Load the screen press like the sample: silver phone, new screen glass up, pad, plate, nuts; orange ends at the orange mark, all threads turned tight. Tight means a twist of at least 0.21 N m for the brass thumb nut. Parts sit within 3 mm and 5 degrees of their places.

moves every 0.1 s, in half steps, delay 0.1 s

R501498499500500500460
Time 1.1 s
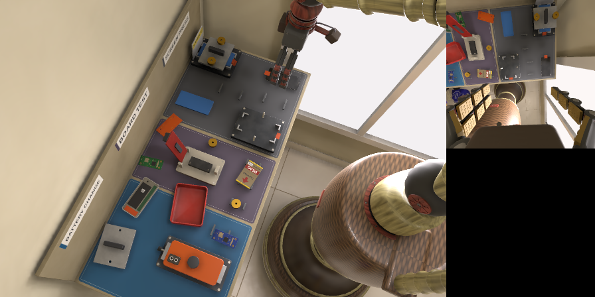C569 R548711398501600500542500591132e606592326

R492500489500502500460
R475506474500508500460
R452516454500514500500
R437526439500518500460
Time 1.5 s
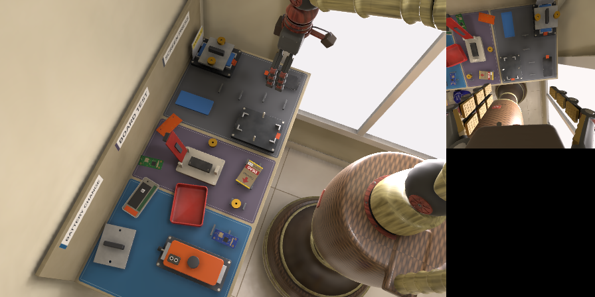C569 R544712395501600500545500589124e605593326

R427532432499526501460
R424536432500536503465
R424540432500542503500
R424544434500544503500
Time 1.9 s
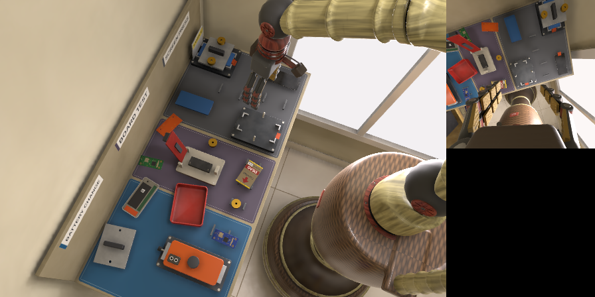C569 R529720382501600500563499578088e599594326

R424546434499544501500
R423546436499544501500
R424548437499544501500
R424548437499544504500
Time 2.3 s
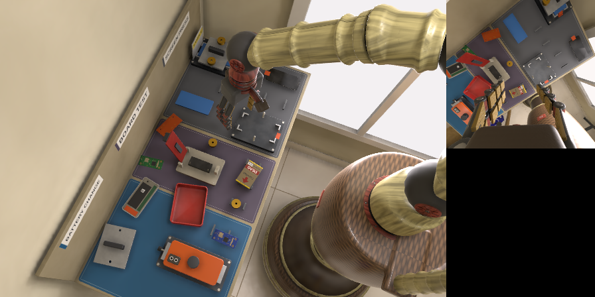C569 R513730368502600500584498555076e588598327

R425548436499544504500
R424546437500544503500
R424546437499544501500
R424546437500544503500
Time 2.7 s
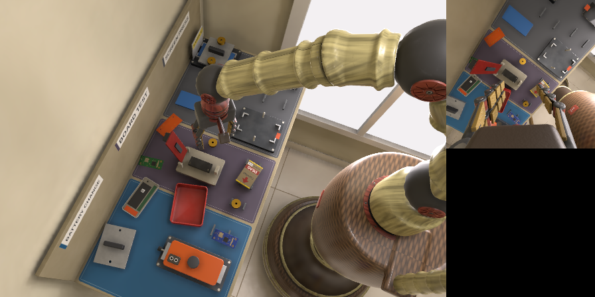C569 R497740355502600501596498526077e575604326

R424548437499544504500
R425546439499544504500
R425548442499544501500
R423548444499544501500
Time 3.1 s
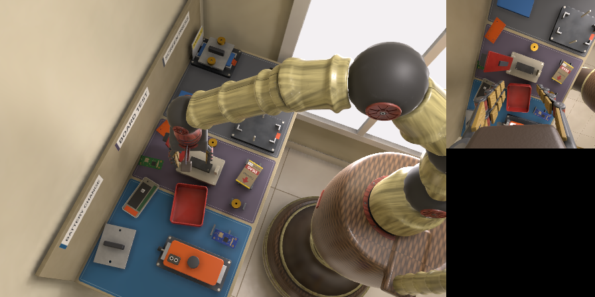C569 R481750343501600501600499495076e561612323

R418552449500544503500
R417554456499542504500
R418556463499540504500
R420556473499538504500
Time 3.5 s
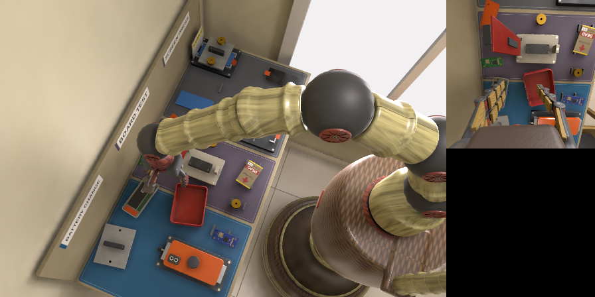C569 R464762332501600500594499466076e546624319

R429548480500532503500
R446536488500524503500
R466520494500514503500
hold
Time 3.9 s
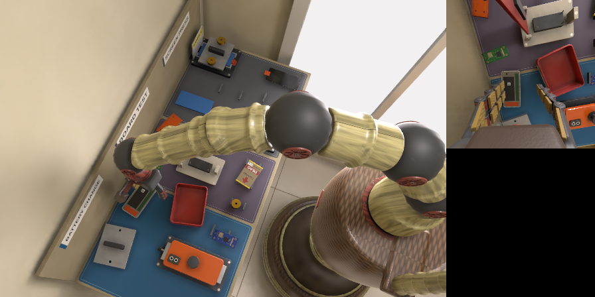C569 R450771328501600501585499447076e534637318

hold
hold
hold
hold
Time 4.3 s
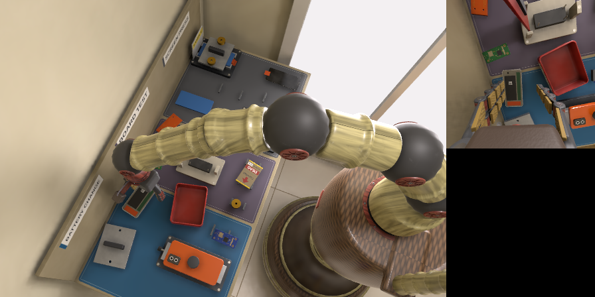C569 R449772328500600501585500447076e533638317

hold
R504494501
hold
hold
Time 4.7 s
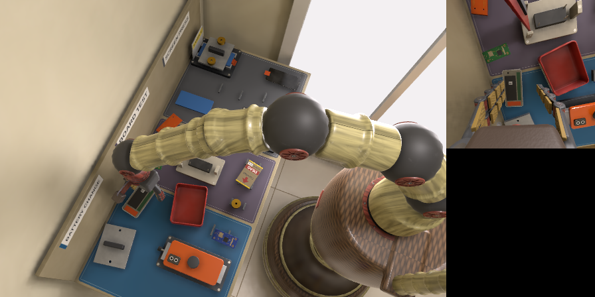C569 R449772328500600501585500447077e533638318

hold
R500500503
R491516508
R484532515
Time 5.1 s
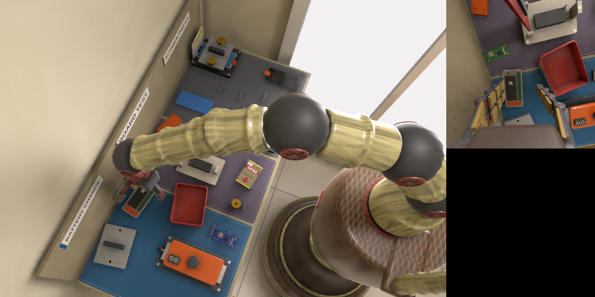C569 R449772329500600501585500447076e533638318

R479546518
R480546517499500501500
R489536511
R497522506499500501477
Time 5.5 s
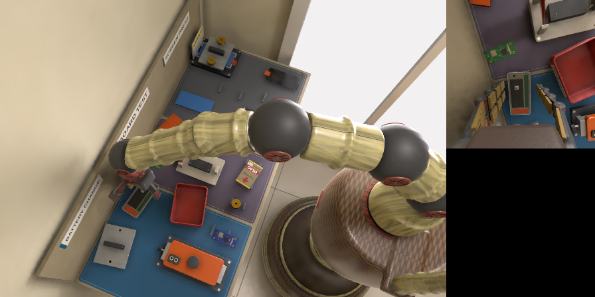C569 R445782332501600500585499447076e528647320

R503510503
R504506501
R501500501
hold
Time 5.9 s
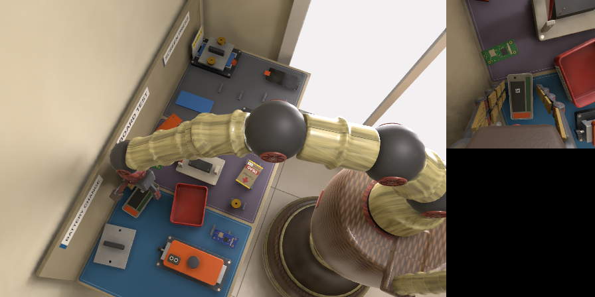C569 R444785332500600499585499447073e527649320

hold
hold
hold
hold
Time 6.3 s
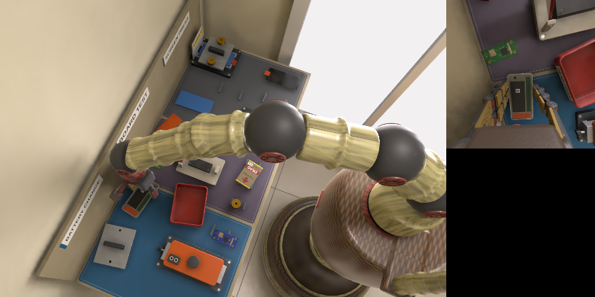C569 R444785332500600499585499447057e526650320

R503496500501500501494
R504492501
R511476503500496500500
R521456504500490500500
R545440509500478500500
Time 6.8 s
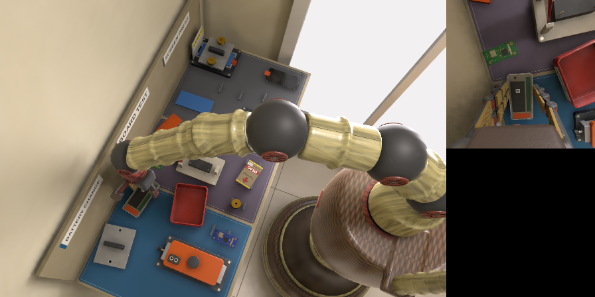C569 R445783332500600500586500448057e527648320

R571432515500466500500
R586430519499458499500
R588428520500454497500
R588430520500454497500
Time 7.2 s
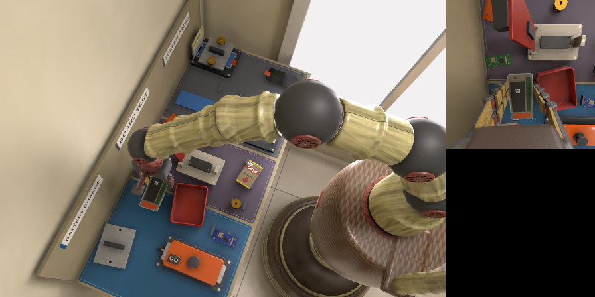C569 R459770335499600500596501471057e538634321

R585430520500454497500
R589434525500452497500
R590440532500448497500
R590458549500446497500
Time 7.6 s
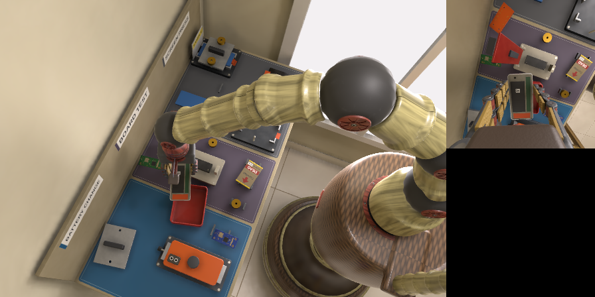C569 R477757340500600500600500504057e552619322

R586480561501448499500
R579508574500450497500
R570524583500454497500
R569532584501454499500
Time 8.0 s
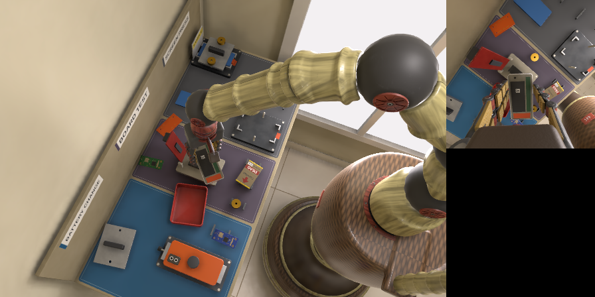C569 R493754352500600499592500540057e564612326

R573530580503454500500
R579524577503454500500
R583518576501454499500
R584518574501454499500
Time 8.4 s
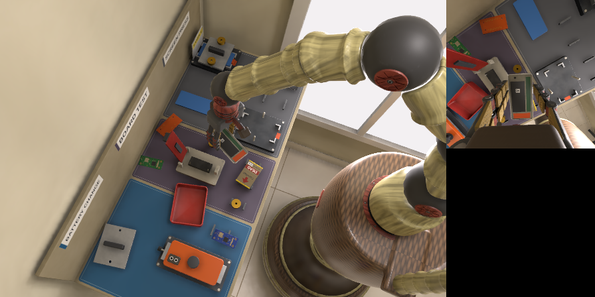C569 R508761368500600500574500567057e568612335

R583518573501454499500
R582516571501456499500
R576518566501458499500
R556524546501470499500
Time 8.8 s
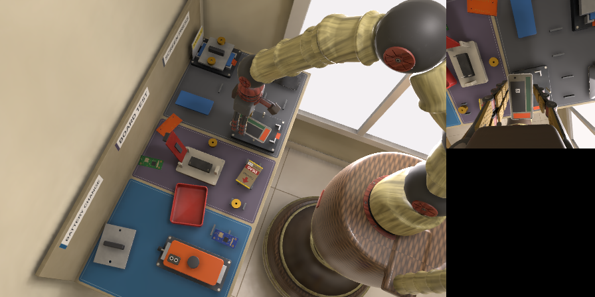C569 R524765383500600499549500587057e574612343

R534528526501484499500
R513520510501494499500
hold
hold
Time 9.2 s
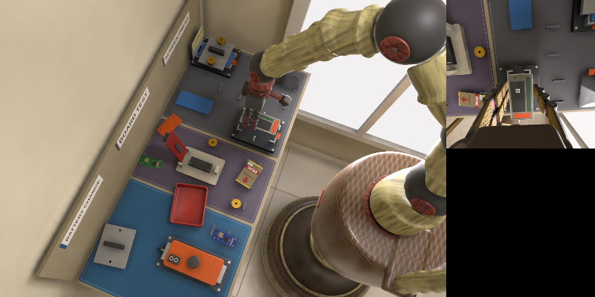C569 R530770388501600500539500592057e576615348

R503496497
hold
hold
R501496499
R501496496
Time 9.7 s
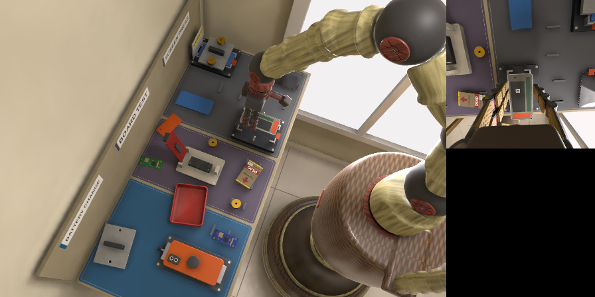C569 R530770388501600500539500592057e576615348

hold
hold
hold
R503500497500498500500
R504506496500496500500
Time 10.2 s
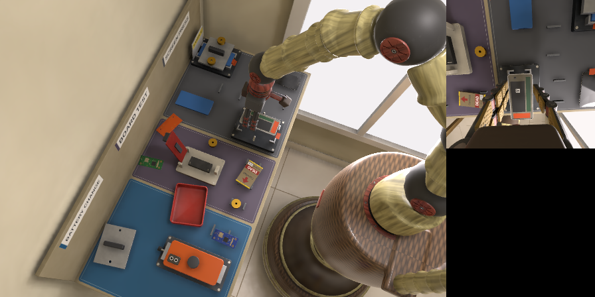C569 R530770388501600500539500592057e576615348

R504518496
R503526497
R501532499
R500530500
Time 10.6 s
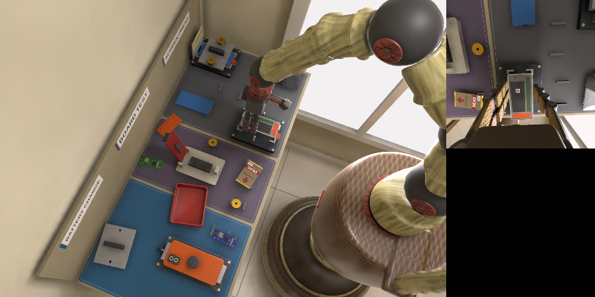C569 R531775387501600500537500593057e574617349

R501524499
R501518499
R501512499
R501510499
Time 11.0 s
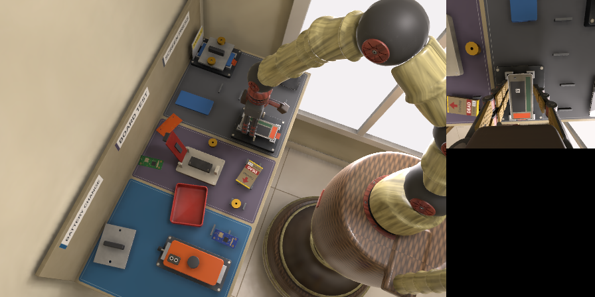C569 R530780387501600500537500593057e571620351

hold
hold
hold
R501496499500500500510
R501496499500500500507
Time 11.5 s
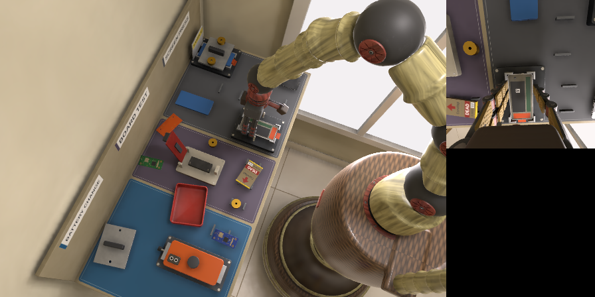C569 R530781387501600500537500593057e570622352

hold
hold
hold
hold
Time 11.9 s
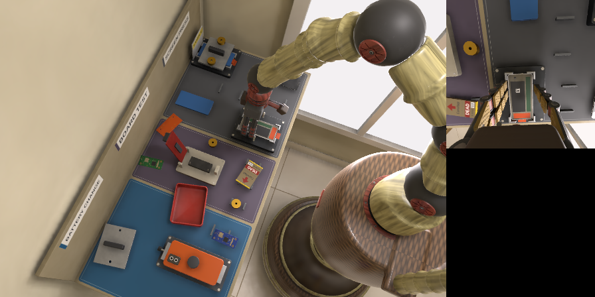C569 R530781387501600500537500593067e570622352

hold
hold
R503470500
R503442503500500500507
R510422518
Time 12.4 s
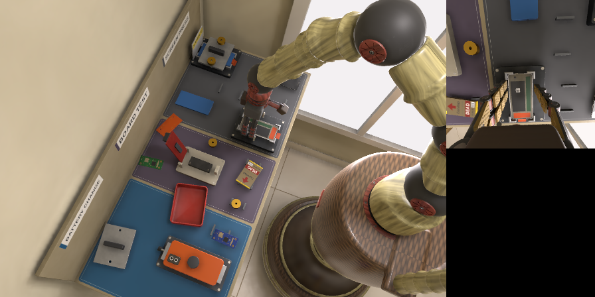C569 R531780387501600500537500593064e571621351

R521424536
R533442568
R546468592
R554490606
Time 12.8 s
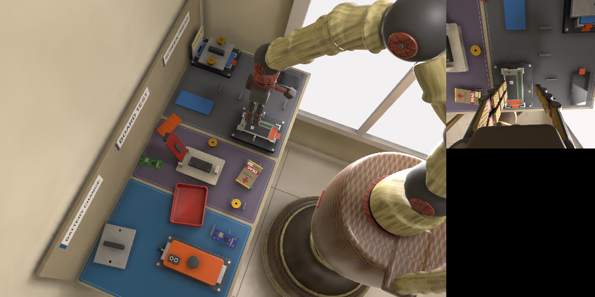C569 R534766394501600500537500593071e579613349

R556500608
R557508606
R556510605
R553520602503502500500
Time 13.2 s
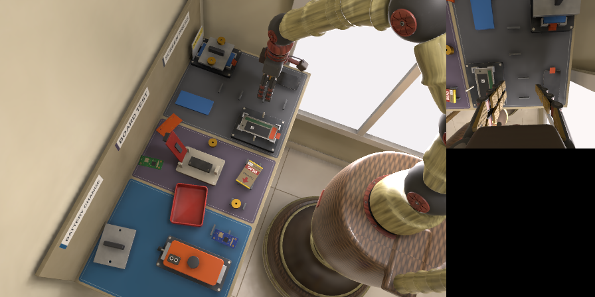C569 R545765416501600499537501593071e584616361

R549530595
R536540568
R522540540
R510526513503500500500
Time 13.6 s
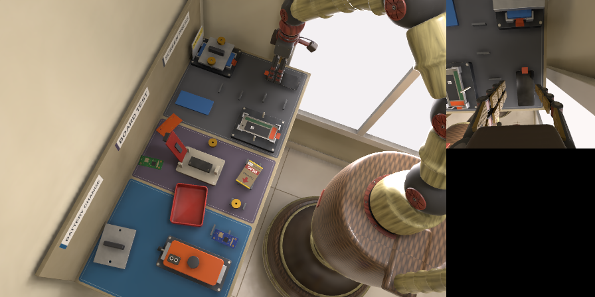C569 R555771435500600498538502592071e587624373

R503508500
R500498497
hold
R501498499
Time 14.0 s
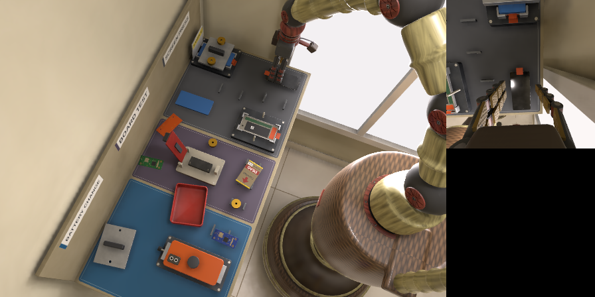C569 R556775437500600499538501592071e587626376

hold
R500508497
R500526497500498500500
R499538496
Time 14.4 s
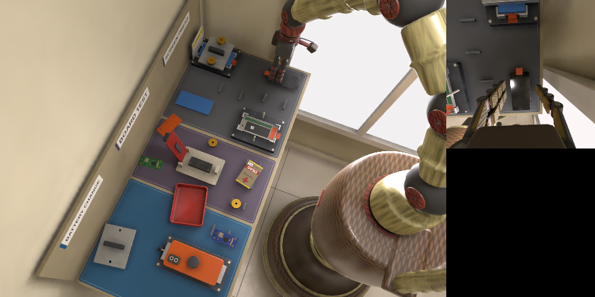C569 R556776437500600499538500592071e587627376

R500536497
R500522497501500501479
R503508497
R503498497
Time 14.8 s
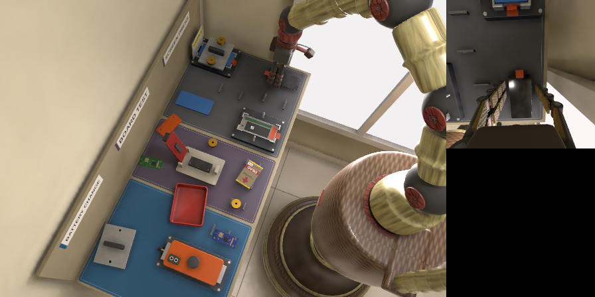C569 R555784437500600499538501593071e585632379

R500496497
hold
hold
R501496499
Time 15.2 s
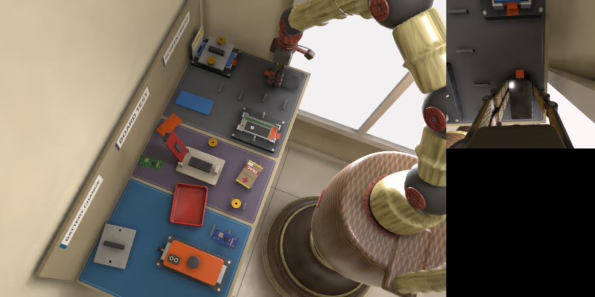C569 R555784437500600499538501593055e585632379

R501496499500500500493
hold
hold
hold
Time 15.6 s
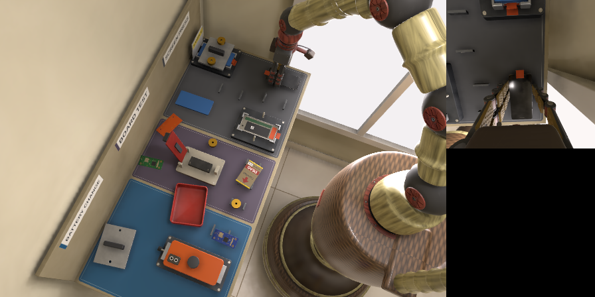C569 R555784437500600499538501593054e585632379

hold
R501496496
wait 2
R500496497
hold
R500492497
R500472494
R499452490500508500500
R497446480500532500500
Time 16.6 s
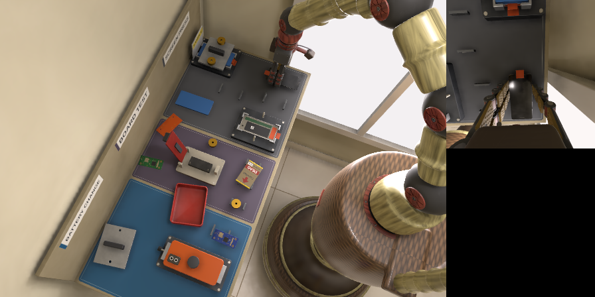C569 R555782436500600499538501593054e586631378

R495454469500558500500
R490462459500574500500
R489466455499578499500
R488470448497578500500
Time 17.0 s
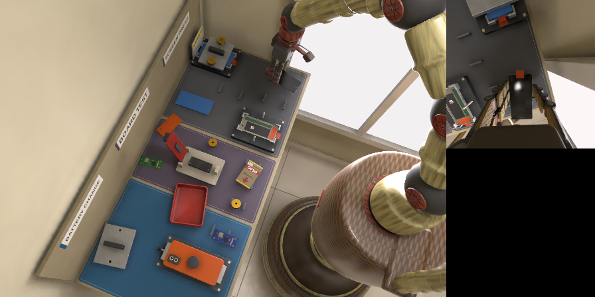C569 R554773431500600500567500574054e587623371

R489472443499578501500
R489478446499580501500
R490482453499580501500
R490488456497580500500
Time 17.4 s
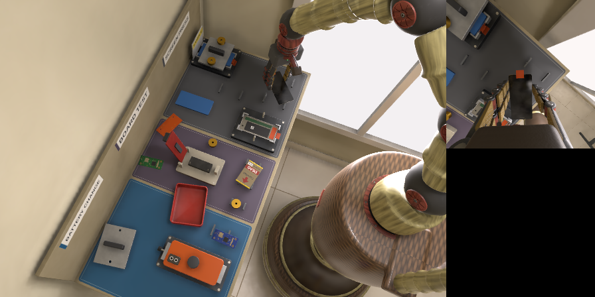C569 R551768421500600500596500527054e587618364

R490488456499580499500
R489488452499580499500
R489488449499578501500
R489488446499578501500
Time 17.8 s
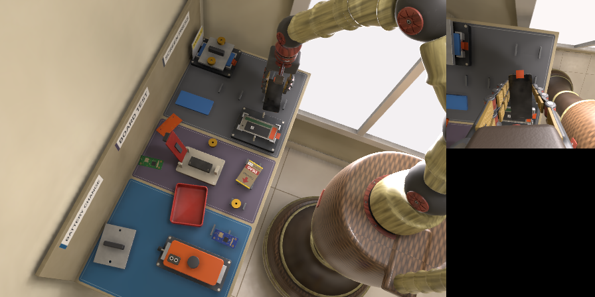C569 R549766412501600500596499471054e586615358

R489488449499580501500
R489490455499580501500
R490494456497578500500
R490494456499578499500
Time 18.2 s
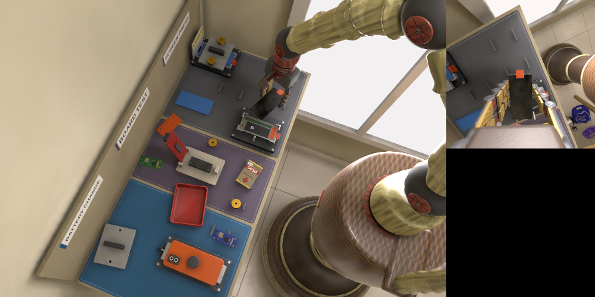C569 R547765402500600500566500425054e586612353

R490496453499578499500
R489502443499578501500
R486508438499578501500
R488514442500578500500
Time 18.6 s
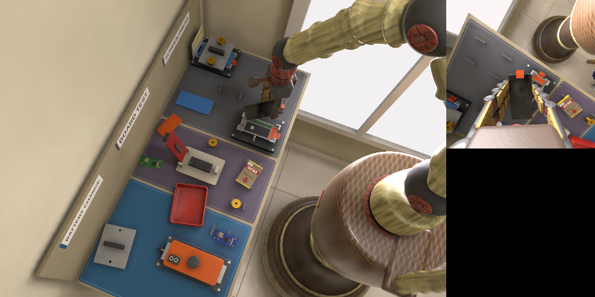C569 R544765393500600499516499401054e585610348

R489520452500572500500
R493526467499552501500
R497530480499530501500
R501520493499512501500
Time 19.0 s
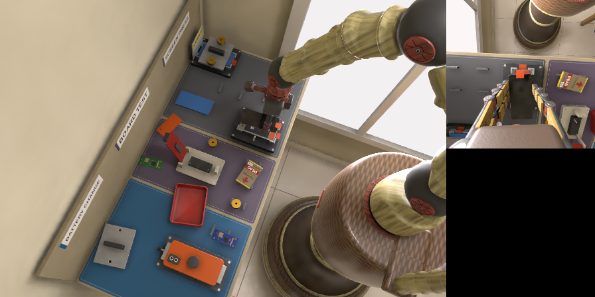C569 R542769383500600500469500405054e582611345

hold
hold
hold
R501506499501502499500
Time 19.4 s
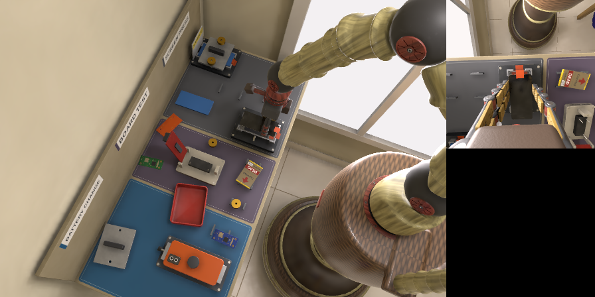C569 R542772382500600499464499407054e581613346

R500518500
R500530500
R503532500
R504526499
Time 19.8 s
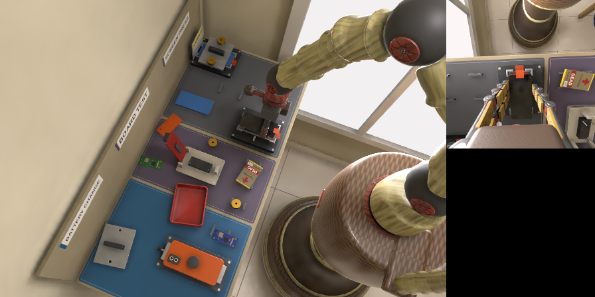C569 R541776382500600499463500407054e579615348

R501512499501500501500
hold
hold
hold
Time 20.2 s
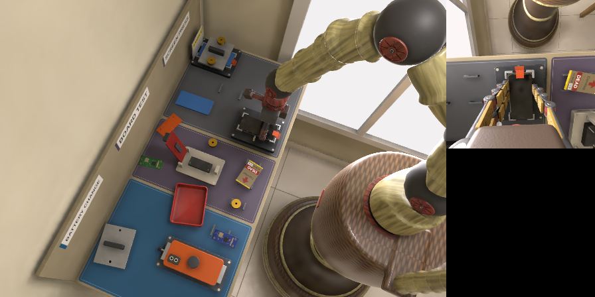C569 R542780382500600500463500407054e577617349

hold
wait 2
R503498500
hold
hold
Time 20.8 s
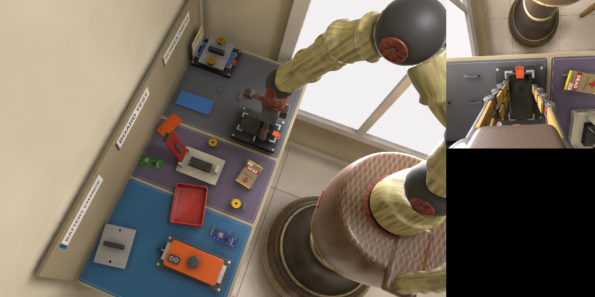C569 R542780382500600500463500407054e577617349

hold
R501498499500500500510
R501498499500500500508
hold
hold
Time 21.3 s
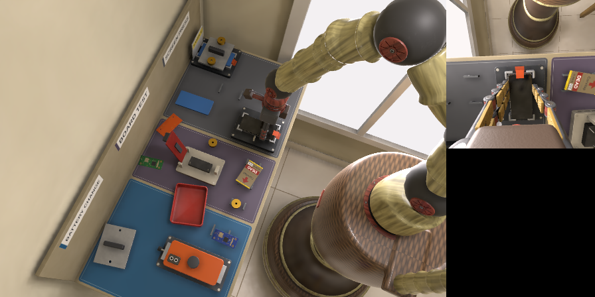C569 R542780382500600500463500407056e577617349

hold
R503496500
hold
R500494497
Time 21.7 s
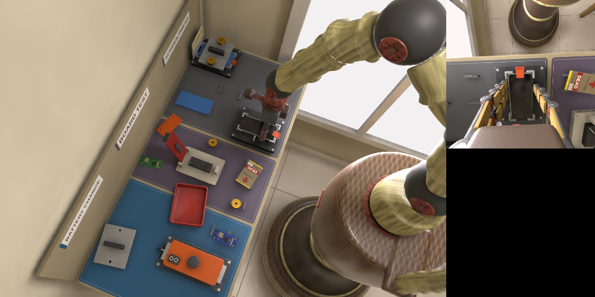C569 R542780382500600500463500407062e577617350

R499492493
R492492486
R489494480
R492500486
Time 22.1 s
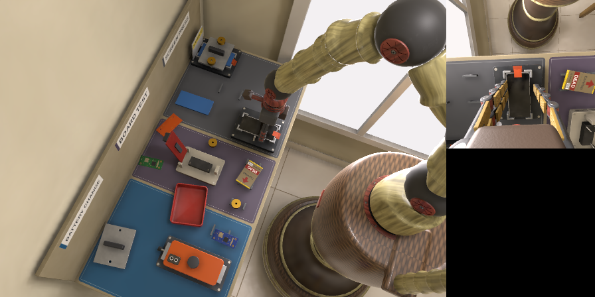C569 R541779381500600500463500407062e577617348

R499504493
R504504499
R507500501
R508500503
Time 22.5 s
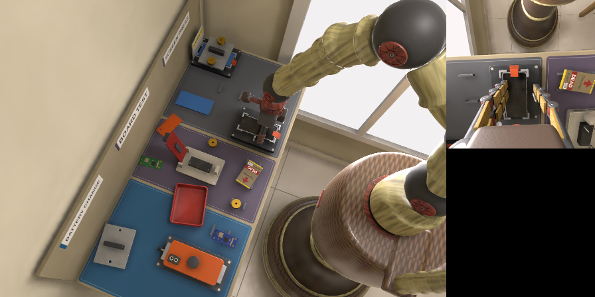C569 R540780379500600500463500407062e576617348

R507500501
hold
hold
hold
R504472499
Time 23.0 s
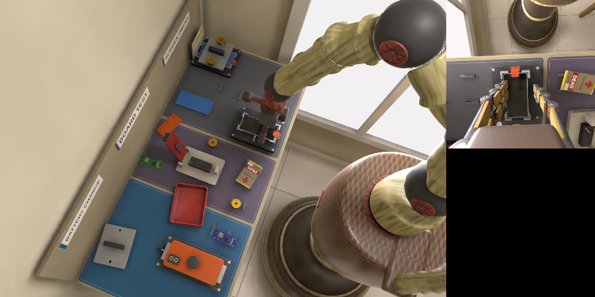C569 R541780380500600500463500407062e576617348

R503446500500498500512
R490432507500484500500
R477438511500466500500
R456454521500444500500
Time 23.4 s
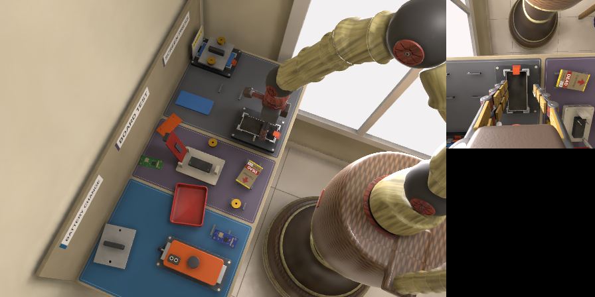C569 R540772380500600500466500406062e580612344

R443472528500426500500
R436486532499418499500
R435490533500418500500
R440494531500420500500
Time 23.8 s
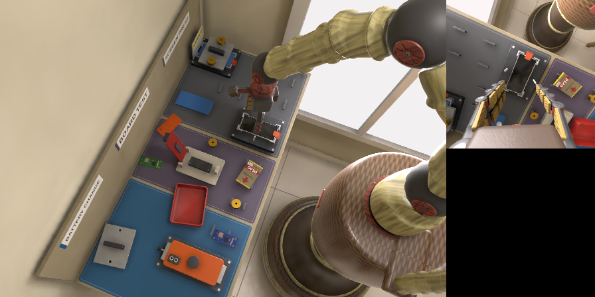C569 R529765386501600500513500401074e577612345

R449494525501418501500
R450498524501416501500
R447498527499416501500
R445500529500418500500
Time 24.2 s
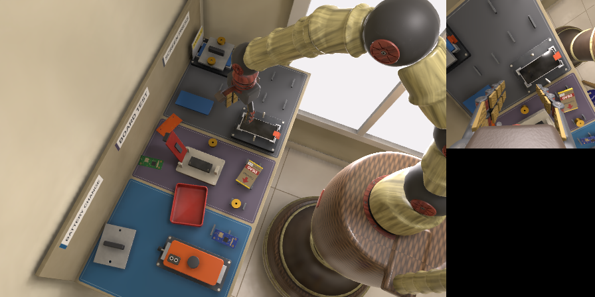C569 R518765392501600500566499425074e571616348

R443502531500418500500
R442502529501416501500
R442502529500416503500
R445502526500416503500
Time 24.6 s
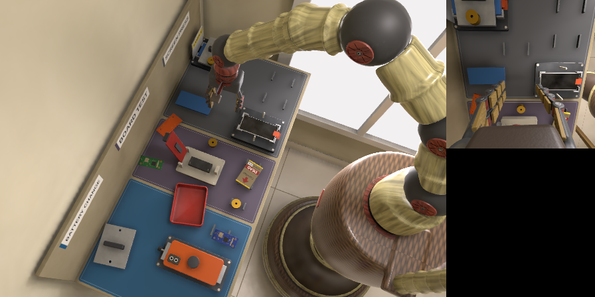C569 R506766398501600500597499475074e564622352

R447502527501418501500
R450504524500418500500
R450506524500418500500
R442510529500418503500
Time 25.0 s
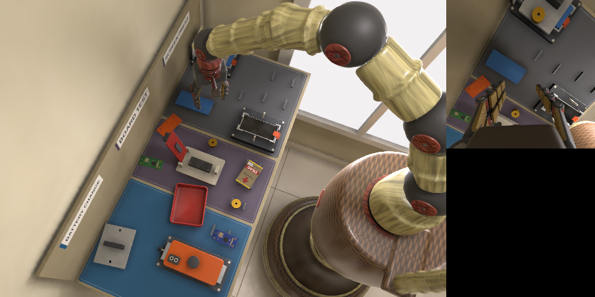C569 R494767404501600499594499533074e557629356

R436514532500418503500
R438518534501420501500
R447522527501424501500
R465528518501444501500
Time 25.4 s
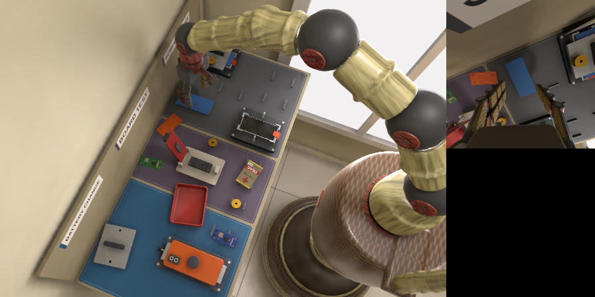C569 R482770410501600499561500579074e550639360

R480530508501468501500
R494520503501486501500
hold
hold
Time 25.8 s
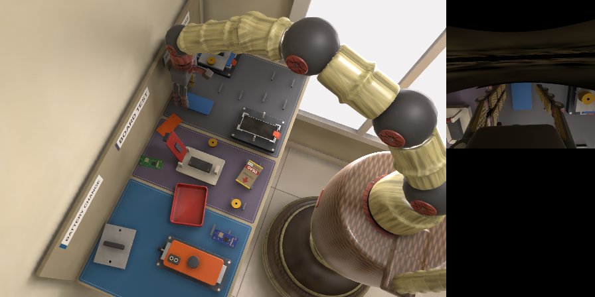C569 R476777413502600499536500593074e545646362

hold
R501516499
R501536499
R503540500499500501500
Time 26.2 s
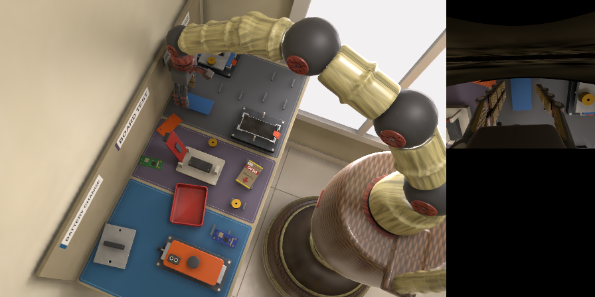C569 R476777413501600500536500593074e545646363

R501526501500500503479
R503512500
R503506497
hold
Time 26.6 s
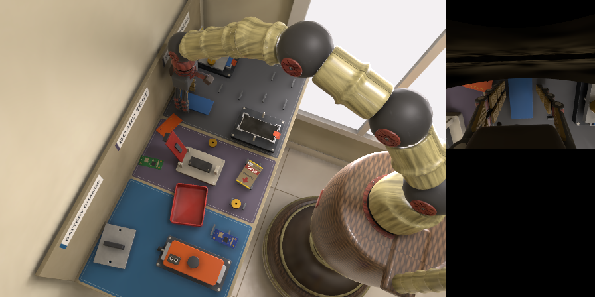C569 R476785413500600499536501593074e544650364

hold
hold
hold
hold
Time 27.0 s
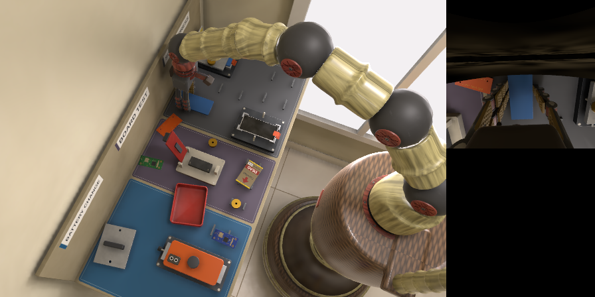C569 R476785413500600500536500593057e544651364

hold
R506472497500500500494
R516448493
R544432479
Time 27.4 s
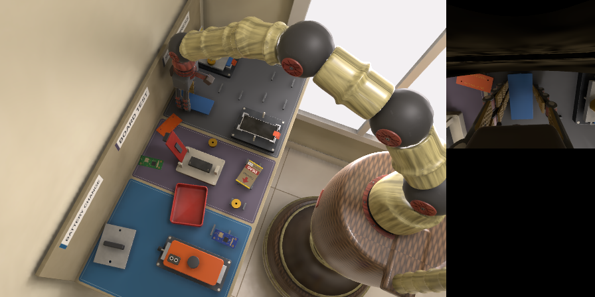C569 R476782413500600500536500593057e544650364

R575440462
R594450455
R599460453499502499500
R602472453
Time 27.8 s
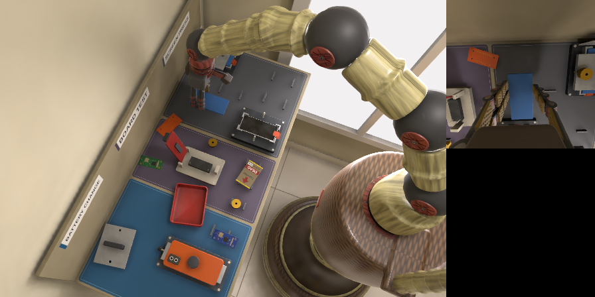C569 R491771406499600500536500593057e554634358

R601476451
R602480450500502497500
R604482451
R604492451
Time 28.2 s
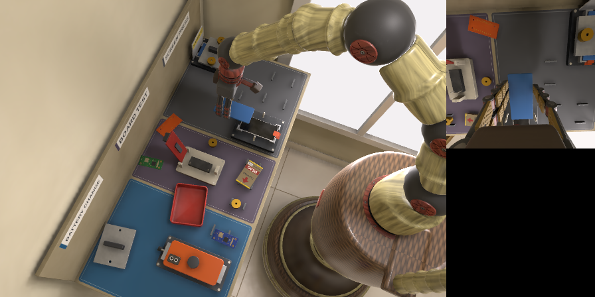C569 R512767396499600500538500593057e566621352

R598502454
R574520464497502497500
R544528479
R520524492
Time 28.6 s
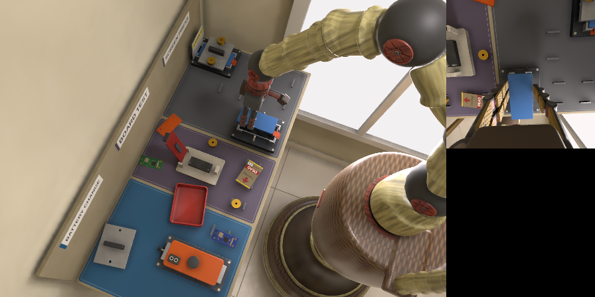C569 R529769387500600499539501592057e576614347

hold
hold
Re491496503
hold
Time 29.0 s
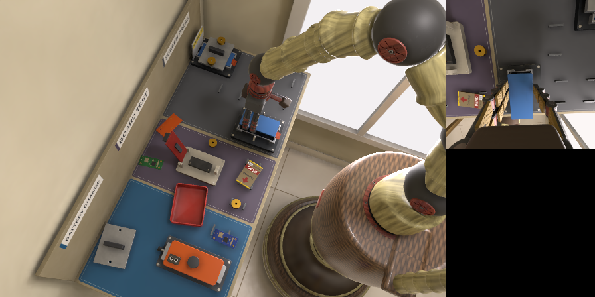C569 R530771387501600499539501592057e575616348

hold
R501508499
R501518499500498500500
R501530499
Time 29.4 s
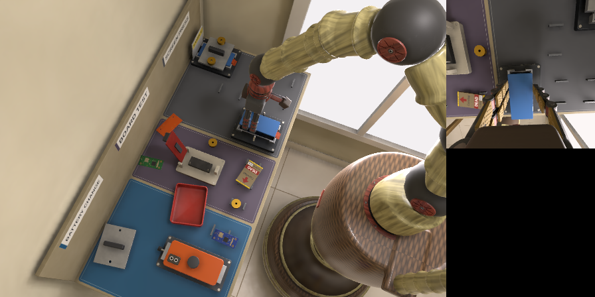C569 R530772387501600499539501592057e575616348

R500532500501500501500
R501526499
R501514499
R501504499
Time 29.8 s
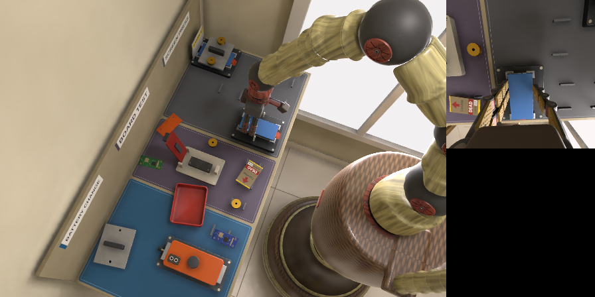C569 R530779387500600499538500592057e572620351

hold
hold
R501496499500500500510
R501496499500500500508
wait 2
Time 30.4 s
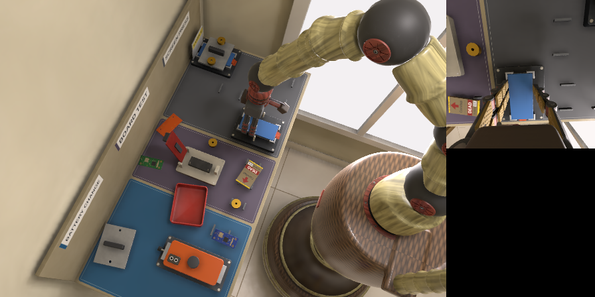C569 R530779387500600499538500592057e571620351

hold
hold
hold
hold
R501472499
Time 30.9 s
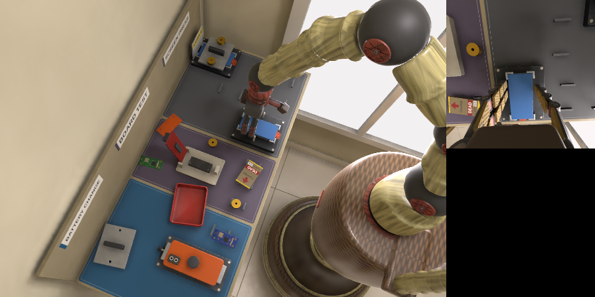C569 R530779387500600499538500592065e571620351

R499448496500500500469
R479438479
R459450456
R435470437
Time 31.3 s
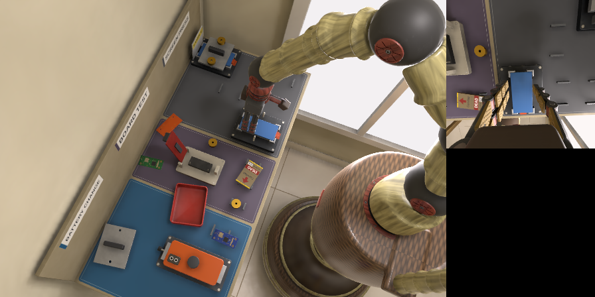C569 R529772386500600500538500592055e574616347

R421488426
R417498419
R417498419
R421498420
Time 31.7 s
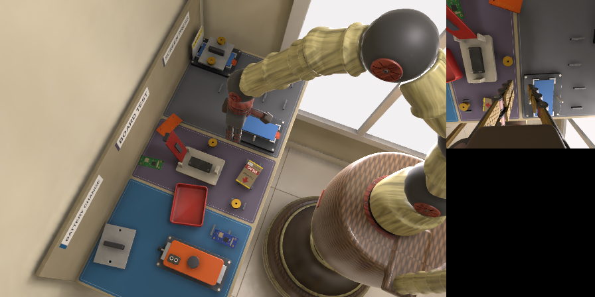C569 R514768372501600500538499592034e568615339

R420496422
R420498422
R417498422
R419498420499496501500
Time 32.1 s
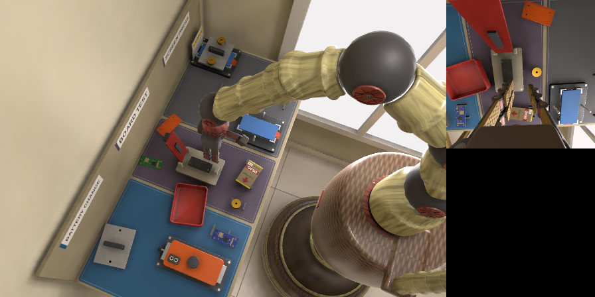C569 R497768355501600501538499592034e559618331

R420498422499494501500
R420498422499494501500
R420498422499494501500
R420496422499492501500
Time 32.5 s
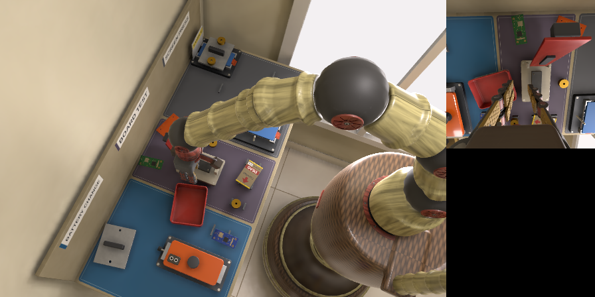C569 R480769339501600501535499593034e550623323

R423498422499492501500
R420498422497492503500
R423498422496494501500
R421496423499494501500
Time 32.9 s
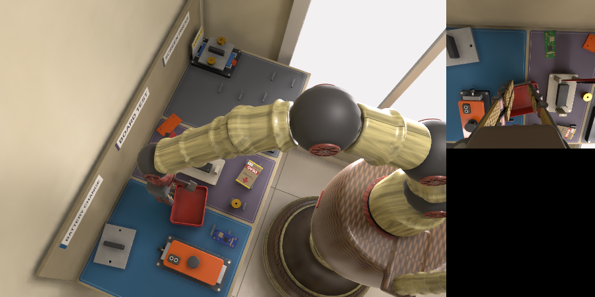C569 R463769323501600501530499595034e541629315

R421496423499494501500
R421498420499492501500
R421500420499492501500
R423506422499494501500
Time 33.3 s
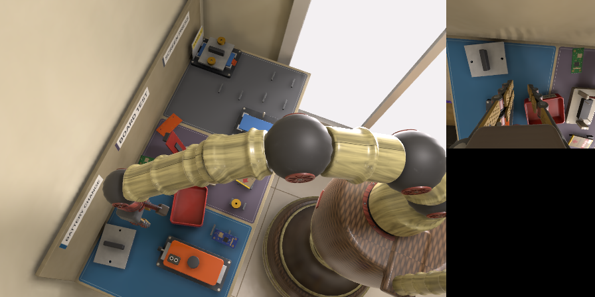C569 R446769307502600500526499597034e532639307

R428510425499494501500
R444516437
R461516454
R483508477
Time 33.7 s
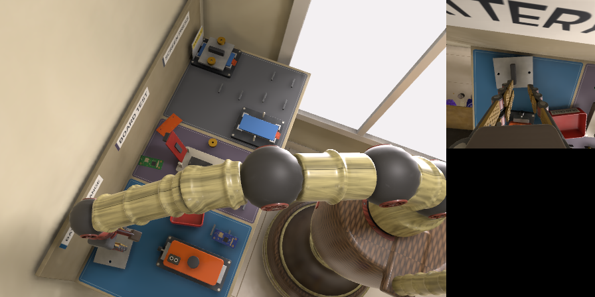C569 R431772291503600500522499598034e523653299

hold
hold
R503494503
R500498503
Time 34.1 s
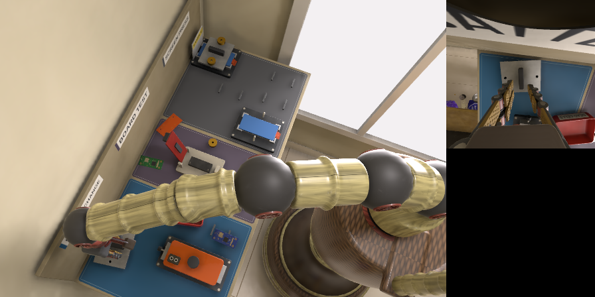C569 R428773288502600500522500598034e522655297

R490508504
R482516507500500503500
R483524508
R489526506
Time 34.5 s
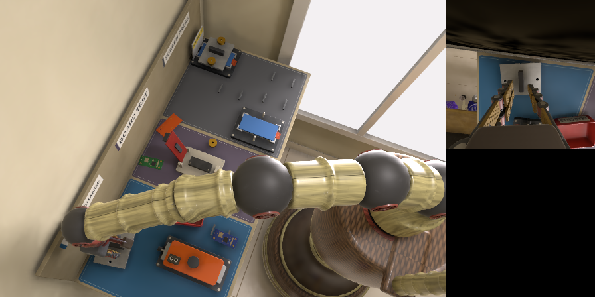C569 R426775289501600500522500598034e520659297

R497526503
R501522501501500501466
R504514501
R506506500
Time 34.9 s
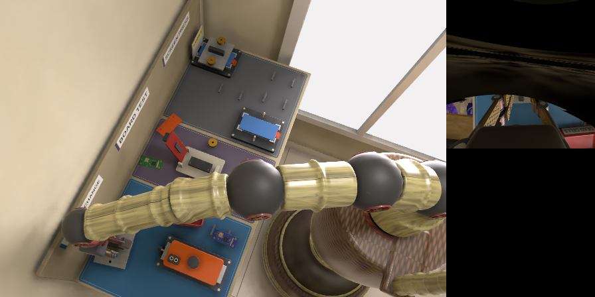C569 R424781290501600500522500598034e518664298

hold
hold
hold
hold
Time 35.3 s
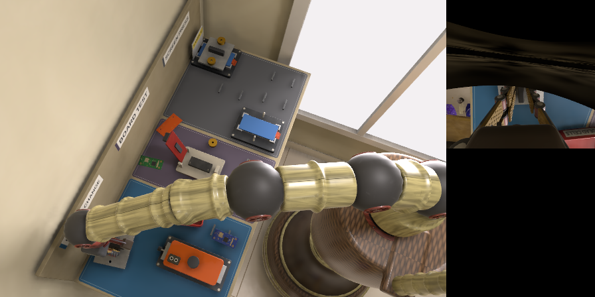C569 R424782290500600500522499598022e518664297

hold
hold
hold
hold
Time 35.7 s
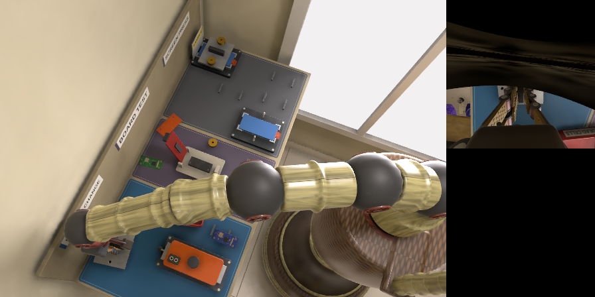C569 R424782290501600500522499598014e518664297

R504494501
R504494504
hold
hold
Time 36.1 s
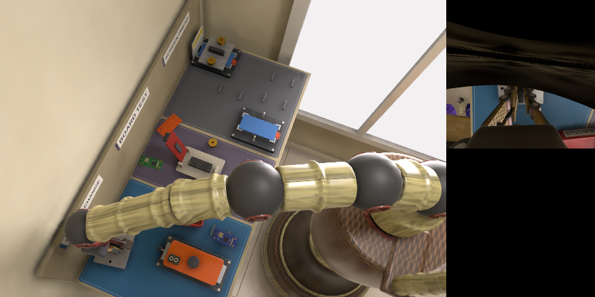C569 R424782290501600500522499598013e518664297

R503494500
R504490501
R513474507
R527452519
R549434539
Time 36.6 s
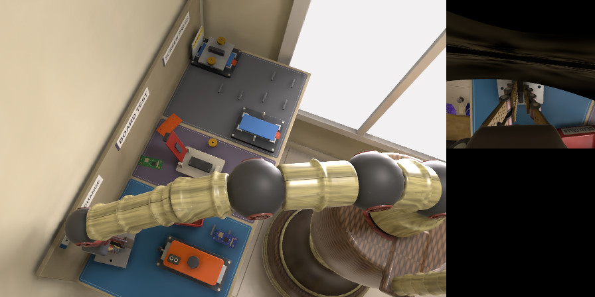C569 R425780291500600500522499598013e519662298

R570428554
R580430564499500499500
R583434564
R584442566
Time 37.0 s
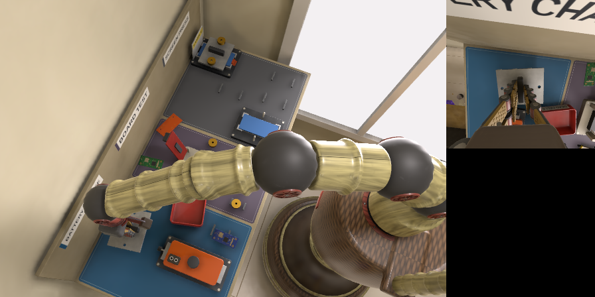C569 R439767301499600500522501598013e528644303

R587450566
R593462569501502499500
R597474570501506499500
R600488570500508497500
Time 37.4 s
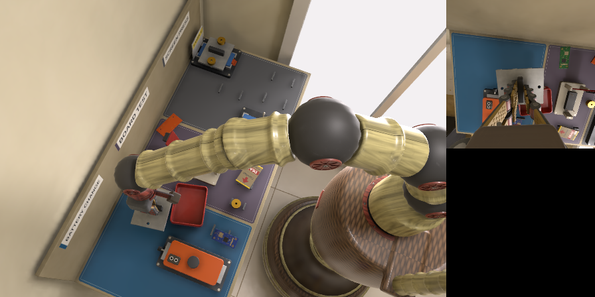C569 R457758315499600500523500597013e541628310

R600498570500508497500
R600508567501508499500
R600508567501508499500
R600508567501508499500
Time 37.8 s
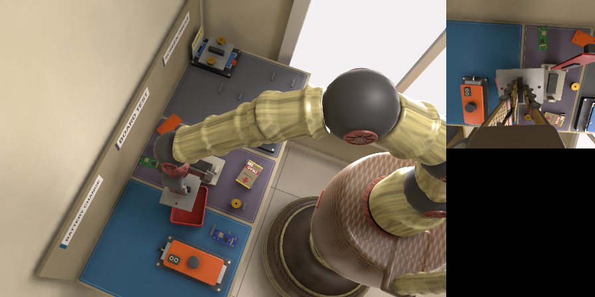C569 R477759328500600500528501596013e553619316

R600506567500508500500
R600508567500508500500
R599508569501508499500
R596506571500508497500
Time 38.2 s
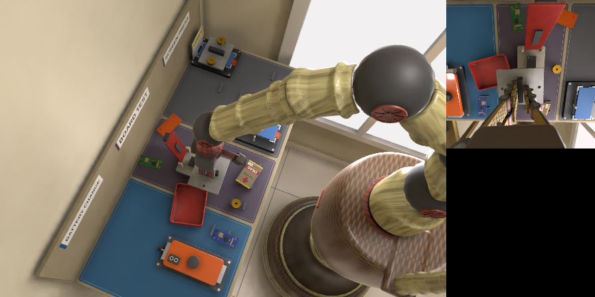C569 R497762342499600499534501594013e563613323

R593504577500506497500
R587504583501504499500
R586502587
R579500591
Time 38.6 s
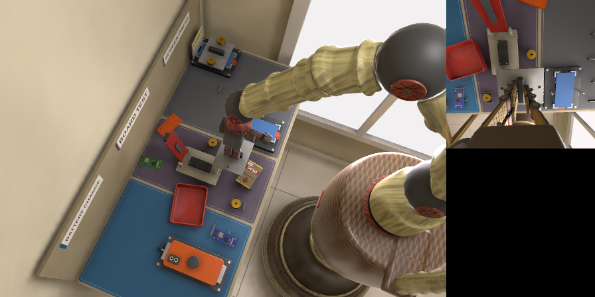C569 R515763358500600499537501593013e572610330

R574498595
R570498597
R567500594
R552510572
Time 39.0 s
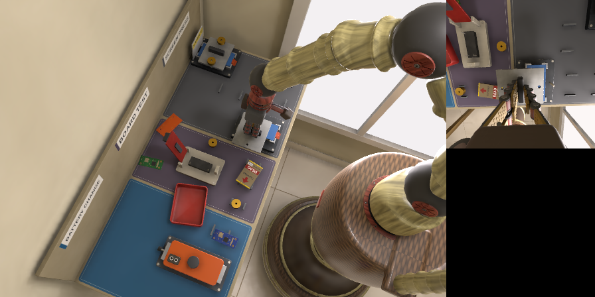C569 R530764377499600499537501593013e579610339

R534520545
R514518520
hold
hold
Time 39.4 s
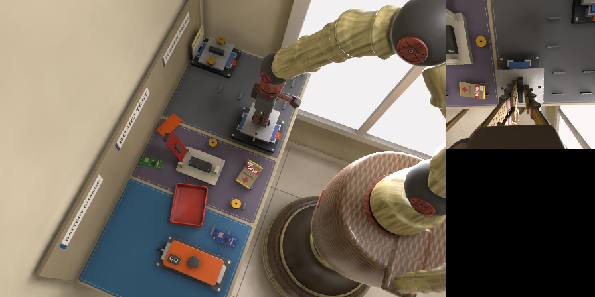C569 R536768385500600499537501593013e581612345

hold
hold
hold
hold
R499496499
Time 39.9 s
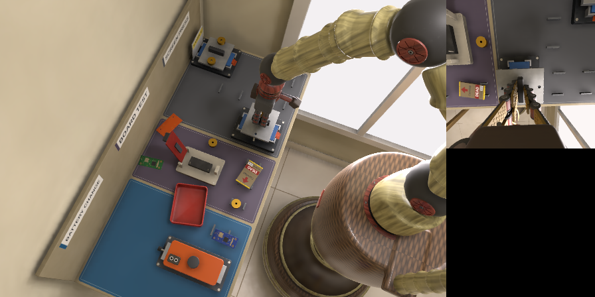C569 R536768385500600499537500593013e580612345

hold
R501496499
hold
hold
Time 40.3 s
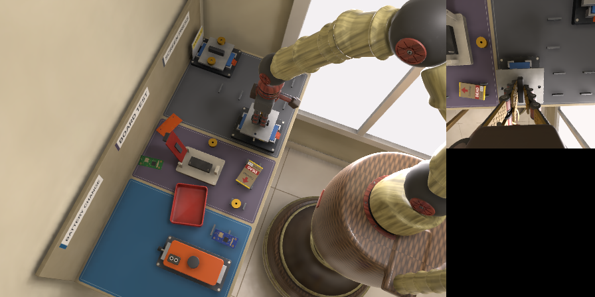C569 R536768385500600499537501593013e580612345

R501500499
R503504497
R503506497
R501504499
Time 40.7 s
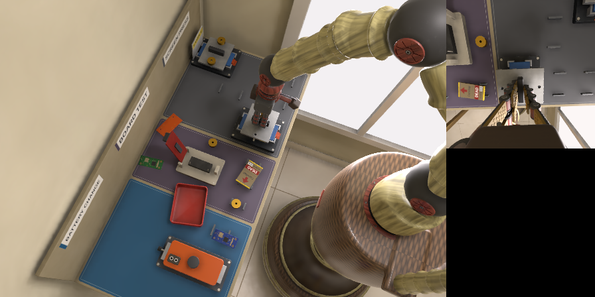C569 R536769385500600499537501593013e580613345

R500504500
R501506499
R501510499
R501514499
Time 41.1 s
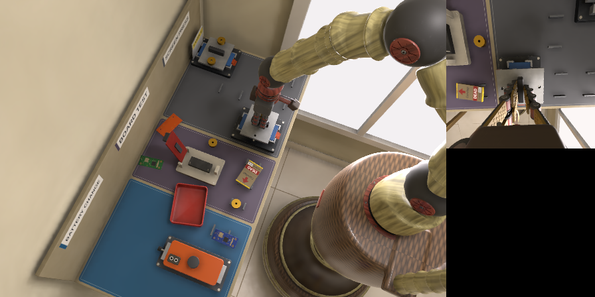C569 R536771385500600499537501593013e579614346

R501516499
R503516497
hold
R501500499
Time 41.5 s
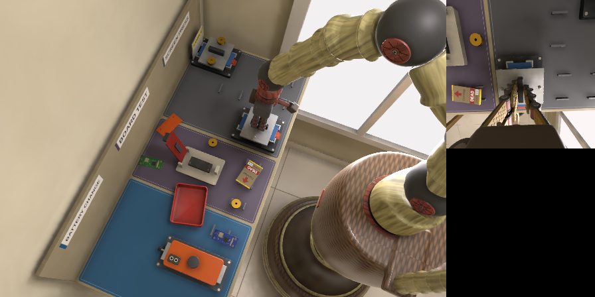C569 R536775385500600499537501593013e577616348

hold
hold
R503498500500500500514
hold
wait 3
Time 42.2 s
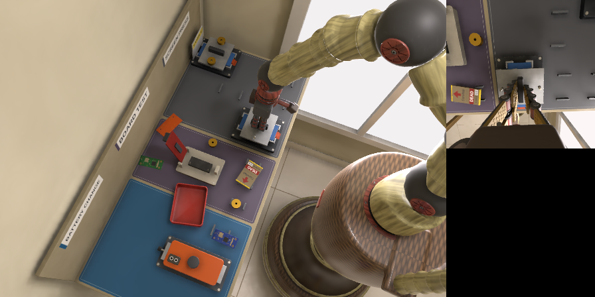C569 R536775385500600499537500593014e577616348

R501496499
hold
hold
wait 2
R501472499
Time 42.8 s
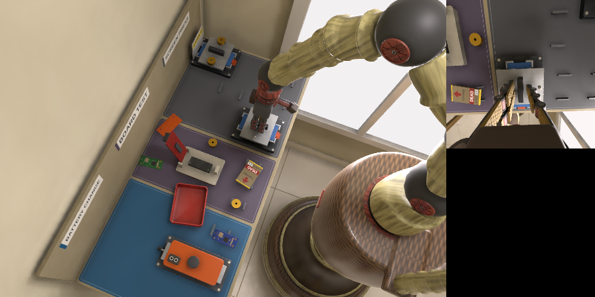C569 R536775385500600499537500593027e577616348

R501446493500498500518
R492434469501482501500
R483442440500464500500
R472460415500450500500
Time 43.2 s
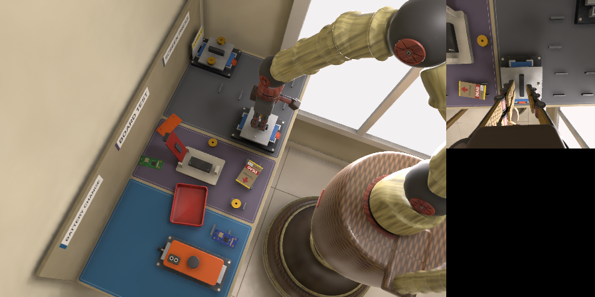C569 R536767383500600500533500594028e581611343

R467480398500442500500
R465496388500434500500
R465500388499428499500
R467504389497426500500
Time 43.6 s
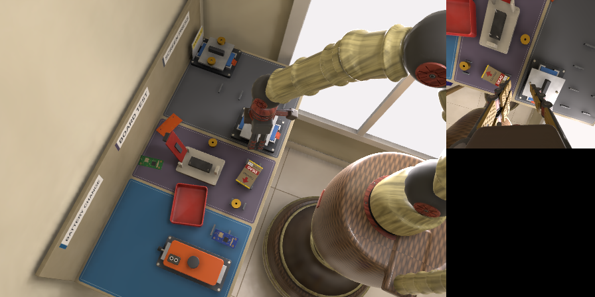C569 R529762364500600501494499600046e581607332

R467506389497426500500
R467512389499428501500
R467516392499430501500
R470524398497434500500
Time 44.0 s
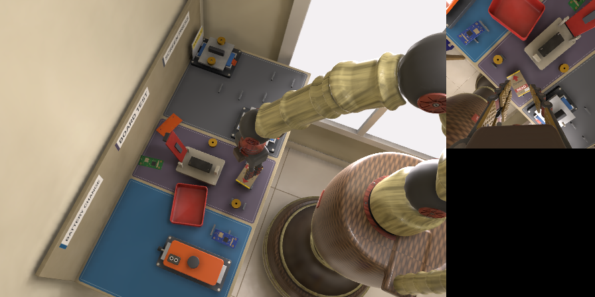C569 R522764341501600501446500584045e577607322

R472530406497442500500
R481538432496458501500
R490538459496474501500
R497524486
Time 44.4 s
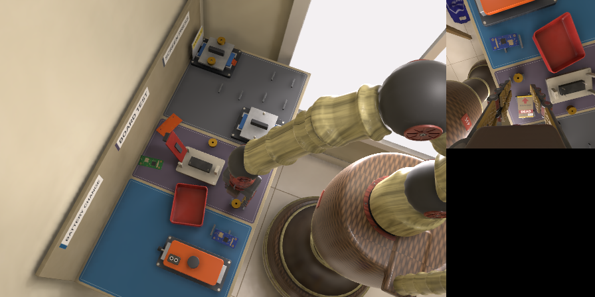C569 R516770322501600501417500556045e569611314

R500508497
hold
hold
hold
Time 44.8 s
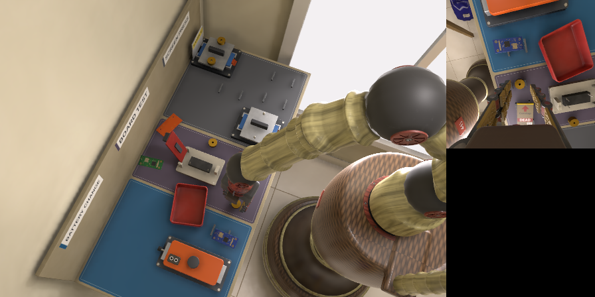C569 R515774321501600500415501552045e567613314

R503512500
R506526500
R507532501
R506526500
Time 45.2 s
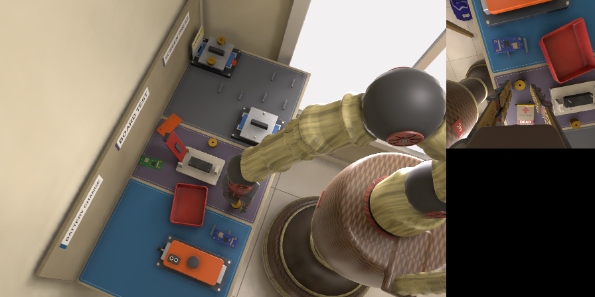C569 R515776320501600499415501552045e565615314

R503520500
R503514500501500501470
R501510501
R503504500
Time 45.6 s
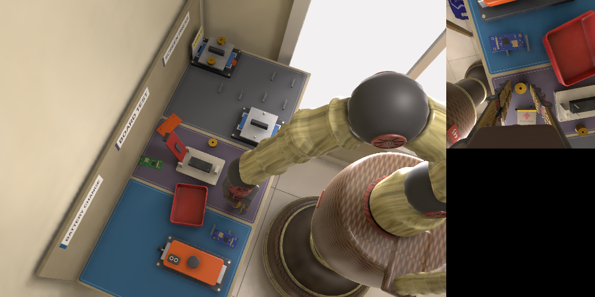C569 R516782320501600500415501552045e561618315

R503502500
hold
hold
hold
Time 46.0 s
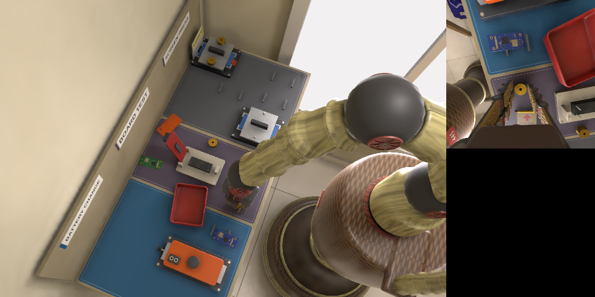C569 R516783320500600500414500552030e561619315

hold
hold
hold
hold
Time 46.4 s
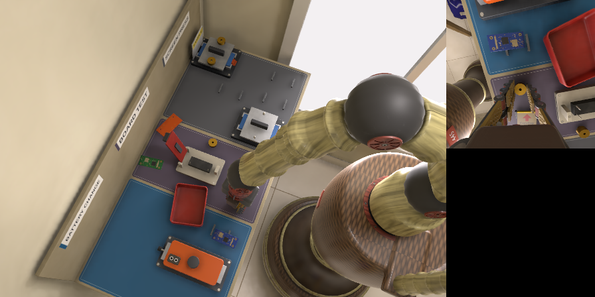C569 R516783320500600500415500552027e561619315

R504494501
hold
Re486500506
hold
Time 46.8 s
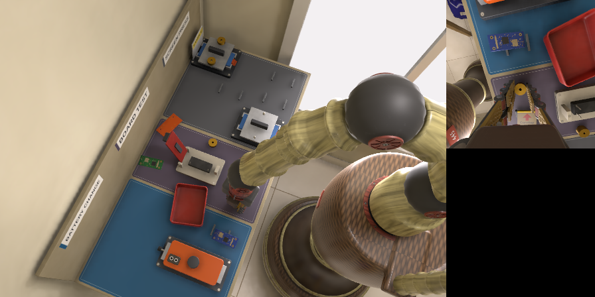C569 R516783320500600500415500552027e561619315

R501498501
R503494503
R504474504500498500500
R507450513500492500500
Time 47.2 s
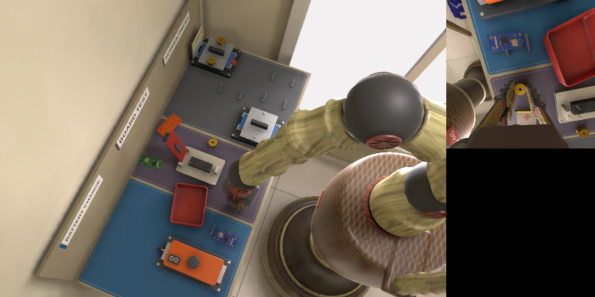C569 R516783320500600500415500552027e560618315

R514438540500474500500
R522440568500454500500
R528450588500440500500
R529460598500432500500
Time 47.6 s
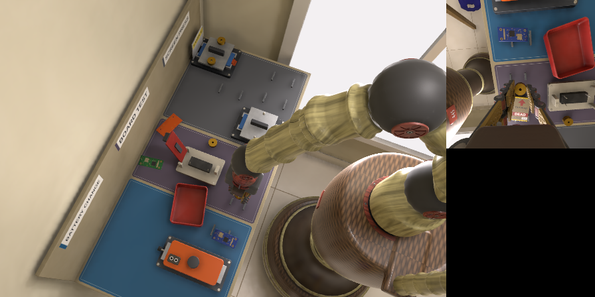C569 R518772328500600500407500536027e569612318

R532470603501428499500
R533474605503426500500
R533478605503424500500
R535482603503424500500
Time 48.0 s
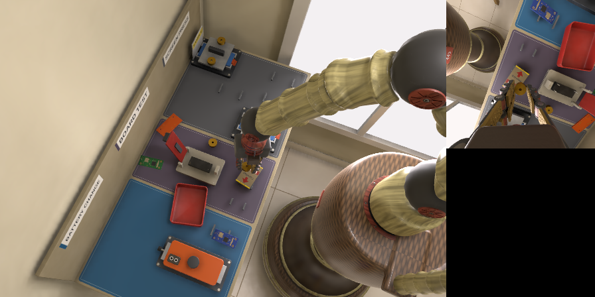C569 R524766348500600499401500488027e576608326

R533492602503432500500
R530504596503444500500
R522520571501462499500
R514530543503476497500
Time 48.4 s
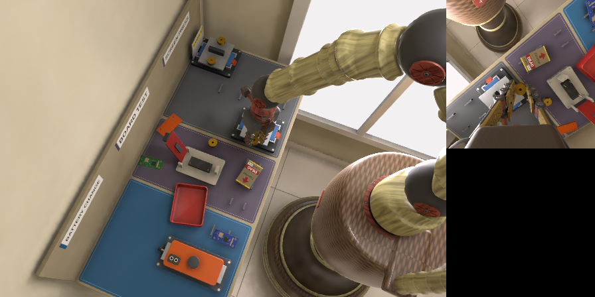C569 R530764368500600498417499444027e580608336

R507522516
R503508503503496500500
hold
hold
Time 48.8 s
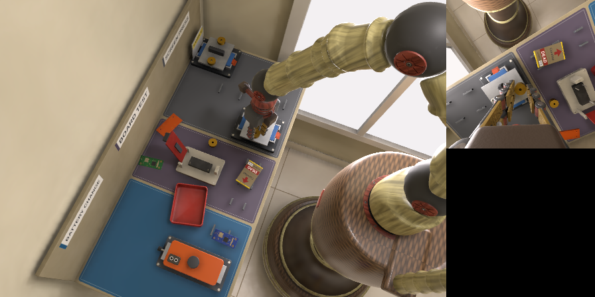C569 R532769374501600500424500435027e578611340

R503496500
hold
R503500500500498500500
R503504500500494500500
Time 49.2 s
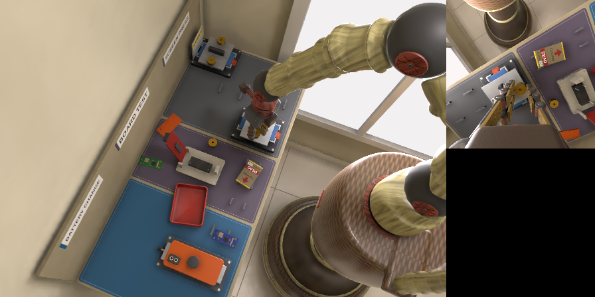C569 R532769374501600500424500435027e578611340

R503506500500492500500
R500504500
R500504500
R500504500
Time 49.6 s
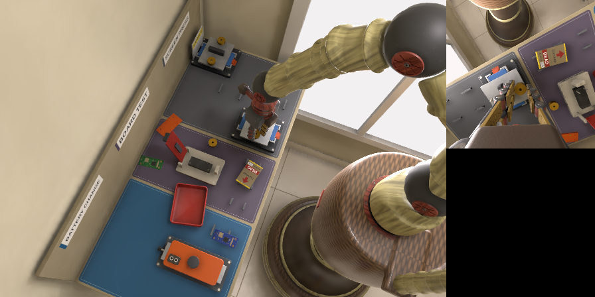C569 R532770374501600500427500432027e577612340

R503504500
hold
hold
hold
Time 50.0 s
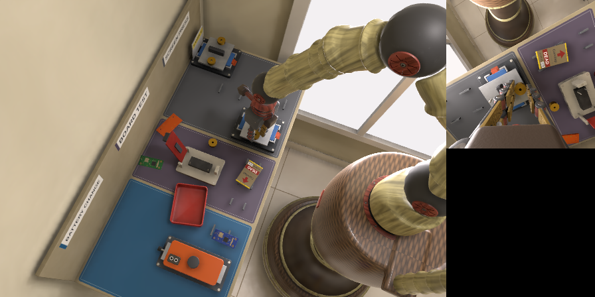C569 R532771374501600500427500432027e576613341

R503504500
R503510500500508500500
R500510500500550500500
R501502501500596500500
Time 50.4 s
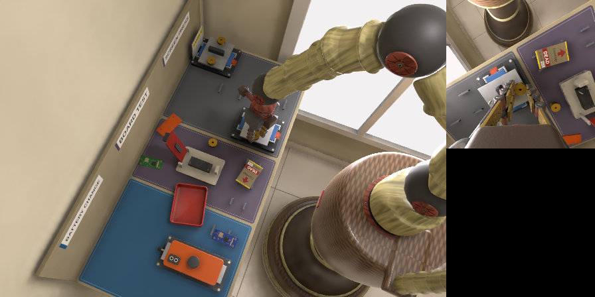C569 R532773374501600500423500436027e575614342

R501500501500622500500
R501500501500628500500
R501500501500628500500
R501500501500628500500
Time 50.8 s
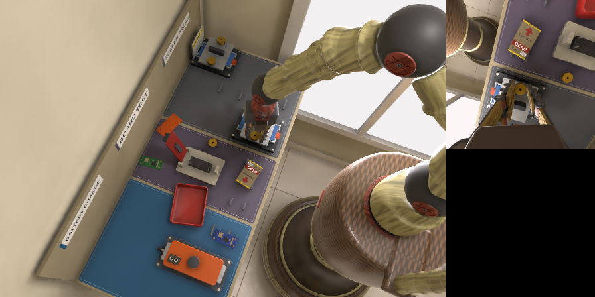C569 R532773374500600500401501514027e575614342

R501500501500628500500
R503500503500628500500
R503500503500630500500
R503500503500630500500
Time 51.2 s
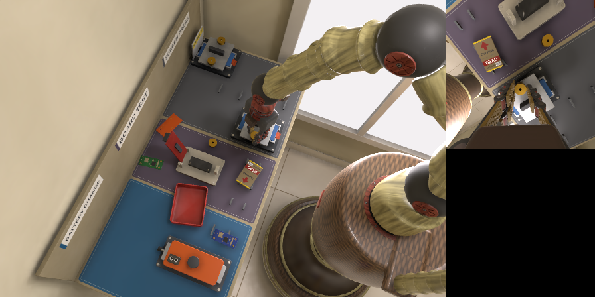C569 R532773374500600500449501586027e575614342

R503500503500628500500
R503500503500628500500
R503500503500628500500
R504500501500628500500
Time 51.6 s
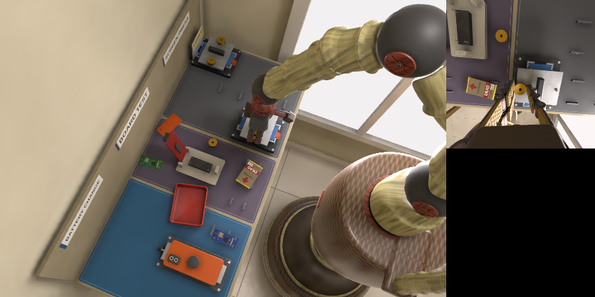C569 R532773374501600500536500593027e575614342

R504500501500628500500
R504500501500628500500
R504500501500630500500
R504500501500630500500
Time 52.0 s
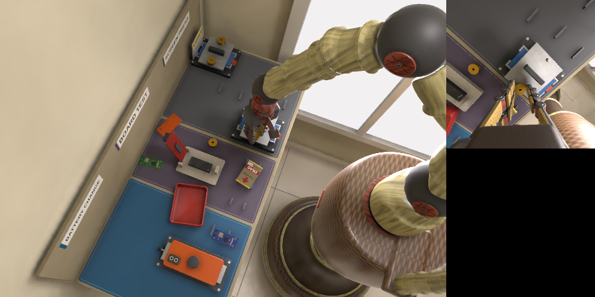C569 R532773374501600500595499531027e575614342

R503500500500628500500
R503500500500628500500
R503500500500628500500
R503500500500628500500
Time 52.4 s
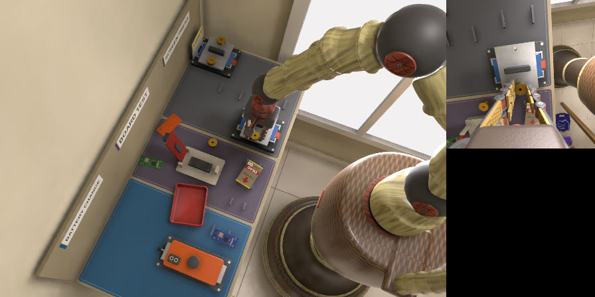C569 R532773374501600499583499444027e575614342

R503500500500628500500
R503500500500630500500
R503500500500630500500
R503500500500620500510
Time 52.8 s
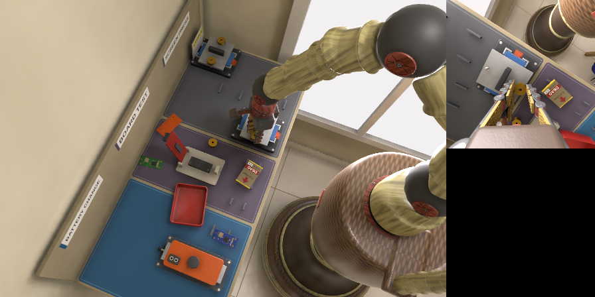C569 R532773374500600499508499400027e575614342

R503500500500578500508
R503500500500532500500
hold
hold
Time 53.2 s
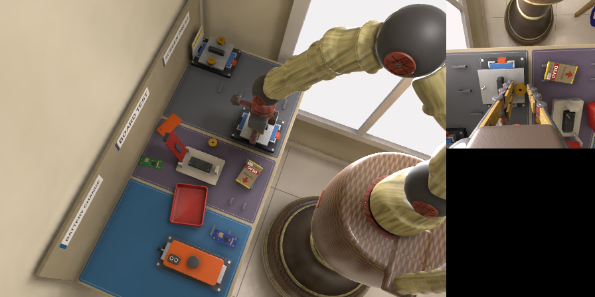C569 R532774374500600500463500407034e575614342

R503496500
R503496500500492500500
R503496500500452500500
R503498500500406500500
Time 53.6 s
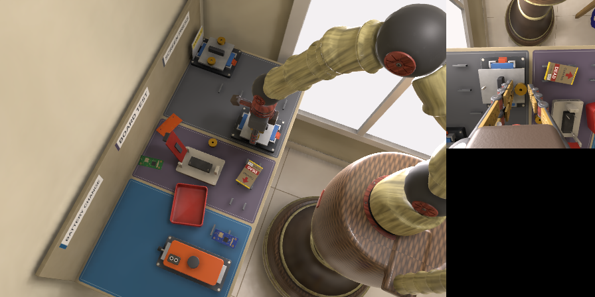C569 R532773374501600500468500405035e575614342

R501498501500380500500
R503498500500376500500
R503496500500376500500
R503496500500376500500
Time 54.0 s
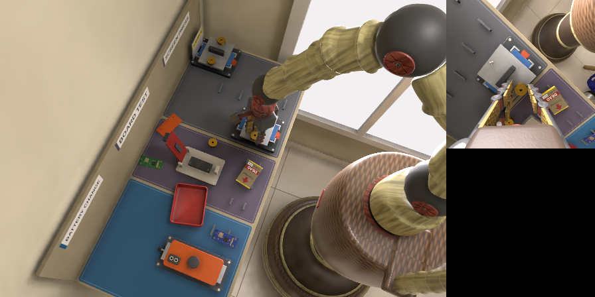C569 R532774374501600500548499412035e575614342

R501496499500374500500
R501498499500374500500
R503498500500376500500
R501498501500376500500
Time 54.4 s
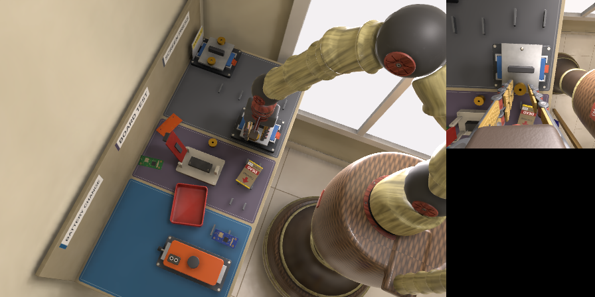C569 R532773374501600500598499481035e575614342

R501496501500374500500
R500496500500374500500
R500496500500376500500
R501498499500376500500
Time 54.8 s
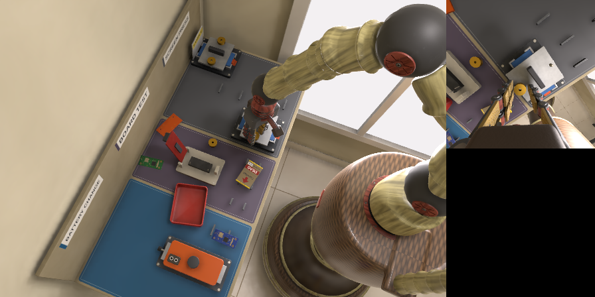C569 R532773374501600500577499564035e575614342

R503498500500376500500
R503498500500374500500
R500498500500374500500
R500498500500376500500
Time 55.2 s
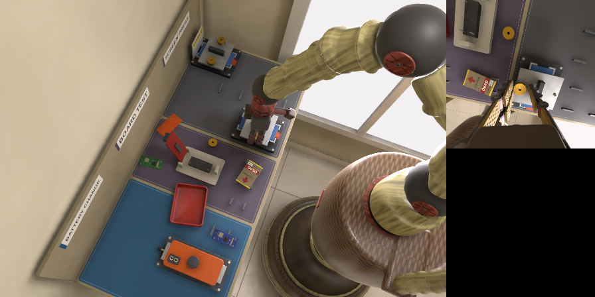C569 R532773374501600500499500600035e575614342

R501496499500376500500
R501496499500376500500
R503496497500374500500
R501498499500374500500
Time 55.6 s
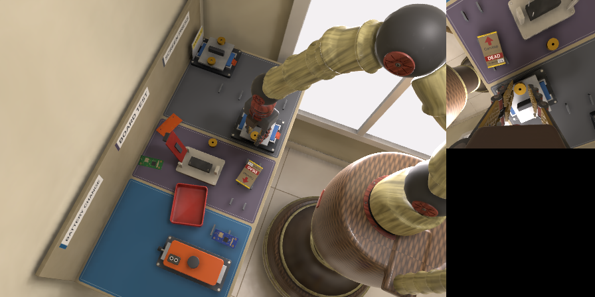C569 R532773374501600500422501563035e575614342

R501498499500374500500
R501498499500376500500
R504496499500376500500
R504496499499382501480
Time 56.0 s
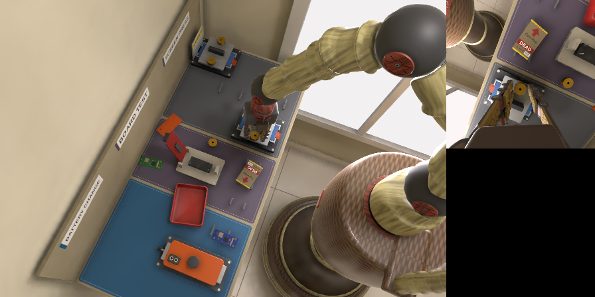C569 R532773374501600500402501480035e575614342

R503496500499420501500
R501498499500464500500
hold
hold
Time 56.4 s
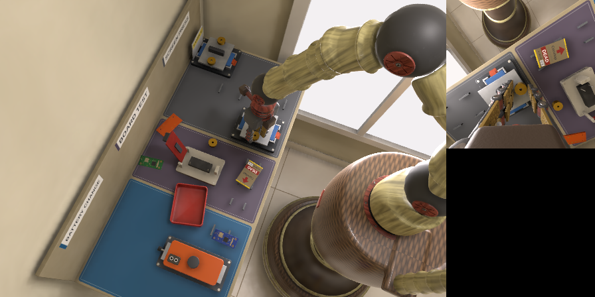C569 R532773374501600499422500437032e575614342

hold
hold
hold
R501496501500548500500
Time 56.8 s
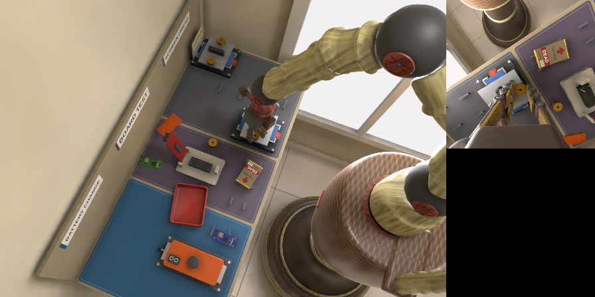C569 R532773374501600499422500437027e575614342

R501496501500598500500
R501496501501626501500
R501496501501628501500
R501496501500626500500
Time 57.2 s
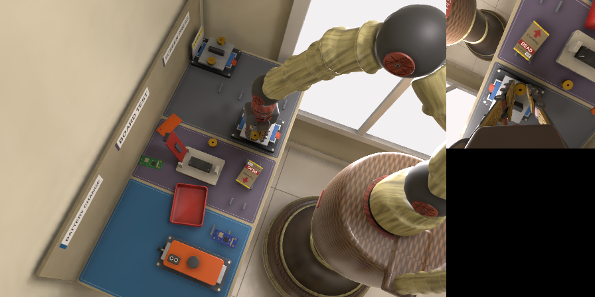C569 R532774374501600500400501499027e575614342

R503496503500626500500
R503496503500628500500
R503496503500628500500
R503496503500626500500
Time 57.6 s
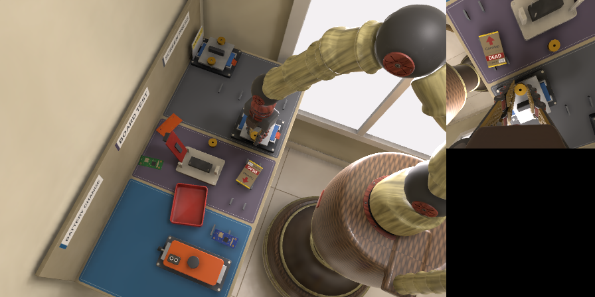C569 R532774374501600500437501577027e575614342

R503496503500626500500
R503496503500628500500
R504496501500628500500
R504496501500628500500
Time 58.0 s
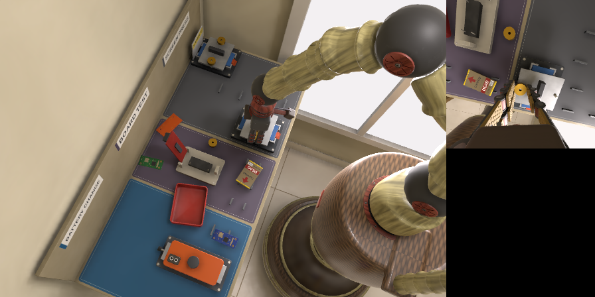C569 R532774374501600500521500598027e575614342

R504496501500626500500
R504496501500626500500
R504496501500628500500
R504496501500628500500
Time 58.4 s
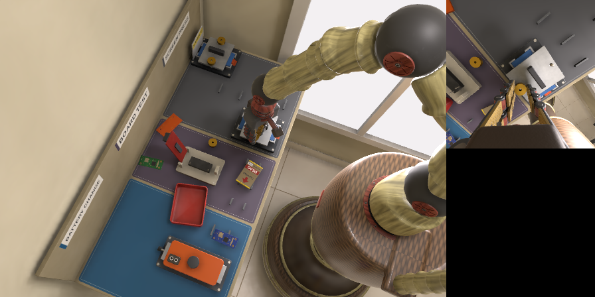C569 R532774374501600500589500545027e575614342

R503496500500628500500
R503496500500626500500
R503496500500626500500
R503496500500628500500
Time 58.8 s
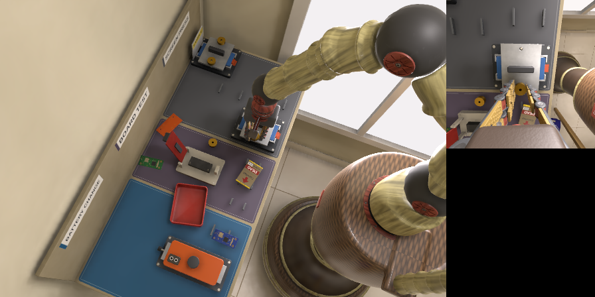C569 R532774374500600500591499458027e575614342

R503496500500628500500
R503496500500628500500
R503496500500626500500
R501496501500626500500
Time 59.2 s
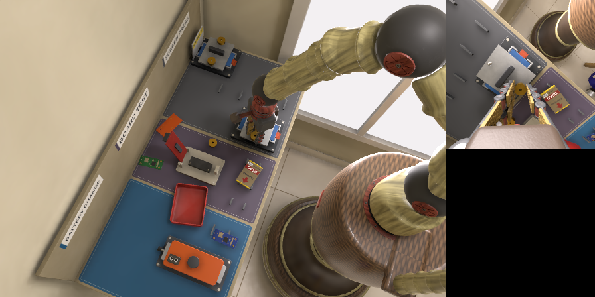C569 R532774374500600500524500403027e575614342

R501496501500618500510
R501496501500578500508
R501496501500532500500
hold
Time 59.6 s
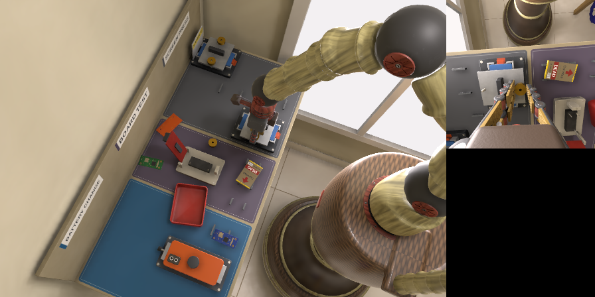C569 R532774374501600500458500409027e575614342

hold
hold
hold
hold
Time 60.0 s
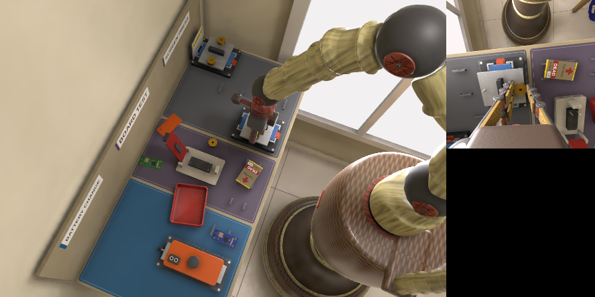C569 R532774374501600500457500410032e575614342

R501498499500492500500
R501498499500450500500
R504498499500404500500
R504498499500380500500
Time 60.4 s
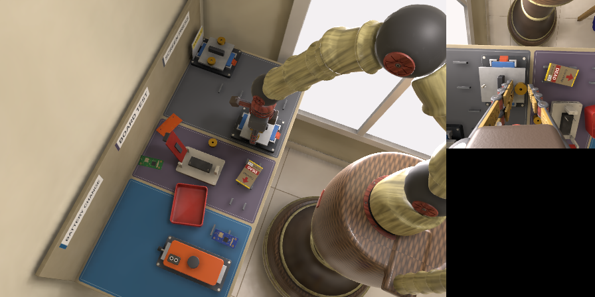C569 R532774374501600500478500402035e575614342

R503498500500376500500
R501496501500374500500
R503496500500372500500
R503496500500374500500
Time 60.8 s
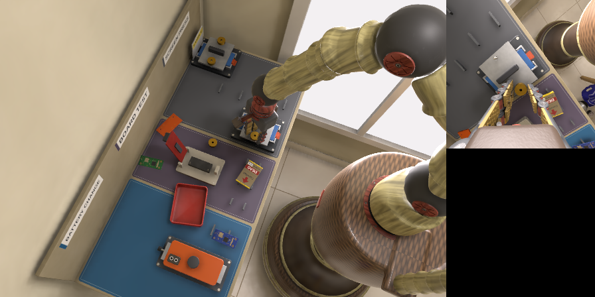C569 R532774374501600500562500421035e575614342

R503498500500374500500
R501498501500374500500
R501498501500374500500
R501496501500374500500
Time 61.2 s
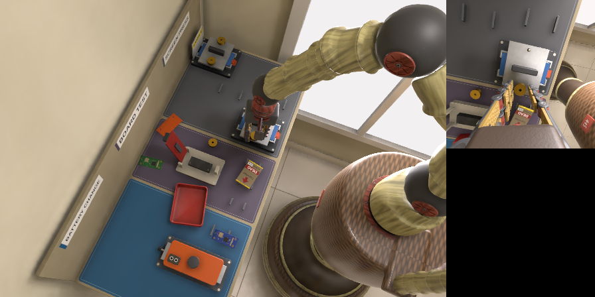C569 R532774374501600500600499499035e575614342

R501496499500374500500
R501496499500374500500
R501498499500374500500
R501498501500372500500
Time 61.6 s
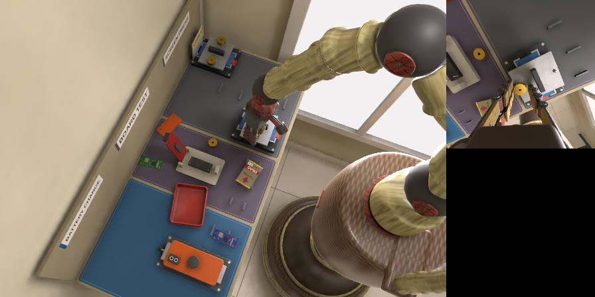C569 R532774374500600500564500577035e575614342

R500498500500372500500
R501496499500374500500
R501496499500374500500
R501496499500374500500
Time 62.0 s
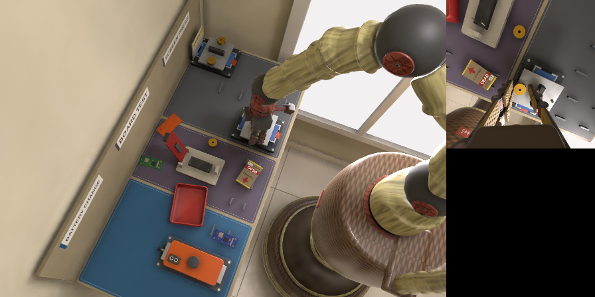C569 R532774374501600499480501598035e575615342

R501498499501374501500
R501498499501374501500
R501498499500374500500
R501496499500374500500
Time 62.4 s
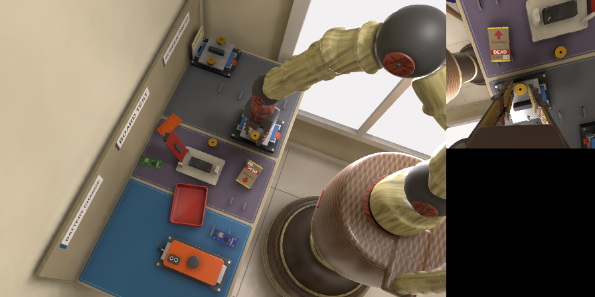C569 R532774374501600500411501546035e575615342

R501496499500374500500
R504496499500374500500
R503498500500380500480
R503498500500420500500
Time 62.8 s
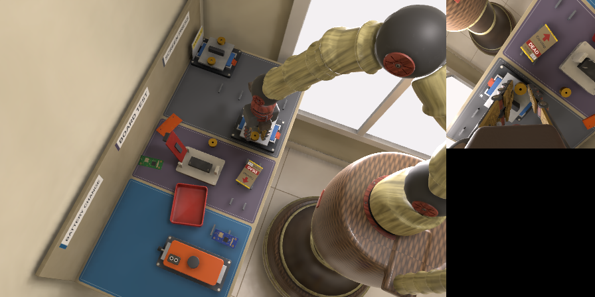C569 R532774374501600500409501460035e575614342

R501498499500464500500
R501496499500490500500
hold
hold
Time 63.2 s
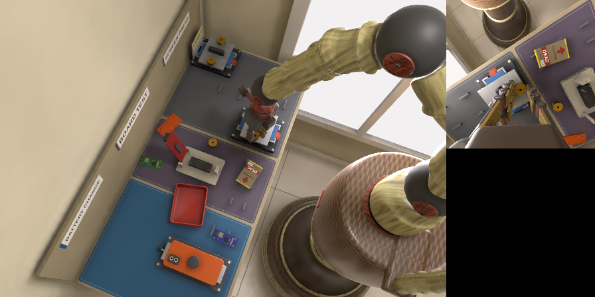C569 R532774374501600500423501437028e575615342

hold
hold
R503496500500550500500
R503496500500600500500
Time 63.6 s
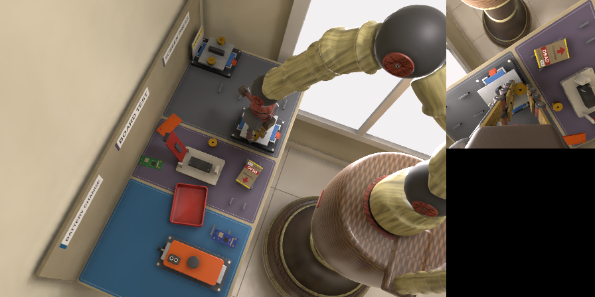C569 R532774374501600500421501438027e575615342

R503496500500626500500
R503496500500626500500
R501496501500626500500
R501496501500628500500
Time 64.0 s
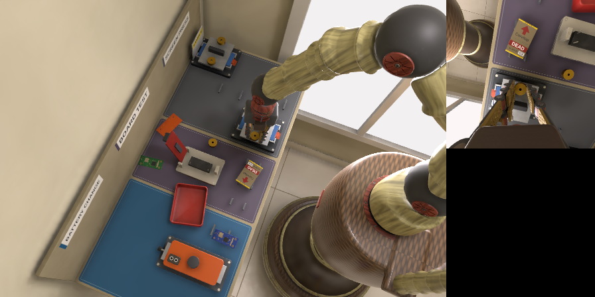C569 R532774374501600499402501520027e575615342

R501496501500628500500
R501496501500628500500
R501496501500626500500
R501496501500626500500
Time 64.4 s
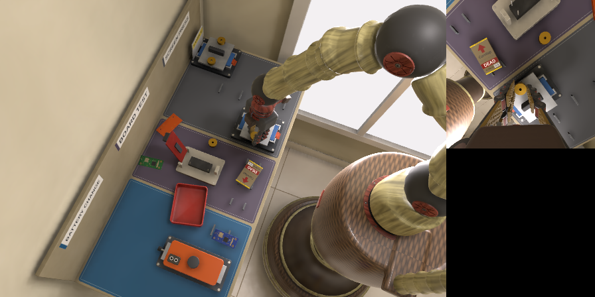C569 R532774374501600499455501589027e575615342

R501496501500628500500
R501496501500628500500
R501496501500626500500
R501496501500626500500
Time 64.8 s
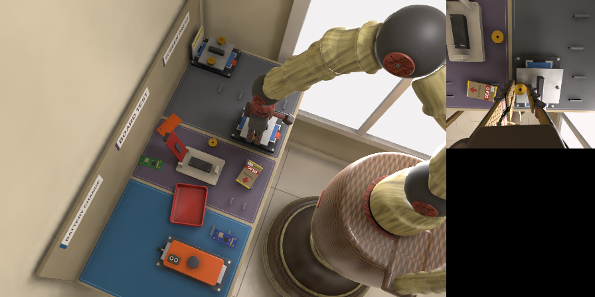C569 R532774374501600500542500591027e575615342

R503496503500628500500
R503496503500628500500
R503496503500628500500
R503496503500626500500
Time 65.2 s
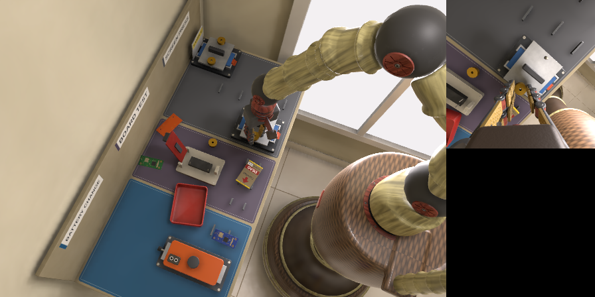C569 R532774374501600499597499524027e575615342

R503496503500626500500
R504496501501628499500
R504496501501628499500
R504496501501628499500
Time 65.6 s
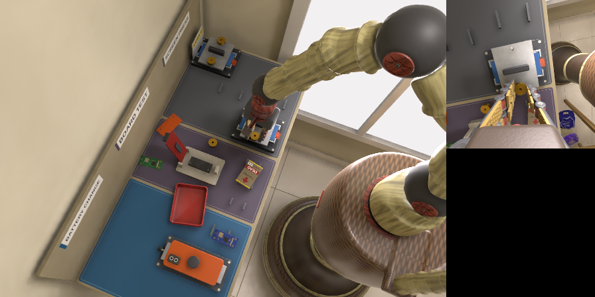C569 R532774374500600499579499439027e575615342

R504496501500626500500
R504496501500626500500
R503496500500628500500
R503496500500620500510
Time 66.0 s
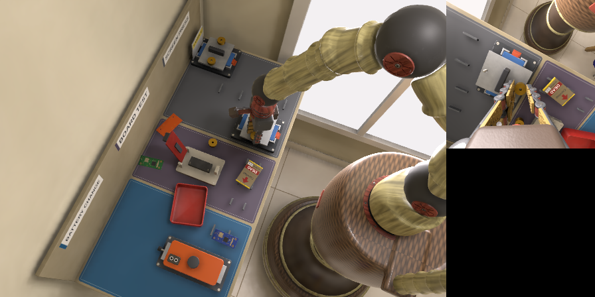C569 R532774374500600500502500400027e575615342

R503496500499578499508
hold
hold
R504496501500500500500
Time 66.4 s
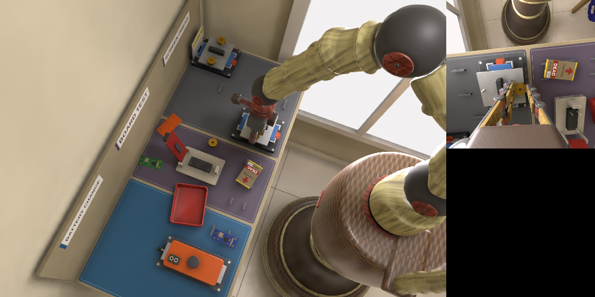C569 R532774374501600499457500410029e575615342

R503498500
R501498499500492500500
R501498499500450500500
R503498500500404500500
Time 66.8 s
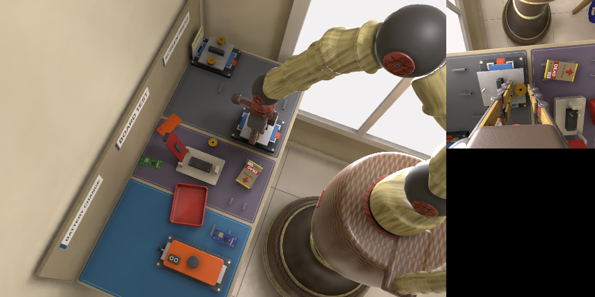C569 R532774374501600499461500408035e575615342

R503498500500378500500
R503496500500374500500
R503496500500374500500
R503496500500374500500
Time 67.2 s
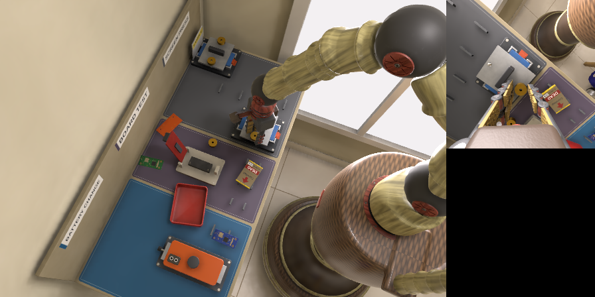C569 R532774374501600500543499410035e575615342

R503498500499374501500
R501498501499374501500
R501498501500374500500
R501496501501374501500
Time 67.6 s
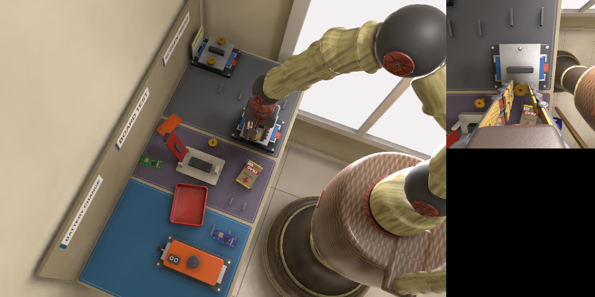C569 R532774374501600499597499477035e575615342

R501496499500374500500
R501496499500374500500
R500498500500374500500
R501498501500374500500
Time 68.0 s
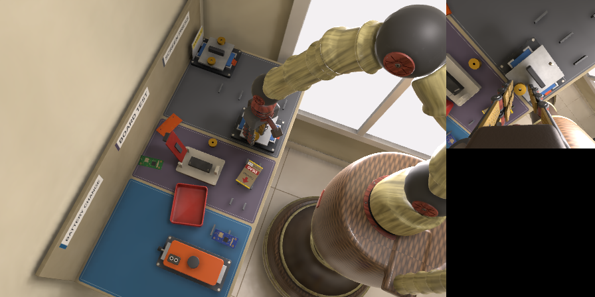C569 R532774374501600500579500561035e575615342

R503498500500374500500
R501496499500372500500
R501496499500372500500
R500496500500374500500
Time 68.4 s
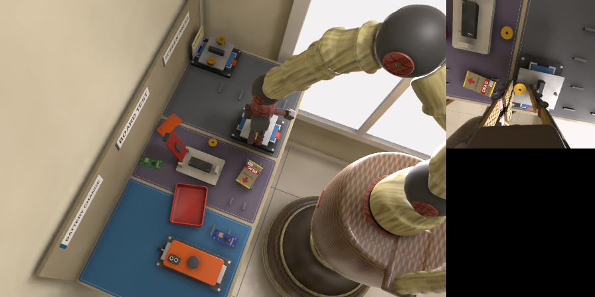C569 R532774374501600500501500600035e575615342

R500498500500374500500
R501498499499374501500
R501498499499374501500
R501496499501374501500
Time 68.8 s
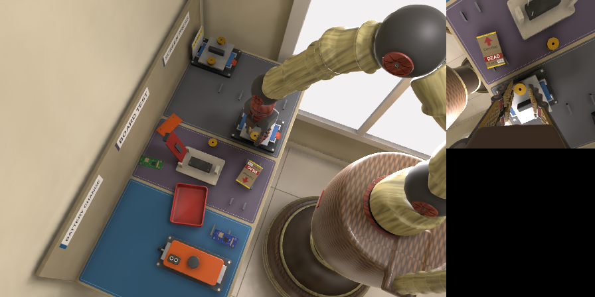C569 R532774374501600499423501564035e575615342

R501496499501374501500
R503496497500374500500
R503498500500374500500
R503498500500380500480
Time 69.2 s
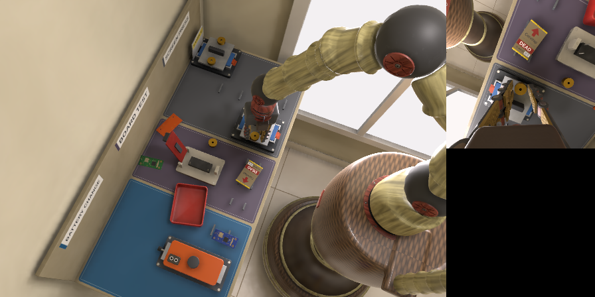C569 R532774374501600499402501480035e575615342

R503498500500420500500
R501496499500464500500
R501496499500490500500
hold
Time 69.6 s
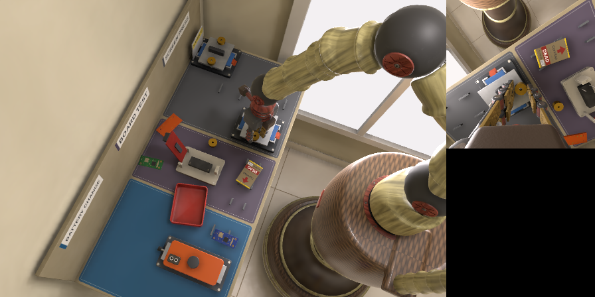C569 R532774374501600500422501437029e575615342

hold
hold
hold
R503496500500550500500
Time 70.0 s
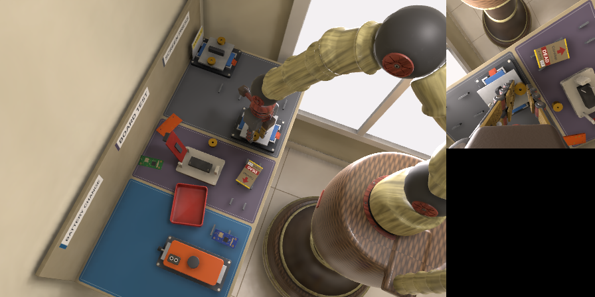C569 R532774374501600500423501437027e575615342

R503496500500600500500
R501496501500626500500
R501496501500626500500
R501496501500626500500
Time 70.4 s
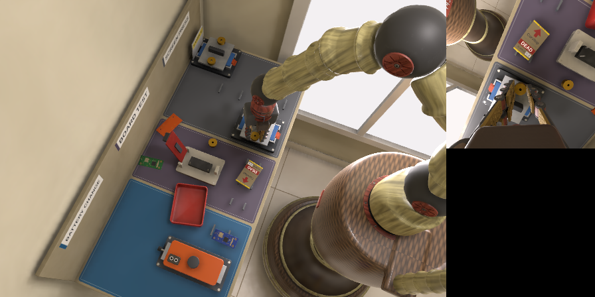C569 R532774374501600499400501498027e575615342

R501496501500628500500
R501496501500628500500
R501496501500628500500
R501496501500626500500
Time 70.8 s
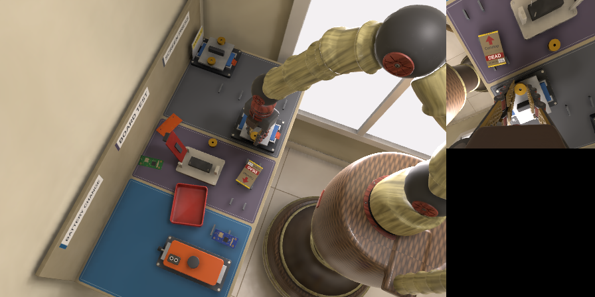C569 R532774374500600499436501577027e575615342

R501496501500626500500
R501496501500626500500
R503496500500628500500
R503496500500628500500
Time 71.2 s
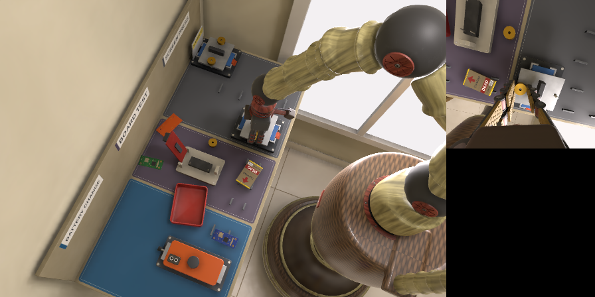C569 R532774374501600499520500598027e575615342

R503496500500628500500
R503496500500626500500
R503496500500626500500
R503496500500628500500
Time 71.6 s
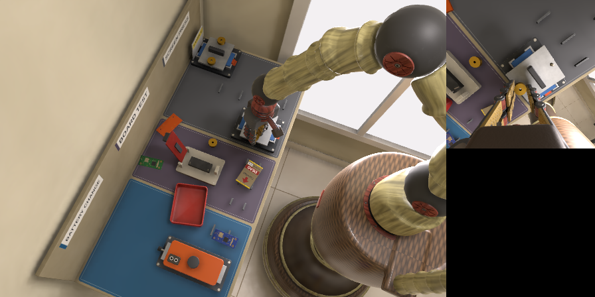C569 R532774374501600499589500545027e575615342

R503496500500628500500
R503496500500628500500
R503496500500626500500
R503496500500626500500
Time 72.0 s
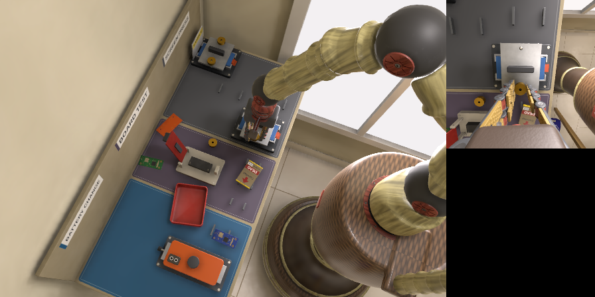C569 R532774374500600500591500458027e575615342

R501496501500628500500
R501496501500628500500
R501496501500628500500
R501496501500626500500
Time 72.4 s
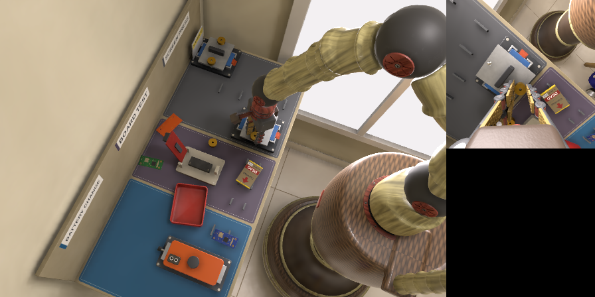C569 R532774374500600500524500403027e575615342

R501496501499618499510
R501496501499580499508
R503496500500538500500
hold
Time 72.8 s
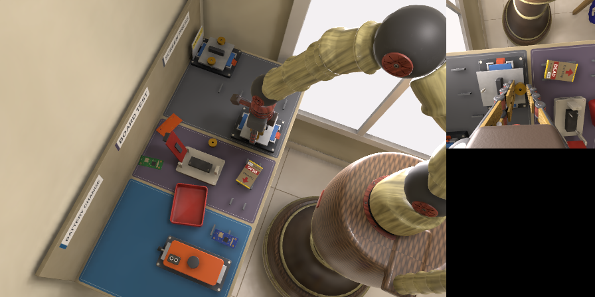C569 R532774374501600499457500410028e575615342

R503498500500502500500
hold
hold
hold
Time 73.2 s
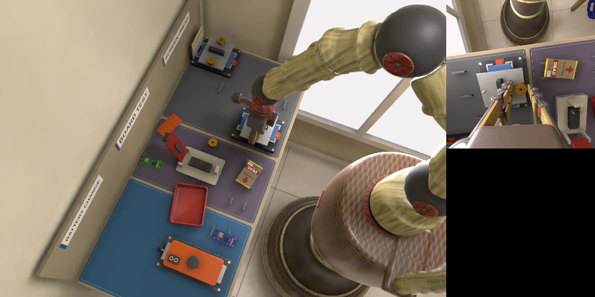C569 R532774374501600500454500411035e575615342

hold
hold
hold
R503498497
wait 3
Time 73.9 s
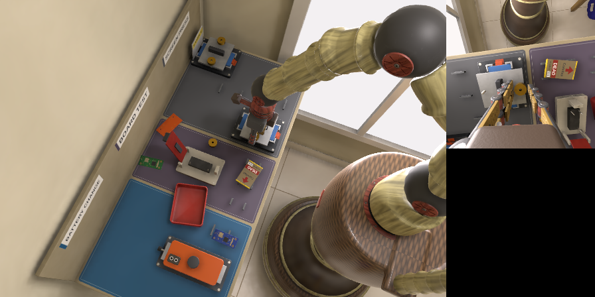C569 R532774374501600500455500411035e575615342

R501474499
R497450500500496500511
R480440500500472500500
R463452497500444500500
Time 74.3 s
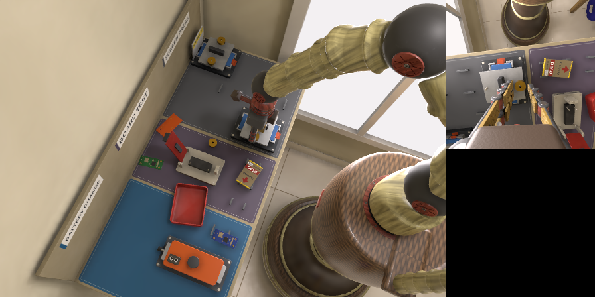C569 R531768374501600500457500410035e577612340

R443472497500418500500
R435490497500404500500
R431502495500398500500
R432506497499394501500
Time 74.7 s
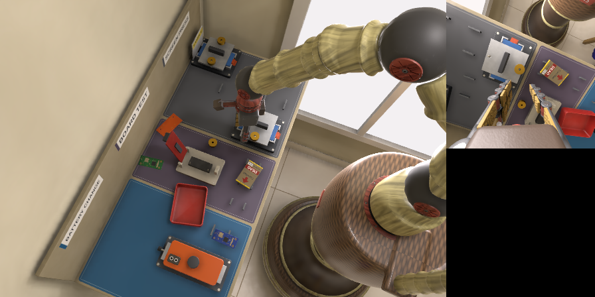C569 R519764373501600500515500401046e574611338

R436508495499392501500
R441510497499394501500
R441516497500400503500
R443526497500412503500
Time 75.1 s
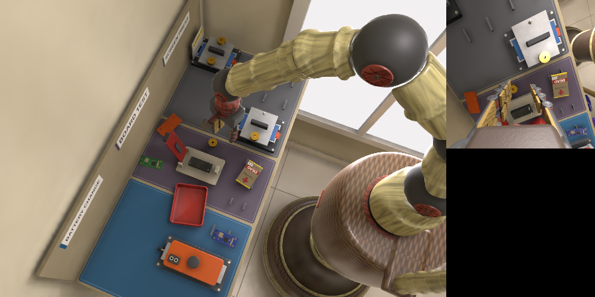C569 R506766372501600500578499438046e566616339

R458534497501438501500
R479534498500466500500
R494520500499486501500
R501504501500496503500
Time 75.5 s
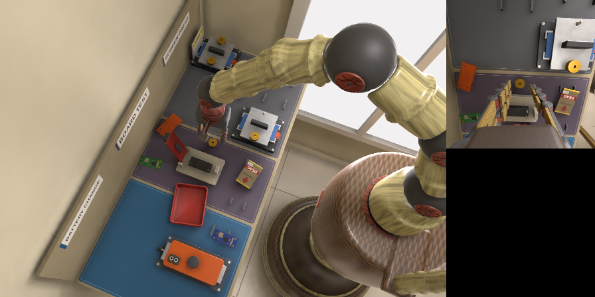C569 R498773372502600500596498472046e558623340

hold
hold
R501508499500516500500
R500520500500530500500
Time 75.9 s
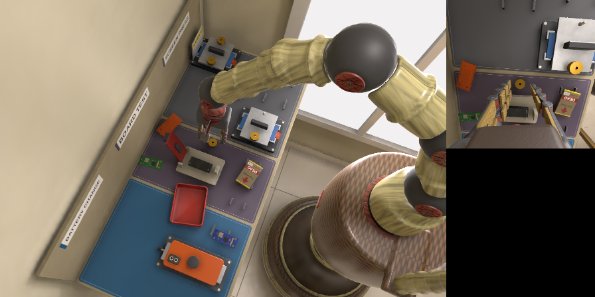C569 R498774372500600500596500472046e558623340

R500528500500534500500
R501526501500530500500
R504524499500518500500
R503518500500506500469
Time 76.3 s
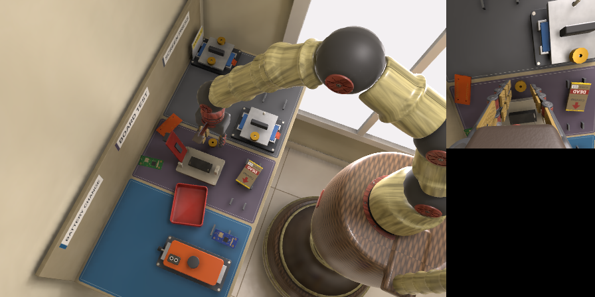C569 R498780372501600500587499452046e555627342

R503512500
R503508500
hold
hold
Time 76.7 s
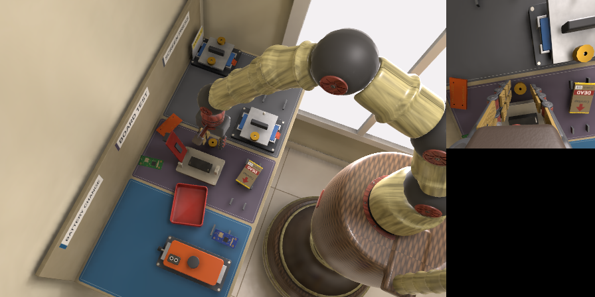C569 R498783372501600500587499451046e553629342

hold
hold
hold
hold
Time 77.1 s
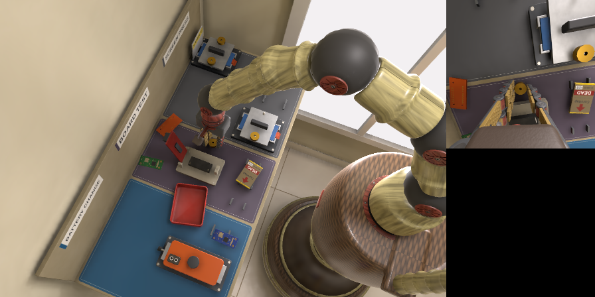C569 R498783372501600500587499451028e553629342

R504474501499498501500
R508452506499488501500
R515442510501452501500
R527452513500412500500
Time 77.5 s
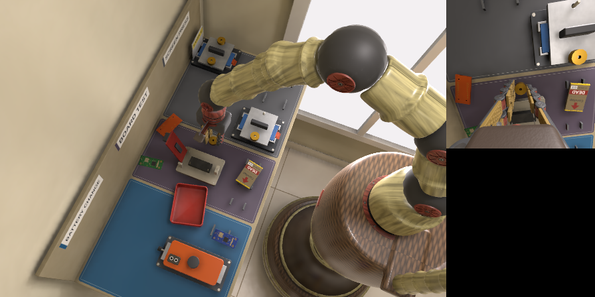C569 R498777372500600499590499457027e556626342

R534458517500390500500
R539462523500386500500
R544466524500386500500
R545470526501386499500
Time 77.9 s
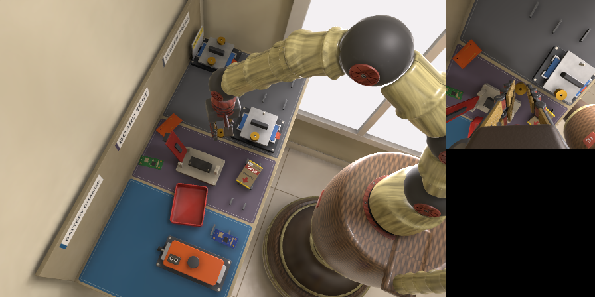C569 R505769376500600500595500531027e563620341

R542476523501384499500
R541482521501384499500
R539486520500384500500
R539484523500384500500
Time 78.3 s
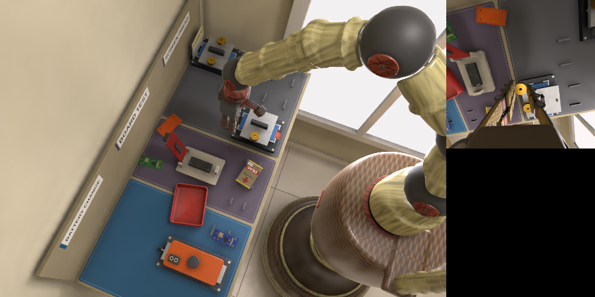C569 R514765381500600500543500590027e569616342

R542484523500384500500
R545486523501384499500
R545486523503384500500
R541488521500384500500
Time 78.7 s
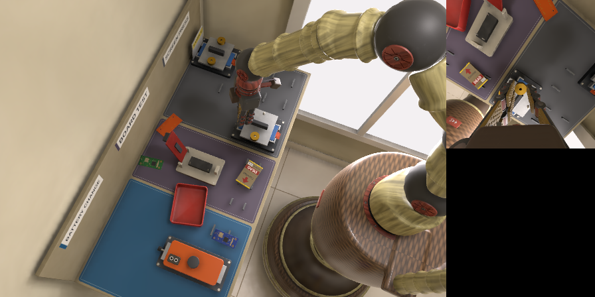C569 R522763385500600499463501593027e575613344

R538492519500384500500
R537494520501384499500
R545498523503384500500
R552502527500386500500
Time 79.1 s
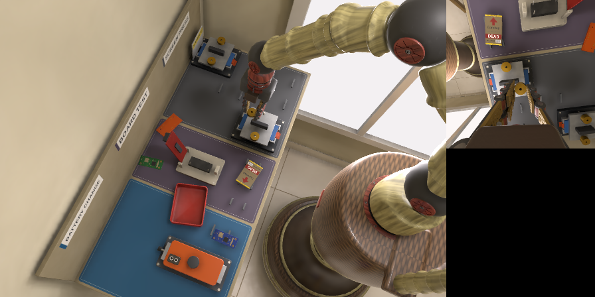C569 R530762390500600499407501537027e579612345

R552510527500388500500
R544516524501394501500
R528526514503422500500
R517530506501454499500
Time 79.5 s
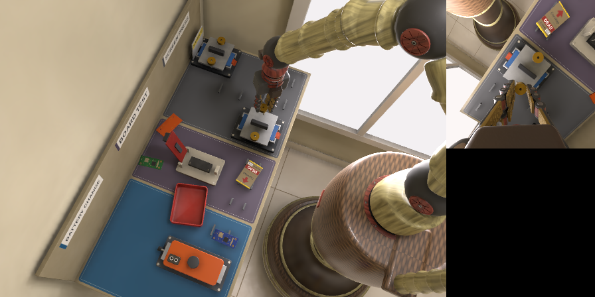C569 R539765395500600499407499463027e583612348

R507520501501480499500
R504506499
hold
hold
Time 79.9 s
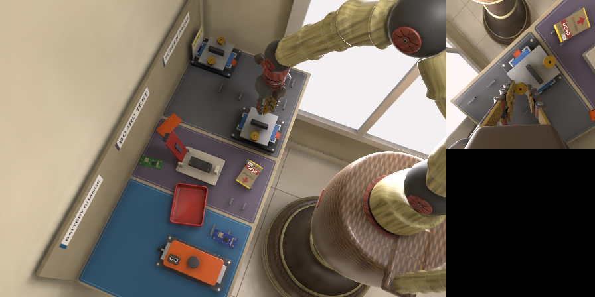C569 R541769396501600500413500450027e582614351

hold
hold
R499496499
R499496499
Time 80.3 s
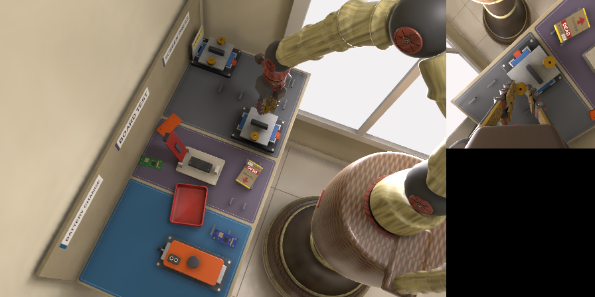C569 R541769396501600500413500451027e582614351

hold
hold
R503500497500496500500
R504504496500492500500
R503506497
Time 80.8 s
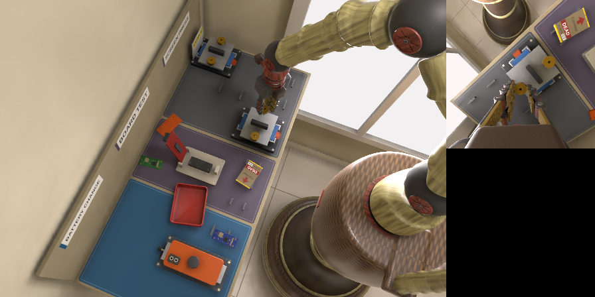C569 R540769396501600500413500450027e582614351

R501504499
R501504499
R501506499
hold
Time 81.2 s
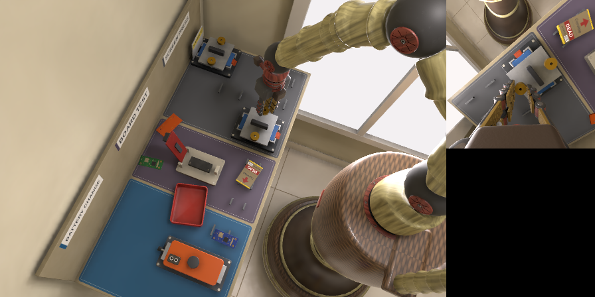C569 R541771396501600500415500448027e581615352

R500500497
hold
hold
R501502499
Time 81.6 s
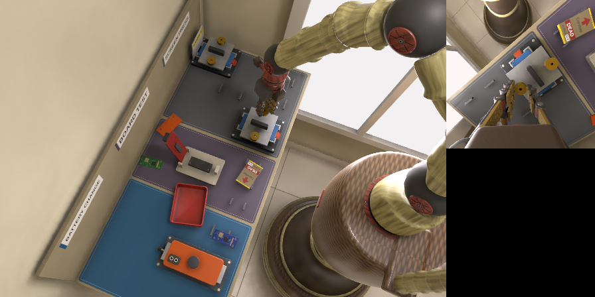C569 R540772395501600500415500448027e581616352

R501508499500508500500
R501508499500550500500
R501502499500596500500
R501500499500620500500
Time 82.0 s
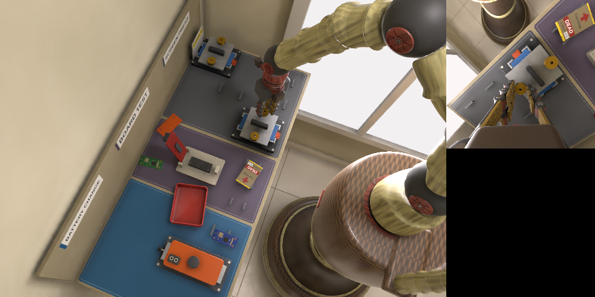C569 R541773395501600499409500459027e580616353

R500500500500626500500
R500500500500628500500
R500500500500630500500
R500500500500628500500
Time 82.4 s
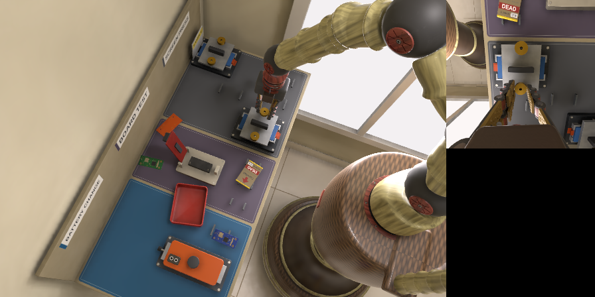C569 R541773395501600499409501543027e580617353

R500500500500628500500
R500500500500628500500
R500500500500628500500
R500500500500628500500
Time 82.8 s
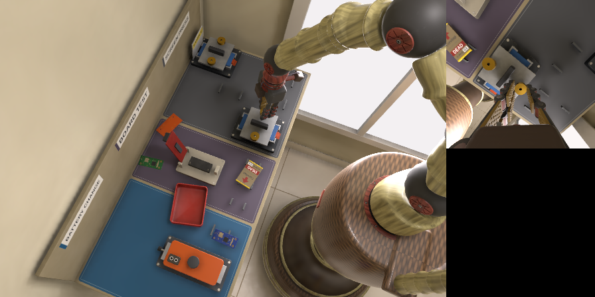C569 R541773395501600499477501597027e580617353

R500500500500630500500
R500500500500630500500
R500500500500628500500
R501500499500628500500
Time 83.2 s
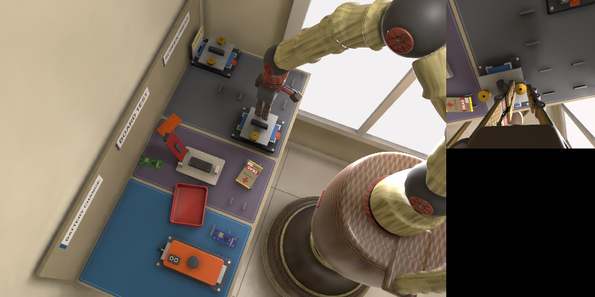C569 R541773395501600499562500578027e580617353

R501500499500628500500
R501500499500628500500
R501500499500628500500
R501500499500628500500
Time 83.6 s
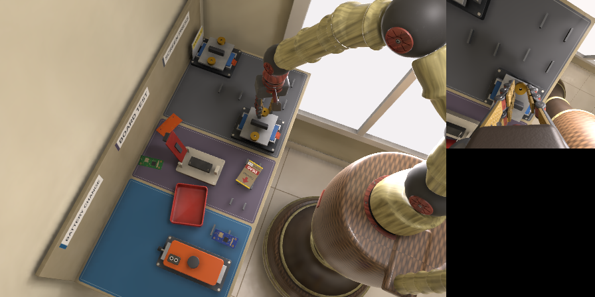C569 R541773396501600499600499501027e580617353

R501500499500628500500
R501500499501630499500
R501500499501630499500
R501500499500628500500
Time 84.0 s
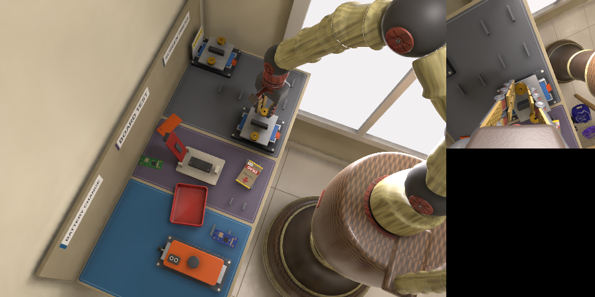C569 R541773395501600499563499422027e580617353

R501500499500628500500
R501500499500628500500
R501500499500620500510
R501500499500578500508
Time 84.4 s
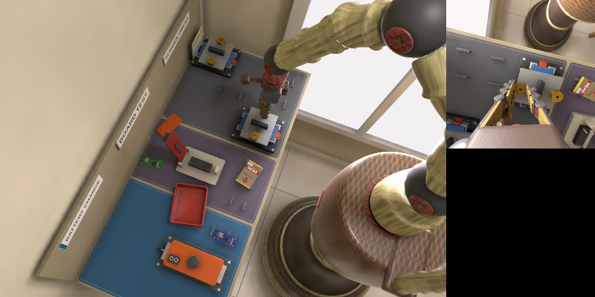C569 R541773395501600499478499402027e580617353

R501500499500534500500
hold
hold
hold
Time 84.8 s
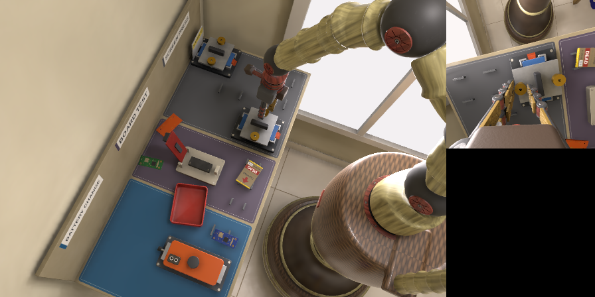C569 R541773395501600499446500416035e580617353

R503496497500492500500
R501498499500450500500
R500498497500406500500
R500498497501380501500
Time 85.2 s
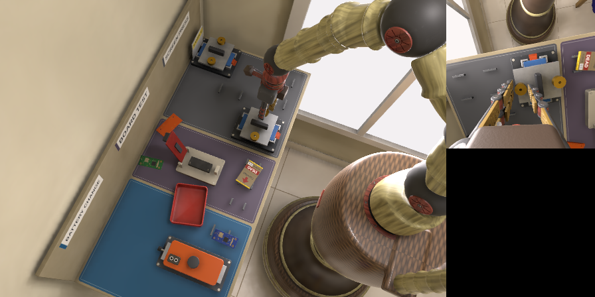C569 R541773395501600499457500410035e580617353

R501498499501376501500
R503498500500374500500
R503496500500374500500
R501496499500376500500
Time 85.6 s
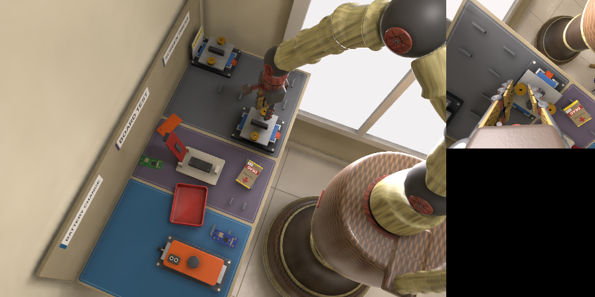C569 R541774395501600500541499409035e580617353

R501496499500376500500
R501498499500374500500
R501498499500374500500
R501498499500376500500
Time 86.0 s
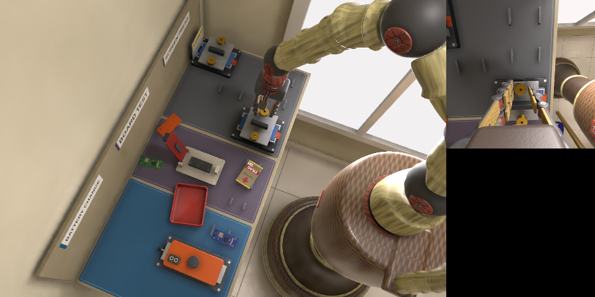C569 R541774396501600500596499474035e580617353

R501496499500376500500
R501496499500376500500
R500496500500374500500
R500498500500374500500
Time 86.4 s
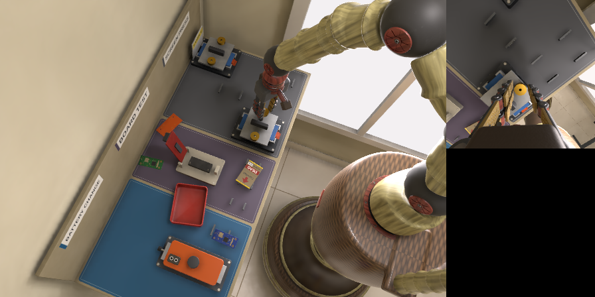C569 R541774396501600500582500557035e580617353

R500498500500376500500
R501498499500376500500
R500496497500376500500
R500496497500374500500
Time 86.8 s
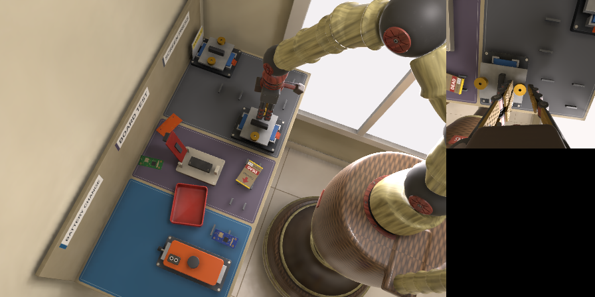C569 R540774396501600499507500600035e580617353

R500496497500374500500
R503496497500376500500
R503496497500376500500
R501498499499376501500
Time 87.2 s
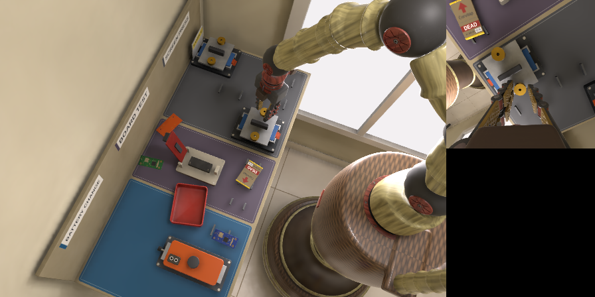C569 R540774396501600499428501569035e580617353

R500498497499374501500
R500498497501374501500
R503496497501382501480
R503496497500422500500
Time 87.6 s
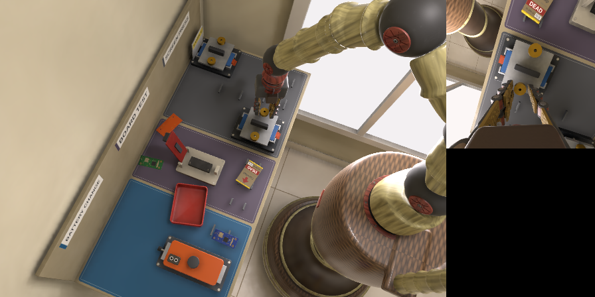C569 R540774396501600499401501487035e580617353

R501496499500464500500
hold
hold
R501496499500500500500
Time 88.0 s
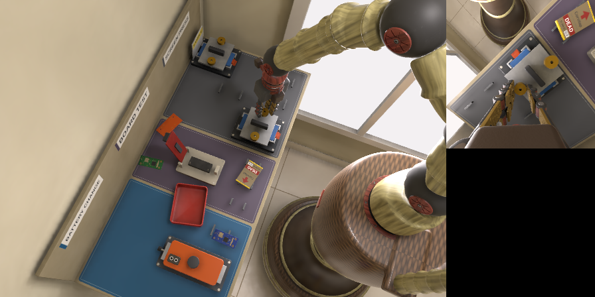C569 R540774395501600499412500453028e580617353

hold
hold
hold
hold
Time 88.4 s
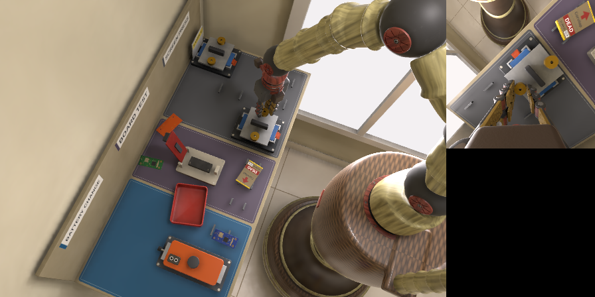C569 R540774395501600499412500453027e580617353

hold
R503496497
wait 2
R503496497500550500500
R501496499500600500500
R501496499500626500500
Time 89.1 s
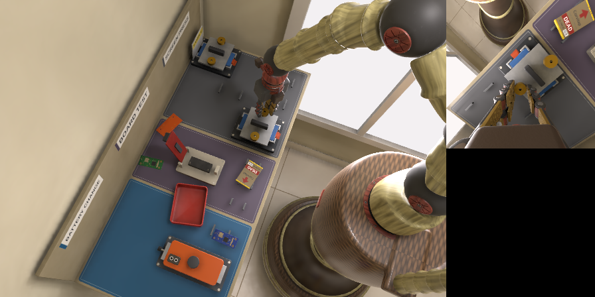C569 R540774395501600499407500463027e580617353

R501496499500626500500
R501496499500626500500
R501496499500628500500
R501496499500628500500
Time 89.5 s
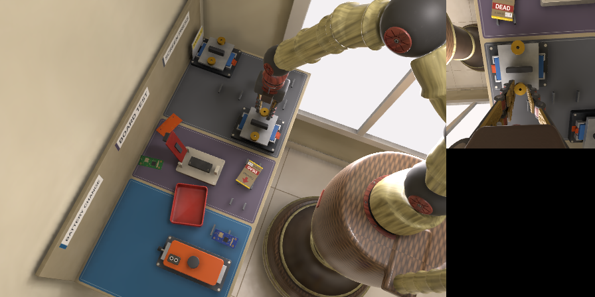C569 R541774396500600499413501549027e580617353

R501496499500628500500
R501496499500626500500
R501496499500626500500
R501496499500628500500
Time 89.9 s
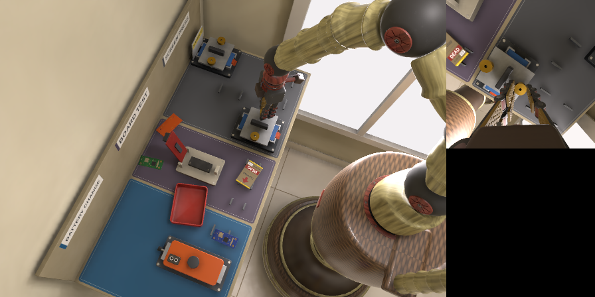C569 R541774396500600500484500599027e580617353

R501496499500628500500
R501496499500626500500
R501496499500626500500
R501496499500628500500
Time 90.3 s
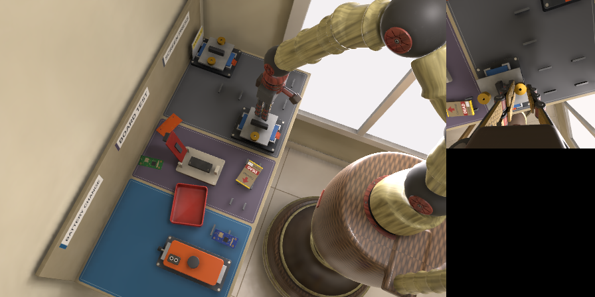C569 R541774395501600500567500574027e580617353

R501496499500628500500
R501496499500628500500
R501496499500628500500
R501496499500626500500
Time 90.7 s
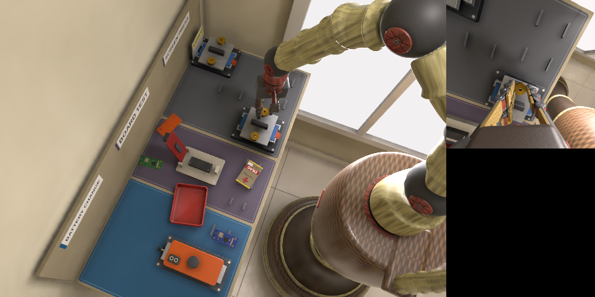C569 R541774395501600500600499494027e580617353

R503496500500626500500
R503496500500628500500
R503496500500628500500
R503496500500626500500
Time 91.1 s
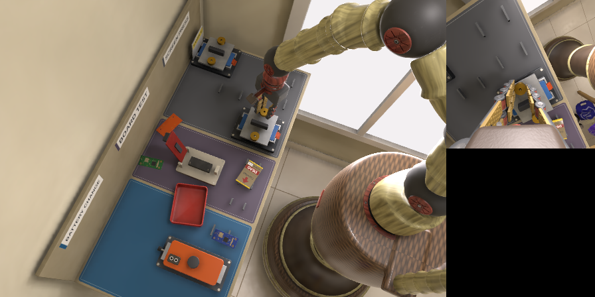C569 R541774395501600499557499418027e580617353

R503496500500626500500
R503496500500628500500
R501496499500620500510
R503496500500578500508
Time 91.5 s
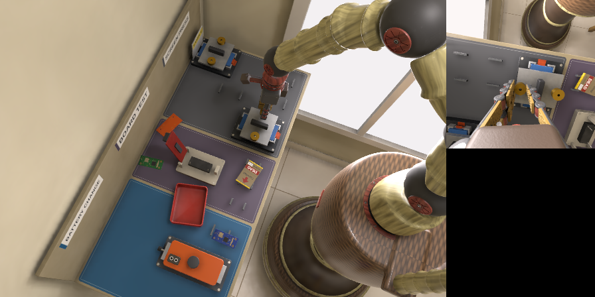C569 R540774395500600500472500404027e580617353

hold
hold
hold
hold
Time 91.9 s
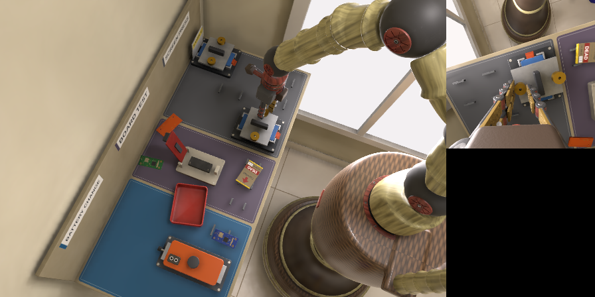C569 R541774395500600500441500419030e580617353

R501498496500492500500
R500498497500452500500
R500496497500406500500
R501496499500378500500
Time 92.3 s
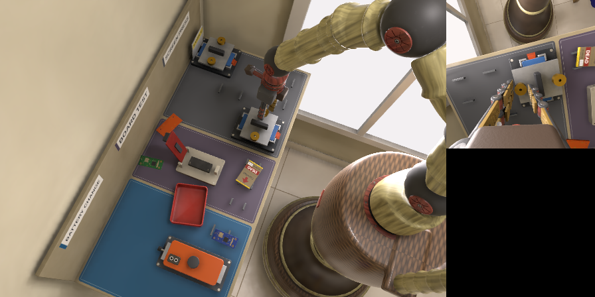C569 R541774395500600500452500413035e580617353

R503496497500374500500
R504498499500374500500
R503498500500374500500
R501498499500374500500
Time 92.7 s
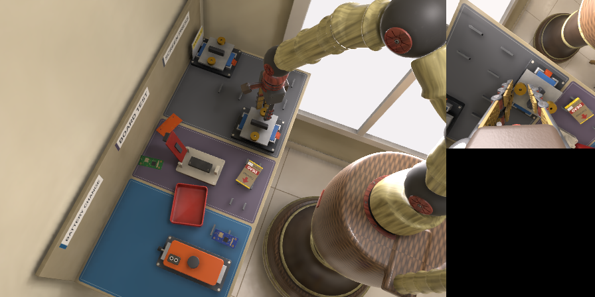C569 R541774395501600500535499406035e580617353

R501496499500374500500
R501496499500374500500
R503496500500374500500
R501498499500372500500
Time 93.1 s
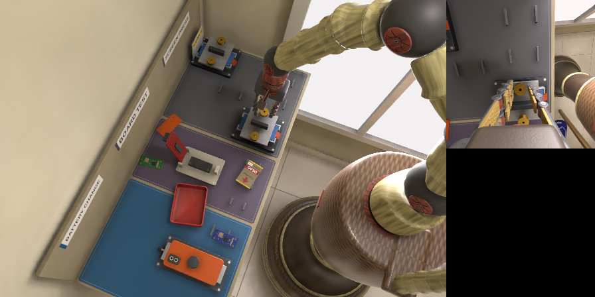C569 R541774395501600500595499469035e580617353

R501496499500372500500
R501496499500374500500
R500496500500374500500
R500498500500374500500
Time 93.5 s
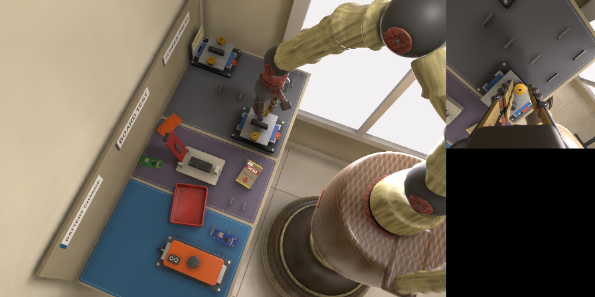C569 R541774396501600500584500555035e580617353

R500498500500374500500
R501498499500374500500
R501496499500374500500
R500496497500374500500
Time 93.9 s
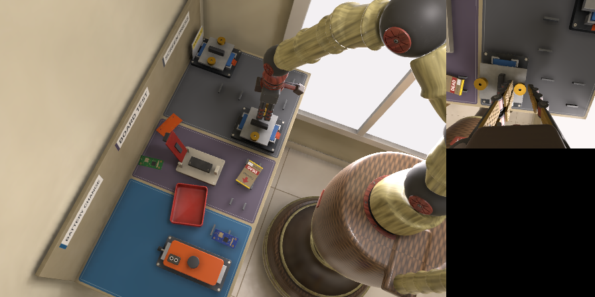C569 R541774396501600500510500600035e580617353

R500496497500374500500
R500496497500374500500
R501496499500374500500
R501498499499374501500
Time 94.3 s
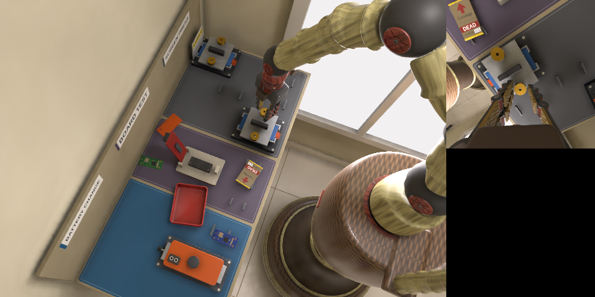C569 R541774396501600500429501570035e580617353

R501498496499374501500
R501498496501374501500
R503496497501380501480
R501496499500420500500
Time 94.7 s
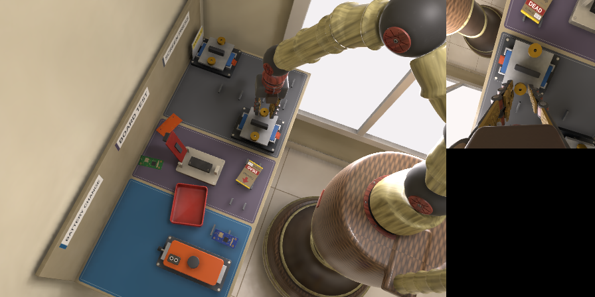C569 R540774395501600499401501488035e580617353

R501496499500462500500
hold
hold
hold
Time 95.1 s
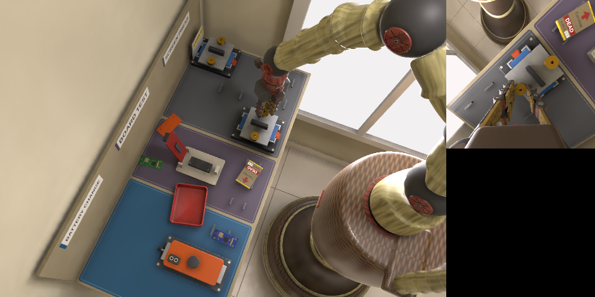C569 R541774395501600499412500452028e580617353

hold
hold
R501496499500550500500
R500496500500600500500
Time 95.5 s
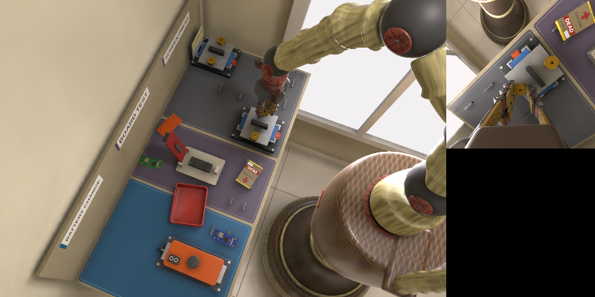C569 R541774395501600499412500453027e580617353

R500496500500626500500
R501496501500626500500
R501496501500626500500
R503496500500626500500
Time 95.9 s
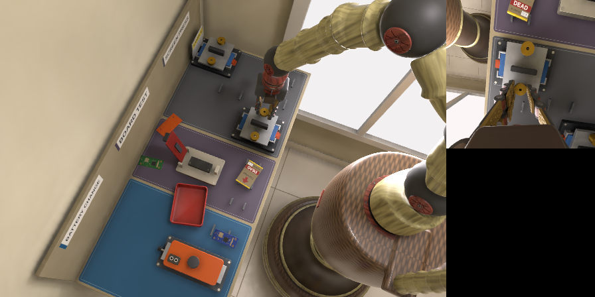C569 R540774395500600499404501528027e580617353

R503496500500628500500
R503496500500628500500
R503496500500628500500
R503496500500626500500
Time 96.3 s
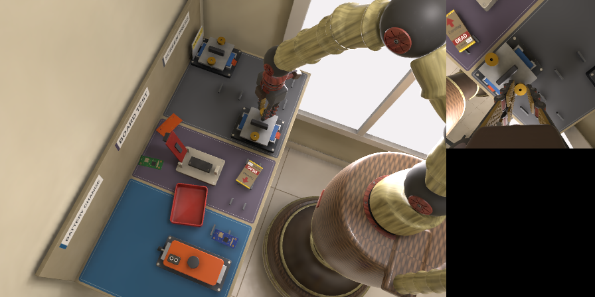C569 R540774395500600500462500593027e580617353

R503496500500626500500
R504496499500628500500
R504496499500628500500
R504496499500628500500
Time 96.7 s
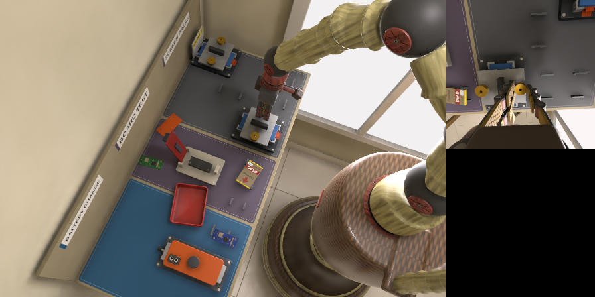C569 R541774396500600500549500587027e580617353

R503496497500626500500
R503496497500626500500
R503496497500628500500
R503496497500628500500
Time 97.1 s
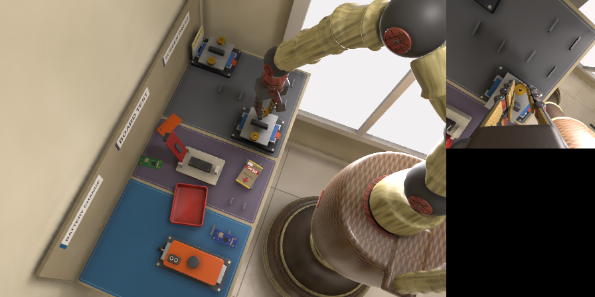C569 R541774396501600500599499516027e580617353

R503496497500628500500
R503496497500626500500
R501496499500626500500
R501496499500628500500
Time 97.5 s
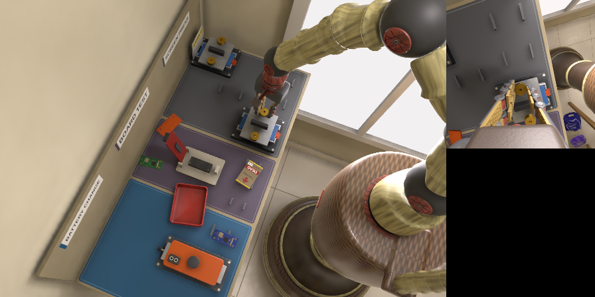C569 R541774395501600500574499433027e580617353

R501496499500628500500
R501496499500628500500
R501496499500626500500
R501496499500618500510
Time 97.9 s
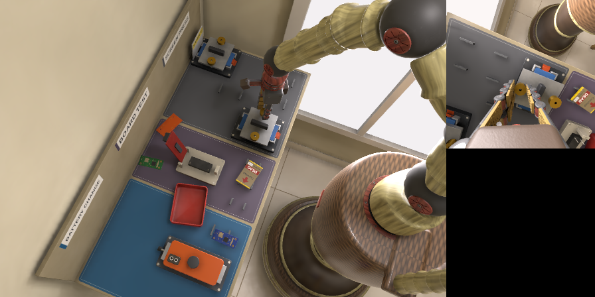C569 R541774395501600499494499400027e580617353

R501496499500578500508
R501496499500532500500
hold
hold
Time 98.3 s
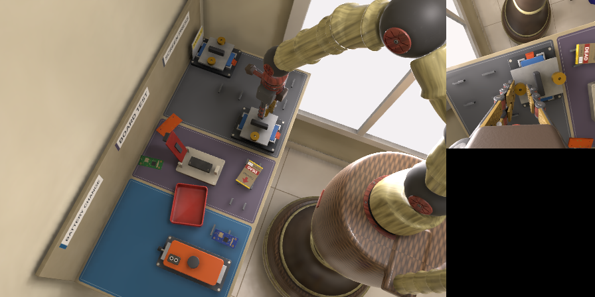C569 R541774395501600499441500419027e580617353

hold
R501498499500492500500
R501498499500450500500
R501498499500404500500
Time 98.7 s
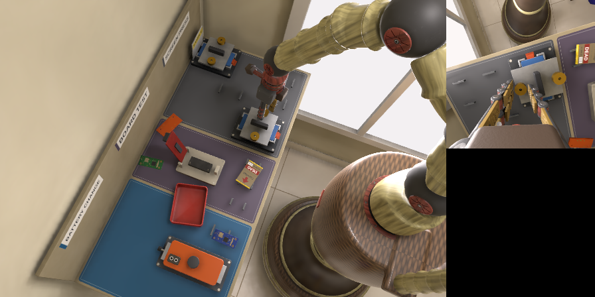C569 R541774395501600499442500418035e580617353

R501496499500380500500
R503496497500374500500
R503496497500374500500
R501498499500374500500
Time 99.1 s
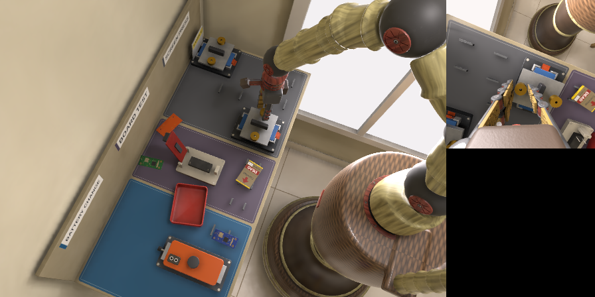C569 R541774395501600499514499401035e580617353

R501498499499374501500
R501496499499374501500
R503496500500374500500
R501496501501374501500
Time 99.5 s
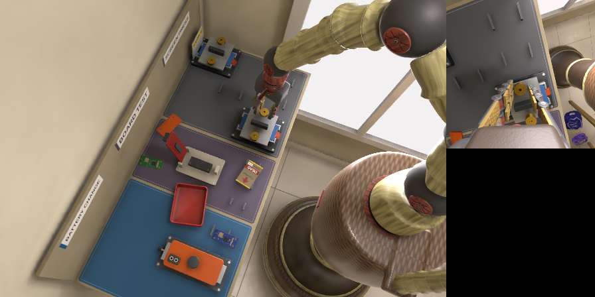C569 R541774395501600499586499449035e580617353

R501498499500374500500
R501496499500374500500
R501496499500372500500
R500496500500372500500
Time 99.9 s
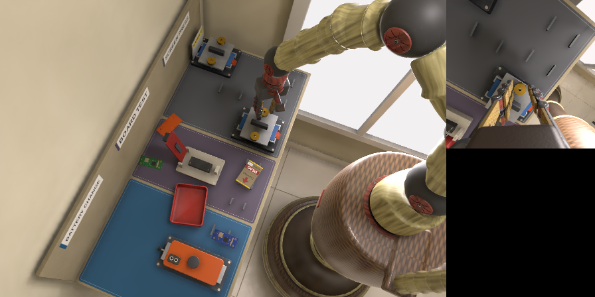C569 R541774395501600499594499535035e580617353

R501498499500374500500
R500498500500374500500
R501498499500374500500
R500496497500374500500
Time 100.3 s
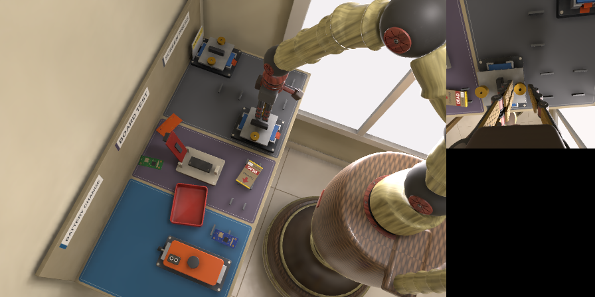C569 R541774396501600499531500595035e580617353

R500496497500374500500
R500496497500374500500
R501498499500374500500
R501498499499374501500
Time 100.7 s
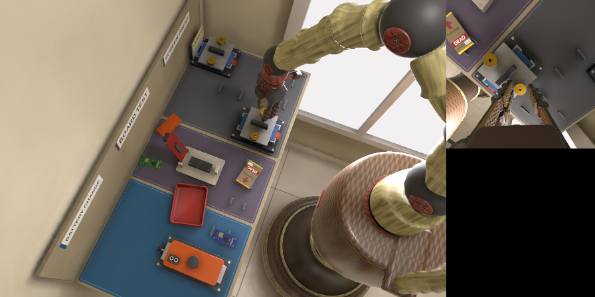C569 R541774396501600499446501584035e580617353

R500496497499374501500
R500496497501374501500
R503496497501374501500
R503498497500380500480
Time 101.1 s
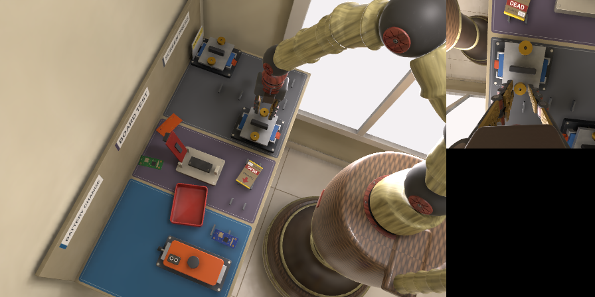C569 R540774396501600499401501511035e580617353

R501496499500420500500
R501498499500462500500
R501496499
hold
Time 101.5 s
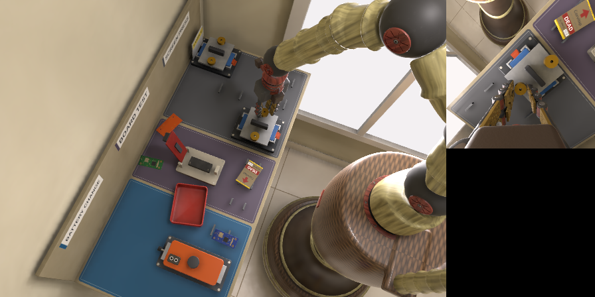C569 R541774395501600499412500453029e580617353

hold
hold
hold
R501496499500550500500
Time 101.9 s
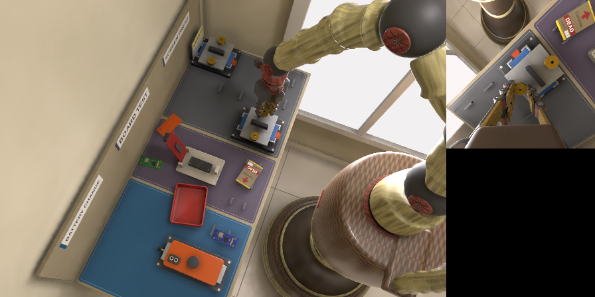C569 R540774395501600499412500453027e580617353

R501496499500600500500
R501496499500626500500
R501496499500626500500
R501496499500626500500
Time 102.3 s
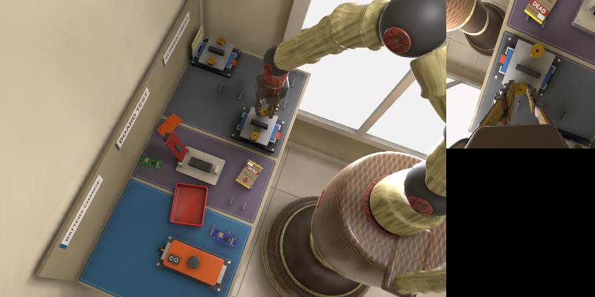C569 R541774396501600499400501506027e580617353

R501496499500628500500
R501496499500628500500
R501496499500628500500
R501496499500626500500
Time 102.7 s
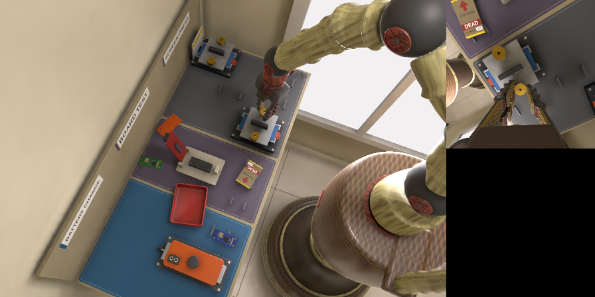C569 R541774396500600499443501582027e580617353

R501496499500626500500
R501496499500626500500
R501496499500628500500
R501496499500628500500
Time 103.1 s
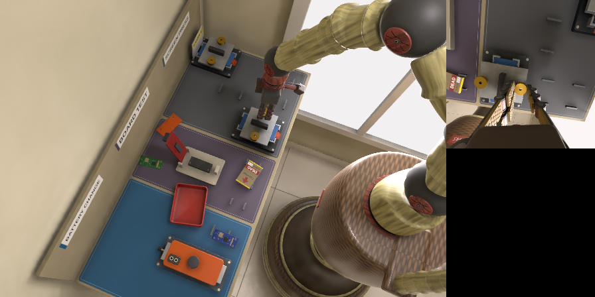C569 R541774396500600500528500596027e580617353

R501496499500628500500
R501496499500628500500
R501496499500626500500
R503496500500626500500
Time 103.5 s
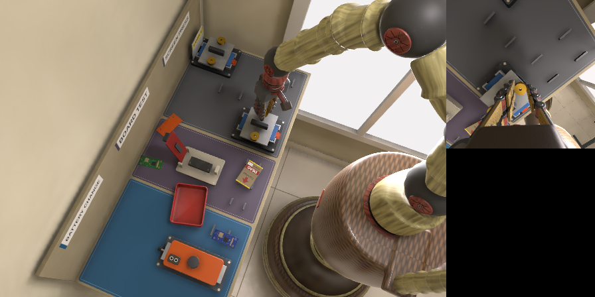C569 R541774395501600500593499537027e580617353

R503496500500628500500
R503496500500628500500
R503496500500628500500
R501496499500626500500
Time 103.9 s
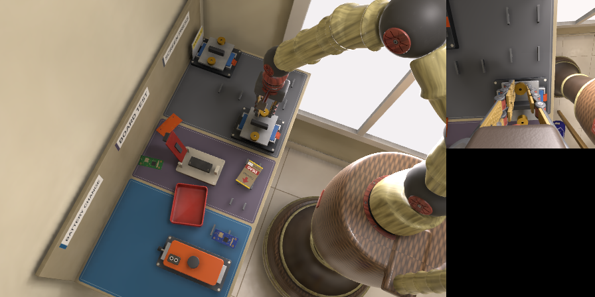C569 R541774395501600499587499451027e580617353

R501496499500626500500
R501496499500628500500
R501496499500628500500
R501496499500626500500
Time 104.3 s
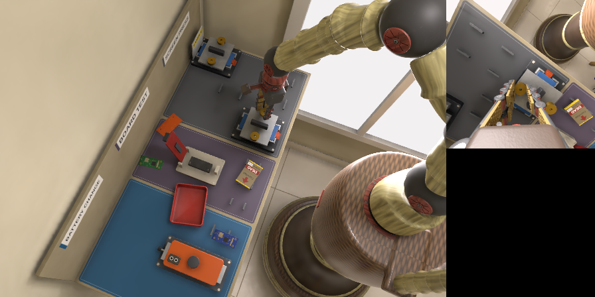C569 R541774395500600499516499401027e580617353

R501496499500618500510
R501496499500578500508
R503496497500532500500
hold
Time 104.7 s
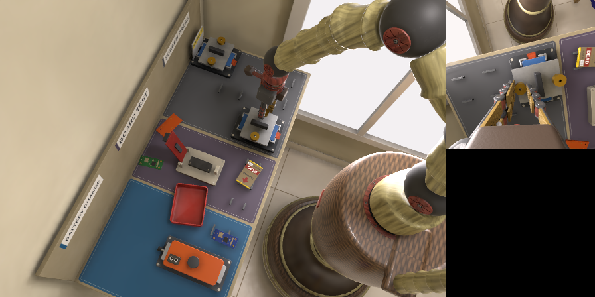C569 R540774395500600500443500418027e580617353

hold
hold
R501498499500492500500
R500498500500450500500
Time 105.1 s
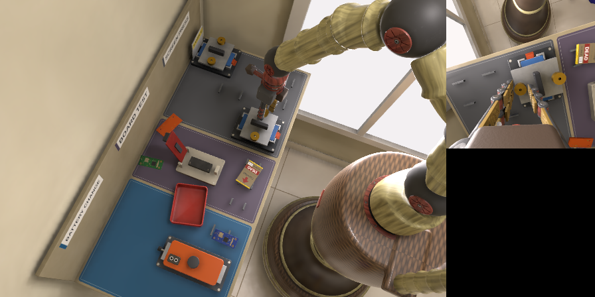C569 R541774395500600500441500419035e580617353

R501498499500406500500
R501496499500380500500
R503496497500376500500
R501496499500374500500
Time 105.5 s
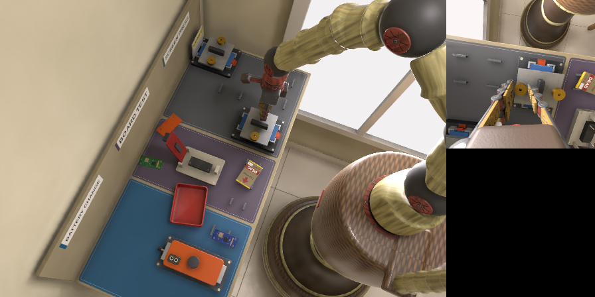C569 R541774395501600499491499400035e580617353

R501498499500374500500
R503498500500374500500
R503496500500374500500
R501496499500374500500
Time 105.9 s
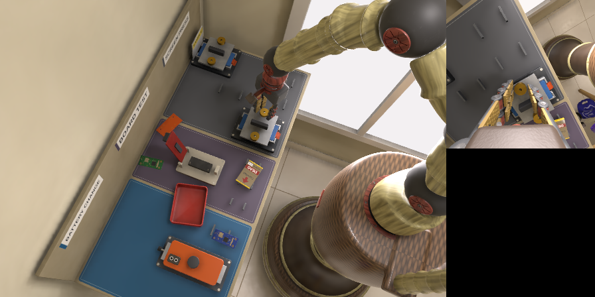C569 R541774395501600499572499431035e580617353

R501496499500376500500
R501498499500376500500
R501498499500374500500
R501496499500374500500
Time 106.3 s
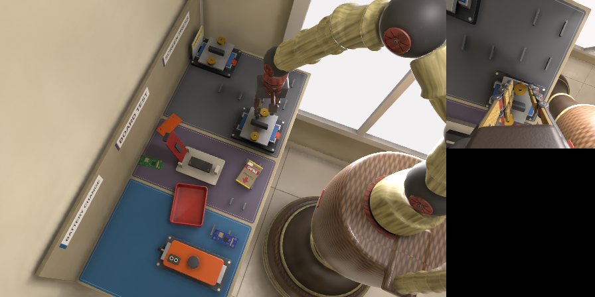C569 R541774396501600500599499512035e580617353

R501496499500374500500
R500496500499374501500
R500498500500382500480
R500498500500420500500
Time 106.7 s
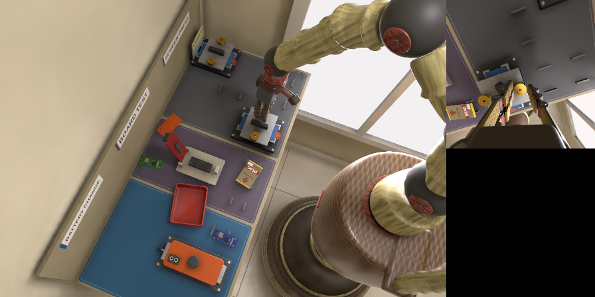C569 R541774396501600499553500585035e580617353

R501498499500464500500
hold
R503496497500498500500
hold
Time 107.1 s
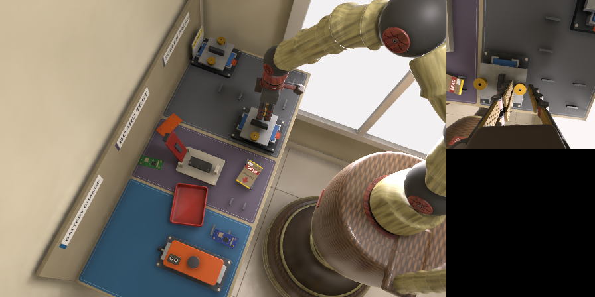C569 R541774396501600499519501598033e580617353

hold
hold
hold
R503496500500546500500
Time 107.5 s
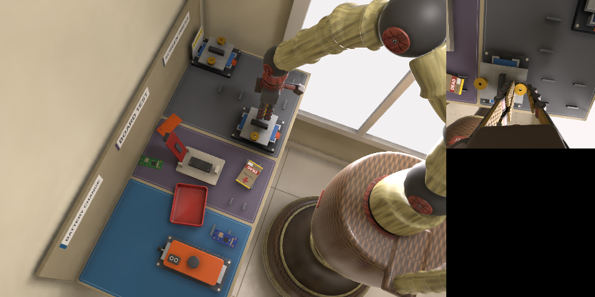C569 R541774396501600499519501598027e580617353

R503496500500592500500
R504496499500616500500
R504496499500620500500
R503496497500620500500
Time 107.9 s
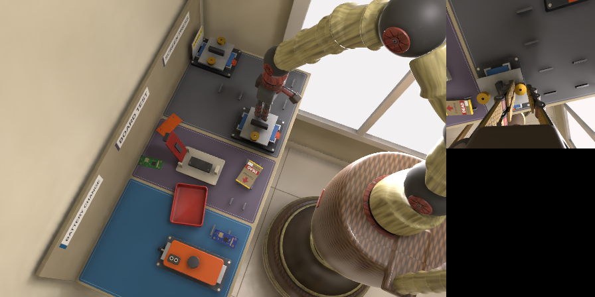C569 R541774396500600499564500577027e580617353

R503496497501618499500
R503496497500618500500
R503496497500618500500
R503496497500618500500
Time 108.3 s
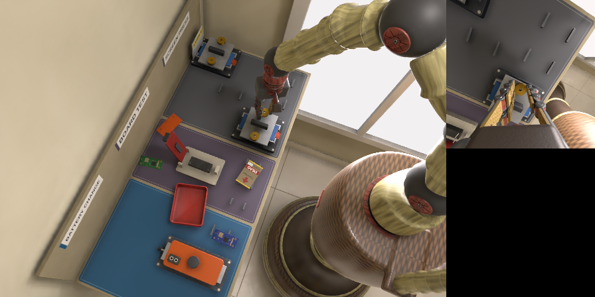C569 R541774396500600500600500503027e580617353

R503496497500610500500
R501496499500572500500
R501496499500530500500
hold
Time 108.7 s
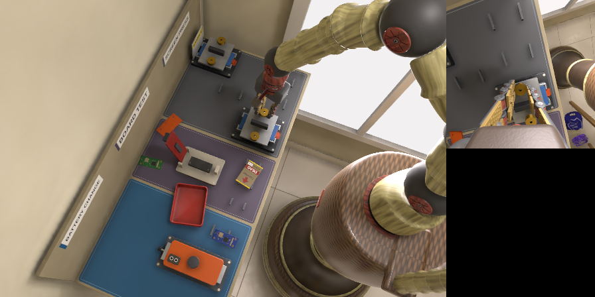C569 R541774395500600500578499438027e580617353

hold
R500496497500546500500
R500496497500584500500
R500496497500568500500
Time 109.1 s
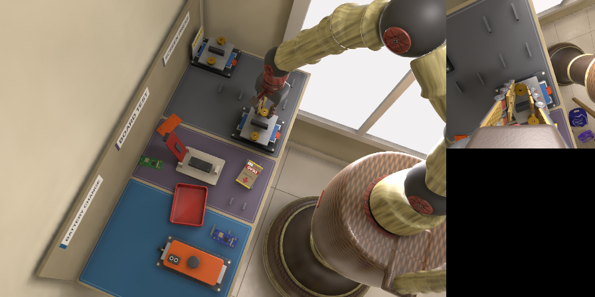C569 R541774395500600500570499429027e580617353

R501496499500530500500
hold
hold
R503496500500544500500
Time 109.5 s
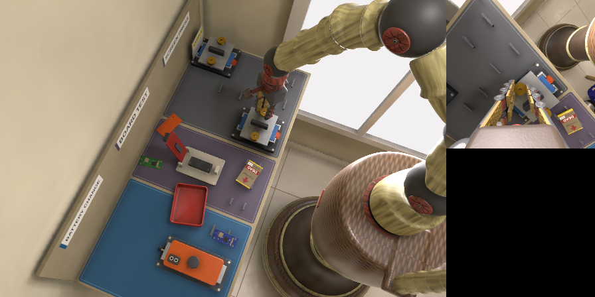C569 R541774395501600499545499411027e580617353

R503496500500582500500
R503496500501568499500
R506496497501530499500
hold
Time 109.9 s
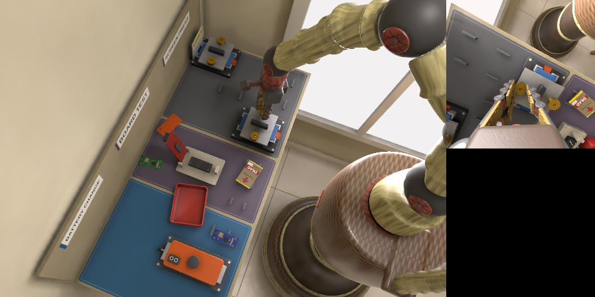C569 R540774395500600499510499401027e580617353

hold
R506496497500502500510
R506496497500502500508
hold
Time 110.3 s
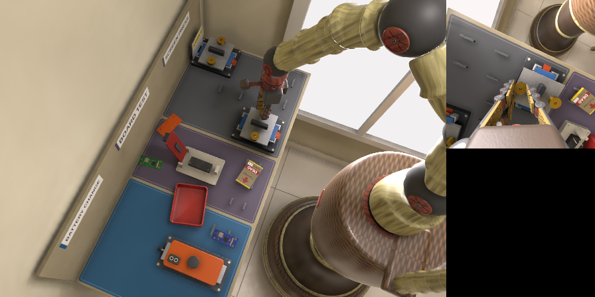C569 R540774395500600499508499400027e580617353

hold
hold
hold
hold
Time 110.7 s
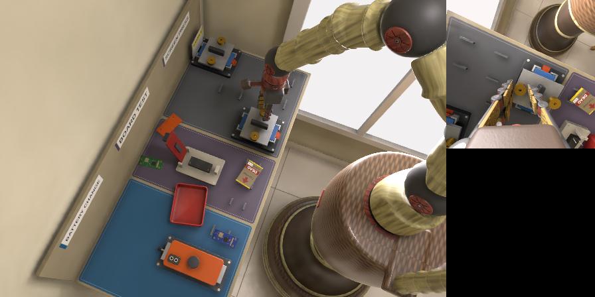C569 R541774395500600499507499400035e580617353

hold
hold
R501472496
R500450494500494500505
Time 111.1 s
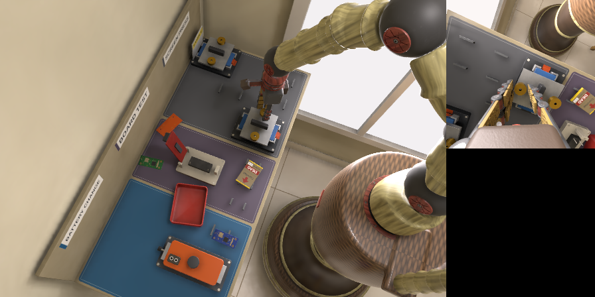C569 R541774395500600499507499400035e580617353

R497452491500458500500
R496474484500418500500
R493492482500394500500
R492496480500388500500
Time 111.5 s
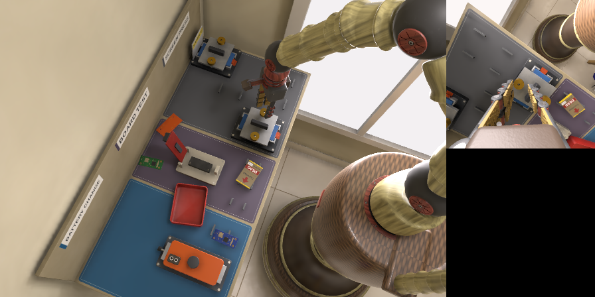C569 R540767394500600499534499406037e582613349

R493498479500388500500
R496496479500388500500
R496496479500386500500
R493496479500386500500
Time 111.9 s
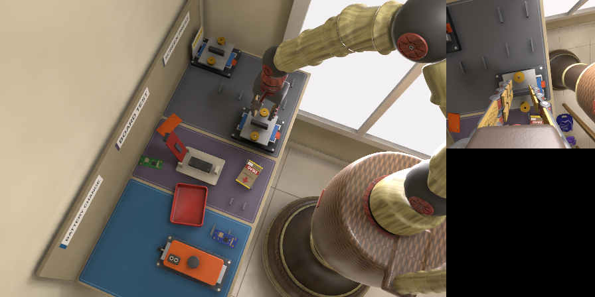C569 R538767390501600500591499458040e582612347

R493496479500386500500
R493498479500386500500
R493498479500386500500
R493498479500388500500
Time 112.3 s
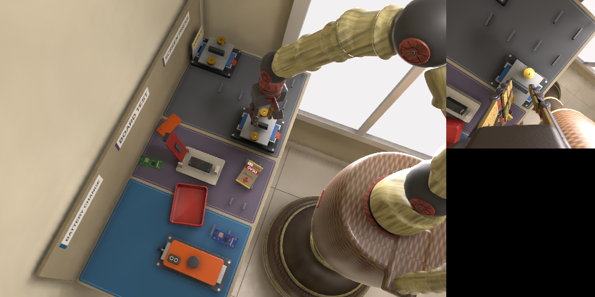C569 R537767386501600500593499537040e581612345

R494496480499388501500
R494496480499386501500
R493496479500386500500
R493498479500386500500
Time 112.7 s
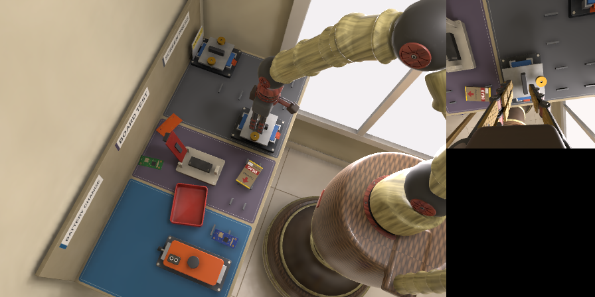C569 R535767382500600500538500593040e581611343

R493498479500388500500
R494498480500388500500
R494498480500386500500
R494500480500388500500
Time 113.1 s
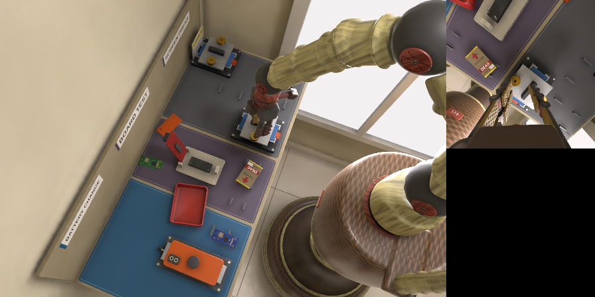C569 R533767378501600500460500592040e580611341

R494508483499402501500
R496518484499422501500
R500528492500454500500
R500530497500482500475
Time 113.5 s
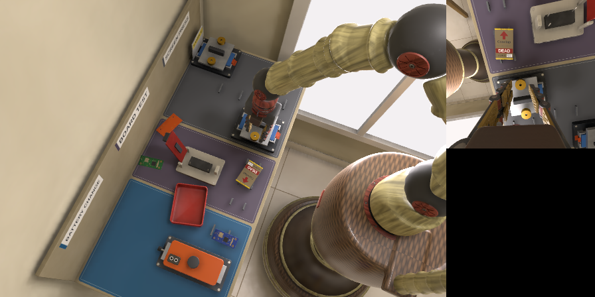C569 R532769374501600499411501545040e578612340

R501522499
R503510500
R503500500
R503498500
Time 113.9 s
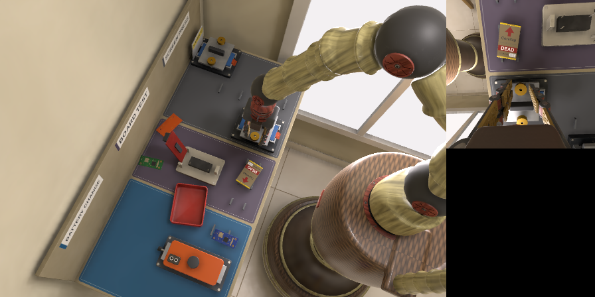C569 R532774374501600499407501537039e575615342

hold
hold
hold
hold
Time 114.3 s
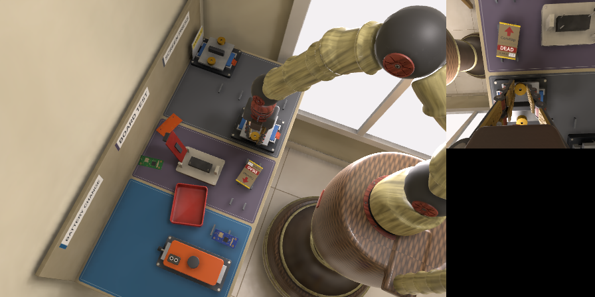C569 R532774374500600499407501537028e575615342

R504498499500546500500
R504498499500592500500
R504498499500616500500
R504498499500618500500
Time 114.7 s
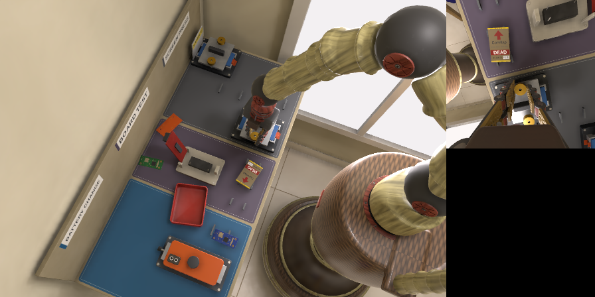C569 R532774374500600500422501563027e575615342

R504498499500618500500
R504498499500618500500
R504498499500620500500
R504498499500612500500
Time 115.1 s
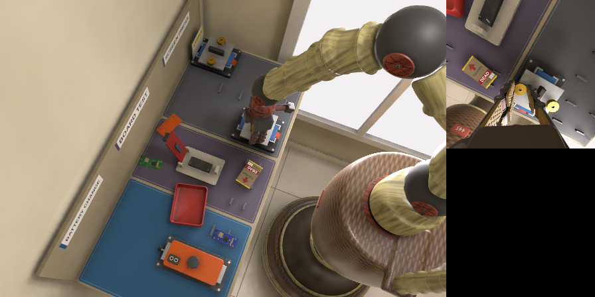C569 R532774374500600500493500600027e575615342

R504498499499574499500
R504498499499532499500
hold
hold
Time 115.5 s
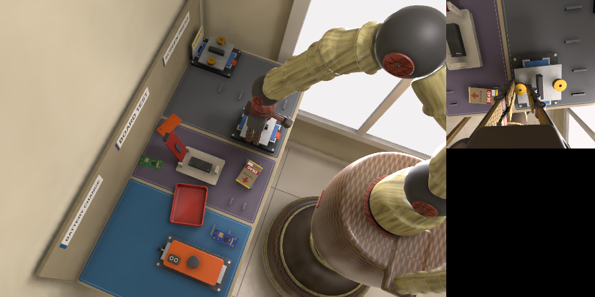C569 R532774374501600500544500590027e575615342

R506498497500546500500
R506498497500584500500
R503498497500570500500
R501498499500530500500
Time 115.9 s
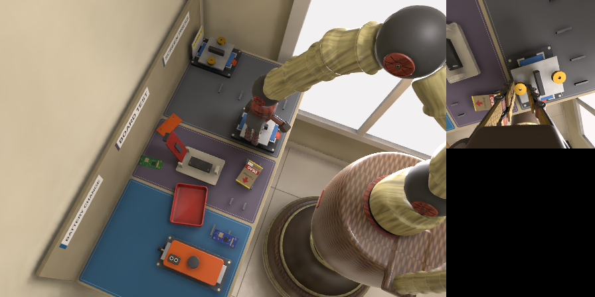C569 R532774374501600500567500574028e575615342

hold
hold
R503498500500546500500
R503498500500584500500
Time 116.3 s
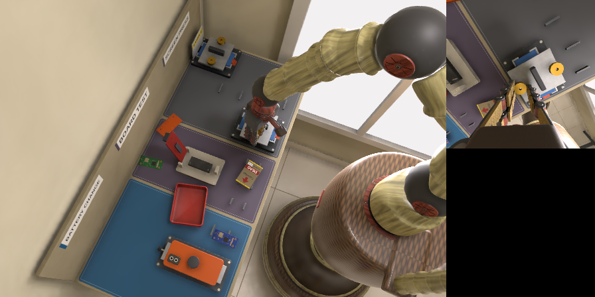C569 R532774374501600500576499565027e575615342

R501498501500570500500
hold
hold
hold
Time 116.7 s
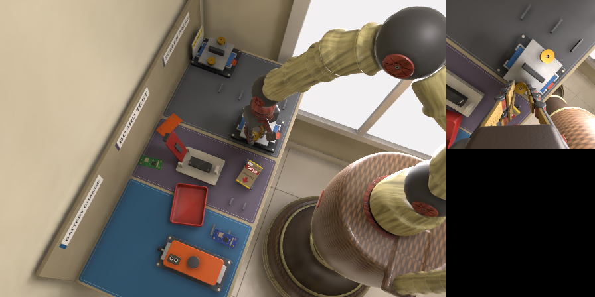C569 R532774373501600500595499532027e575615342

R503498503500504500510
R503498503500504500508
hold
hold
hold
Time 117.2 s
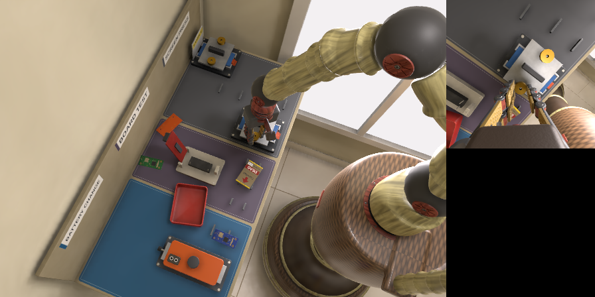C569 R532774373501600499595499531029e575615342

hold
R501484499
R503464497
R501436499501500501540
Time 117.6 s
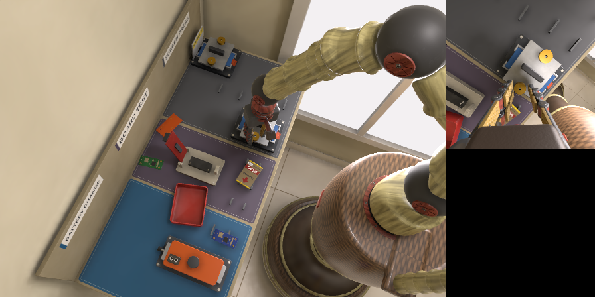C569 R532773374501600499595499530035e575615342

R503414500500500500540
R501400501500500500540
R501398499500500500540
R501410499500500500540
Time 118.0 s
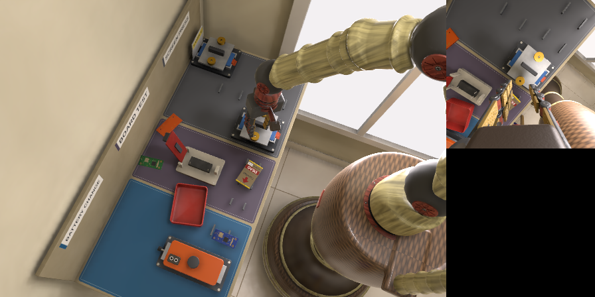C569 R532756374500600500595500530044e584606335

R500428500499500499540
R501454501499500499540
R501478501499500499534
hold
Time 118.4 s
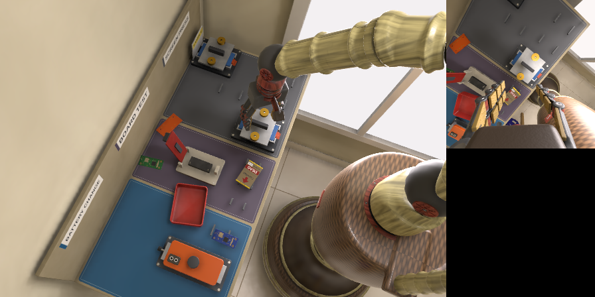C569 R532743374500600500595500530079e592600329

hold
hold
hold
hold
hold
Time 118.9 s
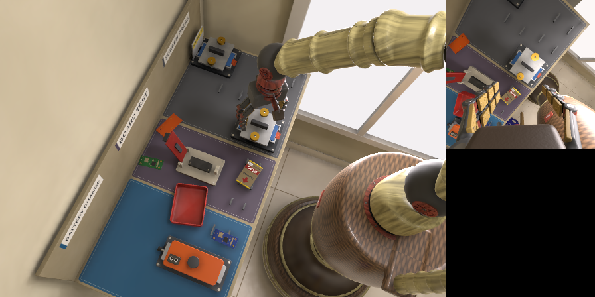C569 R532743374501600500595499530100e592600329

hold
R501498501
hold
hold
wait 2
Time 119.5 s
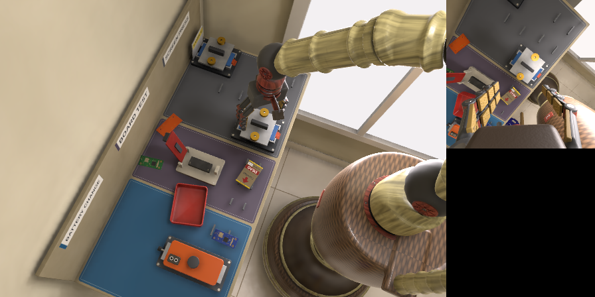C569 R532743374501600500595499530100e592600330

hold
hold
hold
hold
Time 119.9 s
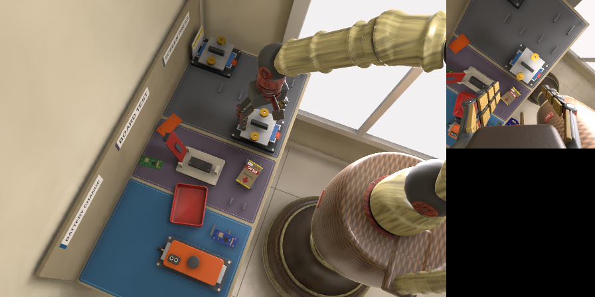C569 R532743374501600500595499530100e592600330

done
